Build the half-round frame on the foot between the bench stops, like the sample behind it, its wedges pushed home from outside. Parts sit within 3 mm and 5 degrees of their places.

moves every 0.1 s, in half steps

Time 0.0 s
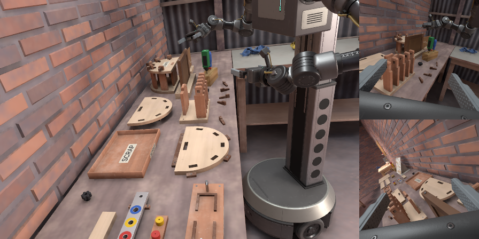C527 R501577658443507418422525557110e604579707 L555584501469507595595510530110e640560421

R500500500500500500460 L500500500500500500460
R494502482505502497460 L484510509494492494460
R484504454515502494460 L459524522487482486460
R471506422524504490460 L432540535478470478460
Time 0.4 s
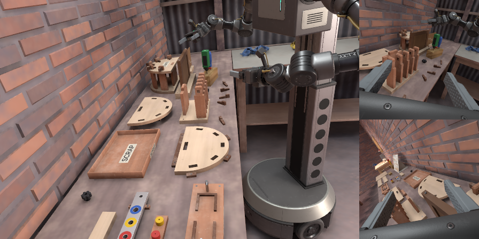C527 R499578653442513420423524559079e603579707 L550587503462514592593507537086e639562422

R460508400531506486460 L411552543471460471460
R456510389537508483465 L401560549468454465460
R456510382538508482500 L398564551465452465472
R460510389537508483500e357466493 L408556545467456468500
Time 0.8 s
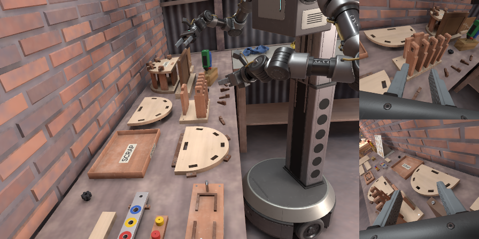C527 R491580630441538428428517568055e585576708 L531599513444542571578498562037e625574429

R463510401535508484500e352470478 L423548538472462472500
R466512411531506486500e350474458 L435540531476468475500
R470520413531506486500e351482436 L440538528478470478500
R470530413530506487500e358480423 L443534526479472480500
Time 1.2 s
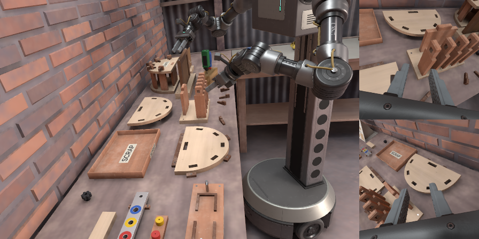C527 R484583613443558442433508574037e557572701 L518607519439561550562497578037e604582439

R471534422528506488500e376472427 L451532524480474482500
R475536434523504489500e398464437 L460524519484480484500
R481530448518502492500e423466448 L478514513490488492500
R488526460515502494500e443474459
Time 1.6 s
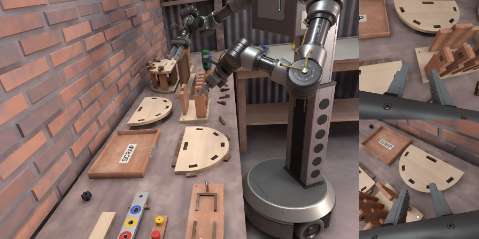C527 R479590600446569452435501576037e536566687 L511612523440570538552500585037e588582448

R496514477e469484474 L503500501
R501504490
hold
hold
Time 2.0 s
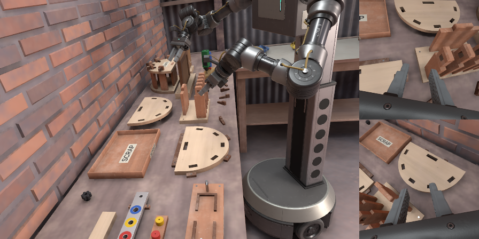C527 R479591598446571455436500577037e532564684 L511611523440570537552500585037e588582448

hold
hold
L504482511498492497500
L506466526498482492500e420460521
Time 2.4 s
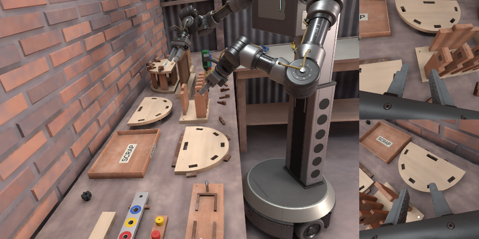C527 R479591598446571455436500577037e532564684 L512609524439571535550500587037e586582448

L506464543497474490500e385434537
L507476552496468489500e362410553
L506486554496468489500e349372567
R500500500 L508494549496470489500e349334579
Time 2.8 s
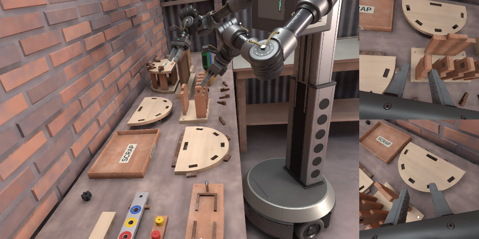C527 R479591598446571454436500577037e532564684 L513605534439576522531498595037e562565457

L507500535494472490500e370328590
L507502528495474491500e402352602
L507502519496480493500e437398583
Le473448546
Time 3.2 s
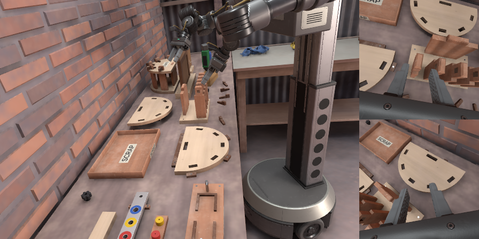C527 R479591598446571454436500577037e532564684 L514605539440579510517500599037e542537474

hold
L501500497501498497500
hold
hold
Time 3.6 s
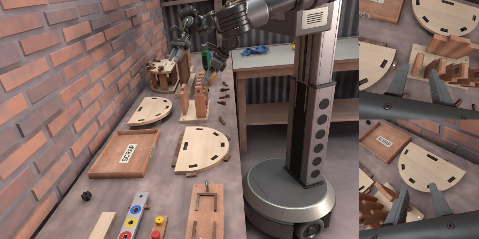C527 R479591598446571455436500577037e532564684 L514605539441580509515500599037e540535476

hold
hold
hold
L502500499
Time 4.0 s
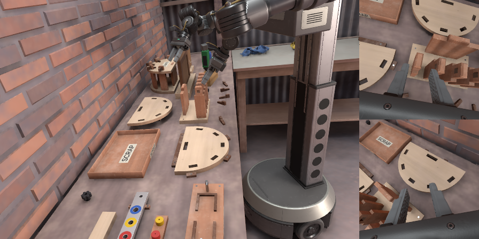C527 R479591598446571454436500577037e532564684 L514605539441580509515500599037e540535476

hold
R500500500 L501500502
hold
hold
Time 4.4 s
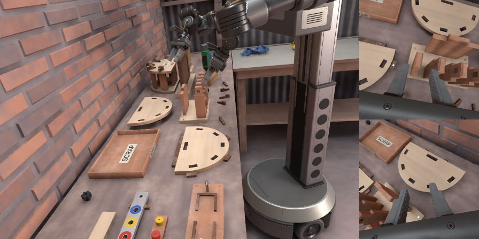C527 R479591598446571454436500577037e532564684 L514605539441580509516500599037e540535477

L489516502e501506495
L476534502500502500500e506512487
L466544501e508512486
L466542501e508516486
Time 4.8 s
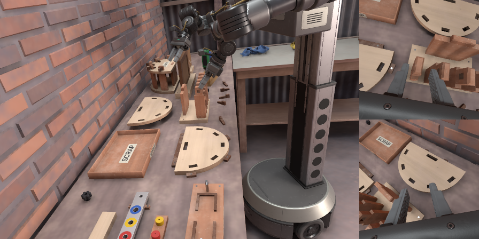C527 R479591598446571454436500577037e532564684 L510612540441580509516500599037e541536475

L472536503501500502500
L477532504
L481524504
L485520502
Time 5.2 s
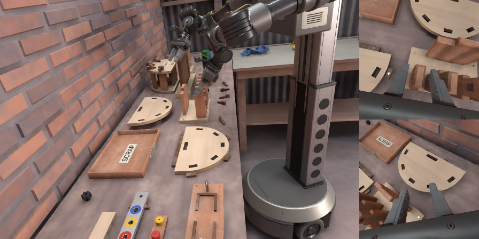C527 R479591598446571454436500577037e532564684 L505618541441580510516500599037e542541474

L491512501
hold
hold
L503498501500500500464
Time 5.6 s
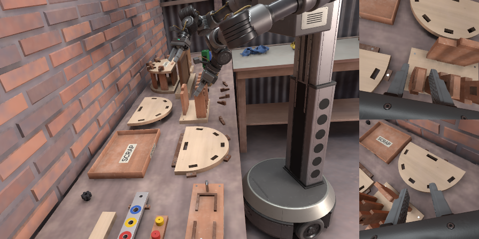C527 R479591598446571454436500577037e532564684 L504619541440580510516500599037e543542474

hold
hold
L500500500
hold
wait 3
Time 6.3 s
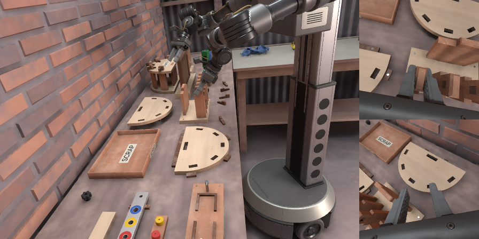C527 R479591598446571454436500577037e532564684 L504619541440580510516500599015e543542474

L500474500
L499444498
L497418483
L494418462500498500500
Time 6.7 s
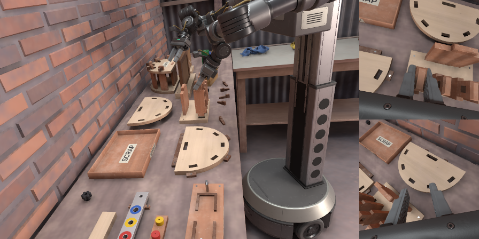C527 R479591598446571454436500577037e532564684 L504610540440580510516500599015e542536473

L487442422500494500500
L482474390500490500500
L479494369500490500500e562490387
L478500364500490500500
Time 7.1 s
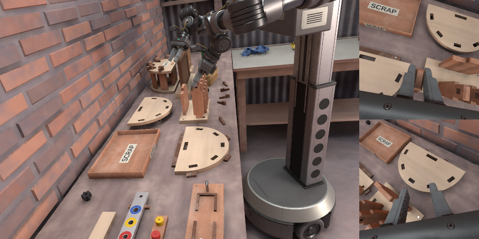C527 R479591598446571454436500577037e532564684 L501602521440580507511500599012e549529457

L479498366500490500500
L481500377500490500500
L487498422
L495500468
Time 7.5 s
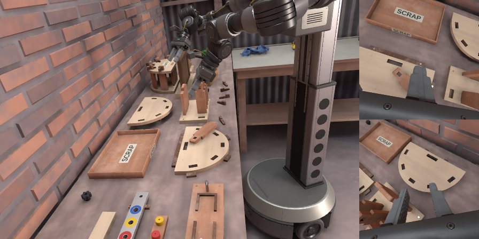C527 R479591598446571454436500577037e532564684 L498602498440580503505500600000e562529440

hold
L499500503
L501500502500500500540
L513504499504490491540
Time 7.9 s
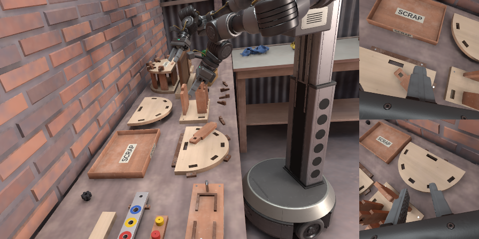C527 R479591598446571454436500577037e532564684 L497602498440580503505500600000e563530439

L531508501510478478540
L541514504516468465540
L545522506519460457540
L544534504521454448538
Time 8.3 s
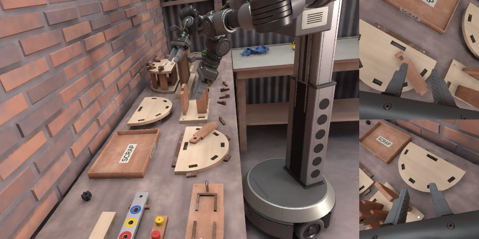C527 R479591598446571454436500577037e532564684 L505605498457590502485491598048e559527443

L537544504521450446500e471490533
L525554499524450446500e474500531
L511560498523452447500e475520536
L500566496521456453500e477540536
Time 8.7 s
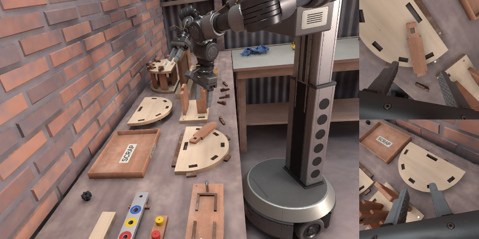C527 R479591598446571454436500577037e532564684 L510615498490599508449489586071e554528449

L491568496519460457500e471540549
L484566496517464462500e468530556
L479560496515468466500
L478550494512474472500
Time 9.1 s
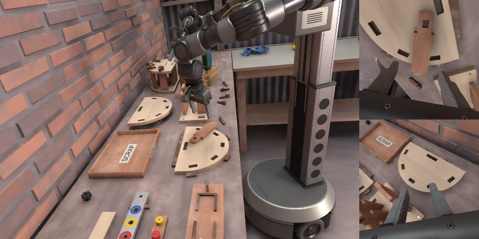C527 R479591598446571455436500577037e532564684 L507628497514597520427496569071e548535460

L483540494508480479500
L488528495505486488500
hold
hold
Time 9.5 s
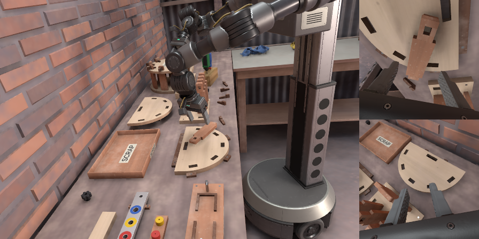C527 R479591598446571454436500577037e532564684 L504634497522594526421501561071e544540470

hold
hold
hold
L499500498
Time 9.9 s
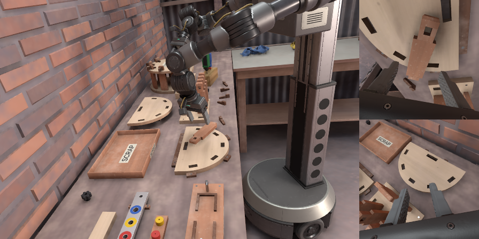C527 R479591598446571454436500577037e532564684 L505634497521594526421501561071e544540470

hold
hold
hold
L503520505502500499500
L508540509
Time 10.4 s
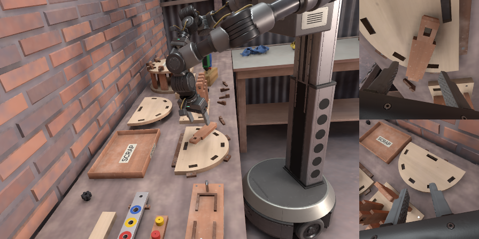C527 R479591598446571454436500577037e532564684 L505636497522594527421501561071e544541470

L511552515502502499500
L511548515
L510542513
L511538510
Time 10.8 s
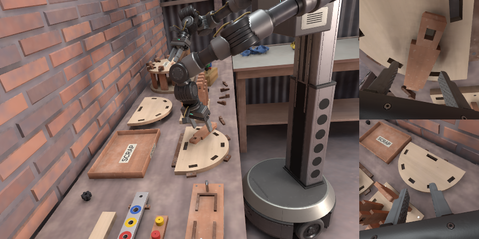C527 R479591598446571454436500577037e532564684 L507645500522594527421501562071e544548474

L505530509
L507524508
L502512503
hold
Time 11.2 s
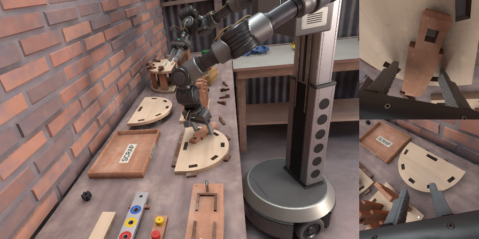C527 R479591598446571454436500577037e532564684 L508649501522594527421501562071e545551476

hold
L502500499500500500460
L500500500500500500460
L500500500500500500460
hold
L500500500500500500460
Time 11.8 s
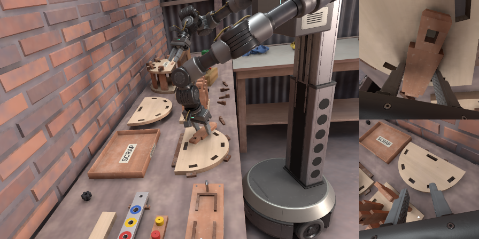C527 R479591598446571454436500577037e532564684 L508649501522594527421501562048e545551476

L500500500500500500490
L500500500500500500490
L502500499500500500490
hold
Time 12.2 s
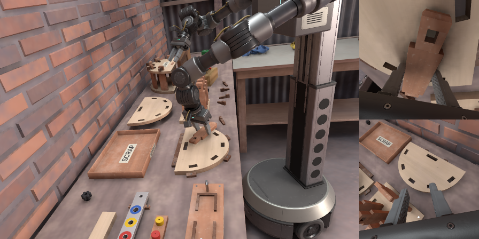C527 R479591598446571454436500577037e532564684 L508649501522594527421501562047e545551476

hold
L500500500
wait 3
L500476500
L501454502
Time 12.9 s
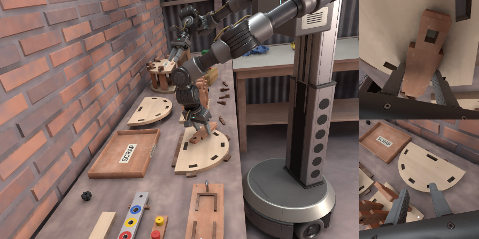C527 R479591598446571454436500577037e532564684 L508648501522594527421501562047e545550475

L500442500501500502500
L503444501
L501450502
L501460502
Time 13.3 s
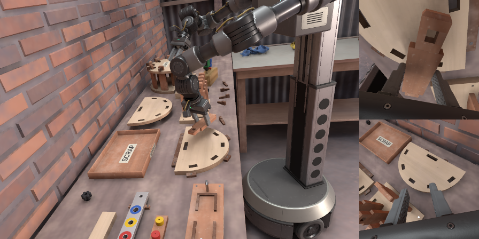C527 R479591598446571454436500577037e532564684 L508637501521594527421500562047e546543468

L500476500
hold
L502498499
hold
hold
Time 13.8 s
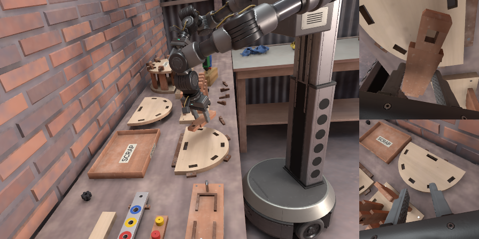C527 R479591598446571454436500577037e532564684 L508634501522594527421500562047e546542467

hold
L500490484500510516500
L500476465500524532500
L501462446499536549500
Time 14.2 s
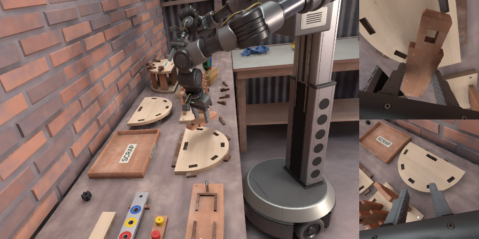C527 R479592598446571454436500577037e532564684 L508632497511596525429490569047e549540459

L503456438498544557500
L504454435498548564500e594464380
L504454435497550567500
L503458438497550567500
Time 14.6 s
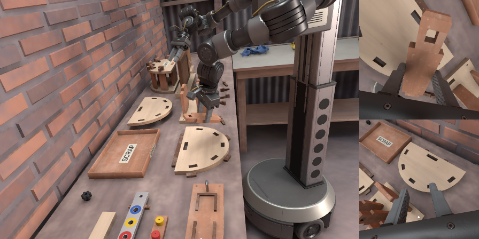C527 R479591598446571454436500576037e532564684 L508623484478594524464469588047e567533436

L505462437497550567500
L507468436497550567500
L507472436498550568500
L508480438498552568500
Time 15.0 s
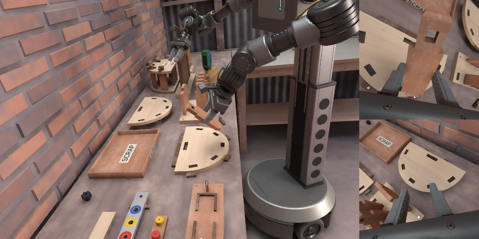C527 R479591598446571454436500576037e532564684 L509617472448578536511465593047e591534421

L508486438498552568500
L509494439497550567500
L510500441497550567500
L512506445497546562500
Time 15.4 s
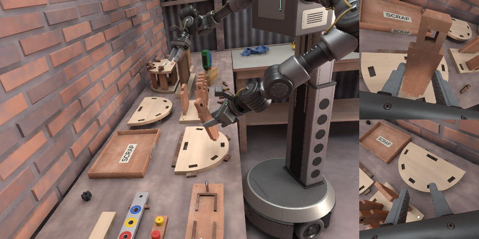C527 R479591598446571454436500577037e532564684 L511616460434552555554482582047e607540416

L513512451498542557500
L509532464499532542500
L506552478498520529500
L502558492499510514500
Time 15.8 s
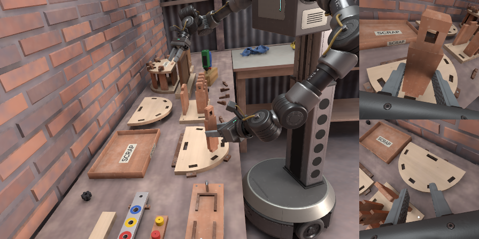C527 R479591598446571454436500577037e532564684 L513623453435535567572500570047e606550419

L502552499
L501530502
L502512499
hold
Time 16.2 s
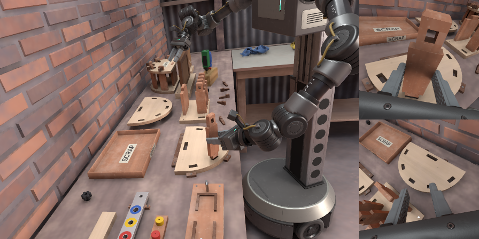C527 R479591598446571454436500577037e532564684 L513628453435535568572501569047e604556422

hold
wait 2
L499500503
L500500504
L501502506
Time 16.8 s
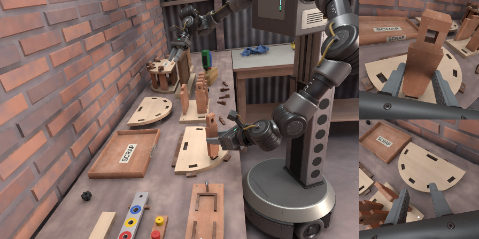C527 R479591598446571454436500577037e532564684 L513628453435535568572500569047e604556422

L500508504
L499512503
L500512500
L500510500
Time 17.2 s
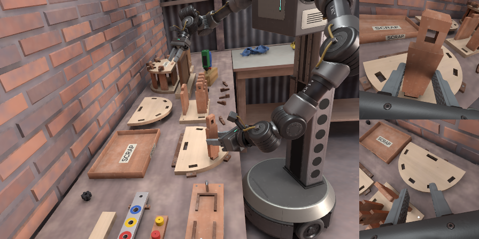C527 R479591598446571454436500577037e532564684 L513630454435535568572500569047e604557423

L500512500
L500512500
L500512500
L501512502
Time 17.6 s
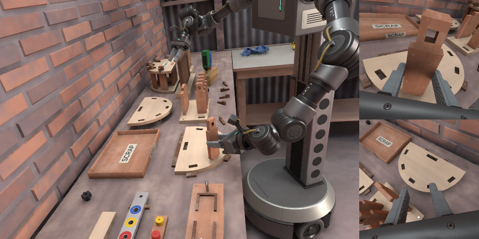C527 R479591598446571454436500577037e532564684 L513633454435535568572500569047e603559424

L501512502
L500508500
hold
hold
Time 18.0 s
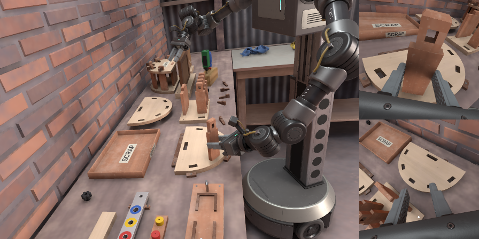C527 R479591598446571454436500577037e532564684 L513634454435534568572501569047e603560425

hold
L499500498500500500500
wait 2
L500500500
L500500500500500500516
hold
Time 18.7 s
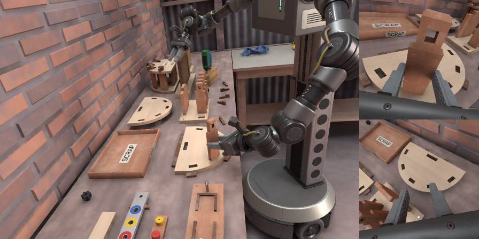C527 R479591598446571454436500577037e532564684 L513634454435534568572500569047e603560425

hold
hold
hold
L510496489
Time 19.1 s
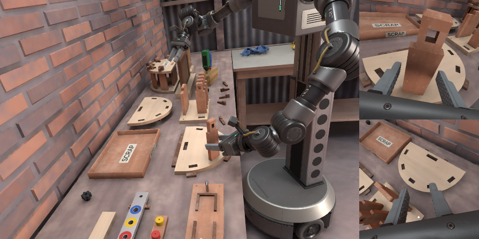C527 R479591598446571454436500577037e532564684 L513634454435534568572500569063e603560425

L528488472
L543474454499498498500
L550456447498494497500
L520442474498486492500
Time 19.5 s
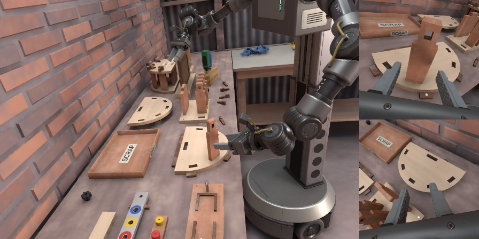C527 R479591598446571454436500577037e532564684 L521628445434536566570500571063e609555421

L473434521496476489500
L431430561495470487500
L416432575493468483473
L414438576494466482500
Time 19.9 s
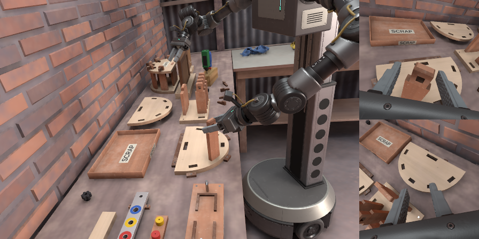C527 R479591598446571454436500577037e532564684 L508615456426545550555496584063e611544417

L416444575494466482500
L415452577494464482500
L411460578492464482500
L410470580492462482500e386492543
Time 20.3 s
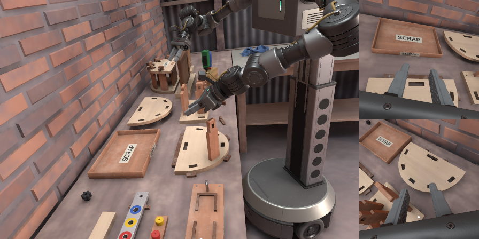C527 R479591598446571455436500577037e532564684 L491606471423556530532495594036e598542420

L409476581492462482500e371484557
L415482577493464483500
L421486572493466483500
L432490563494470485500
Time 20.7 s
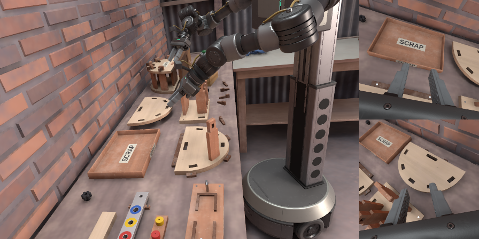C527 R479591598446571455436500577037e532564684 L475603486425565509509497600036e573540433

L442494555495474487500
L452498544496478489500
L459498538498482492500
L475500524497488495500
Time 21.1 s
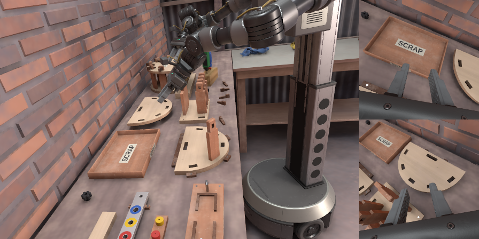C527 R479591598446571454436500577037e532564684 L466602495429570497495499600036e557538448

hold
L498498501
hold
hold
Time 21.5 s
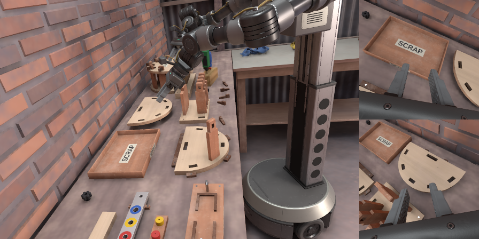C527 R479591598446571454436500577037e532564684 L465602495430571495493500600036e554538451

R500498500
R500488500e500488500 L501488502e498486501
R500472500e500472500 L500472500e498470501
R500458500e501458502 L500458500e498458501
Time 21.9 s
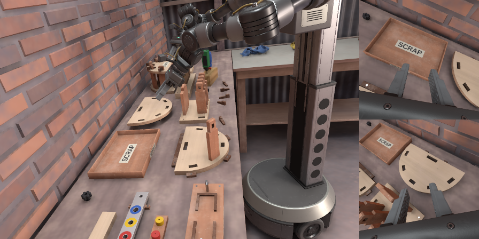C527 R479588598446571454436500577037e532562684 L465599496430571495493500600036e554535451

R503458501e503458501 L502458499e501458502
R503470501e503470501 L503470501e500470500
hold
L500500500
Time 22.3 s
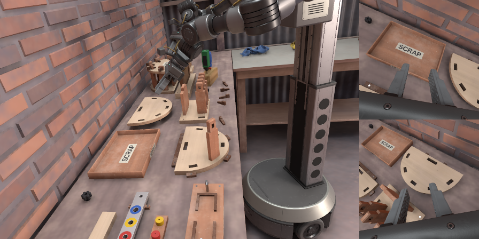C527 R479583598446571454436500577037e532556684 L465594496430571495493500600036e554529451

hold
hold
hold
hold
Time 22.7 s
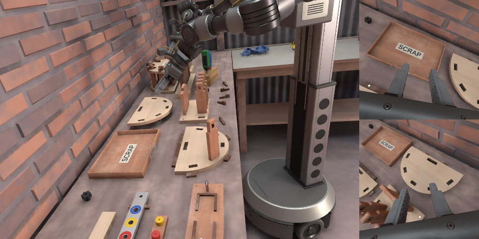C527 R479583598446571454436500577037e532556684 L465594496430571495493500600036e554529451

B500500495
B500500486
B500500473
R500500504 B500500461
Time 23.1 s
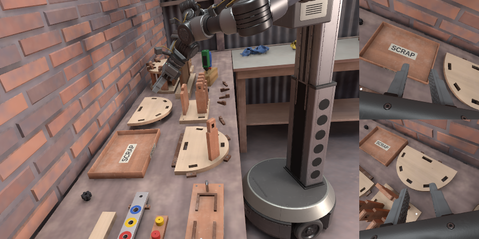C527 R480583606444571458440500580037e536556688 L461594504429571499499500600036e550529454

L500498507 B500500449
B500500440
B500500434
R501498502 B500500429
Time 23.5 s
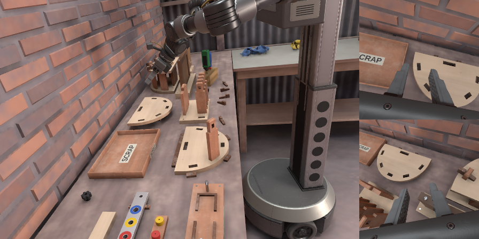C527 R489583633437571468455500590037e557556703 L451594537430571512517500599036e530529470

R501498502 L500500500 B500500425
B500500421
B500500421
B500500424
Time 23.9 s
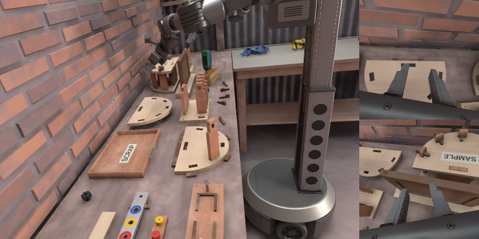C527 R507583665431571484477500597037e589555716 L447594580435571528539500592036e509529496

R502500499 B500500427
B500500434
B500500442
R498498497 B500500451
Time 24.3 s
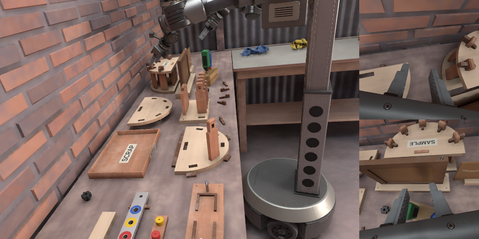C527 R527583687429571497496500600037e619556722 L452594615442571540556500583036e496529522

B500500461
L498500497 B500500473
R498500497 B500500485
R497500495 L499500494 B498500497
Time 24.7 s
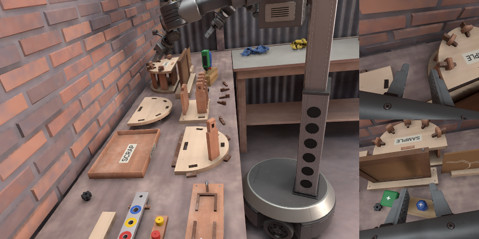C527 R535583694429571502503500600037e631556722 L455594627445571544562500579036e492529534

B490500507
L500498496 B478500517
B465499526
R509492492 L509490492 B455499534
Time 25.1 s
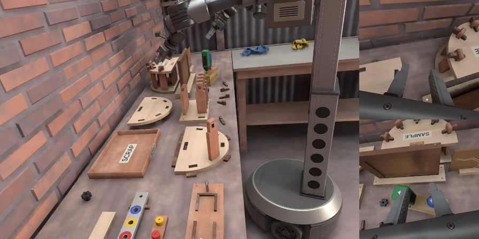C527 R536584683430571498498500600037e632556718 L461594612442571540557500582036e501529524

B446498539
L506494494500498500500 B440498543
B436497546
L501500502 B435497547
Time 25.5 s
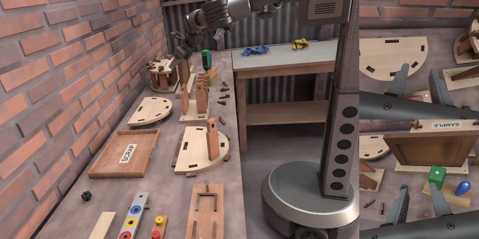C527 R547583658430571489484500599037e637556706 L482594578437571532545500589036e531529498

R501500502 B436497546
B441498541
B447498537
B456498531
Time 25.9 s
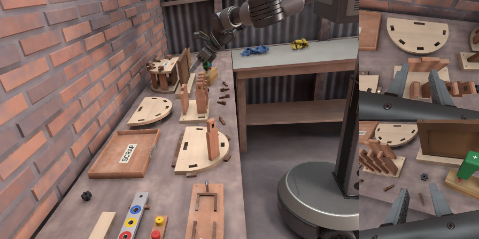C527 R561582637432571481473500596037e643556695 L506593549434571524534500594036e565529475

B466499525
R495504503 L493504504 B479499514
R494504506 L492504507 B490499506
hold
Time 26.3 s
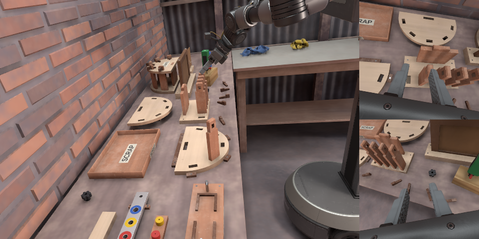C527 R565582631433571478469500595037e646556691 L514593541433571522530500595036e580529467

L495504503500502500500
hold
hold
hold
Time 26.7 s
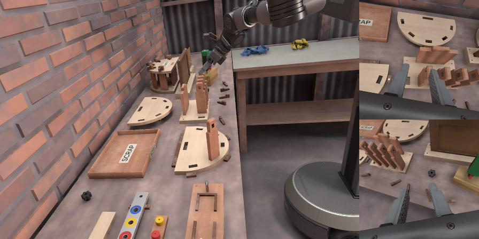C527 R565583631433571478469500595037e646556691 L513594541433571522531500595036e580529467

hold
hold
hold
hold
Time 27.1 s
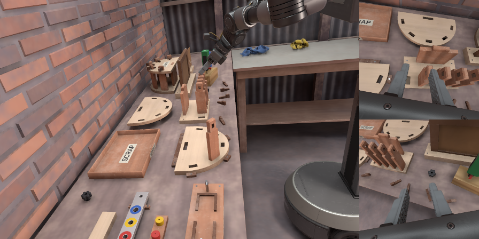C527 R564583632433571478469500595037e646556691 L513594541433571522531500595036e580529467

hold
L508516514500494500500 B500500500
L513534530499486498500
L517546541499482498500
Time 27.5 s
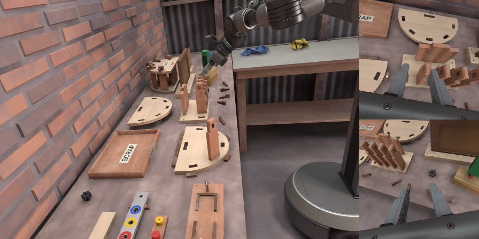C527 R565583631433571478469500595037e646556691 L515598545432571518526500597036e579532470

L513544539499482498500
L514538531500486500500
L511528523500490500500
L507516512500494500500
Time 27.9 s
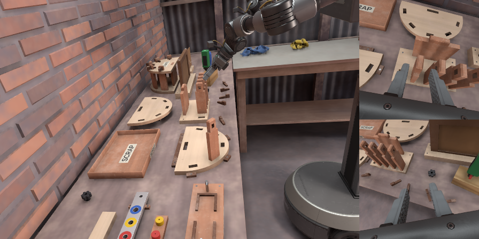C527 R565583631433571478469500595037e646556691 L517605551431572512517500599036e579537480

hold
hold
L500500500
hold
L494508501
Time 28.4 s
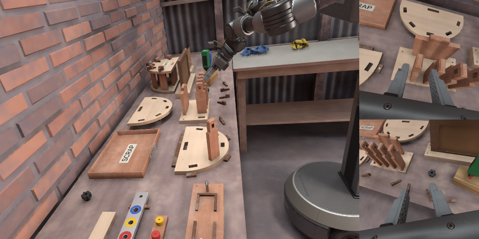C527 R565583631433571478469500595037e646556691 L517605551431572512517500599036e579538482

L479522503
L466536506
L462540506
L467536508
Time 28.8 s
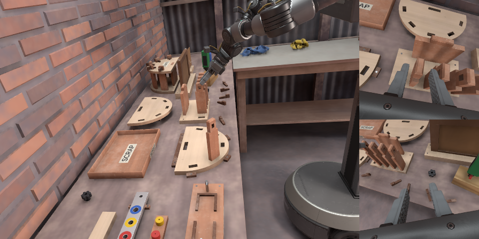C527 R565583631433571478469500595037e646556691 L512611552431572511516500599036e579540485

L471530506500498500500
L477526504
L481520504
L488514503
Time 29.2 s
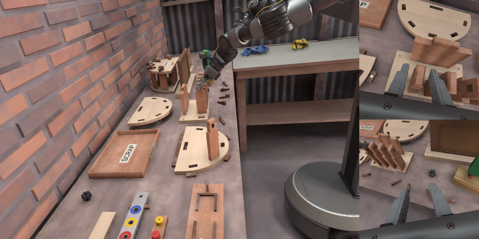C527 R565583631433571478469500595037e646556691 L507617553431572511516500599036e580542491

L494506501
hold
hold
L500498500500500500464
hold
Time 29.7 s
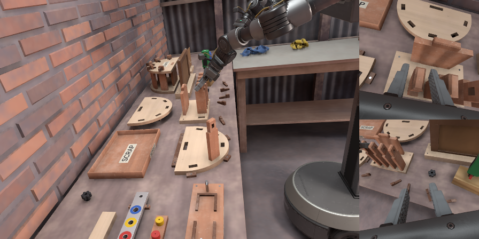C527 R565583631433571478469500595037e646556691 L506617553431572511516500599036e580543491

L500500500
hold
hold
hold
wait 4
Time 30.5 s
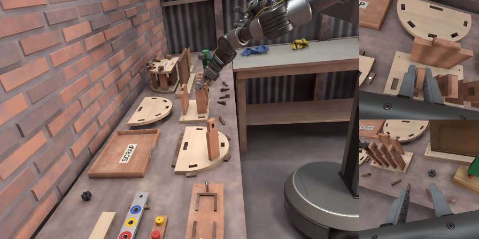C527 R565583631433571478469500595037e646556691 L506617553431572511516500599015e580543492

L502502499
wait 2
L502474499
L501446497499502498500
L502418483500508500500
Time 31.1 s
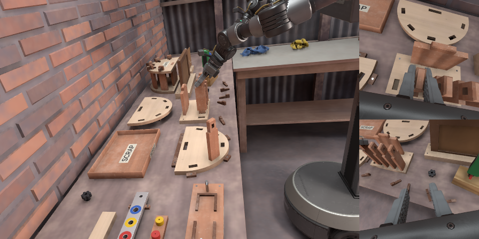C527 R564583631433571478469500595037e646556691 L506611553432572511517500599015e579540490

L507416464500518500500
L515440426500536500500
L521472397502552499500
L525494376502560499500
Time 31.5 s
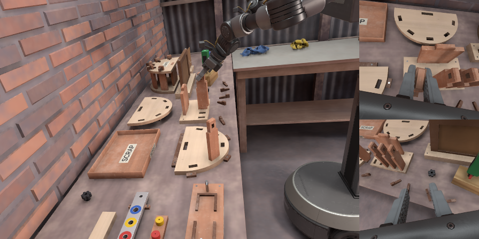C527 R565583632433571478469500595037e646556691 L509601538437572528541500591015e580532468

L527496373502562499500
L528498374500562500500
L529498379501562502500
L528500389501556502500
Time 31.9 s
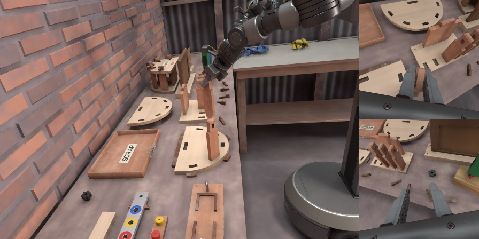C527 R565583631433571478469500595037e646556691 L514601514453572551574500567015e590527442

L524506398502550499500
L517528423500538500500
L510548450500524500500
L507558477500512500500
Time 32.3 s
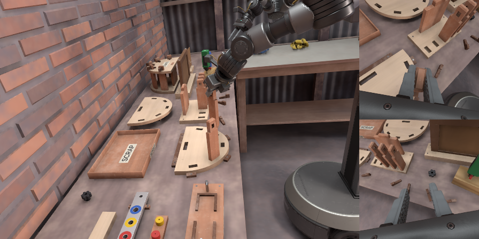C527 R565583631433571478469500595037e646556691 L518607500466572561587500549015e594528435

L503550494
L503532501
hold
hold
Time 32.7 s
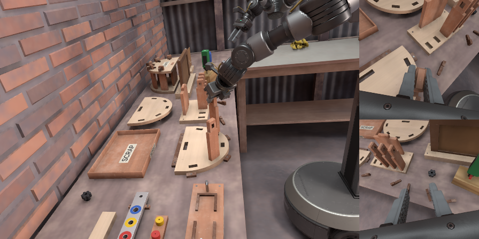C527 R565583631433571478469500595037e646556691 L518613500467572561588500548015e594532437

hold
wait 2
L498498501
hold
hold
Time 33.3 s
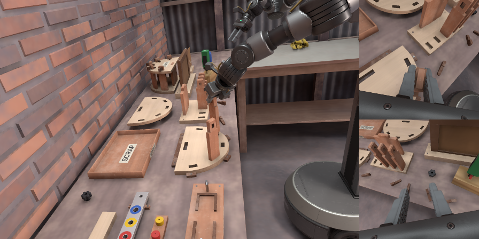C527 R565583631433571478469500595037e646556691 L518612500467572561588500548015e594531437

L500498500
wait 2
L502500499
L502502499
L502506499
L500508500
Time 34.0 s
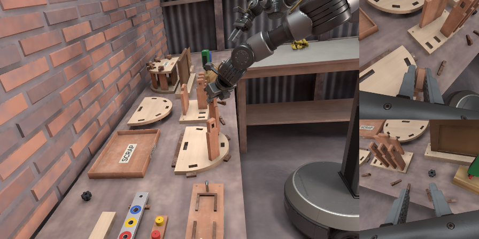C527 R565583631433571478469500595037e646556691 L518613500467572561588500548015e594532437

L500512500
L500512500
L502514499
L500514500
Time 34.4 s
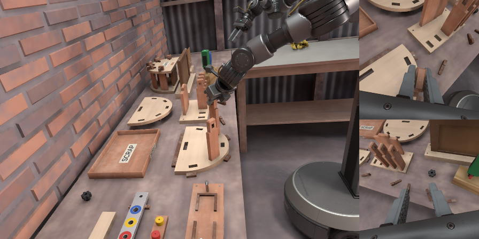C527 R565583631433571478469500595037e646556691 L518616500467572561588500548015e593533438

L500512500
L500510500
L500510500
L501510502
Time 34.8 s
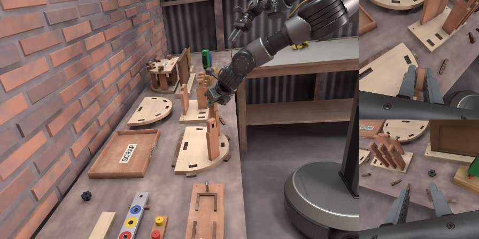C527 R565583631433571478469500595037e646556691 L518618500467572561588499548015e593535439

hold
hold
hold
L500504500500500500522
hold
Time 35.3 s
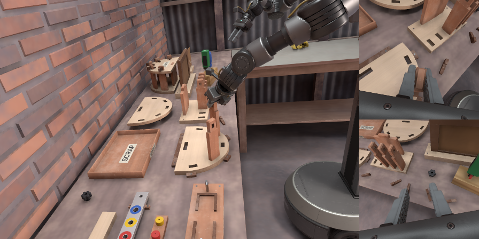C527 R565583631433571478469500595037e646556691 L518618500467572561588500548016e593535439

hold
hold
hold
hold
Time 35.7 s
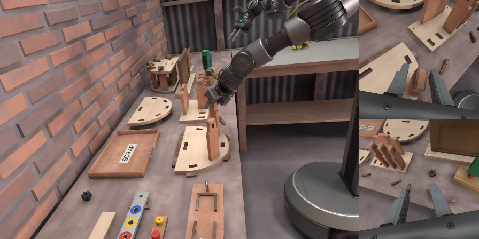C527 R565583631433571478469500595037e646556691 L518618500467572561588500548037e593535439

L502496496
L510480482
L519460468
L526438462500494500500e529452443
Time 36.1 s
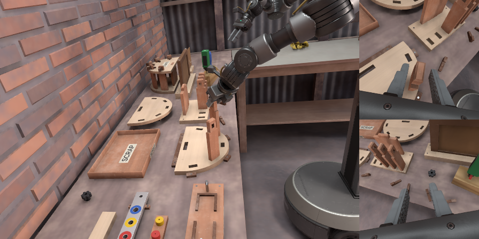C527 R564583631433571478469500595037e646556691 L520613496466572561588500548037e595533435

L530428473500488500500
L521448527500476500500
L504476586500464500500
L492496625502458499500
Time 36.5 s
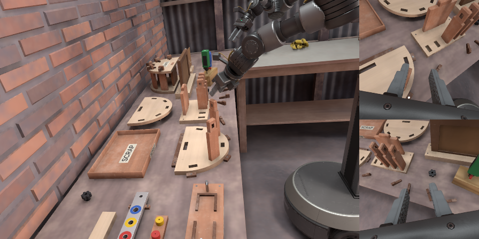C527 R565582631433571478469500595037e646556691 L523605504456572554577500564037e598527430

L487502633502456499500
L488502630500456500500
L492502625498456501500e442518606
L495500621498456501500
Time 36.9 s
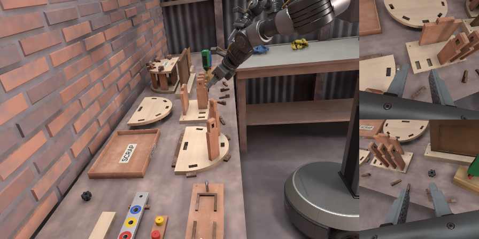C527 R564583631433571478469500595037e646556691 L521606529442572538555500583037e588532446

L495498621500456500500
L495500614500460500500
L494500605500464500500
L494500589498468501500
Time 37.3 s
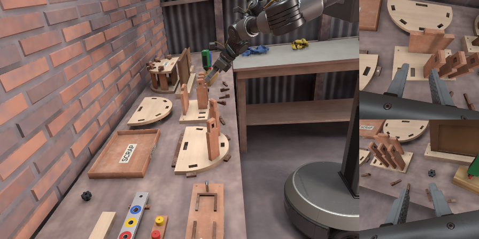C527 R564583632433571478469500595037e646556691 L520605551434572522531499595037e580536472

L498500575500472500500
L500500560500476500500
L500500547500482500500
L500500528500490500500
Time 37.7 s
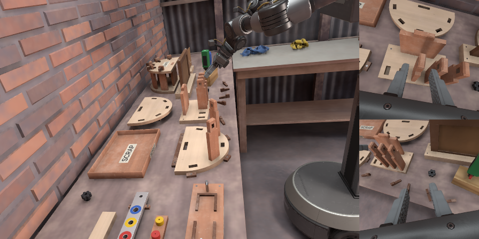C527 R565583631433571478469500595037e646556691 L519606563432572512517499599037e579539491

L500500512500496500500
hold
hold
hold
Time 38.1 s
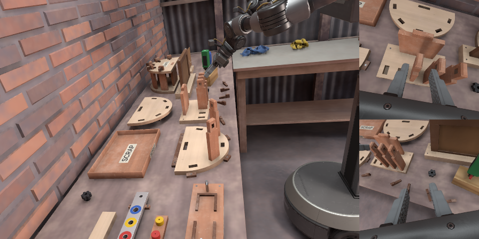C527 R565583631433571478469500595037e646556691 L519606563432572512516499599037e579540493

hold
L485516502
L470530504498500501500
L462538506
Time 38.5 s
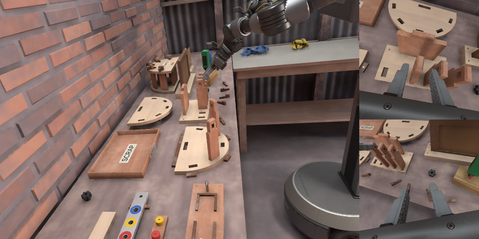C527 R565583631433571478469500595037e646556691 L516609564431572511516500599037e580540495

L464536505
L469532507
L474528504
L479520503
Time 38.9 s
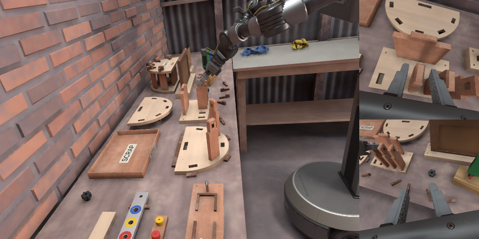C527 R565583631433571478469500595037e646556691 L509616565431572511516500599037e581543500

L482516501
L489508502
hold
hold
L502500499500500500463
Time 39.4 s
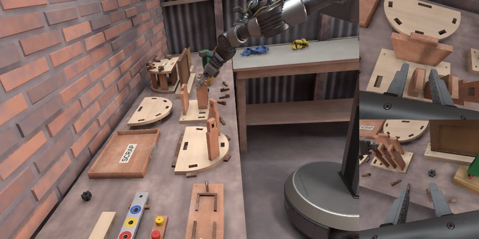C527 R565583631433571478469500595037e646556691 L508617565431572511516500599037e581543503

hold
hold
hold
hold
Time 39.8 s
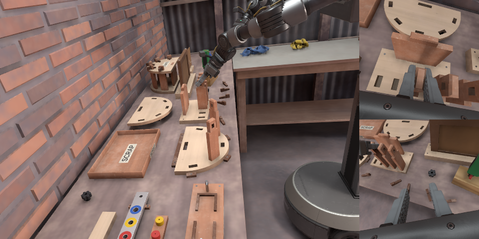C527 R565583631433571478469500595037e646556691 L508617565431572511516500599015e581543503

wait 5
L500502500
hold
hold
hold
L502476499
L501448497
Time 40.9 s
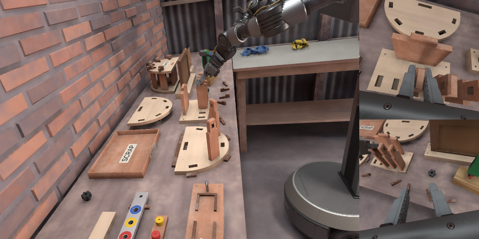C527 R564583631433571478469500595037e646556691 L508615565431572511516500599015e581543502

L496420486500502500500
L494416466500504500500
L489440430500510500500
L482470397500514500500
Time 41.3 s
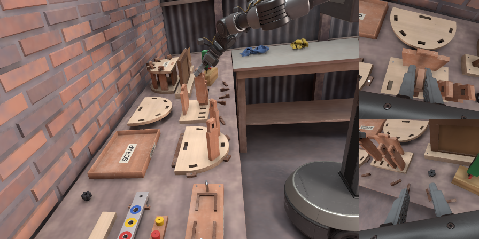C527 R565583632433571478469500595037e646556691 L506601557432572514520501598015e578535492

L478492376500516500500
L476498372502516499500
L478498376500518500500
L480496382500518500500
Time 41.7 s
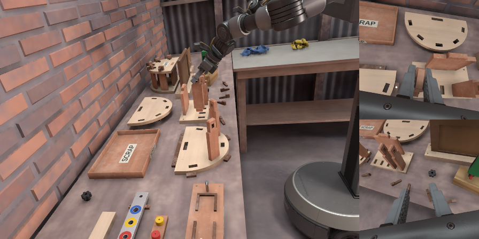C527 R564583631433571478469500595037e646556691 L502601532434572522532500595015e580532468

L484500393500516500500
L486510404500512500500
L488530428500508500500e519504457
L493550456500506500500
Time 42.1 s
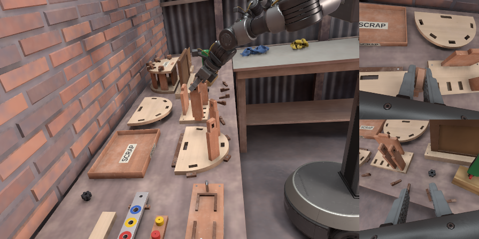C527 R565583631433571478469500595037e646556691 L499604515436572527539500592015e584531454

L496556481
L499548494
L500528500
hold
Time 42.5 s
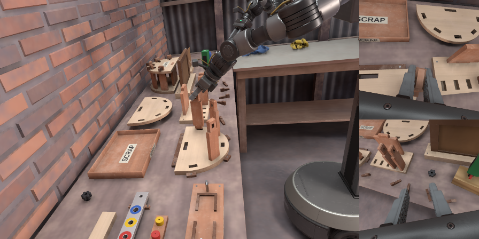C527 R564583631433571478469500595037e646556691 L499613513436572527540500592015e585536455

hold
hold
hold
hold
L499498503
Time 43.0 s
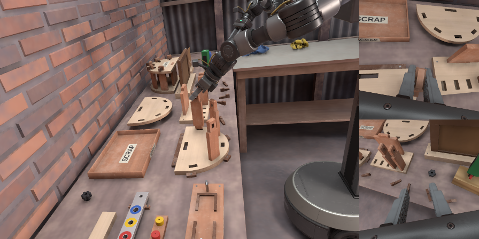C527 R565583631433571478469500595037e646556691 L499613513436572527540500592015e585536455

hold
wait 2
L502500499
L503502501
L503506501
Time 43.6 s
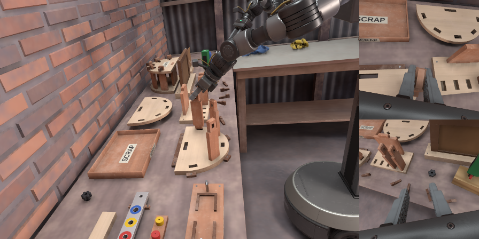C527 R565583631433571478469500595037e646556691 L499613514436572527540500592015e585536455

L501508502
L500510500
L500512500
L502514499
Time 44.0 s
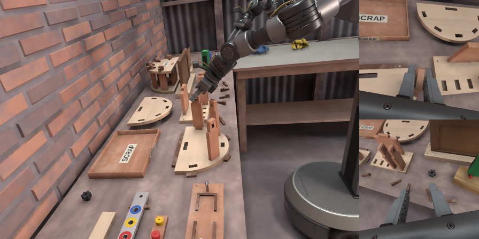C527 R565583631433571478469500595037e646556691 L499615514436572527540500592015e585537456

L501514502
L500512500
L500512500
L500510500
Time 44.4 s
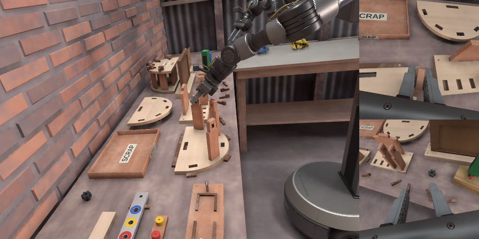C527 R565583631433571478469500595037e646556691 L499617514436572527540500592015e585539457

L501508502
hold
hold
hold
L500500500
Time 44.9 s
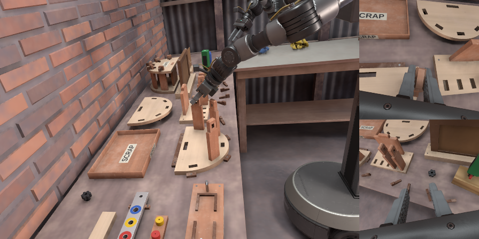C527 R565583631433571478469500595037e646556691 L499618514436572527540501592015e585539457

hold
hold
hold
hold
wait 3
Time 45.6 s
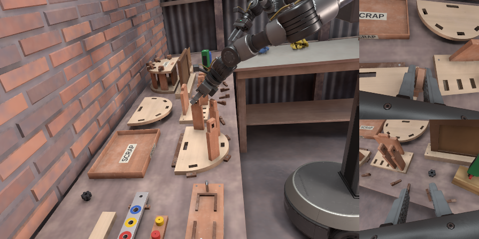C527 R565583631433571478469500595037e646556691 L499618514436572527540501592015e585539457

L500500500500500500522
hold
hold
hold
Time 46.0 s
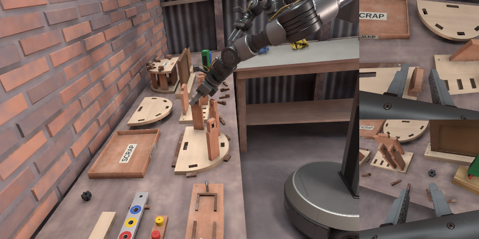C527 R565583631433571478469500595037e646556691 L499618514436572527540501592037e585539457

L502498499
L513486495
L530470487
L547452482
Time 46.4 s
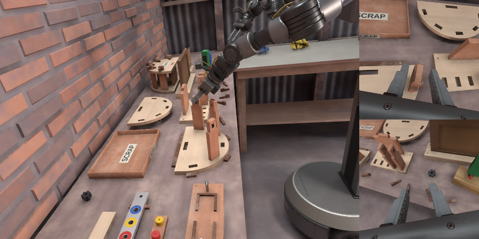C527 R564583631433571478469500595037e646556691 L503614512436572527540501592037e586537453

L561438485
L557446522502496499500
L543464570502490499500
L530488607500488500500
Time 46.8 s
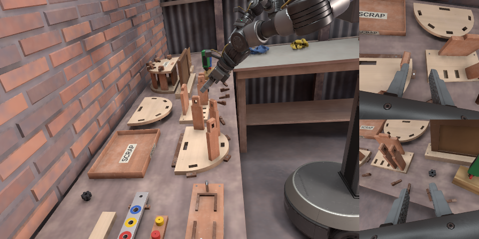C527 R565582631433571478469500595037e646556691 L513605519435572525536500593037e588533448

L521496622500488500500
L519504623499488498500
L520502621500486500500
L521500615500488500500e475514616
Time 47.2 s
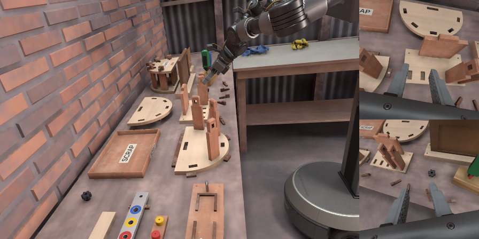C527 R564583631433571478469500595037e646556691 L516605543433572519528500596037e581537467

L519500612500488500500e483512617
L516500607500488500500
L516502599500490500500
L513500585500492500500
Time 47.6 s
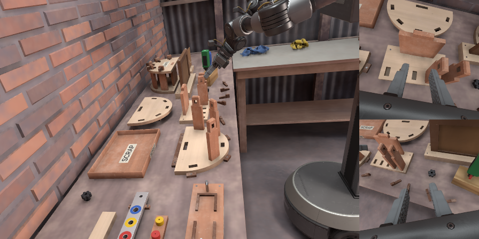C527 R564583632433571478469500595037e646556691 L519606564432572515521500598037e579539489

L512500572500492500500
L511500558500492500500
L509500548
L507500531
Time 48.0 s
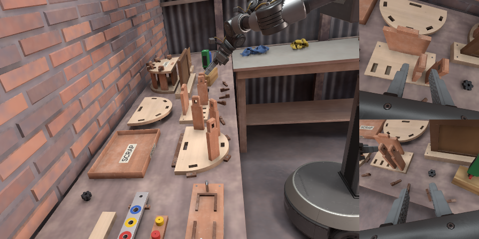C527 R565583631433571478469500595037e646556691 L521606575432572512517500599037e580541503

L504500514500498500500
hold
hold
hold
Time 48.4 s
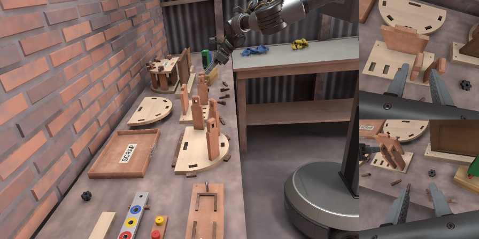C527 R565583631433571478469500595037e646556691 L522606576432572511516500599037e581541505

hold
L483514503
L468528505
L459536505
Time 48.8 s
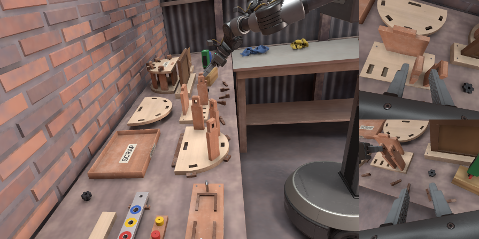C527 R565583631433571478469500595037e646556691 L518609576432572511516500599037e581541507

L462536506
L466532506
L473528505
L479522503
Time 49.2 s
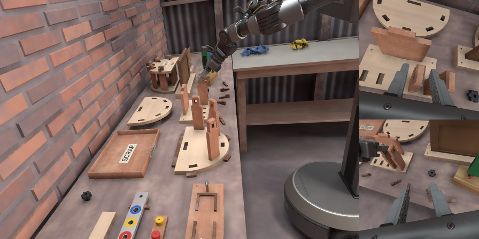C527 R565583631433571478469500595037e646556691 L511615577432572511516500599037e583543513

L485518502
L491510501
hold
hold
L500500500500502500463
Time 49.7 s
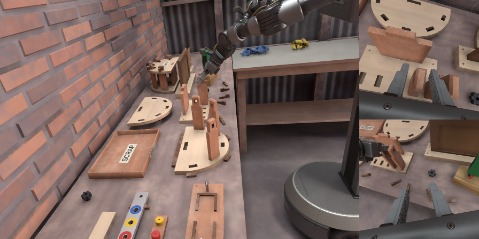C527 R565583631433571478469500595037e646556691 L510617577432572511516500599037e584544515

hold
hold
hold
hold
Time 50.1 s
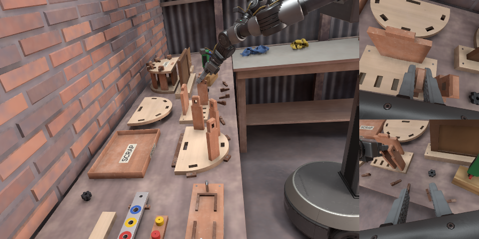C527 R565583631433571478469500595037e646556691 L509617577432572512517500599015e584544515

hold
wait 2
L500470500
L501440497
L496408486500498500500
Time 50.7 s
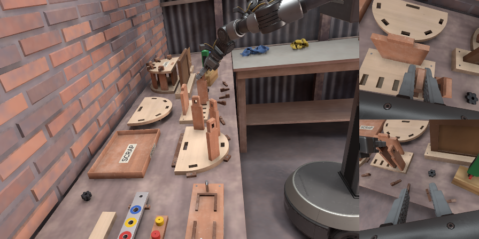C527 R564583631433571478469500595037e646556691 L509610577432572512517500599015e583541513

L495398468500498500500
L489400434500496500500
L485412407500494500500
L480420387500494500500
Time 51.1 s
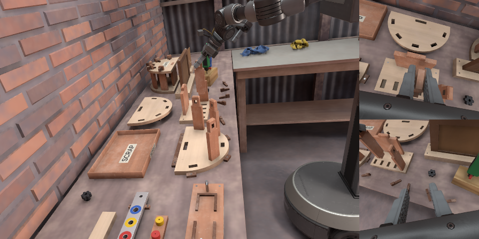C527 R565583632433571478469500595037e646556691 L508592564431572510514500599015e578532500

L478422383500494500500
L480424382500494500500
L480424382500494500500
L480430382500494500500
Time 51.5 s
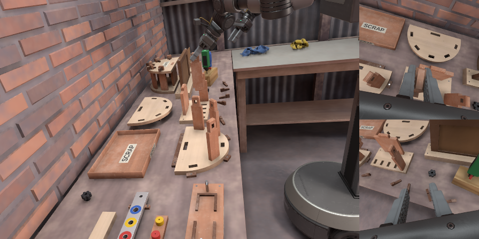C527 R565583631433571478469500595037e646556691 L503577541431572508510499599015e576524481

L479436378500492500500
L478450371500492500500
L478464367499492498500
L477482365499494498500
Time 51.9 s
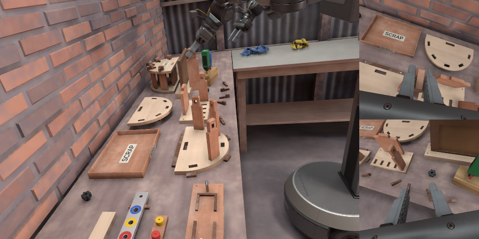C527 R565583631433571478469500595037e646556691 L499568516431572504505500600015e579519463

L477496365500494500500e532490412
L478516367501492502500
L479532369500492500500
L481550372500494500500
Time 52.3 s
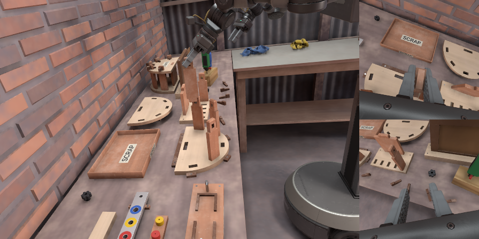C527 R565583631433571478469500595037e646556691 L495572490431572501501499600015e586519447

L478558376500494500500
L481570381500494500500
L482572386500494500500
L483574387498494501500
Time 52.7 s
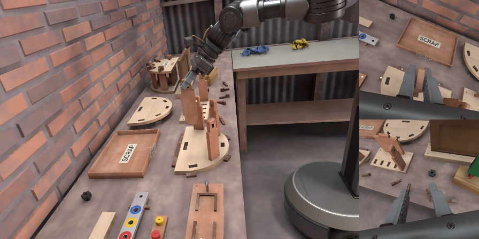C527 R565583631433571478469500595037e646556691 L491585467431572498497499600015e592525438

L482572390499494503500
L484572401501494502500
L487572410500494500500
L490570439
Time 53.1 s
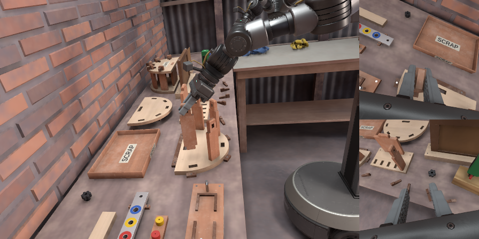C527 R565583631433571478469500595037e646556691 L488600447431572496493499600015e595531436

L495570464
L497566488
L501556497
L501532502
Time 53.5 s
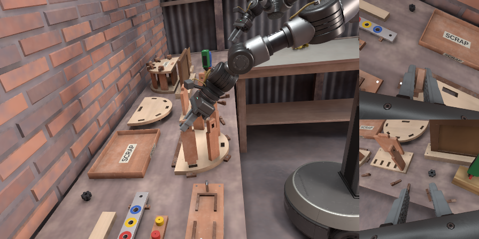C527 R564583631433571478469500595037e646556691 L487612444431572495493500600015e594538440

hold
hold
hold
hold
L502502499
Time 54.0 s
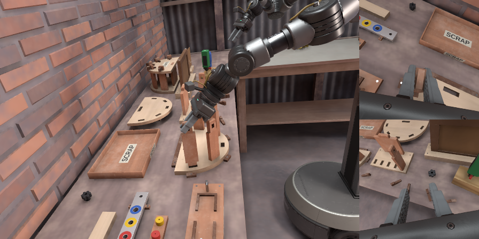C527 R565583631433571478469500595037e646556691 L487612444431572495493500600015e594539441

L502506499
L502510499
L500510500
L500512500
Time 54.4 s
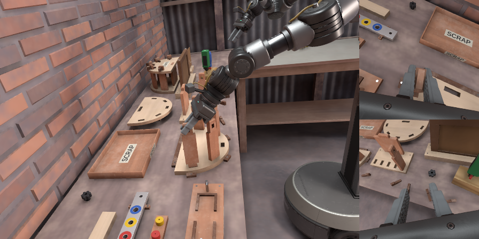C527 R565583631433571478469500595037e646556691 L487614444431572495493500600015e594540442

L501512502
L501512502
L500512500
L502512499
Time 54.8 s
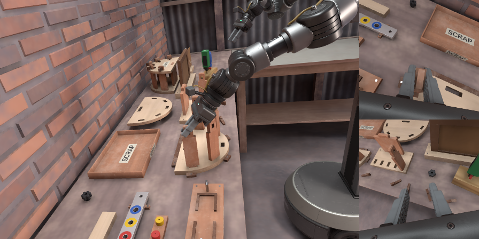C527 R565583631433571478469500595037e646556691 L488617444431572495493500600015e593541443

L500512500
L500510500
hold
hold
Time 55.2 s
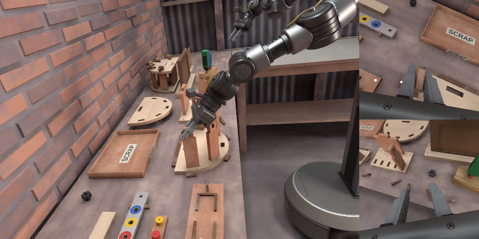C527 R565583631433571478469500595037e646556691 L488618444431572495493500600015e593543444

hold
L500506500500500500522
hold
hold
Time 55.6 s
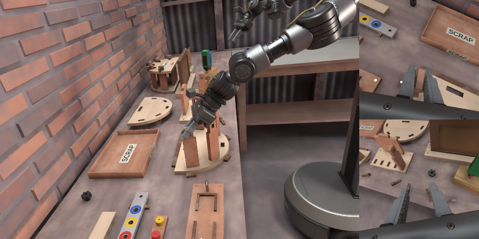C527 R565583631433571478469500595037e646556691 L488618444431572495493500600022e593543444

hold
hold
hold
R498502497500502500500 L507494500
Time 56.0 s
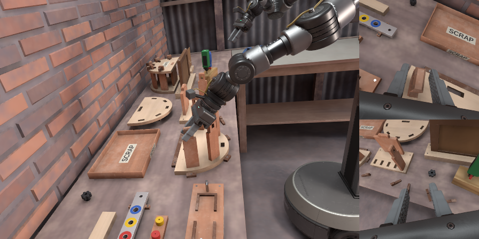C527 R565583631433571478469500595037e646556691 L487619444431572495493500600037e593543444

R480510477500506500500e471494487 L522480501
R460522456500512500500e446488471 L539462503
R442532437500520500500e424496445 L554442505
R430536425500524500500 L560434516502498499500
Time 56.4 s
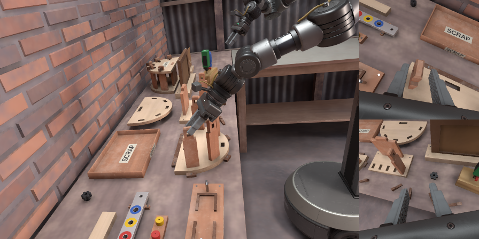C527 R558587624432571483476500597037e637555686 L494612445431572495493500600037e599539433

R424540417500526500500 L552444541500496500500
R420544415500526500500 L535462568501492502493e503480489
R419544418499526498500 L517478580501492502500e485492514
R423544420501526497500 L507488575500492500500
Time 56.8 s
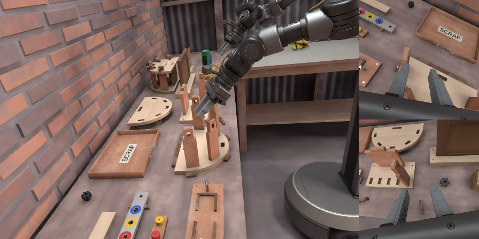C527 R542595608430571495493501600037e622560666 L502604456430571492488499599030e601534428

R430540425502524499500 L505492560498494501500
R437534428500522500500 L504494546
R446528439500520500500 L504496523500498500500
R454524448500516500500
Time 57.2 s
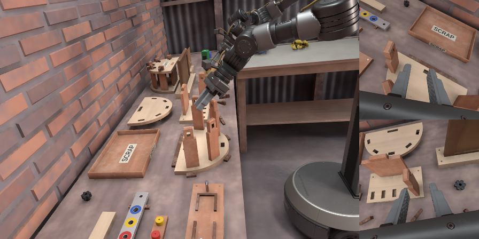C527 R530602594431572506509500600037e612561647 L503603465430571490485500599030e598535432

R462520459501512502500 L502498503
R470516469498510501500
R483510482498506501500
hold
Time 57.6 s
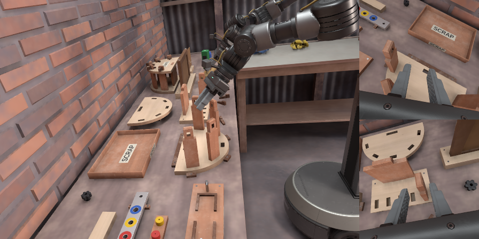C527 R523605588432572511516500599037e608558638 L503603465430571490485500599030e598535432

hold
hold
R498502501
R485514502
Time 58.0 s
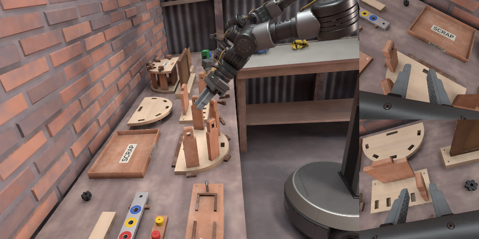C527 R523606588431572511516500599037e608558638 L503602466430571490485500599030e598535432

R473528505
R466536509
R466536509
R469532507
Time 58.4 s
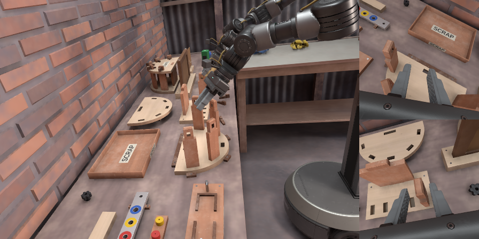C527 R517612589432572511516500599037e606556635 L503602465430571490485500599030e598535432

R473526505
R480520505
R484516505
R491510501
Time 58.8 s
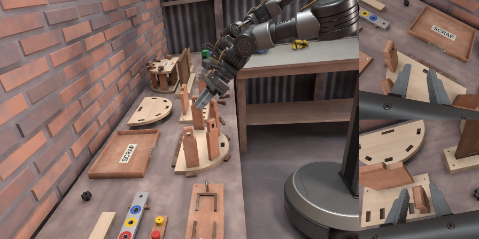C527 R512616590431572511516500599037e605555631 L503602465430571490485500599030e598535432

hold
R500500500
R503500501500502500463
hold
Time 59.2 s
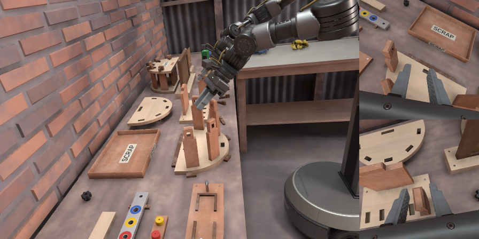C527 R512617590431572511516500599032e605555631 L503602465430571490485500599030e598535432

R500500500500500500500
R500500500
hold
hold
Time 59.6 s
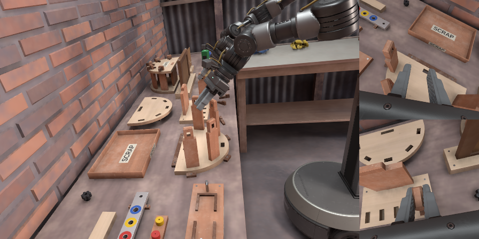C527 R512617590431572511516500599015e605555631 L503602465430571490485500599030e598535432

R501476502 L521498516500502500500
R503448501 L543496533500504500500
R510420497500494500500 L558496543500506500500
R528416488500486500500 L555496542500506500500
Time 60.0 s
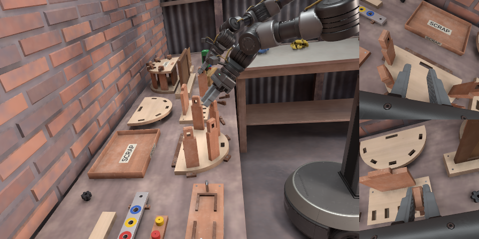C527 R513607589431572509513500599015e604553634 L511602471430571492488500599030e600535430

R561440474500470500500 L546496535500506500500
R592472460500452500500 L537498527
R613494452500442500500 L522498517500502500500
R620500451500440500500
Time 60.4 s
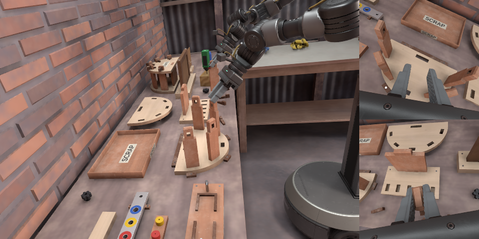C527 R531601582431572488482500598015e609555646 L517601476430571493490500600030e602536429

R623504449499440498500e539522563
R620504451499440498500
R610504454499444498500 L502502499
R601502459500450500500
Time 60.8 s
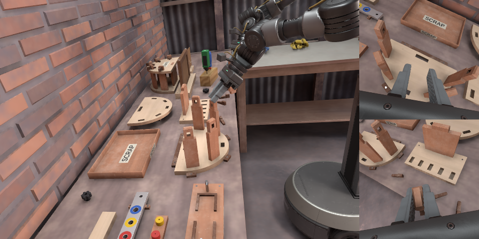C527 R553601573441572463447500585015e616558658 L517602476430571493490500600030e602535429

R588502465500458500500
R575502470500462500500
R564502474499468498500
R551502480499474498500
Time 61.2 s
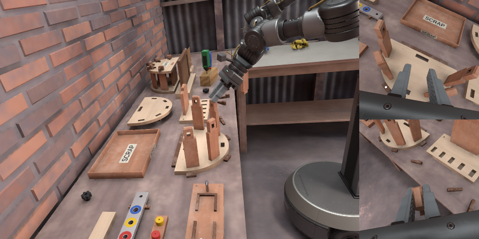C527 R567601567451572450429500570015e619559662 L517602476430571493490500600030e602536429

R531500489
R513500495500494500500
hold
hold
hold
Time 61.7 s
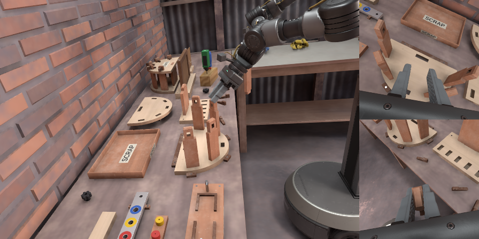C527 R570601566454572448426500567015e619559663 L517602476430571493490500600030e602536429

B500500502
B500500509
B500500519
B500500529
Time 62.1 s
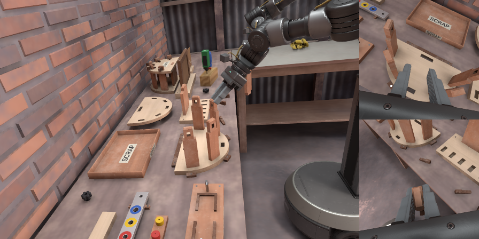C527 R569601562456572446423500564015e617559661 L520602470430571491487500599030e605536426

R500500496 L501500495 B500500538
B500500546
B500500555
R502498499 L502500499 B500500562
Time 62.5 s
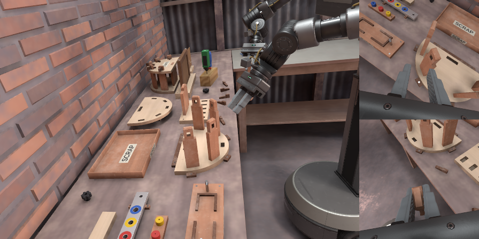C527 R569601543464572440415500552015e603559649 L534602445432571481472500596030e623535415

B500500567
L503500498 B500500572
B500500577
R502500499 L502498499 B500500580
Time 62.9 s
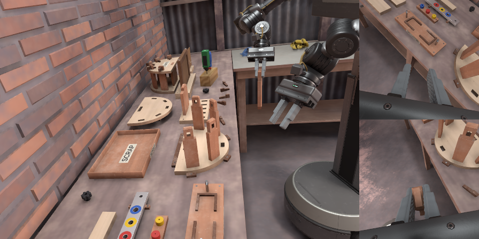C527 R574601515478572434405500532015e584559627 L561602411438571466452500588030e653535403

L502498499 B500500582
B500500582
B500500582
B500500579
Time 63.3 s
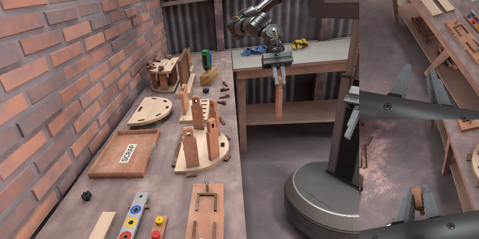C527 R587601486495572431400500508015e569559597 L600602382448571452432500573030e691535396

B500500576
B500500571
B500500566
B500500559
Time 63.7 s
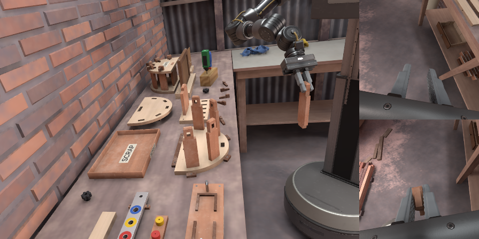C527 R604601465509572431401500487015e563559569 L637602366459571443418500558030e725535399

B500500553
L497498502 B500500545
B500500536
R497498502 B500500526
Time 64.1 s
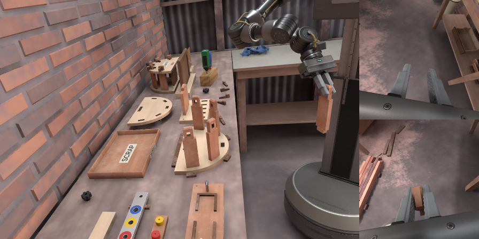C527 R615601454518572433403500475015e562559550 L661602360467571438412500547030e746535404

L497500502 B500500517
R496500505 L495500503
R498500504 B506500501
B518500499
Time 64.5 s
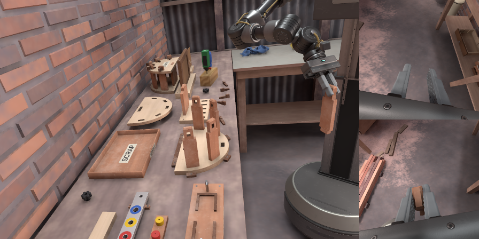C527 R616601452519572433404500473015e561559546 L664601359468571437411500545030e749536406

B532500499
B543500499
B552500499
B559500500
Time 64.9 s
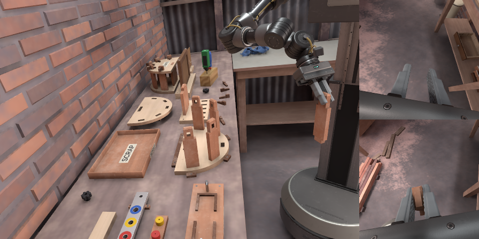C527 R603601437519572433404500473015e550559533 L650602344468571437411500545030e738536392

B562500500
L500498500 B561500499
B557500499
B551500499
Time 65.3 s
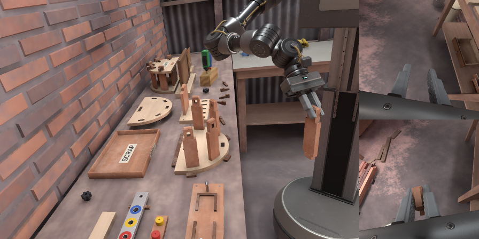C527 R586601417519572433404500473015e533559513 L633602324468571437411500545030e721536372

B541500500
B529500500
B517500500
B505500497
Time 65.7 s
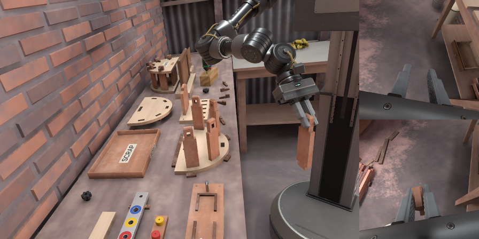C527 R578602408519572433404501473015e524559503 L625602315468571437411500545030e712536362

B500500488
B499500474
L497500502 B500500460
R493502500 L491502501 B500500449
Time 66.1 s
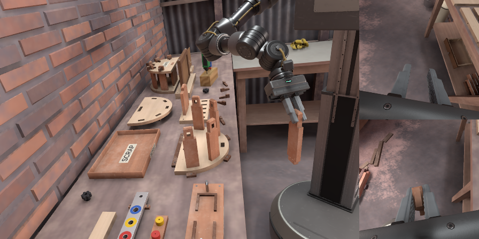C527 R571601417513572432402500482015e524559512 L610602320462571440415500553030e702536359

L491502501 B500500439
R498500504 L495498503 B500500431
B500500427
L502496503498502501500 B500500424
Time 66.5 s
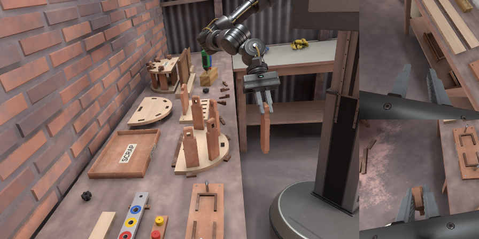C527 R554601437499572430400500502015e527559539 L571601334451571449428500569030e671536354

B500500424
R498500501 B500500426
B500500432
R500498500 B500500440
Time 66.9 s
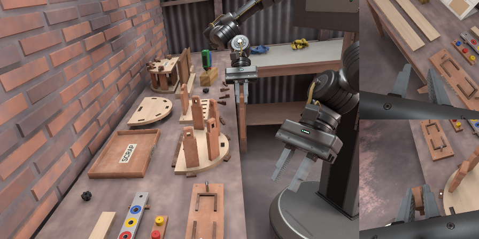C527 R540601461484572432403500524015e537559567 L536602357441571461445500584030e637536354

B500500450
R503498498 B500500462
L502500496 B500500475
R502500496 L502500496 B500500489
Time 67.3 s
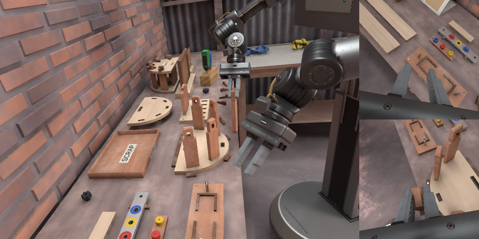C527 R536601474477572434406500533015e545559581 L521601370437571467454500589030e619536358

R501500495 L504500495500498500500
hold
hold
hold
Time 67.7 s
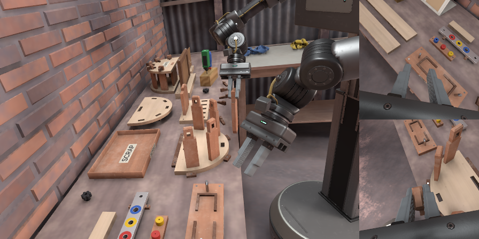C527 R537601473477572434406500533015e546559581 L522602370437571467453500588030e618536358

hold
R476498495500492500500
R453496488500482500500
R435500485500476500500
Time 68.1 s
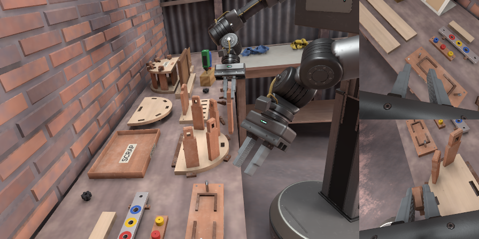C527 R531601472482572433403500526015e544558581 L522601370437570467453500588030e618536358

R437510484500476500500
R454530490500484500500
R477546497500492500500
R496550500
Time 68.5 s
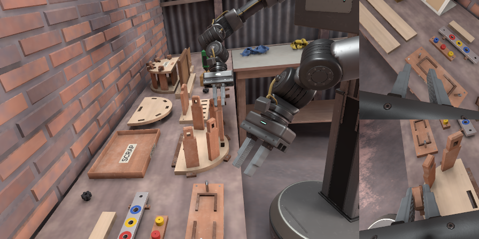C527 R523608470489572431401501516015e543557578 L522602370437571467453500588030e618536358

R501542502
R501524502
R500510500
hold
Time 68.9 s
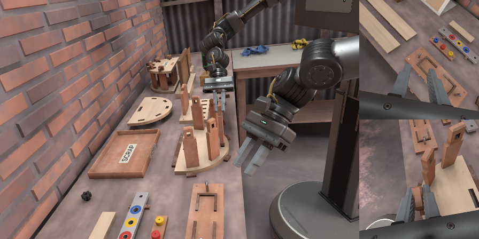C527 R523612470489572431401500517015e545560578 L522601370437571467453500588030e618536358

hold
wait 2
R501502502
R501504502
R501510502500498500500
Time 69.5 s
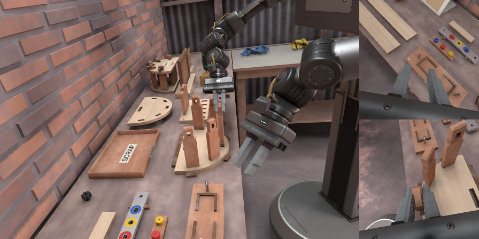C527 R523613470489572431401500516015e545560578 L522602370437571467453500588030e618536358

R500512500
R500512500
R501512502
R501512502
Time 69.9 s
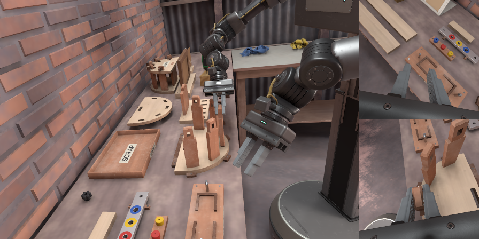C527 R523615470489572431401500516015e546561578 L522602370437571467453500588030e618536358

R500512500
R500512500
R500512500
R501510502
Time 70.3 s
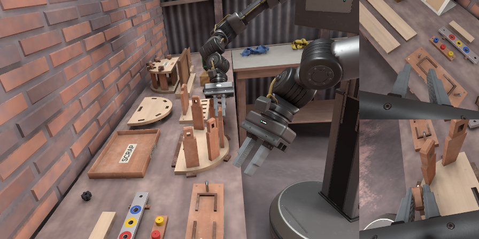C527 R523617470489572431401500516015e546562578 L522601370437571467453500588030e618536358

R501508502
hold
hold
R498500501
hold
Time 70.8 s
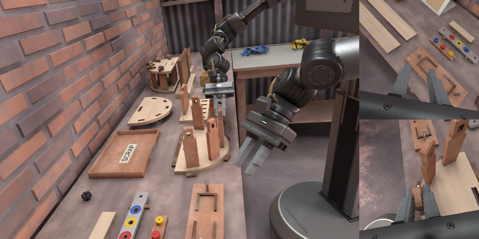C527 R523617470489572431401500516015e547562578 L522601370437570467453500588030e618536358

hold
hold
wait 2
R500500500500500500522
hold
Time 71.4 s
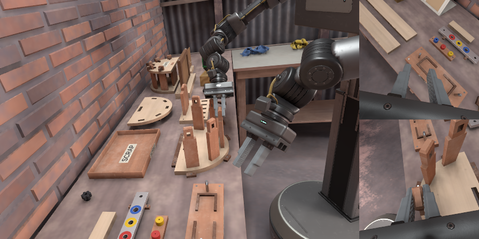C527 R523617470489572431401501516015e546562578 L522601370437571467453500588030e618536358

hold
hold
hold
hold
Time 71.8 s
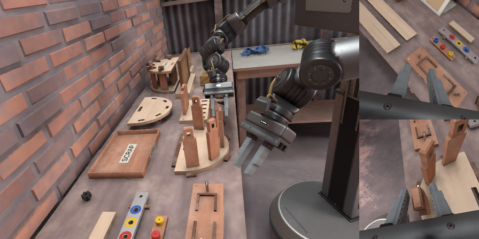C527 R523617470489572431401501516037e546562578 L522601370437571467453500588030e618536358

R503490510
R506472529
R505450553
R506436570
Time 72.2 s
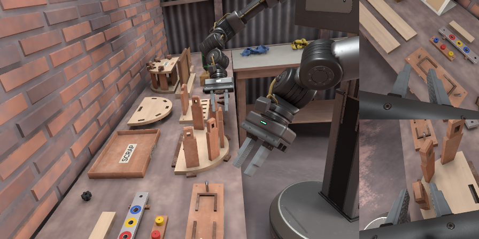C527 R524613475489572431401501516037e546560583 L522602370437571467453500588030e618536358

R497440590
R480462609500500500500
R466482620
R459494624
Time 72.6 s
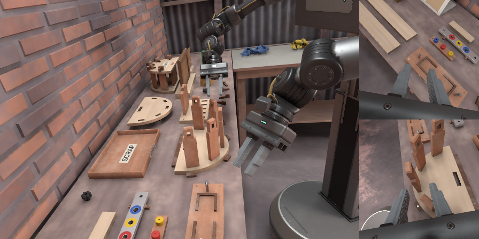C527 R522604492489572431401500516037e548553601 L522601370437571467453500588030e618536358

R456500623
R454500624
R456500623
R455500626
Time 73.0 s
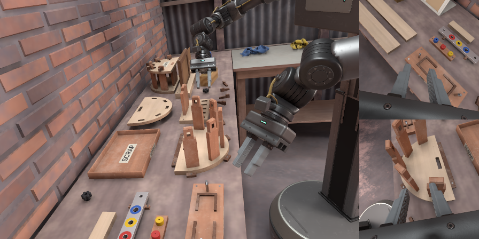C527 R513604516489572431401500516037e554547618 L522601370437571467453500588030e618536358

R456502623
R454502624
R454506624501500502500
R457510620
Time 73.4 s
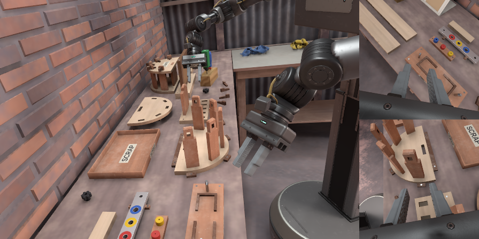C527 R503604543489572431401500516037e559541628 L522601370437571467453500588030e618536358

R460518614
R463522603
R466526592
R469524578
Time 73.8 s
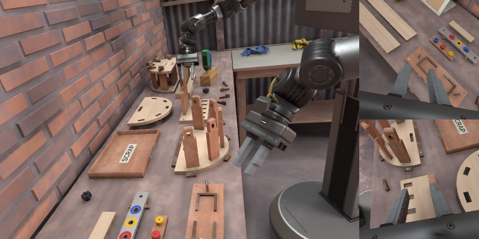C527 R496608564489572431401500516037e561538630 L522601370437570467453500588030e618536358

R476524565
R482518552
R489512537
R494506517
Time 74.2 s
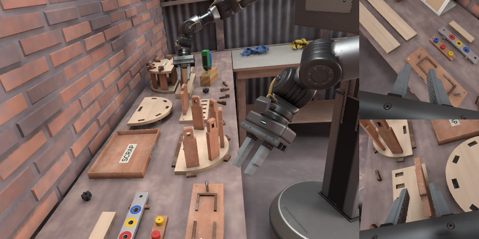C527 R492612575489572431401500516037e559538629 L522601370437571467453500588030e618536358

hold
hold
R500500500
R501502497
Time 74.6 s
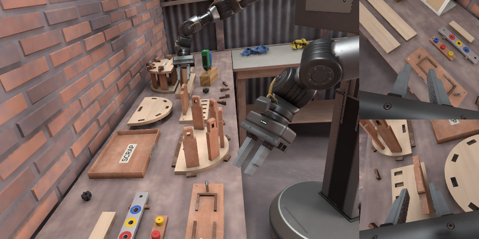C527 R491613576489572431401500516037e558538628 L522602370437571467453500588030e618536358

R498514485
R493528469
R491538461502500499500
R491538461
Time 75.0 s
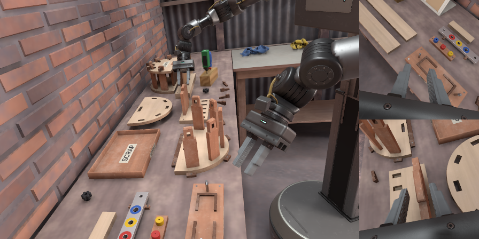C527 R490618570489572432401500516037e556541625 L522601370437571467453500588030e618536358

R493534465
R497530472
R497522479
R497518483
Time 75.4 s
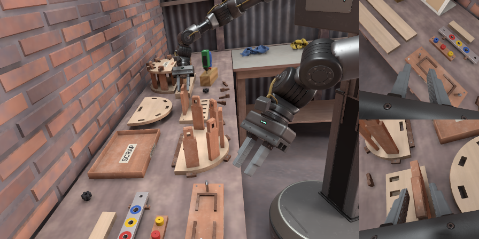C527 R489623565489572432401500516037e554544620 L522601370437571467453500588030e618536358

R498510489
hold
hold
R501500502500500500463
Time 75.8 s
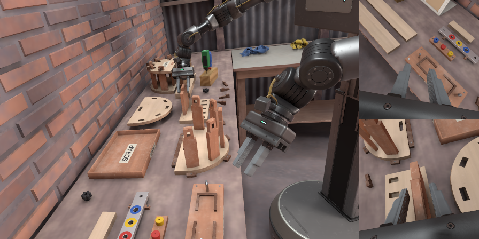C527 R489624564489572432401500516037e554545619 L522602370437571467453500588030e618536358

hold
hold
hold
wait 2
R500474500
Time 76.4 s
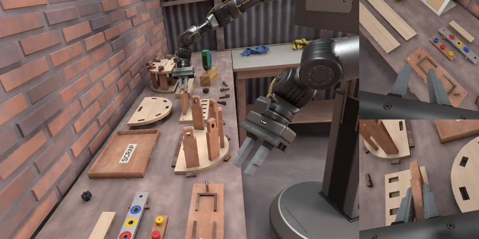C527 R489624564489572432401500516015e554545618 L522601370437571467453500588030e618536358

R501446497
R499420487
R499414470
R498438434
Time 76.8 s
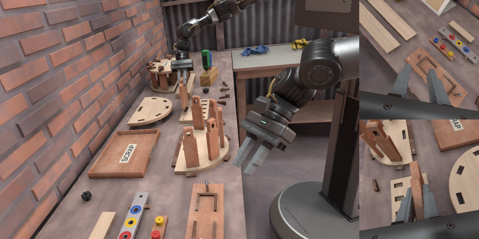C527 R489612561489573432401500516015e555540623 L522601370437570467453500588030e618536358

R496468398
R496492375
R492496372
R493498374
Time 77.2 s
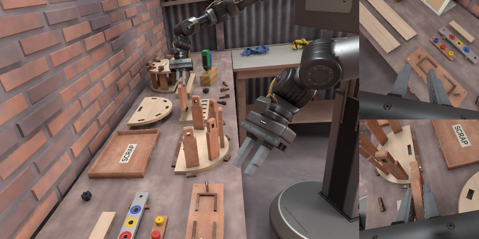C527 R488608540489573432401500516015e550541615 L522602370437571467453500588030e618536358

R496498375
R497498376
R496498375
R494498376
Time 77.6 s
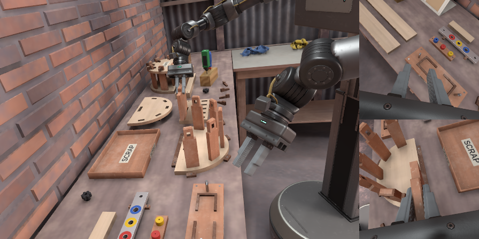C527 R487608515489572432401500516015e543544599 L522601370437570467453500588030e618536358

R494498376
R495496377
R497498381
R497502393
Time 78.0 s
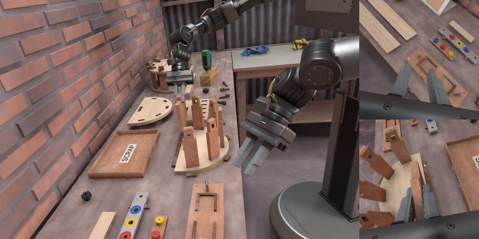C527 R486608491489572432401500516015e538545579 L522602370437571467453500588030e618536358

R498510406
R498530434
R499548459
R501554486
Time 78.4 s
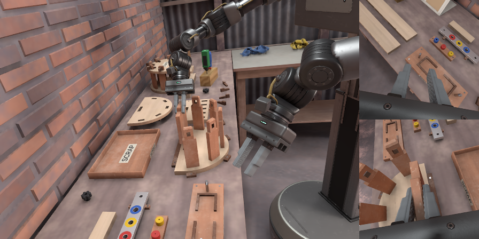C527 R486613476489573432401500516015e538547564 L522602370437571467453500588030e618536358

R501546497
R499526503
hold
hold
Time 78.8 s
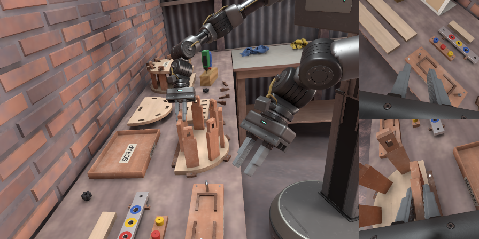C527 R486620475489572432401500516015e539549560 L522601370437571467453500588030e618536358

hold
hold
hold
hold
R501498502
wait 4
R500502500
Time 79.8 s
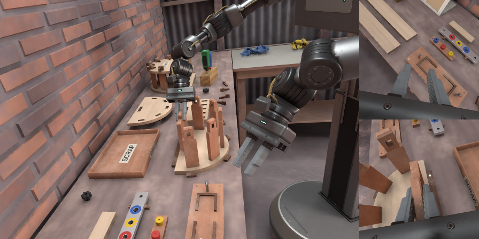C527 R486620476489572432401500516015e539549561 L522602370437571467453500588030e618536358

R500506500
R500508500
R500510500
R500510500
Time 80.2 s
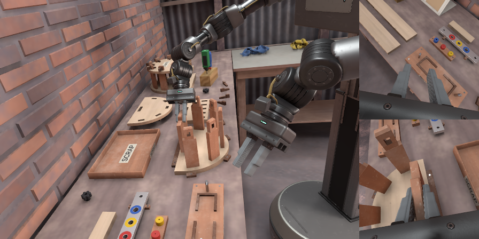C527 R486621476489572432401500516015e540550560 L522602370437571467453500588030e618536358

R503512501
R500512500
R500512500
R500510500
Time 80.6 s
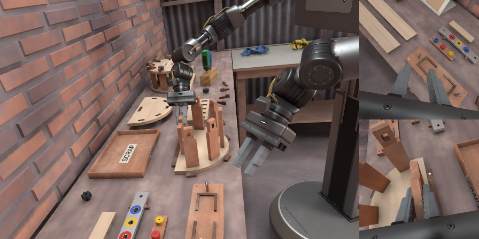C527 R486624476489572432401500516015e540551558 L522602370437571467453500588030e618536358

R501512502
R501510502
hold
R500506500500502500500
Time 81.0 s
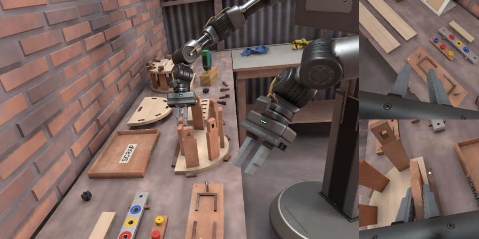C527 R486625476489572432401500516015e541551557 L522601370437570467453500588030e618536358

hold
hold
R500500500500500500500
hold
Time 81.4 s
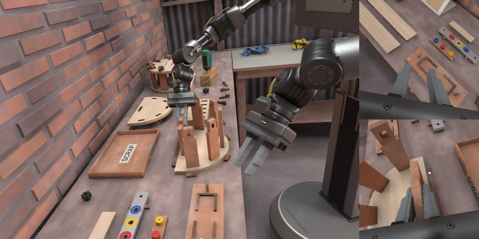C527 R486625476489572432401500516015e541551558 L522602370437571467453500588030e618536358

hold
hold
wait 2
R500500500500500500521
hold
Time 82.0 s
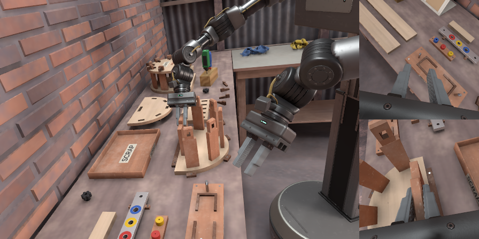C527 R486625476489572432401500516015e541551558 L522601370437571467453500588030e618536358

hold
hold
R501494506
R504476523
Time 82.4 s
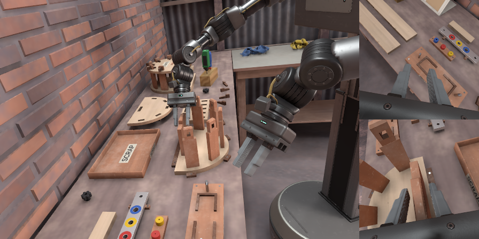C527 R486625476489572432401500516036e540551558 L522602370437571467453500588030e618536358

R507458544500502500500
R509440567499506498500
R507440587493516495540
R500462602482538485540
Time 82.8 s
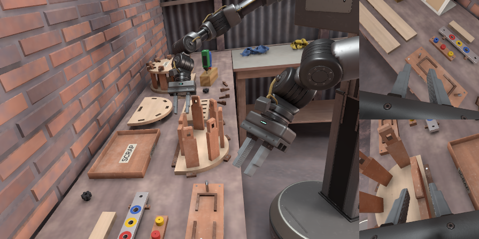C527 R487615487486571431402501521038e540550577 L522602370437571467453500588030e618536358

R492490613471560475540
R485510618464572470540
R484516619462576471540
R483520621459578470529
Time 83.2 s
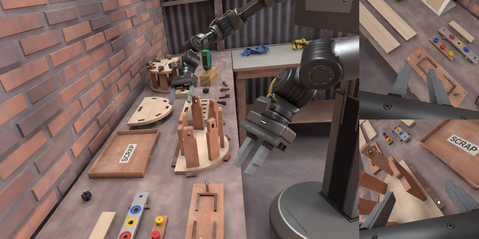C527 R485615510466561428423525558096e552560602 L522601370437571467453500588030e618536358

R483518621456576472500
R484520623453572474500
R482520624451570475500
R482520627446568476500
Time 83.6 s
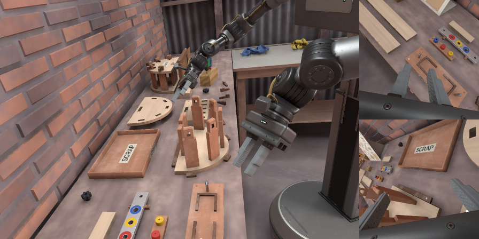C527 R481618533442548434464557574110e570569617 L522601370437571467453500588030e618536358

R483520628443568478500
R485520629442566481500
R486518626444564484500
R487518616446558487500
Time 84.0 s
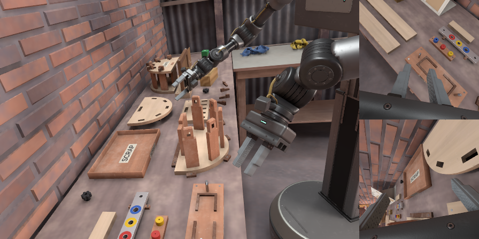C527 R478621559421535449504585553110e585576623 L522601370437571467453500588030e618536358

R489518604450552490500
R491516591455544491500
R491512579463538492500
R493512564469530495500
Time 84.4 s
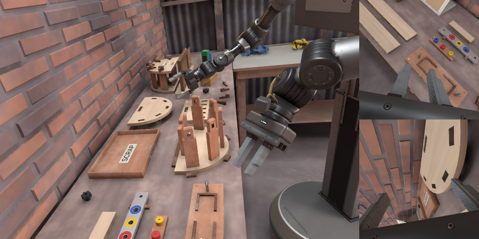C527 R476624578410528466522595520110e593582622 L522601370437571467453500588030e618536358

R496510549477524497500
R499504526487514498500
hold
R500500500
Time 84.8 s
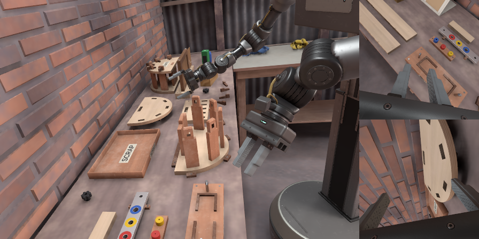C527 R475625584407526473525597507110e596584621 L522601370437571467453500588030e618536358

hold
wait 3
R499500498
hold
hold
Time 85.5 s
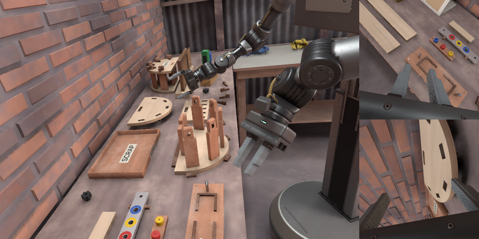C527 R475625584407526473525597507110e596584620 L522601370437571467453500588030e618536358

hold
R491518496
R479538492
R467550487
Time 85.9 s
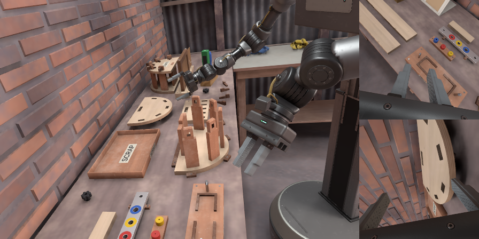C527 R474629583407526473525597507110e594585617 L522601370437570467453500588030e618536358

R459548485
R456536484
R454526485
R459516489
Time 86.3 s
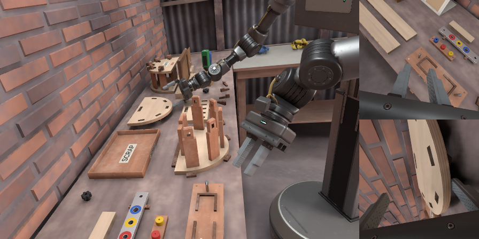C527 R465637580407526473525597507110e584587607 L522602370437571467453500588030e618536358

R464510491
R470508492
R477506493500502500460
R488504495501500502460
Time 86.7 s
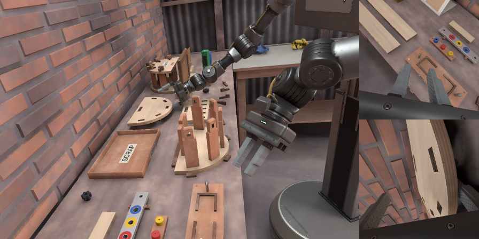C527 R459638578407526473525597507110e577585600 L522601370437571467453500588030e618536358

R497500499501500502460
R500498504499500503460
R501496502498500504460
R503498501500500504460
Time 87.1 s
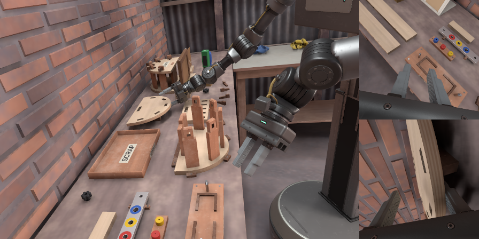C527 R458639579407524473523597507067e576586599 L522601370437571467453500588030e618536358

R502498499500500504460
R502498499499500503460
R503498501499500503462
R503498501499500503500
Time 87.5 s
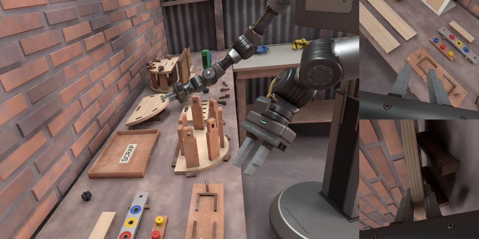C527 R458638578406521473520598506016e577586599 L522601370437571467453500588030e618536358

R505502501499502503500
R503504501
hold
hold
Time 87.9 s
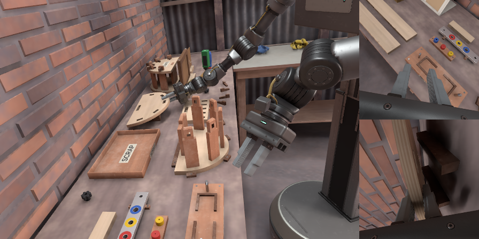C527 R459638578406519473518598505015e577587598 L522602370437571467453500588030e618536358

hold
hold
R501478502500500507500
R500454500497500515500
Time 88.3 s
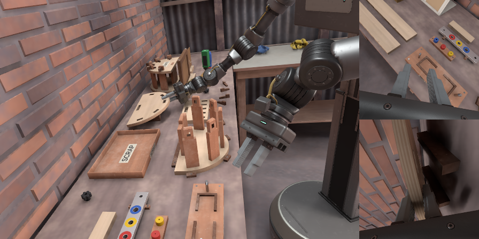C527 R459637579405518473517598505015e577587598 L521602370437571467453500588030e618536358

R503422494493500527500
R512410481490500531500
R531418454494500525500
R545430427
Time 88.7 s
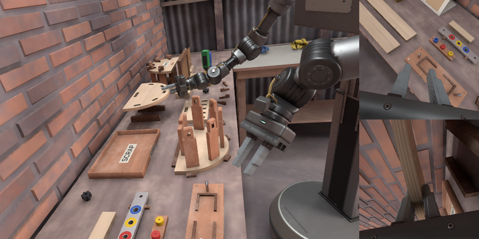C527 R463622573404503473502600501015e584589602 L521601370437571467453500588030e618536358

R555442412
R559440410497498506500
R559442407
R559444407
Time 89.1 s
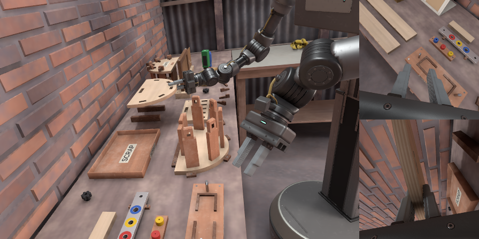C527 R474611556404502474501600501015e594593603 L522602370437571467453500588030e618536358

R558446406
R558450408
R560456405
R560460405
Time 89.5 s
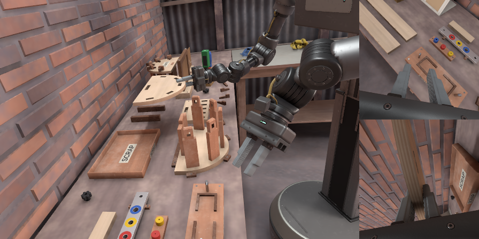C527 R485603537404501473501600501015e600598597 L521602370437571467453500588030e618536358

R562464404
R562468404
R562474401498498504500
R562480401
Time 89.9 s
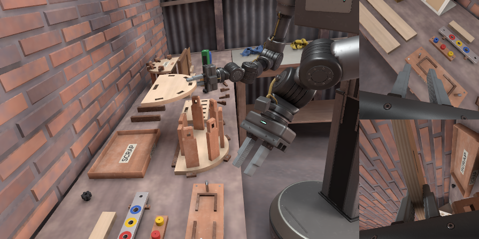C527 R497598519404501473501600500015e606602585 L522602370437571467453500588030e618536358

R564484400
R565486402
R565490402
R563492403
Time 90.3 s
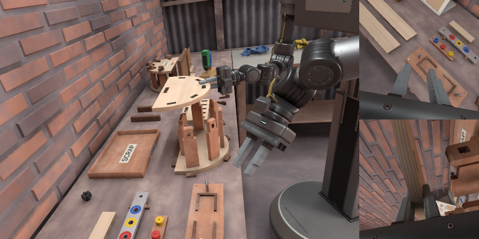C527 R508596502404501473501600500015e614605569 L522602370437571467453500588030e618536358

R558496408499498505500
R552504419
R539526440
R526544462
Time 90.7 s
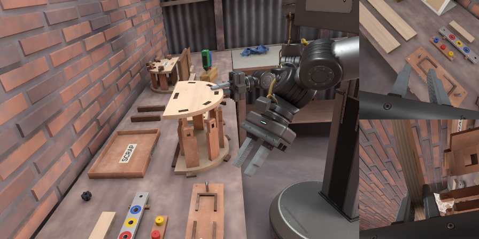C527 R519599485404500472500600500015e621605555 L522602370437571467453500588030e618536358

R513552483
R504544495
R500528500
hold
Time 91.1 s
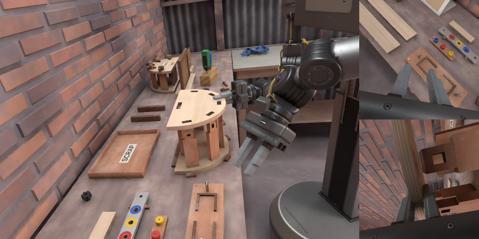C527 R520607483404500472500600500015e622605554 L521602370437571467453500588030e618536358

hold
R501496502498498504500
R501496502
hold
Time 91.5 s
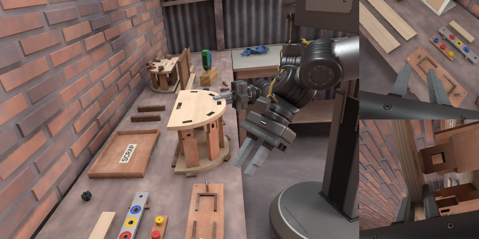C527 R520607483404500471500600499015e622605555 L522602370437571467453500588030e618536358

R501496502499502503500
hold
hold
R502498499
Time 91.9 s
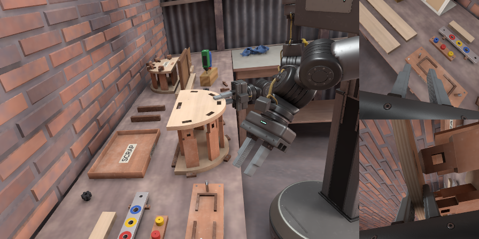C527 R520607483404500472500600500015e622605554 L522602370437571467453500588030e618536358

R501500502500502504500
R501504502
R501508502499502503500
R502510499
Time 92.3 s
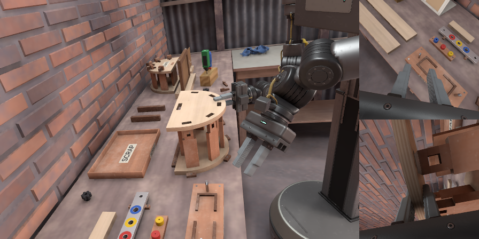C527 R520609484404500473500600500015e622605553 L522602370437571467453500588030e618536358

R502508499
R501508502
R501510502
R501512502
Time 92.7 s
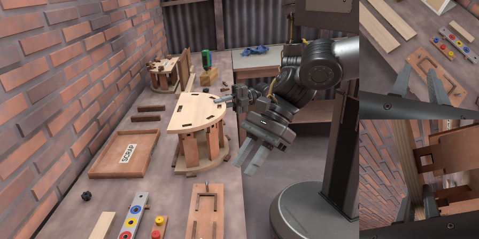C527 R520611483404500473500600500015e622605553 L522602370437571467453500588030e618536358

R500510500
R501510502
R501508502
R501510502
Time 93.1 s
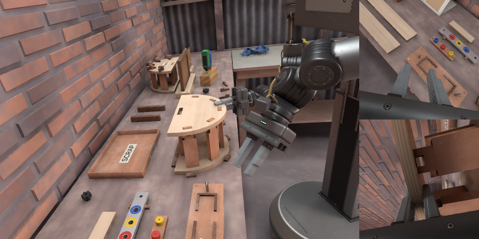C527 R520613484404500473500600500015e622605553 L522602370437571467453500588030e618536358

R500510500
R500510500
R500508500
R501508502
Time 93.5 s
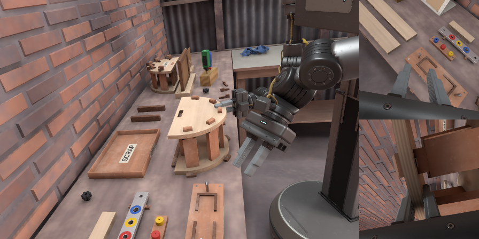C527 R520616483404500473500600500015e622605552 L522602370437571467453500588030e618536358

R501510502
R501512502500502500500
R499512503
R501510502
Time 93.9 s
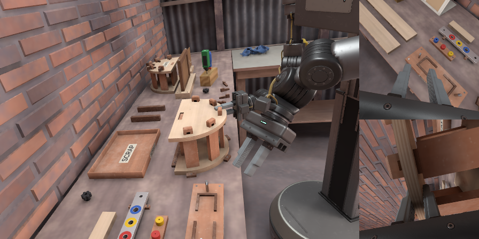C527 R520619483404500473500600500015e622605552 L522602370437571467453500588030e618536358

R501510502
R501508502
hold
hold
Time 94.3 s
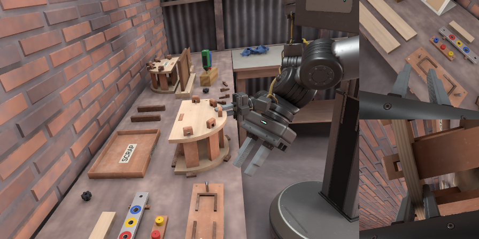C527 R520620483404500474500600500015e622605551 L522601370437570467453500588030e618536358

hold
R498500501499500503500
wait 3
R500500500499500503521
R500500500500500500500
hold
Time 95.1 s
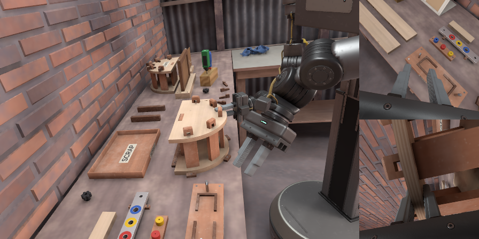C527 R520620483404500474500600500023e622605551 L522602370437571467453500588030e618536358

hold
hold
R516500507500500500500
R540502513
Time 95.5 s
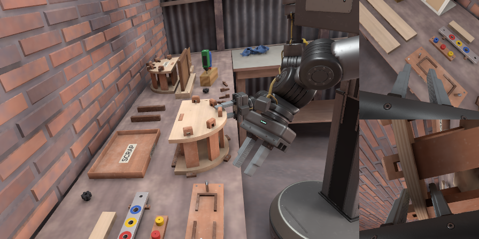C527 R521620483404500474500600500036e623605552 L522602370437571467453500588030e618536358

R567504523502498499500
R587504530504494502500
R565504536516482511500
R522506538530466524500
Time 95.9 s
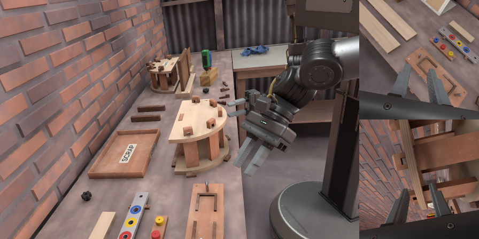C527 R535621489405500469498600504036e632606562 L522601370437570467453500588030e618536358

R478510541540454532500
R459514540544448535500
R458514539545446534500
R463514540546446535494
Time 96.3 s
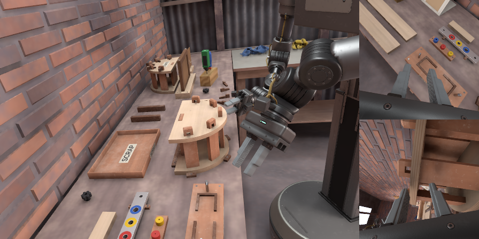C527 R529623496421493439471592527036e614603589 L521602370437571467453500588030e618536358

R470516541546448535500
R475518545546448535500
R480520549545448534500
R486520555545446534500
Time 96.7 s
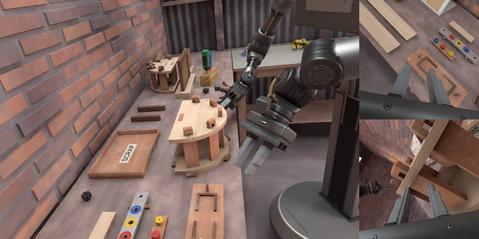C527 R525626505448500414440571537030e593591608 L522601370437570467453500588030e618536358

R493522555545446534500
R499522558545446534500
R505522560545448534500
R507522563545448534500
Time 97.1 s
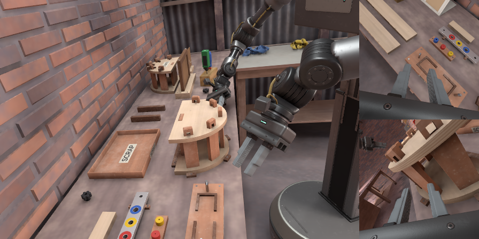C527 R524631516479520404414544528030e576575617 L522601370437571467453500588030e618536358

R510524564545448534500
R511524566545450534500
R512522565544452532500
R512520560541454530500
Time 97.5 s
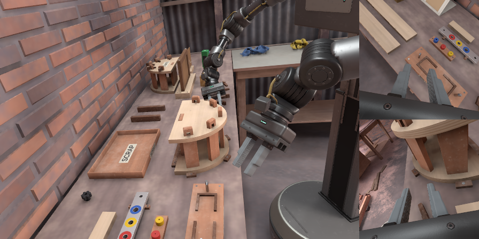C527 R527635529502546411402517506030e564559621 L522602370437571467453500588030e618536358

R511518554535460524500
R509516548529466522500
R507512540525470518500
R507510531521476516500
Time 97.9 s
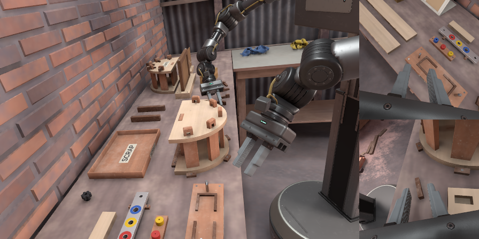C527 R529639539514564425401503484030e558550621 L522602370437571467453500588030e618536358

R505506520515484510500
hold
R502500503
hold
hold
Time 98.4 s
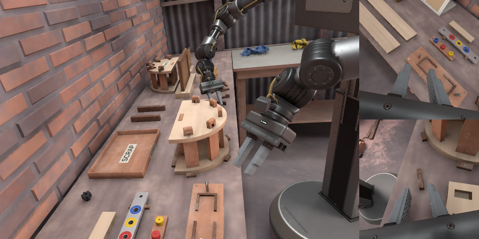C527 R529639542516570430403500477030e556548620 L522601370437571467453500588030e618536358

R502518487
R505536476500502500500
R506546471500504500500
R505544474
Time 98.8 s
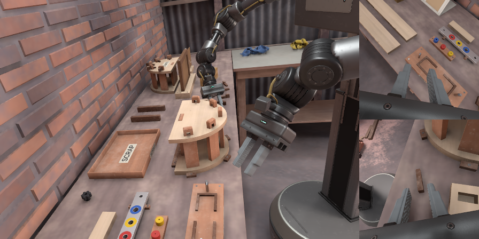C527 R530645538515570430402500478030e556552617 L522601370437571467453500588030e618536358

R505538476500502500500
R506536483
R502528487
R503522489
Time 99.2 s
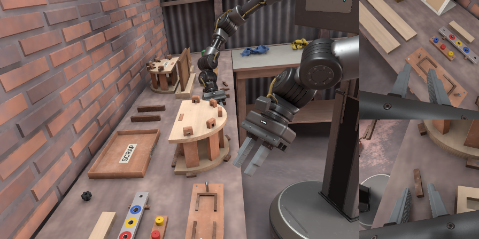C527 R531652534515570430402500479030e556557612 L522601370437571467453500588030e618536358

R501512495
hold
R500500500
R500500500500500500470
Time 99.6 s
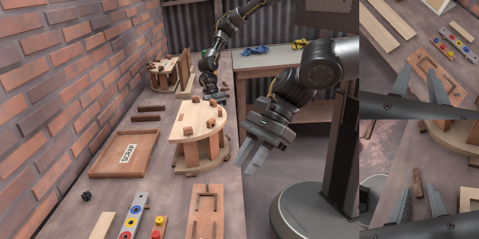C527 R531654533515570430402500479030e556558611 L522601370437571467453500588030e618536358

hold
hold
hold
hold
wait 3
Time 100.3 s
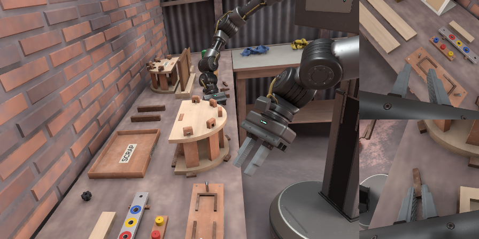C527 R531654533515570430402500479011e556558610 L522601370437571467453500588030e618536358

R500472500
R497442499500502500500
R485412497500512500500
R474396492500524500500
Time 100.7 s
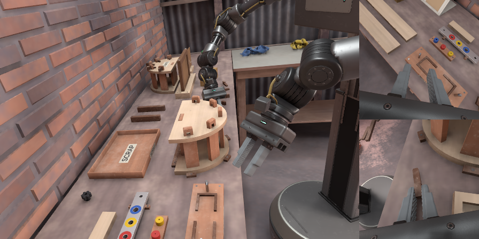C527 R530644533513570430402500482011e556553616 L522602370437571467453500588030e618536358

R455386487500540500500
R443386485499550498500
R437392484497554499500
R440404484498550501500
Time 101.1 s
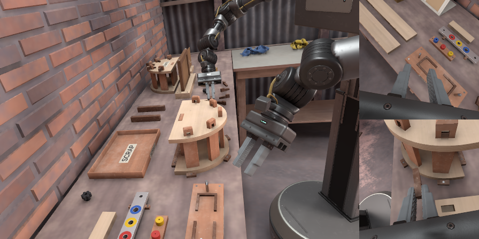C527 R520622531491570429401500513011e559545625 L522601370437570467453500588030e618536358

R446424483498546501500
R450446483500540500500
R466486481500526500500
R480518482500512500500
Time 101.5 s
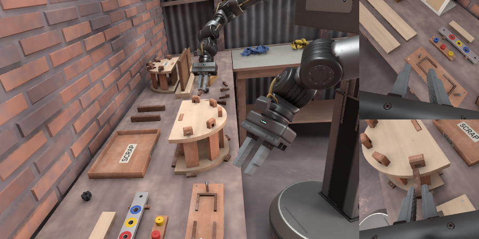C527 R510611527473570434408500538011e558543625 L522601370437570467453500588030e618536358

R491526489
hold
hold
hold
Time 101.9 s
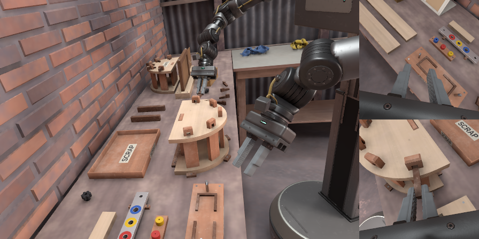C527 R509615526472569434408500540011e557545623 L522602370437571467453500588030e618536358

hold
R499500498
R498502497
R497500495
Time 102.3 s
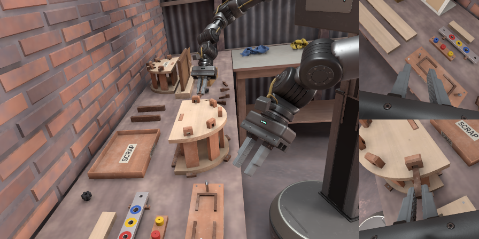C527 R509615525472569434408500540011e557545623 L522602370437571467453500588030e618536358

R497500490e493498492
R496500489e490494492
R496500489e491498489
R496500489
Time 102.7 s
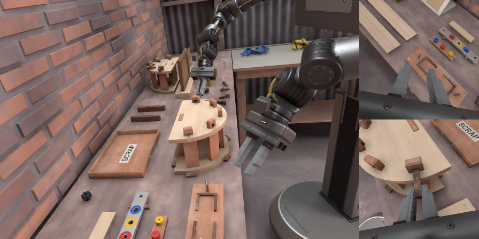C527 R508615524472569434408500540011e556545621 L522601370437571467453500588030e618536358

R495500487
R496502489
R496500489
R496500489
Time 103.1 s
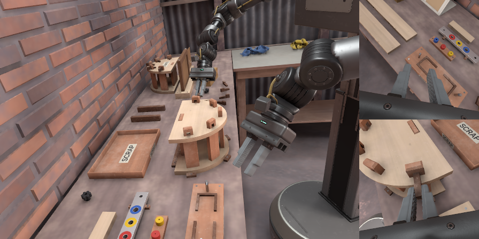C527 R507615521472569434408500540011e555545619 L522602370437571467453500588030e618536358

R495500487
R496500489
R496500489
R496500489
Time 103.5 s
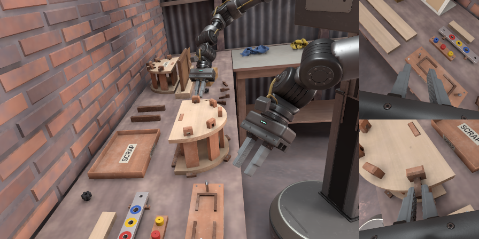C527 R506615519472569434408500540011e553546617 L522602370437571467453500588030e618536358

R496500489
R496500489
R496500489
R496500489
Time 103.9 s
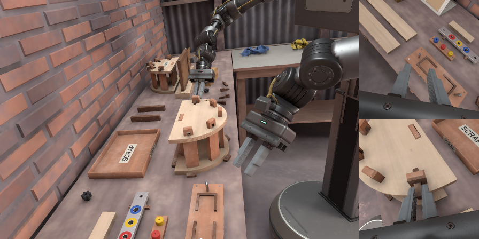C527 R505615517472569434408500540011e552546615 L522601370437571467453500588030e618536358

R495500491
hold
hold
R500500500
R501500502500502500519
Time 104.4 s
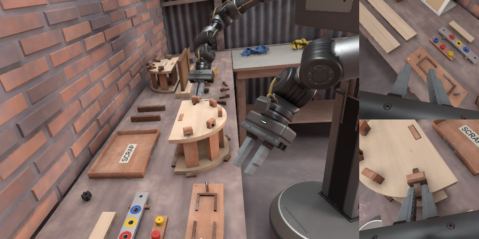C527 R505615516472570434408500540011e552547614 L522601370437570467453500588030e618536358

hold
hold
hold
hold
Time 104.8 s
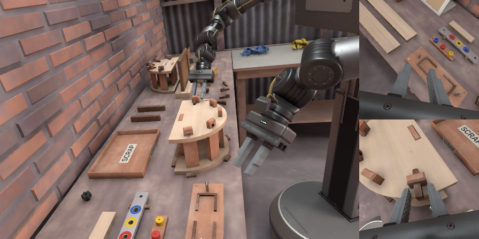C527 R505615516471570434408500540030e552547615 L522601370437571467453500588030e618536358

hold
R501496502
R504476511
R509454523499502498500
R512446548497516490500
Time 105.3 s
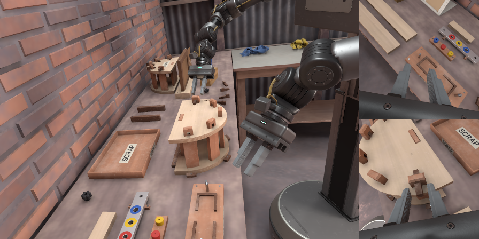C527 R506610519471570434409501541030e553544617 L522602370437571467453500588030e618536358

R515456570494534478500
R512482588490554464500
R509510594489570453500
R507530595489576449500
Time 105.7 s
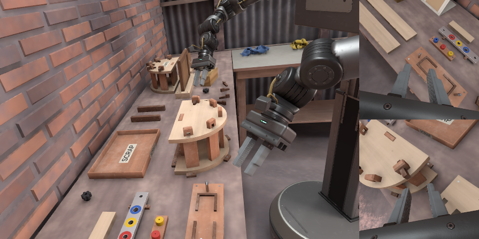C527 R508608536465574442435525571030e559540628 L522601370437570467453500588030e618536358

R505534596488580447500
R507532595486580448500
R509532594487580450500e524484530
R513532594488582452500
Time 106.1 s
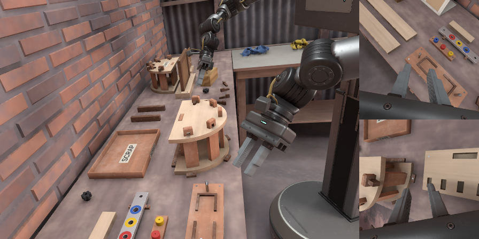C527 R510614555464582455492546589030e566538635 L522602370437571467453500588030e618536358

R516532595488582452500
R520532593487584454500
R524532593486586457500
R529530589488586460500
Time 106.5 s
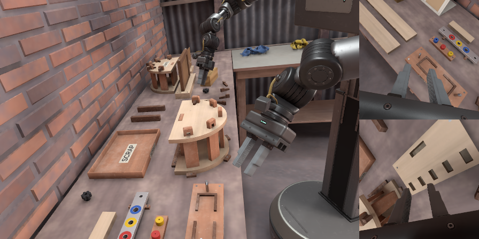C527 R514620573468589467554546570030e571536641 L522601370437571467453500588030e618536358

R534532589490588464500
R537532587491590466500
R539532586491590468500
R542530584492590470500
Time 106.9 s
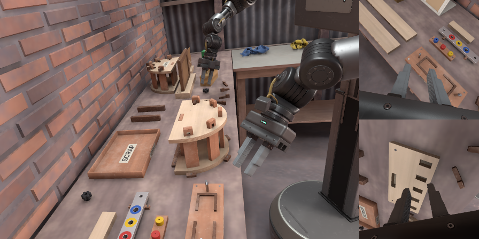C527 R521627590473594479592532521030e577534645 L522601370437571467453500588030e618536358

R547530584494592471500
R549530583495592473500
R551530579496592474500
R553530578498592476500e516488511
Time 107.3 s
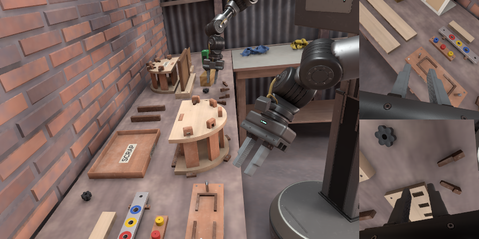C527 R531633606481598491591514461030e582533648 L522601370437571467453500588030e618536358

R553528575500588477500
R552526569501584478500
R549524564501576481500
R543520554500566484500
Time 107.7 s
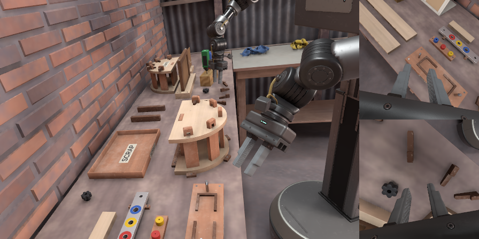C527 R540638620492600498558503419030e585531650 L522602370437571467453500588030e618536358

R537518548501558486500
R528514537500546488500
R523510528501536490500
R515506517501522495500
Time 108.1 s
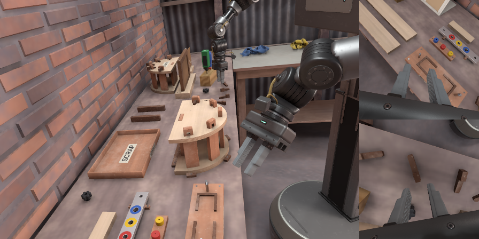C527 R546640627500600500531500405030e586531651 L522601370437571467453500588030e618536358

hold
hold
hold
R501518502500490500500
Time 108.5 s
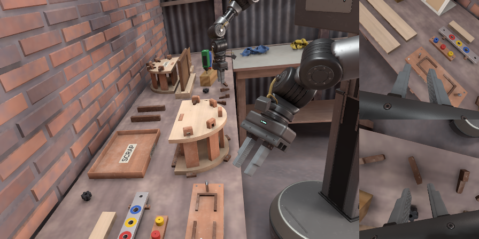C527 R546641627500600500530500405030e586531651 L522601370437571467453500588030e618536358

R504536502500484500500
R504548502499484498500
R503546501500488500500
R501542502500492500500
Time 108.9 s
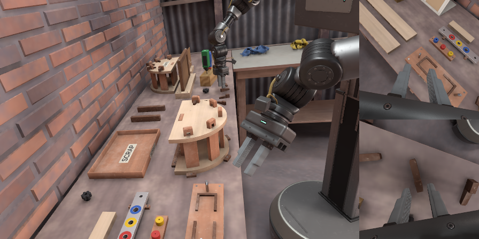C527 R547648627500600500539500408030e585536649 L522601370437571467453500588030e618536358

R503536501
R500526500
R500520500
R500512500
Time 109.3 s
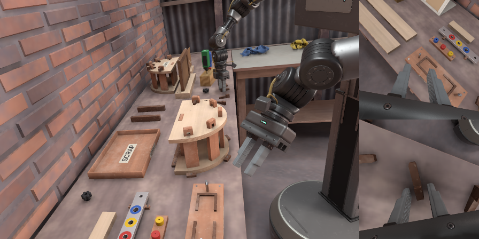C527 R547655628500600500540500408030e584540647 L522601370437571467453500588030e618536358

R500506500
hold
R500500500500500500470
hold
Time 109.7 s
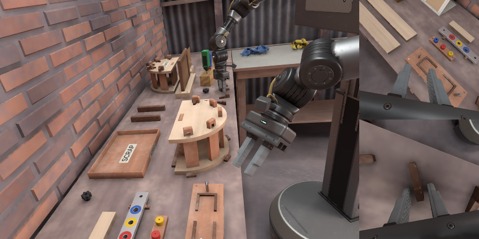C527 R547655628500600500540500408025e584540647 L522601370437571467453500588030e618536358

hold
hold
hold
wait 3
R500470500
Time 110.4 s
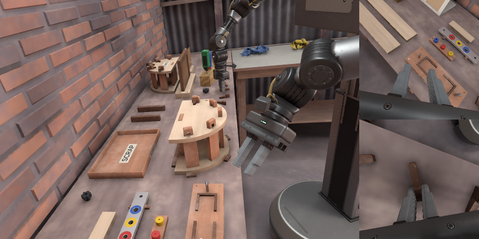C527 R547655628500600500540500408011e584540647 L522601370437571467453500588030e618536358

R500442496500498500500
R499420470500486500500
R499422436500470500500
R496430403500454500500
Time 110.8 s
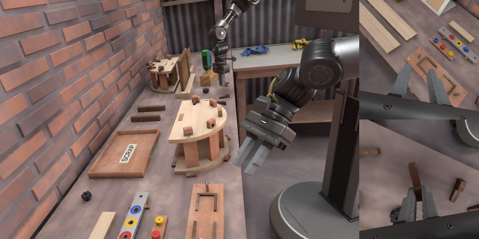C527 R547642622500600500549500413011e585533650 L522601370437570467453500588030e618536358

R495442385499446498500e462504478
R495452373499442498500e447518464
R496454370500440500500e436522454
R496454370500438500500e428524445
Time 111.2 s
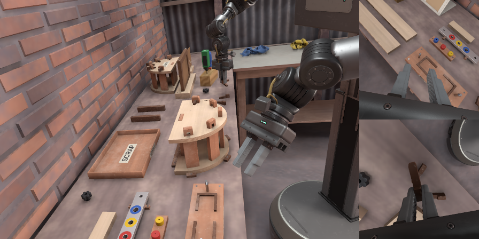C527 R546632598500600500578500437011e576536644 L522602370437571467453500588030e618536358

R496452370500438500500e410504430
R495454369499438498500e397486415
R495456369500440500500e390468400
R498460369502440499500e389454386
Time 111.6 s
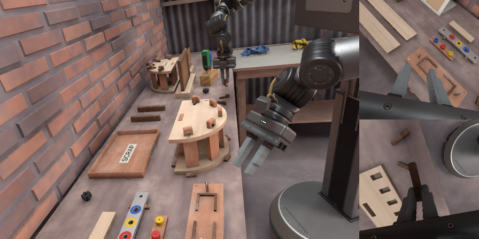C527 R545623573500600500597500474011e557534628 L522601370437571467453500588030e618536358

R498462369502438499500e393440368
R497466368499438498500e404430357
R496470366499438498500e422440355
R497472368500438500500e442462358
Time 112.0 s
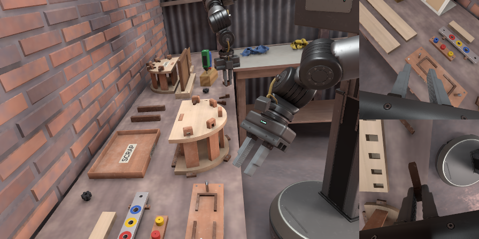C527 R544616547500600500599500517011e538522601 L522601370437571467453500588030e618536358

R497476368500436500500e456462354
R496480363498436501500e468460354
R495484364498436501500
R496486363500436500500
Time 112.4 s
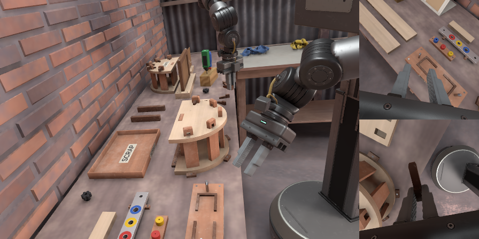C527 R544612520500600500582500557011e531515573 L522602370437571467453500588030e618536358

R496488363500436500500
R496490363498436501500
R496492366498438501500
R496492375498442501500e527482380
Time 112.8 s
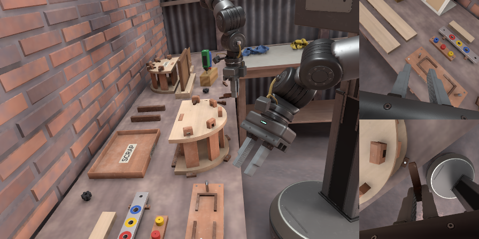C527 R543610493500600500551500586011e533514547 L522602370437571467453500588030e618536358

R496494386500446500500e532484389
R493506405500454500500
R489518425498464501500
R484532456498478501500
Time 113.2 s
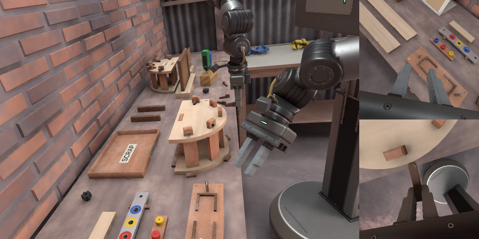C527 R542611474500600501521499598011e540513528 L522602370437570467453500588030e618536358

R483540482498490501500
R487528498
R495512503
R499500503500500500500
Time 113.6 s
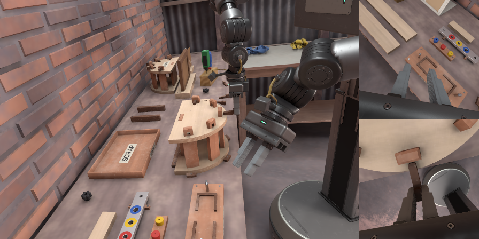C527 R539616471500600500516500599011e541517525 L521601370437571467453500588030e618536358

hold
hold
R500500500
R498502501
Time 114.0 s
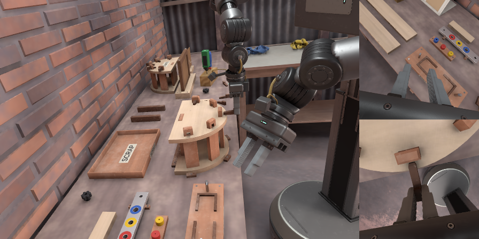C527 R539616471500600500516500599011e541517525 L522602370437571467453500588030e618536358

R496502500
R491500501
R489500502
R488500503
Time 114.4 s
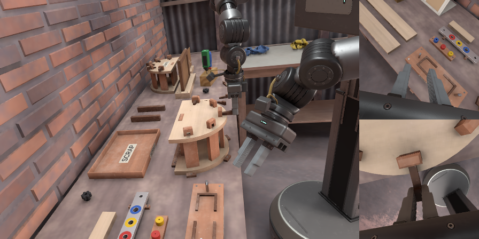C527 R538617472500600500516500599011e541517525 L522602370437571467453500588030e618536358

R488500503
R486500504
R486500504
R488500503
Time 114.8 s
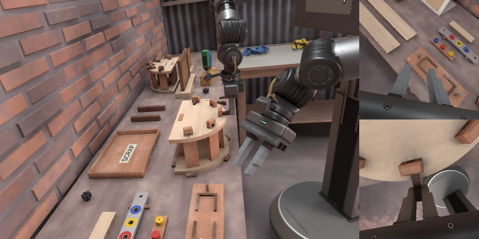C527 R535617472500600500516500599011e541517525 L522602370437571467453500588030e618536358

R489500502
R489500502
R488502503
R488502503
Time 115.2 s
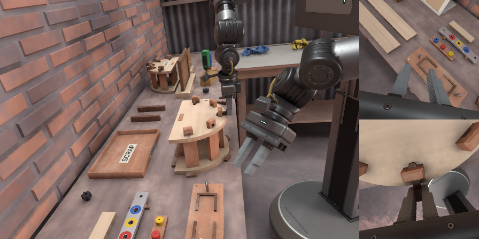C527 R532617473500600500516500599011e541517525 L522602370437571467453500588030e618536358

R488500503
R488500503
R488500503
R488500503
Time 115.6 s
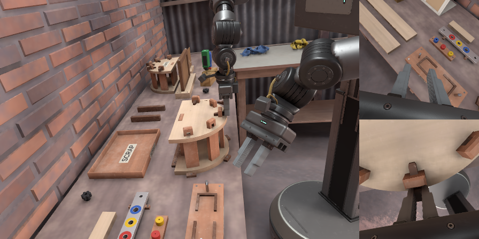C527 R530617473500600500516500599011e541518525 L522602370437571467453500588030e618536358

R488500503
hold
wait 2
R497502502
R494500501
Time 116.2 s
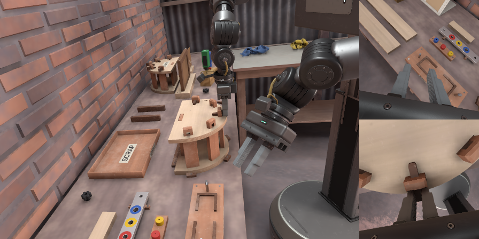C527 R529617473500600500516500599011e541518525 L522601370437570467453500588030e618536358

R492500502
hold
R494502501
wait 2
R498502501
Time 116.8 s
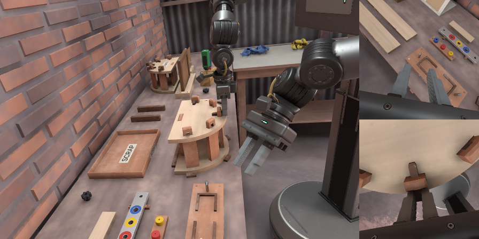C527 R528617473500600500516500599011e541518525 L522601370437570467453500588030e618536358

R503502501500500500519
R503502501
hold
hold
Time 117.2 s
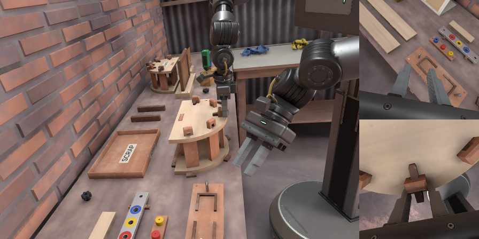C527 R529617473500600500516500599030e541518526 L521602370437571467453500588030e618536358

R502496499
R500474500
R496448505501498502500
R490428522498494508500
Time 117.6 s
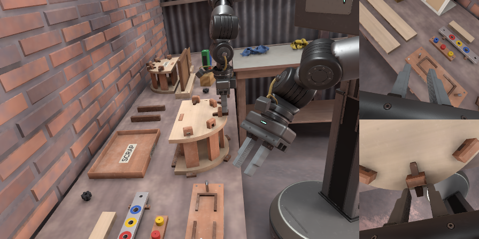C527 R528611474499600500515500599030e540514526 L522602370437571467453500588030e618536358

R485426546496486516500
R470450580494476529500
R458480606493468539500e470454608
R451498622493464543500e473470620
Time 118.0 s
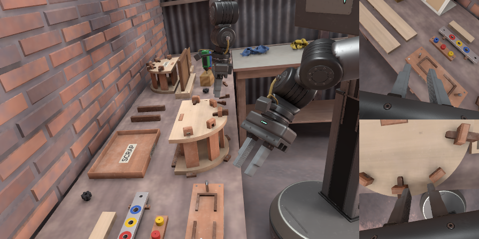C527 R522602490478597494498506600030e535503543 L522602370437571467453500588030e618536358

R452500621491464545500e479484630
R453500618491464545500e486498638
R457500616491464545500e495524661
R459498605494466541500e507544670
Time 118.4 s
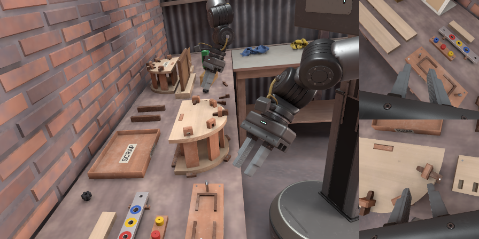C527 R513602512454587480471507596030e532503570 L522602370437571467453500588030e618536358

R463498596494470538500e526564679
R466498585494474534500e541566673
R473498573494478529500e552562660
R479496559495482524500e554546624
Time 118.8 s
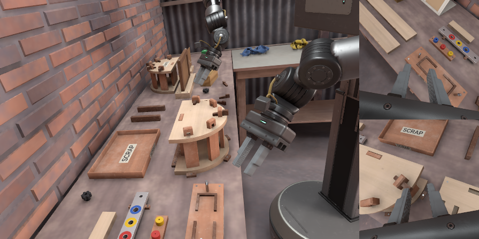C527 R507602528441574468455502589030e538514603 L522601370437571467453500588030e618537358

R482496545496484521500e549534592
R489498525498490513500e530520555
Re511508523
hold
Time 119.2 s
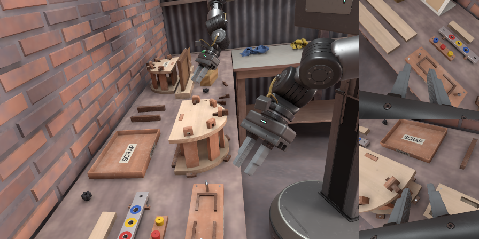C527 R505602533438569464450500587030e545519616 L522601370437570467453500588030e618536358

hold
hold
B500500499
B499500492
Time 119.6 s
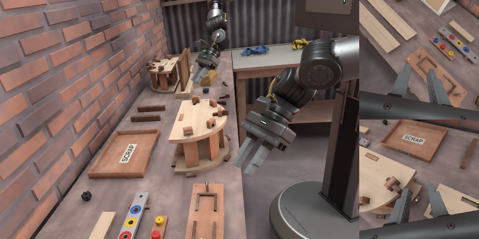C527 R505602533438569464450500587030e545519616 L521602370437571467453500588030e618537358

B497500479
R501500502 L499500503 B495500464
R501500506 L499498505 B493500450
B492500439
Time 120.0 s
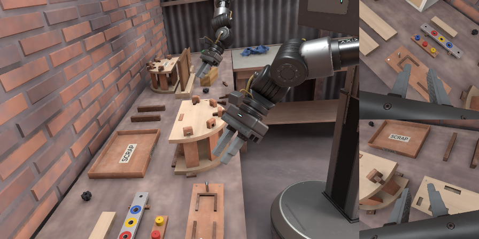C527 R511602552434570472461500592030e557519626 L508602388434571475464500593030e606537363

L500496507 B491501432
R502500503 B490501428
B490501427
B491501430
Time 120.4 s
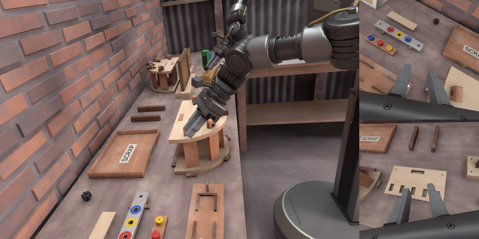C527 R528602584429569487481500598030e589519646 L490601424430571489485500599030e580537379

B491501435
B492500445
L501500497 B494500456
R498498497 B496500469
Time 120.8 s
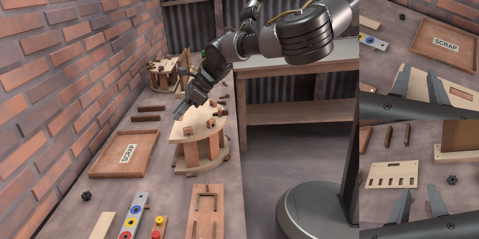C527 R545602604428569498497500600030e617519657 L482601452429570500500500600030e562537395

L499502494 B498500484
R496500493 L499502494
R497500495 L499502494
hold
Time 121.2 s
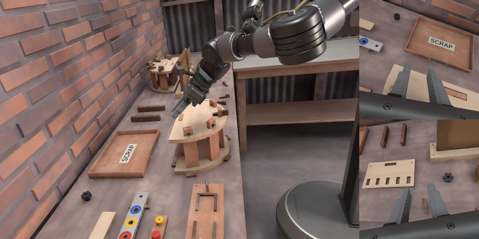C527 R546602605428570499499500600030e621519658 L481602454429571501502500600030e560537397

hold
hold
R509528499 L481498504
R519556496 L462498506500502500500
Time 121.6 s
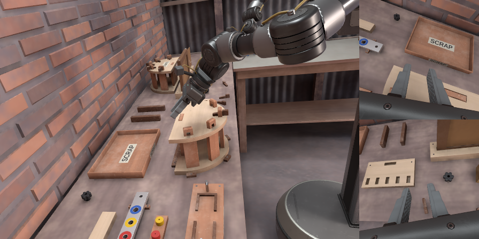C527 R547605605428570499498500600030e621520658 L479601454429570501502500600030e560537398

R527586495e523582500 L451500508
R530596496 L454500508
R534600499 L461498509500502500500
R533594497 L467496508
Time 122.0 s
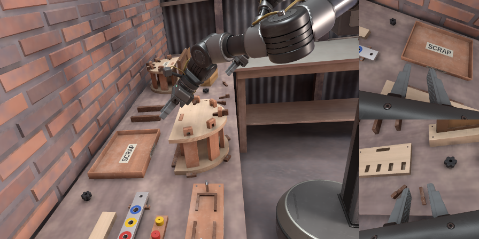C527 R553623604428570499499500600030e625536657 L470601456429571502503500600030e557537402

R527582495 L481498504
R525570495e522564487
R519558496e521554488
R518546499
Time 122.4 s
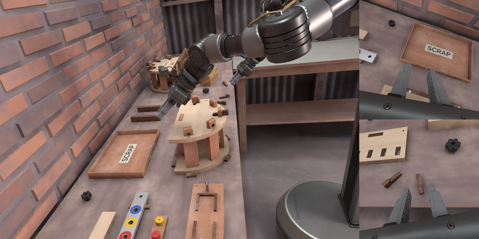C527 R557637603428570499498500600030e628548654 L469601456429571502504500600030e556537404

R509526499
hold
hold
hold
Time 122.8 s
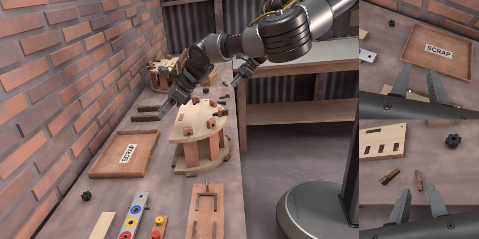C527 R558639603428570499498500600030e629551653 L469601456429571502504500600030e556537404

hold
R492518498500498500500
R481536495500496500500
R475546494500496500500
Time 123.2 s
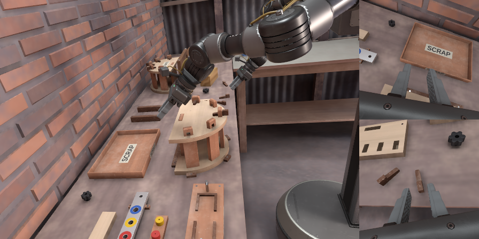C527 R556643602428569498497500600030e627552651 L469601456429571502504500600030e556537404

R475546496500496500500
R478540499
R484536500
R488528500
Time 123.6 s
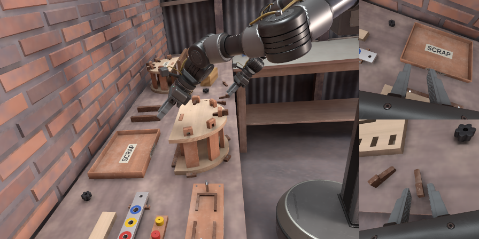C527 R551651602428569497495500600030e624557647 L469601456429571502504500600030e556537404

R490522499
hold
hold
hold
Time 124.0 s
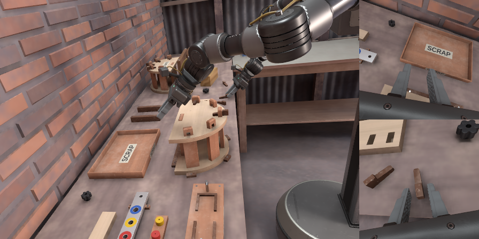C527 R550653602428569497495500600030e623559645 L469601456429571502504500600030e556537404

R500500500500500500470
hold
hold
hold
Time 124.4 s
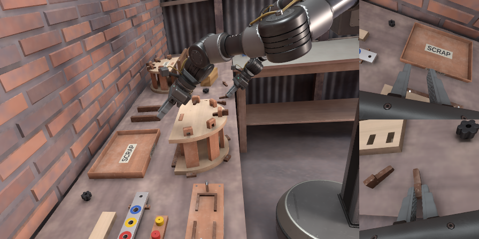C527 R550653602428569497495500600011e623559645 L469601456429571502504500600030e556537404

hold
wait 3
R502472499
R501444495
R495424473500496500500e493454523
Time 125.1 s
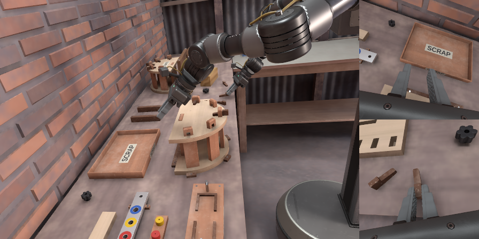C527 R551649602428570497495500600011e624556647 L469601456429571502504500600030e556537404

R490424443500492500500e476460507
R484432410500488500500e461474488
R480444387500484500500e448488470
R480454375500482500500e440498456
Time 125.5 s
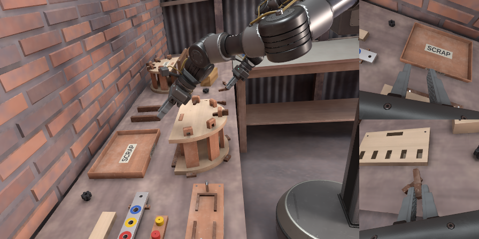C527 R548635586429569491488500599011e617551646 L469601456429571502504500600030e556537404

R480456375500484500500e438498450
R482456374500484500500e437498444
R482454374500484500500e436496438
R481456377500482500500e436494433
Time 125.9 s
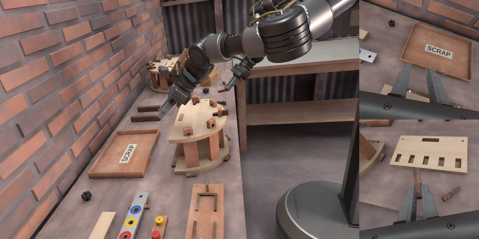C527 R544627562430569484477500597011e605551635 L469601456429571502504500600030e556537404

R480454375500482500500
R481456377500484500500
R482454374499484498500
R484456377500484500500
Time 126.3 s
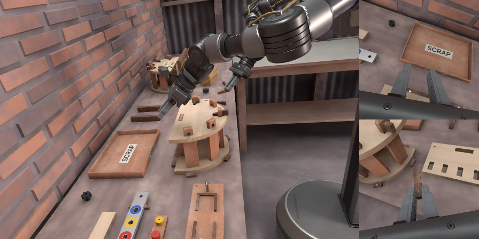C527 R540618537432569476466500594011e593550620 L469601456429571502504500600030e556537404

R484456377500484500500
R484460389500484500500
R484464398500486500500
R483482412500488500500
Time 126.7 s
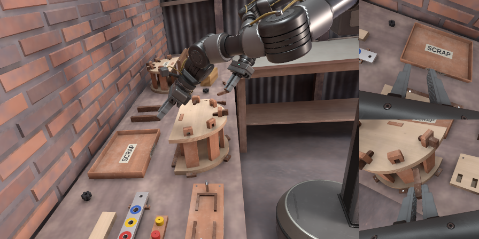C527 R537610514435569469456500590011e585548602 L469601456429571502504500600030e556537404

R484502428500492500500
R483522455498494501500
R486532476
R490526492
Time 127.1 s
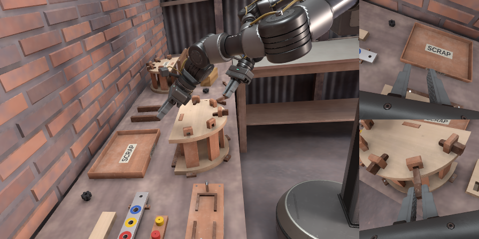C527 R534613504437569466452500588011e583550593 L469601456429571502504500600030e556537404

hold
hold
hold
hold
R498500501
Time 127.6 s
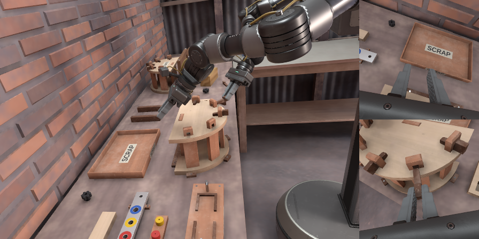C527 R533614503436569465452500588011e583550592 L469601456429571502504500600030e556537404

R497502499
R495502499
R493502495
R490500494
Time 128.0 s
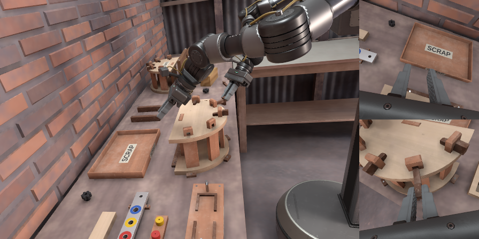C527 R532615503436569465452500588011e583550592 L469601456429571502504500600030e556537404

R490500494
R490498494
R490500494
R490500494
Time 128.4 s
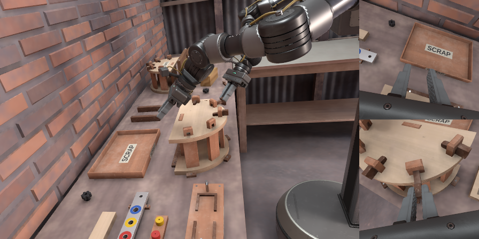C527 R530615502436569465452500588011e583550590 L469601456429571502504500600030e556537404

R490500494
R490500494
R488500495
R490500494
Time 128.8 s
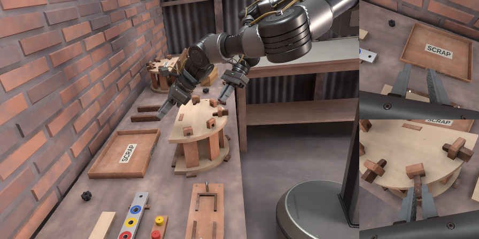C527 R528615501437569465452500588011e582550588 L469601456429571502504500600030e556537404

R490500494
R489500493
R489500493
R490500494
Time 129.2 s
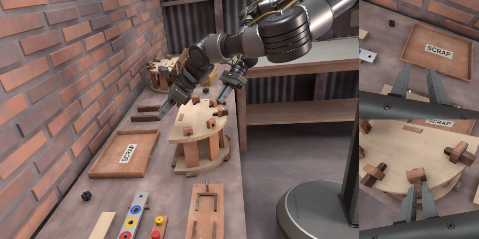C527 R526615499437569465452500588011e582550586 L469601456429571502504500600030e556537404

R490500494
R490500494
R490500494
hold
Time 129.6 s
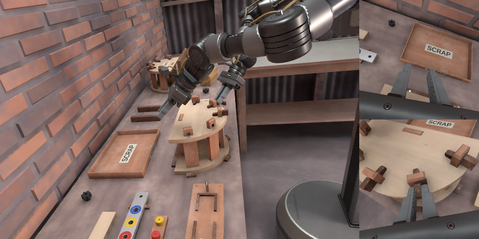C527 R524615498437569465452500588011e582549585 L469601456429571502504500600030e556537404

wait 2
R500502500
R501502502500500500519
R503502501
hold
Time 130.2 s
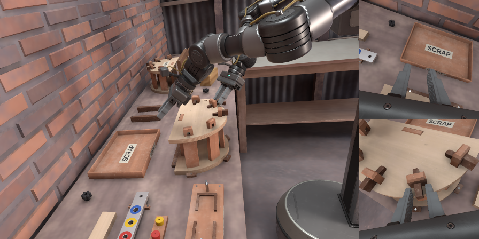C527 R524615498437569465452500588030e582549585 L469601456429571502504500600030e556537404

hold
R504494502
R510474506
R518454515500502500500
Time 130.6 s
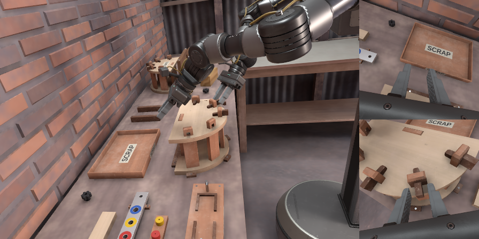C527 R525614499437569465452500588030e581549586 L469601456429571502504500600030e556537404

R529446541500506496500e496474544
R537456571498514489500e503480561
R535482603497522483500e512492576
R529512624494530478500
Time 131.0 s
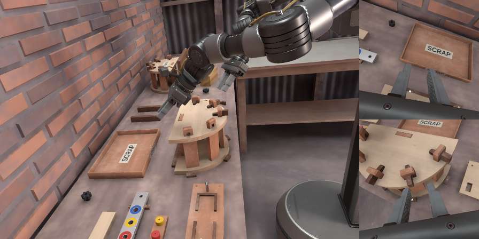C527 R531605511438572470459504591030e582545596 L469601456429571503504500600030e556537404

R523532635495534475500
R522534636495534475500
R521534634495536475500
R523534635493538476500
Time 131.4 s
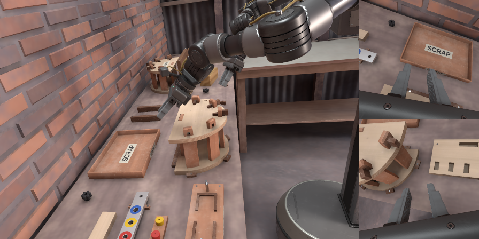C527 R535611537445581480483512598030e588548613 L469601456429571503504500600030e556537404

R524534632493538476500
R523532635493538476500
R524532632491538477500
R524532632492540479500e548492569
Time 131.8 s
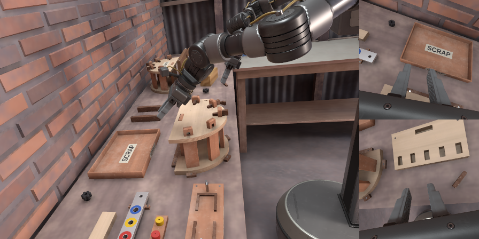C527 R540618563454588488511518598030e597548627 L469601456429571502504500600030e556537404

R524532632492542479500
R521530631492542482500
R523530630492542482500
R524530632492544482500
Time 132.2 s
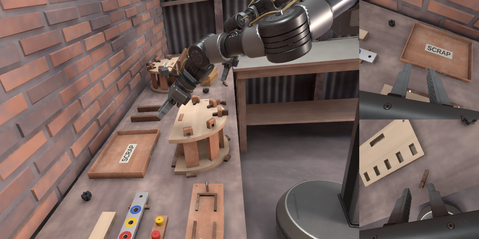C527 R544623585462592494536521591030e607547640 L469601456429571503504500600030e556537404

R523530630492544482500
R523530630490546483500
R523530630491546484500
R524530628492546486500
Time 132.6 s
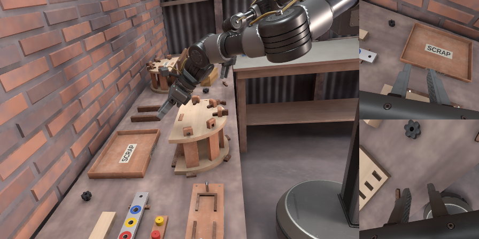C527 R548630615474597498568520571030e616546647 L469601456429571502504500600030e556537404

R524530628492546486500
R522528624490546487500
R519524616491544489500
R519524604492540491500
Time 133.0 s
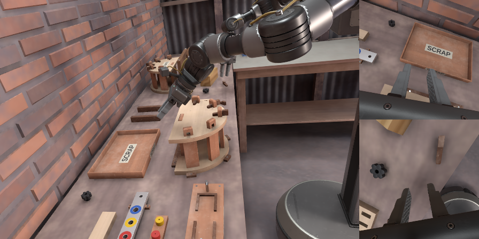C527 R553636639482598498588516545030e621546651 L469601456429571502504500600030e556537404

R516520590495536491500
R514518580495532491500
R511514566496526493500
R509510551498520497500
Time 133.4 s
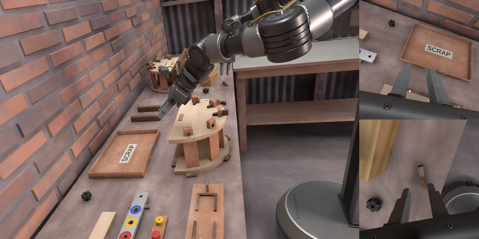C527 R556639655488599498596513524030e619546650 L469601456429571502504500600030e556537404

R506506529499510498500
hold
hold
hold
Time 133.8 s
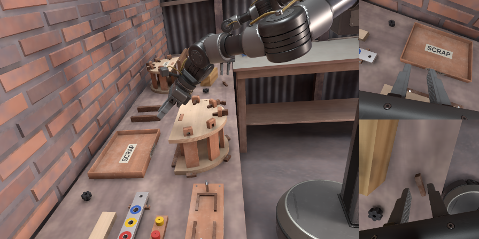C527 R556640659488599497597512520030e619546649 L469601456429571502504500600030e556537404

R498518501
R496538500500498500500
R497550499500496500500
R495546499
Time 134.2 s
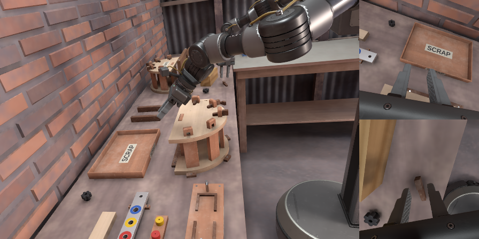C527 R556646659488599497597512521030e616549646 L469601456429571502504500600030e556537404

R496540500
R495534499
R496528498
R499522498
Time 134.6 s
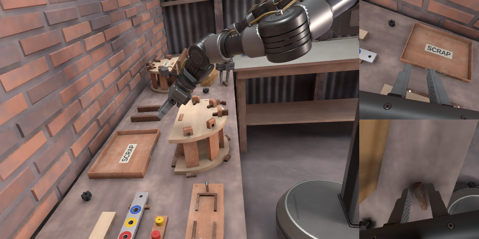C527 R555653659488599497597512522030e612553640 L469601456429571502504500600030e556537404

R500512500
hold
hold
R501500502501498502470
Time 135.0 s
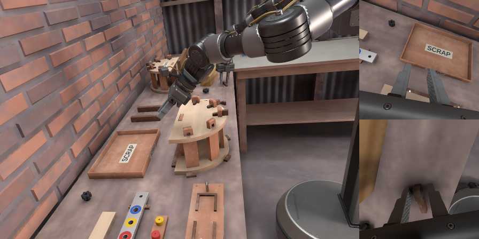C527 R555655659488599497597512522030e611554638 L469601456429571502504500600030e556537404

hold
R500500500500500500500
hold
hold
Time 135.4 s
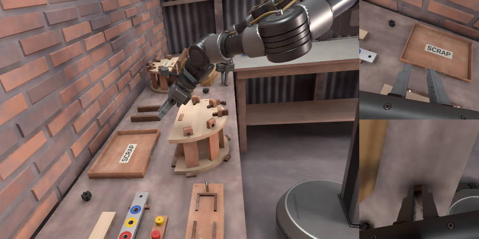C527 R555655659488599497597512522011e611554639 L469601456429571502504500600030e556537404

hold
hold
hold
R504474502 L513496530500506500500
R503446498503498501500 L525494562502512499500
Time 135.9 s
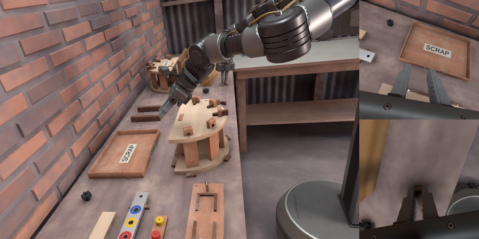C527 R555652659488599498597512522011e612553640 L470601460429571504506500600030e555537404

R494420485510486506500 L537490594500518500500
R478414466520472514500e546454559 L542488612500520500500
R456414445531456521500e534458543 L547490621500524500500
R438422425539444528500 L551494623500524500500
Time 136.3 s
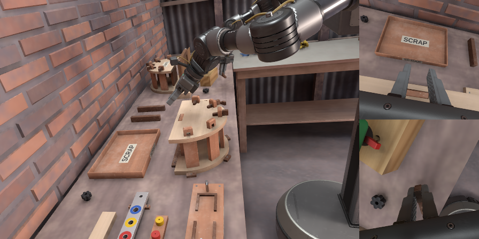C527 R549635652477597510588517544011e621545651 L479599482431571514520500598030e552538411

R427426415545438529500 L553500622500524500500
R428428412545440529500 L557506624500524500500
R432432419542444529500 L561512624501526502500
R440440426537448527500 L565516622501526502500e487516561
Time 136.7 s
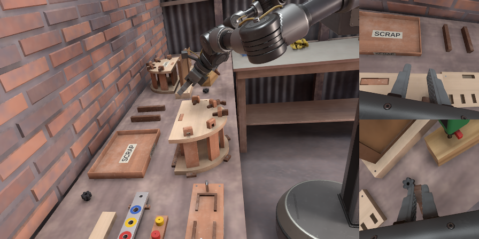C527 R536622635452585523560512579011e620542652 L490601506434570526536500593030e549541423

R448446435532454523500 L570522619500526500500
R456452445528460521500 L572526615500524500500
R462462455523468516500 L574534610502524499500
R470470464519474512500 L574538607502524499500
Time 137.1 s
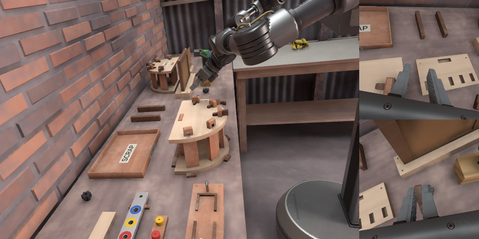C527 R527613625436573523537502593011e618540651 L504606528439570537551500586030e547546436

R482480478511486507500 L577546603500524500500
R495492491505494504500 L578550598501522502500
L582556593501522502500
L585562589500522500500
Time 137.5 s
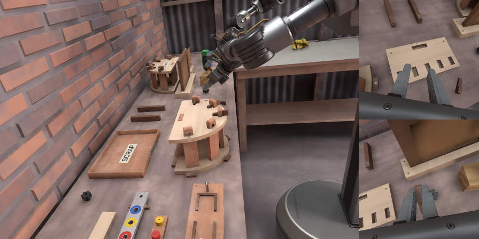C527 R526611623433570523532500595011e617540651 L519617547445570545564500577030e549553449

L582564584500522500500
L581566580502522499500
L577562573503520501500
L571558565501518502500
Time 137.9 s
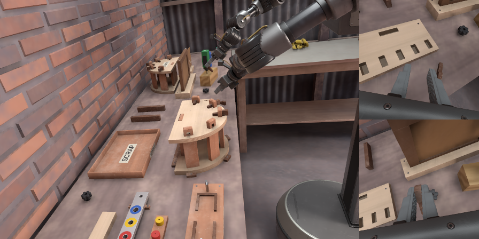C527 R526611623433570523532500595011e617540651 L535629563452570553574500567030e554560462

L561548557500514500500
L552542549500512500500
L542534540500510500500
L533528529500510500500
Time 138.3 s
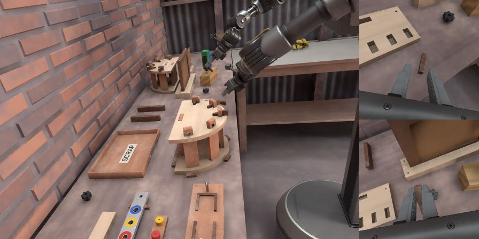C527 R526611623433570523532500595011e617540651 L544637573456570557579500561030e559565471

L519516517
hold
hold
hold
L494518506
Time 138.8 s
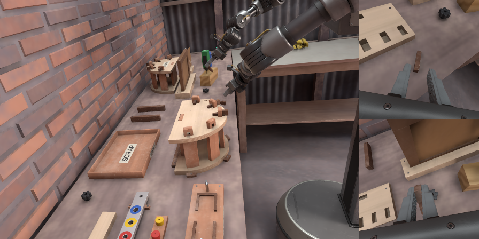C527 R526611623433570523532500595011e617540651 L546639574457570558580500560030e560566474

L489536513
L487548517
L487546517503502501500
L489542516
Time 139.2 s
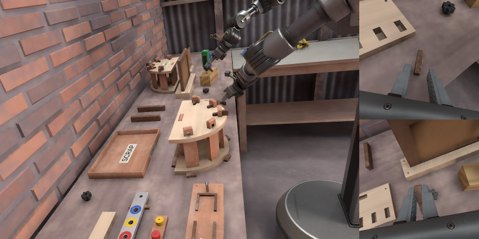C527 R526611623433570523532500595011e617540651 L543648577458569558581500559030e564569478

L489534513
L493526511
L492522507
hold
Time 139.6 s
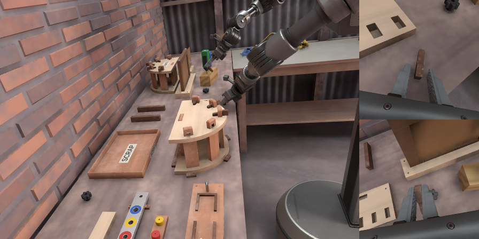C527 R526611623433570523532500595011e617540651 L542653579458569559581499559030e568571483

hold
hold
L500500500500500500470
L500500500
hold
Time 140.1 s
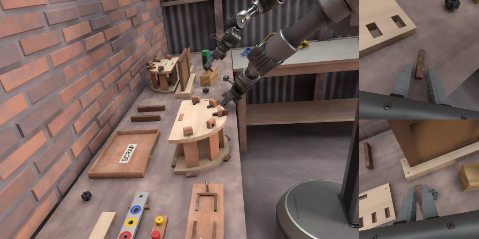C527 R526611623433570523532500595011e617540651 L541653579458569559581499559019e569571483

hold
hold
hold
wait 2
R517486490500482500500 L500474500
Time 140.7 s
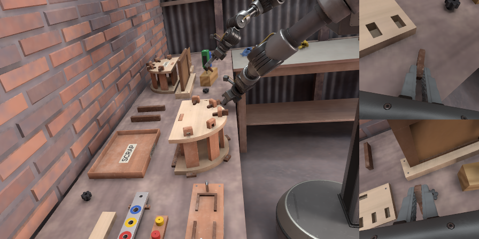C527 R526611623433571522532500595011e617540651 L542653579458569559581499559011e569571483

R534470483500462500500 L502444499
R546460480500452500500 L504414495500510500500
R546460480498454501500 L514398492500522500500
R540466481498458501500 L520384486500536500500
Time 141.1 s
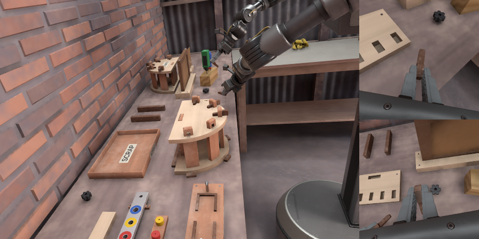C527 R535604619429570501502500600011e628534659 L543636578463569562586500551011e560564477

R530472485500466500500 L527380479500548500500
R517484490500480500500 L531380477500556500500
R507494496 L532382476499558498500e443394454
L531388477499554498500
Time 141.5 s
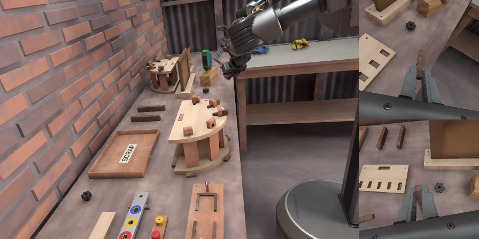C527 R538601617429570493490500599011e633531662 L549613574487569571598500518011e548547466

L529398478499550498500
L526410480500544500500
L522422482500538500500
L519438484500530500500
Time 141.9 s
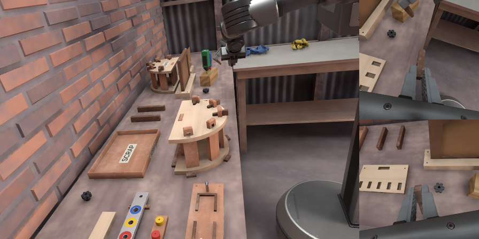C527 R538601618429570493490500599011e633531662 L554596570507569572600500490011e543531461

L515450489499524498500
L508470493500516500500
hold
hold
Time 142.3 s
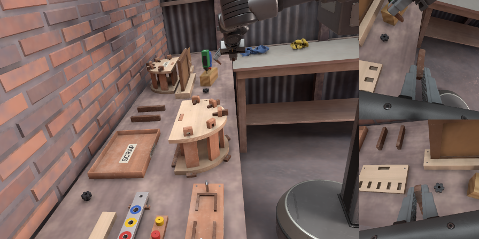C527 R538601618429570493490500599011e633531662 L555591569513569571598500481011e542525460

L500500500
hold
B501500502
B503500509
B506500519
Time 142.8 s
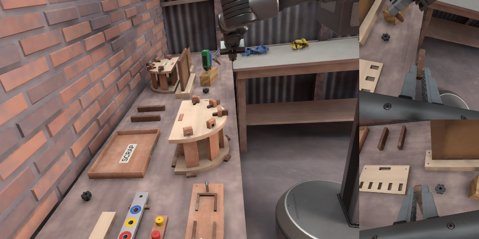C527 R535601616429570492488500599011e631531662 L554591568512569571599500483011e541525459

B510500531
R495500496 L495502496 B513500541
R494500494 B516501550
B519501557
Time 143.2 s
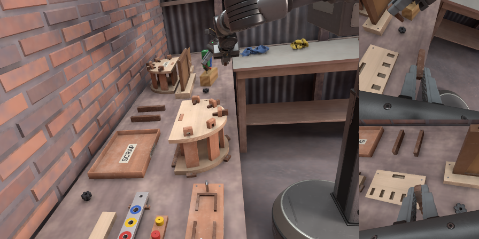C527 R516601599431570482476500597011e609531657 L541591553503569572600500496011e543525446

B522501564
R499500498 L501500497 B523501569
L498500497 B524502575
R500500496 L500500496500498500500 B526502579
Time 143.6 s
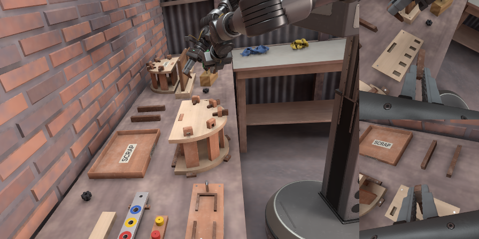C527 R490601566436570468455500590011e570531643 L524591527487569571599500517011e549525423

B527502580
B527502580
B526502580
B526502578
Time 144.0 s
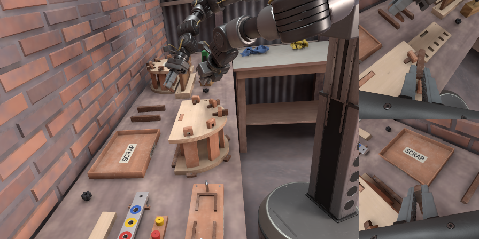C527 R470602523446571454435500576011e529532617 L513591493470569566591500541011e562525398

B525502575
B524502571
B521502564
B519502557
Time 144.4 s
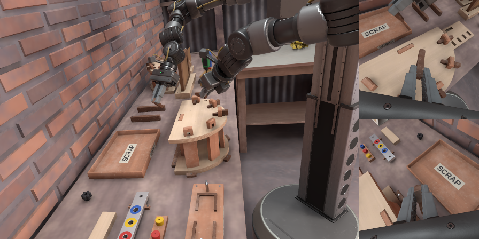C527 R462602482457571444421500561011e498532586 L509591462457569558581500559011e578525379

R502498503 L502498503 B517501549
B514501541
R500498504 L500498504 B510501532
R500498504 B507501522
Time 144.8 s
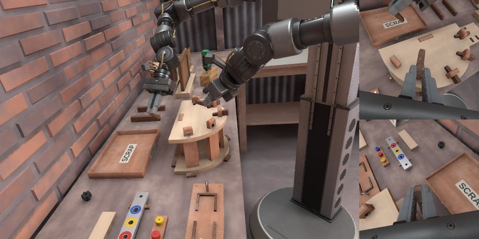C527 R461602460463571439415500552011e484532565 L510591446451569553574500568011e589525370

B504501512
R501498506 L500498504500502500500
hold
hold
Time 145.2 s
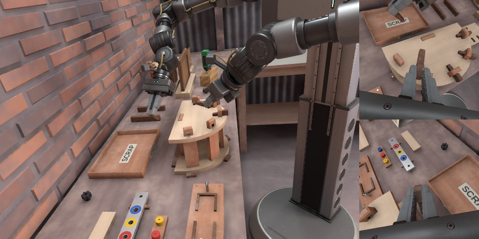C527 R461601459464570439414500551011e482531562 L511591445451569553573500568011e590525368

R500500500
hold
hold
hold
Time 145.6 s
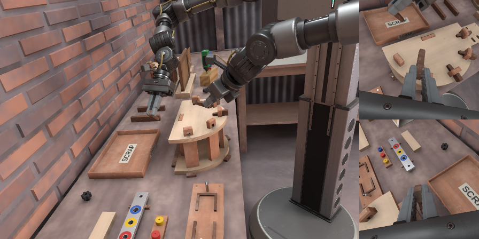C527 R461601459464570439414500551011e482531562 L511591444451569553573500568011e590525368

hold
hold
L520520495
L542542489
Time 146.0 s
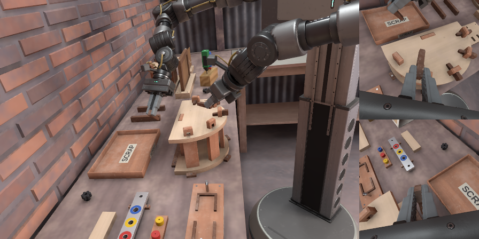C527 R461601459464570439414500551011e482531562 L513593444451569553573500568011e591526368

L558562484
L561564485
L548568491
L531566501
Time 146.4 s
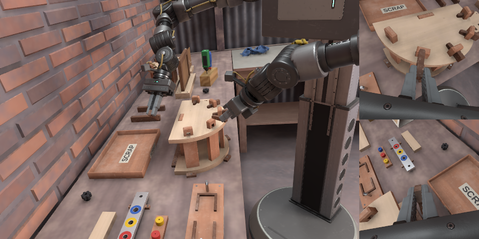C527 R461601459464570439414500551011e482531562 L523606442451569553573500568011e599535364

L509558507
L499548510
L495526507
L498510504
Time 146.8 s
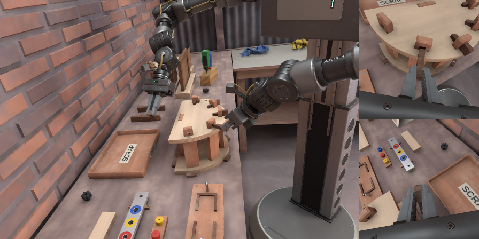C527 R461601459464570439414500551011e482531562 L523614443451569553573500568011e600542366

hold
hold
hold
L500500500
L498502501
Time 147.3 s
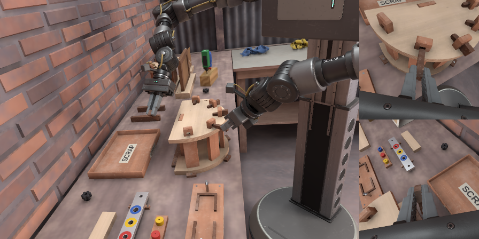C527 R461601459464570439414500551011e482531562 L523614443451569553573500568011e599542366

L498504504
L495502507
L493500509
L492500510
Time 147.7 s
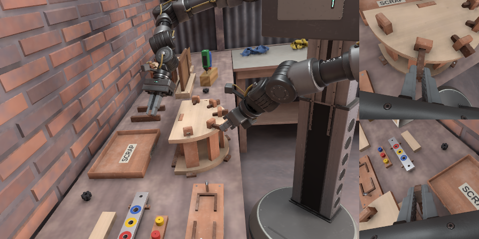C527 R461601459464570439414500551011e482531562 L522615444451569553573500568011e598543367

L492500510
L492500510
L492500510
L492500510
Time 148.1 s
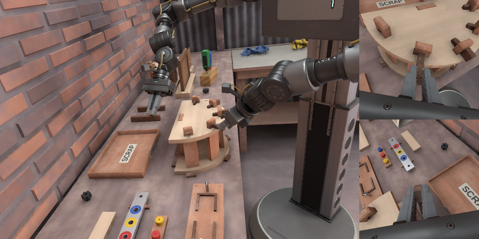C527 R461601459464570439414500551011e482531562 L520615446451569553573500568011e597543369

L492500510
L492500510
L492500510
L492500510
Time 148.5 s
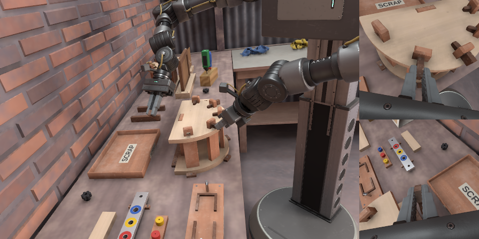C527 R461601459464570439414500551011e482531562 L519615448451569553573500568011e595543370

L491502508
L491502508
L492500510
L492500510
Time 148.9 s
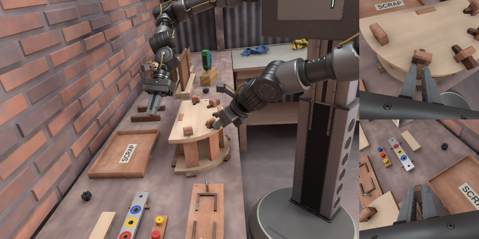C527 R461601459464570439414500551011e482531562 L517615450451569553573500568011e593544372

L493500509
L494500506
L498500504
hold
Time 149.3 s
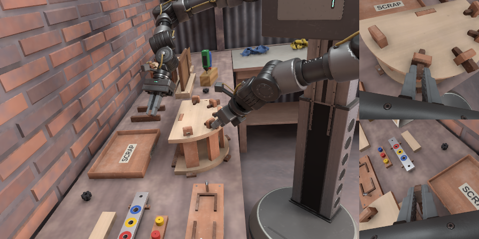C527 R461601458464570439414500551011e482531562 L516615451451569553573500568011e592544373

hold
L500500500
L502500499500500500519
hold
hold
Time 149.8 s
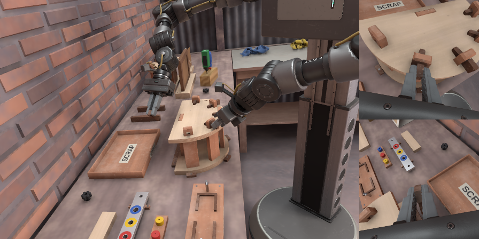C527 R461601459464570439414500551011e482531562 L516615451451569553573500568012e592544373

hold
hold
hold
R504500495502498499500 L501496497
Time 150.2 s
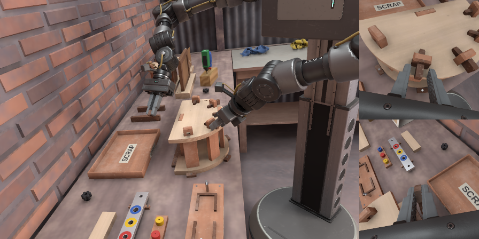C527 R461601459464570439414500551011e482531562 L516615451451569553573500568030e592544373

R522506478514490496500 L505482493
R543510454528478493500 L514462487
R565514432543468491500 L526446480500498500500e516456468
R576516421551462489500 L538440478500492500500
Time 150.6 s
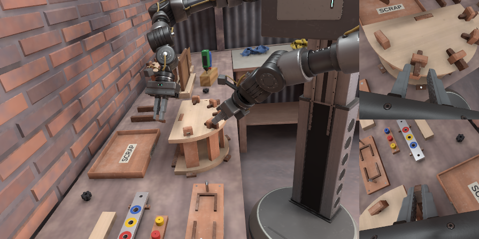C527 R470604449477583449407496535011e479529548 L519607448450569552572500569030e594539369

R584514414556458488500 L552452486499482498500
R585510415558458489500 L561470501499472498500
R580508423557460490500 L562486510499468498500
R572512432550464490500 L556492513499470498500
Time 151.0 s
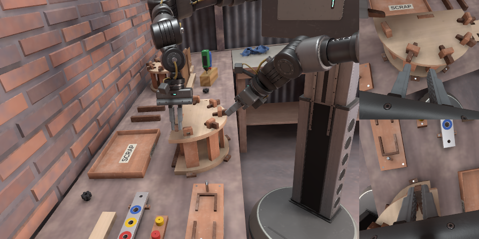C527 R486606433494598480400495506011e483522509 L530602448442570542559500581030e599537364

R560524448541470490500e569484341 L547494512499474498500
R546536464533476492500e571488375 L536496509499480498500
R523542489519486496500e544502428 L520498507499488498500
R507542505509494499500
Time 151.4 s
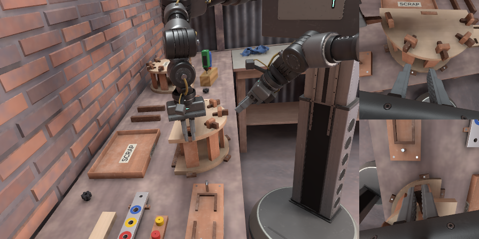C527 R493613427500600499400500492011e495519484 L537601449438571534549500587030e599538365

R499530510 L499500503
hold
hold
R502498499
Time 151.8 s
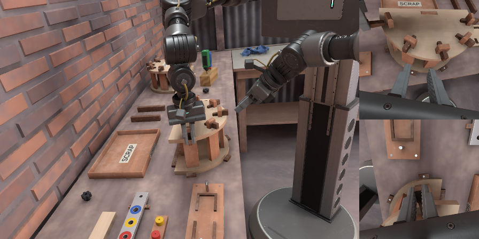C527 R493616429500600500400500491011e496522484 L536601450438571534549500587030e599538365

hold
hold
hold
R499500503 L501502502
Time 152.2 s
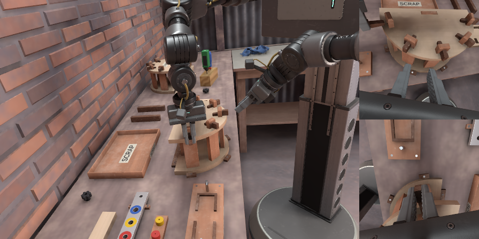C527 R493616428500600500400500491011e496522484 L537601449438571534549500587030e599538365

hold
hold
hold
hold
hold
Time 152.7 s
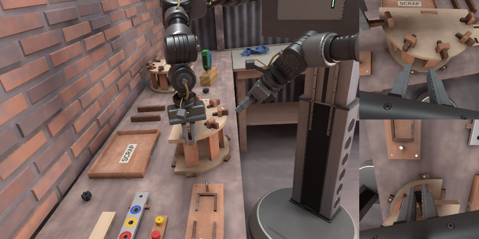C527 R493616429500600500400500491011e496522484 L537601449438571534549500587030e599538365

R499500503
R500500504
R501500506
R501500509
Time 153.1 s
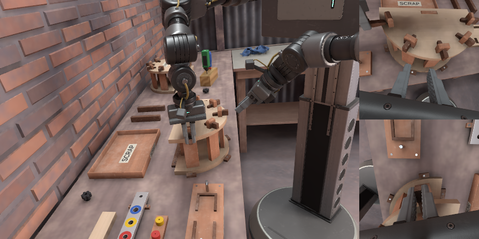C527 R494616429500600500400500491011e495522485 L537601449438571534549500587030e599538365

R500500512
R499500514
R499500514
R498500513
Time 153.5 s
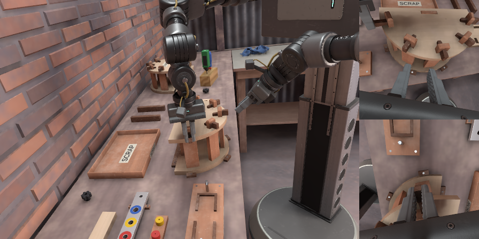C527 R493616432500600500400500491011e494522487 L537601450438571534549500587030e599538365

R498500513
R500500512
R500500512
R500500512
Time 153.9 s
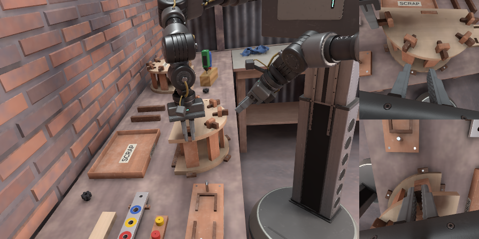C527 R493616434500600500400500491011e492521489 L537601449438571534549500587030e599538365

R499500514
R499500514
R499502514
R501502513
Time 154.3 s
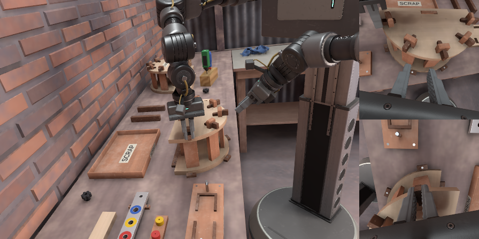C527 R493616437500600500400500491011e491522492 L537601449438571534549500587030e599538365

R500500512
R498500513
R498500513
R498500513
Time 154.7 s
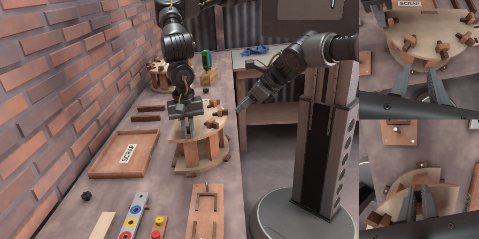C527 R493617439500600500400500491011e489522494 L537601449438571534549500587030e599538365

R501500509
hold
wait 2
R501500502
R500500500500500500519
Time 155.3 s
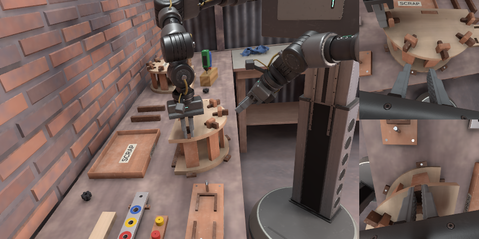C527 R493617440500600499400500491011e489522495 L537601449438571534549500587030e599538365

hold
hold
hold
R501494497
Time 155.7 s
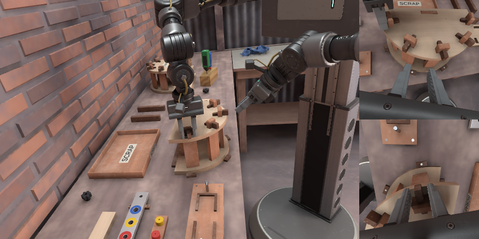C527 R493617440500600499400500491030e489522495 L537601450438571534549500587030e599538365

R502470499
R502442496497500499500
R510422478486502499500
R522418450472504500540
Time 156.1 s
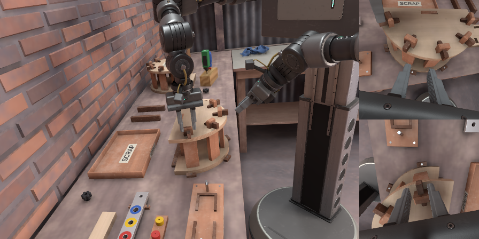C527 R493607438500600496400500492030e487516497 L537601449438571534549500587030e599538365

R538434418455504498540
R547454394442506497540
R549470390437506495532 L500500500
R545472395440506496500
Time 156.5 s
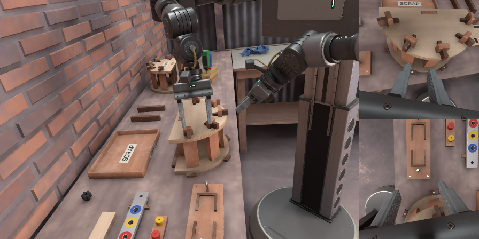C527 R502597419501592462400499496074e485518503 L537601449438571534549500587030e599538365

R541476411447506496500
R536478423452506498500
R530482436461504500500
R522486450469502499500
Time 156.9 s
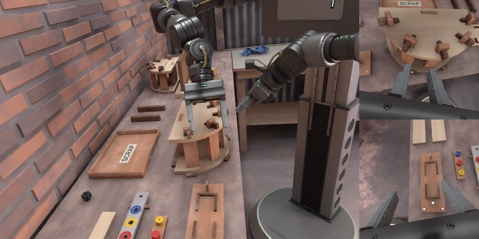C527 R508592404500576435400499499077e485527506 L537601450438571534549500587030e599538365

R513492471481502499500e502518503
hold
hold
hold
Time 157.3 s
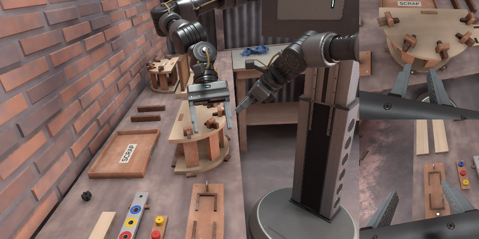C527 R510591400499570429400500500077e485529506 L537601450438571534549500587030e599538365

R500500500
hold
hold
hold
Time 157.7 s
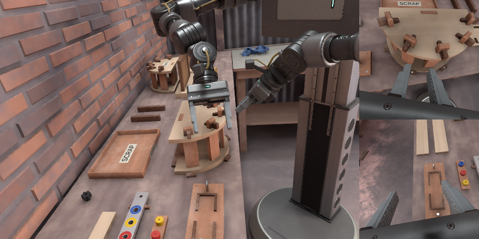C527 R510591400500570429400500500077e485529506 L537601450438571534549500587030e599538365

hold
hold
hold
hold
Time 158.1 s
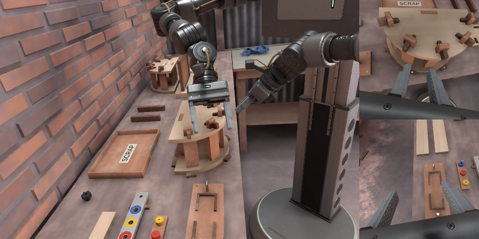C527 R510591400500570429400500500077e485529506 L537601450438571534549500587030e599538365

done
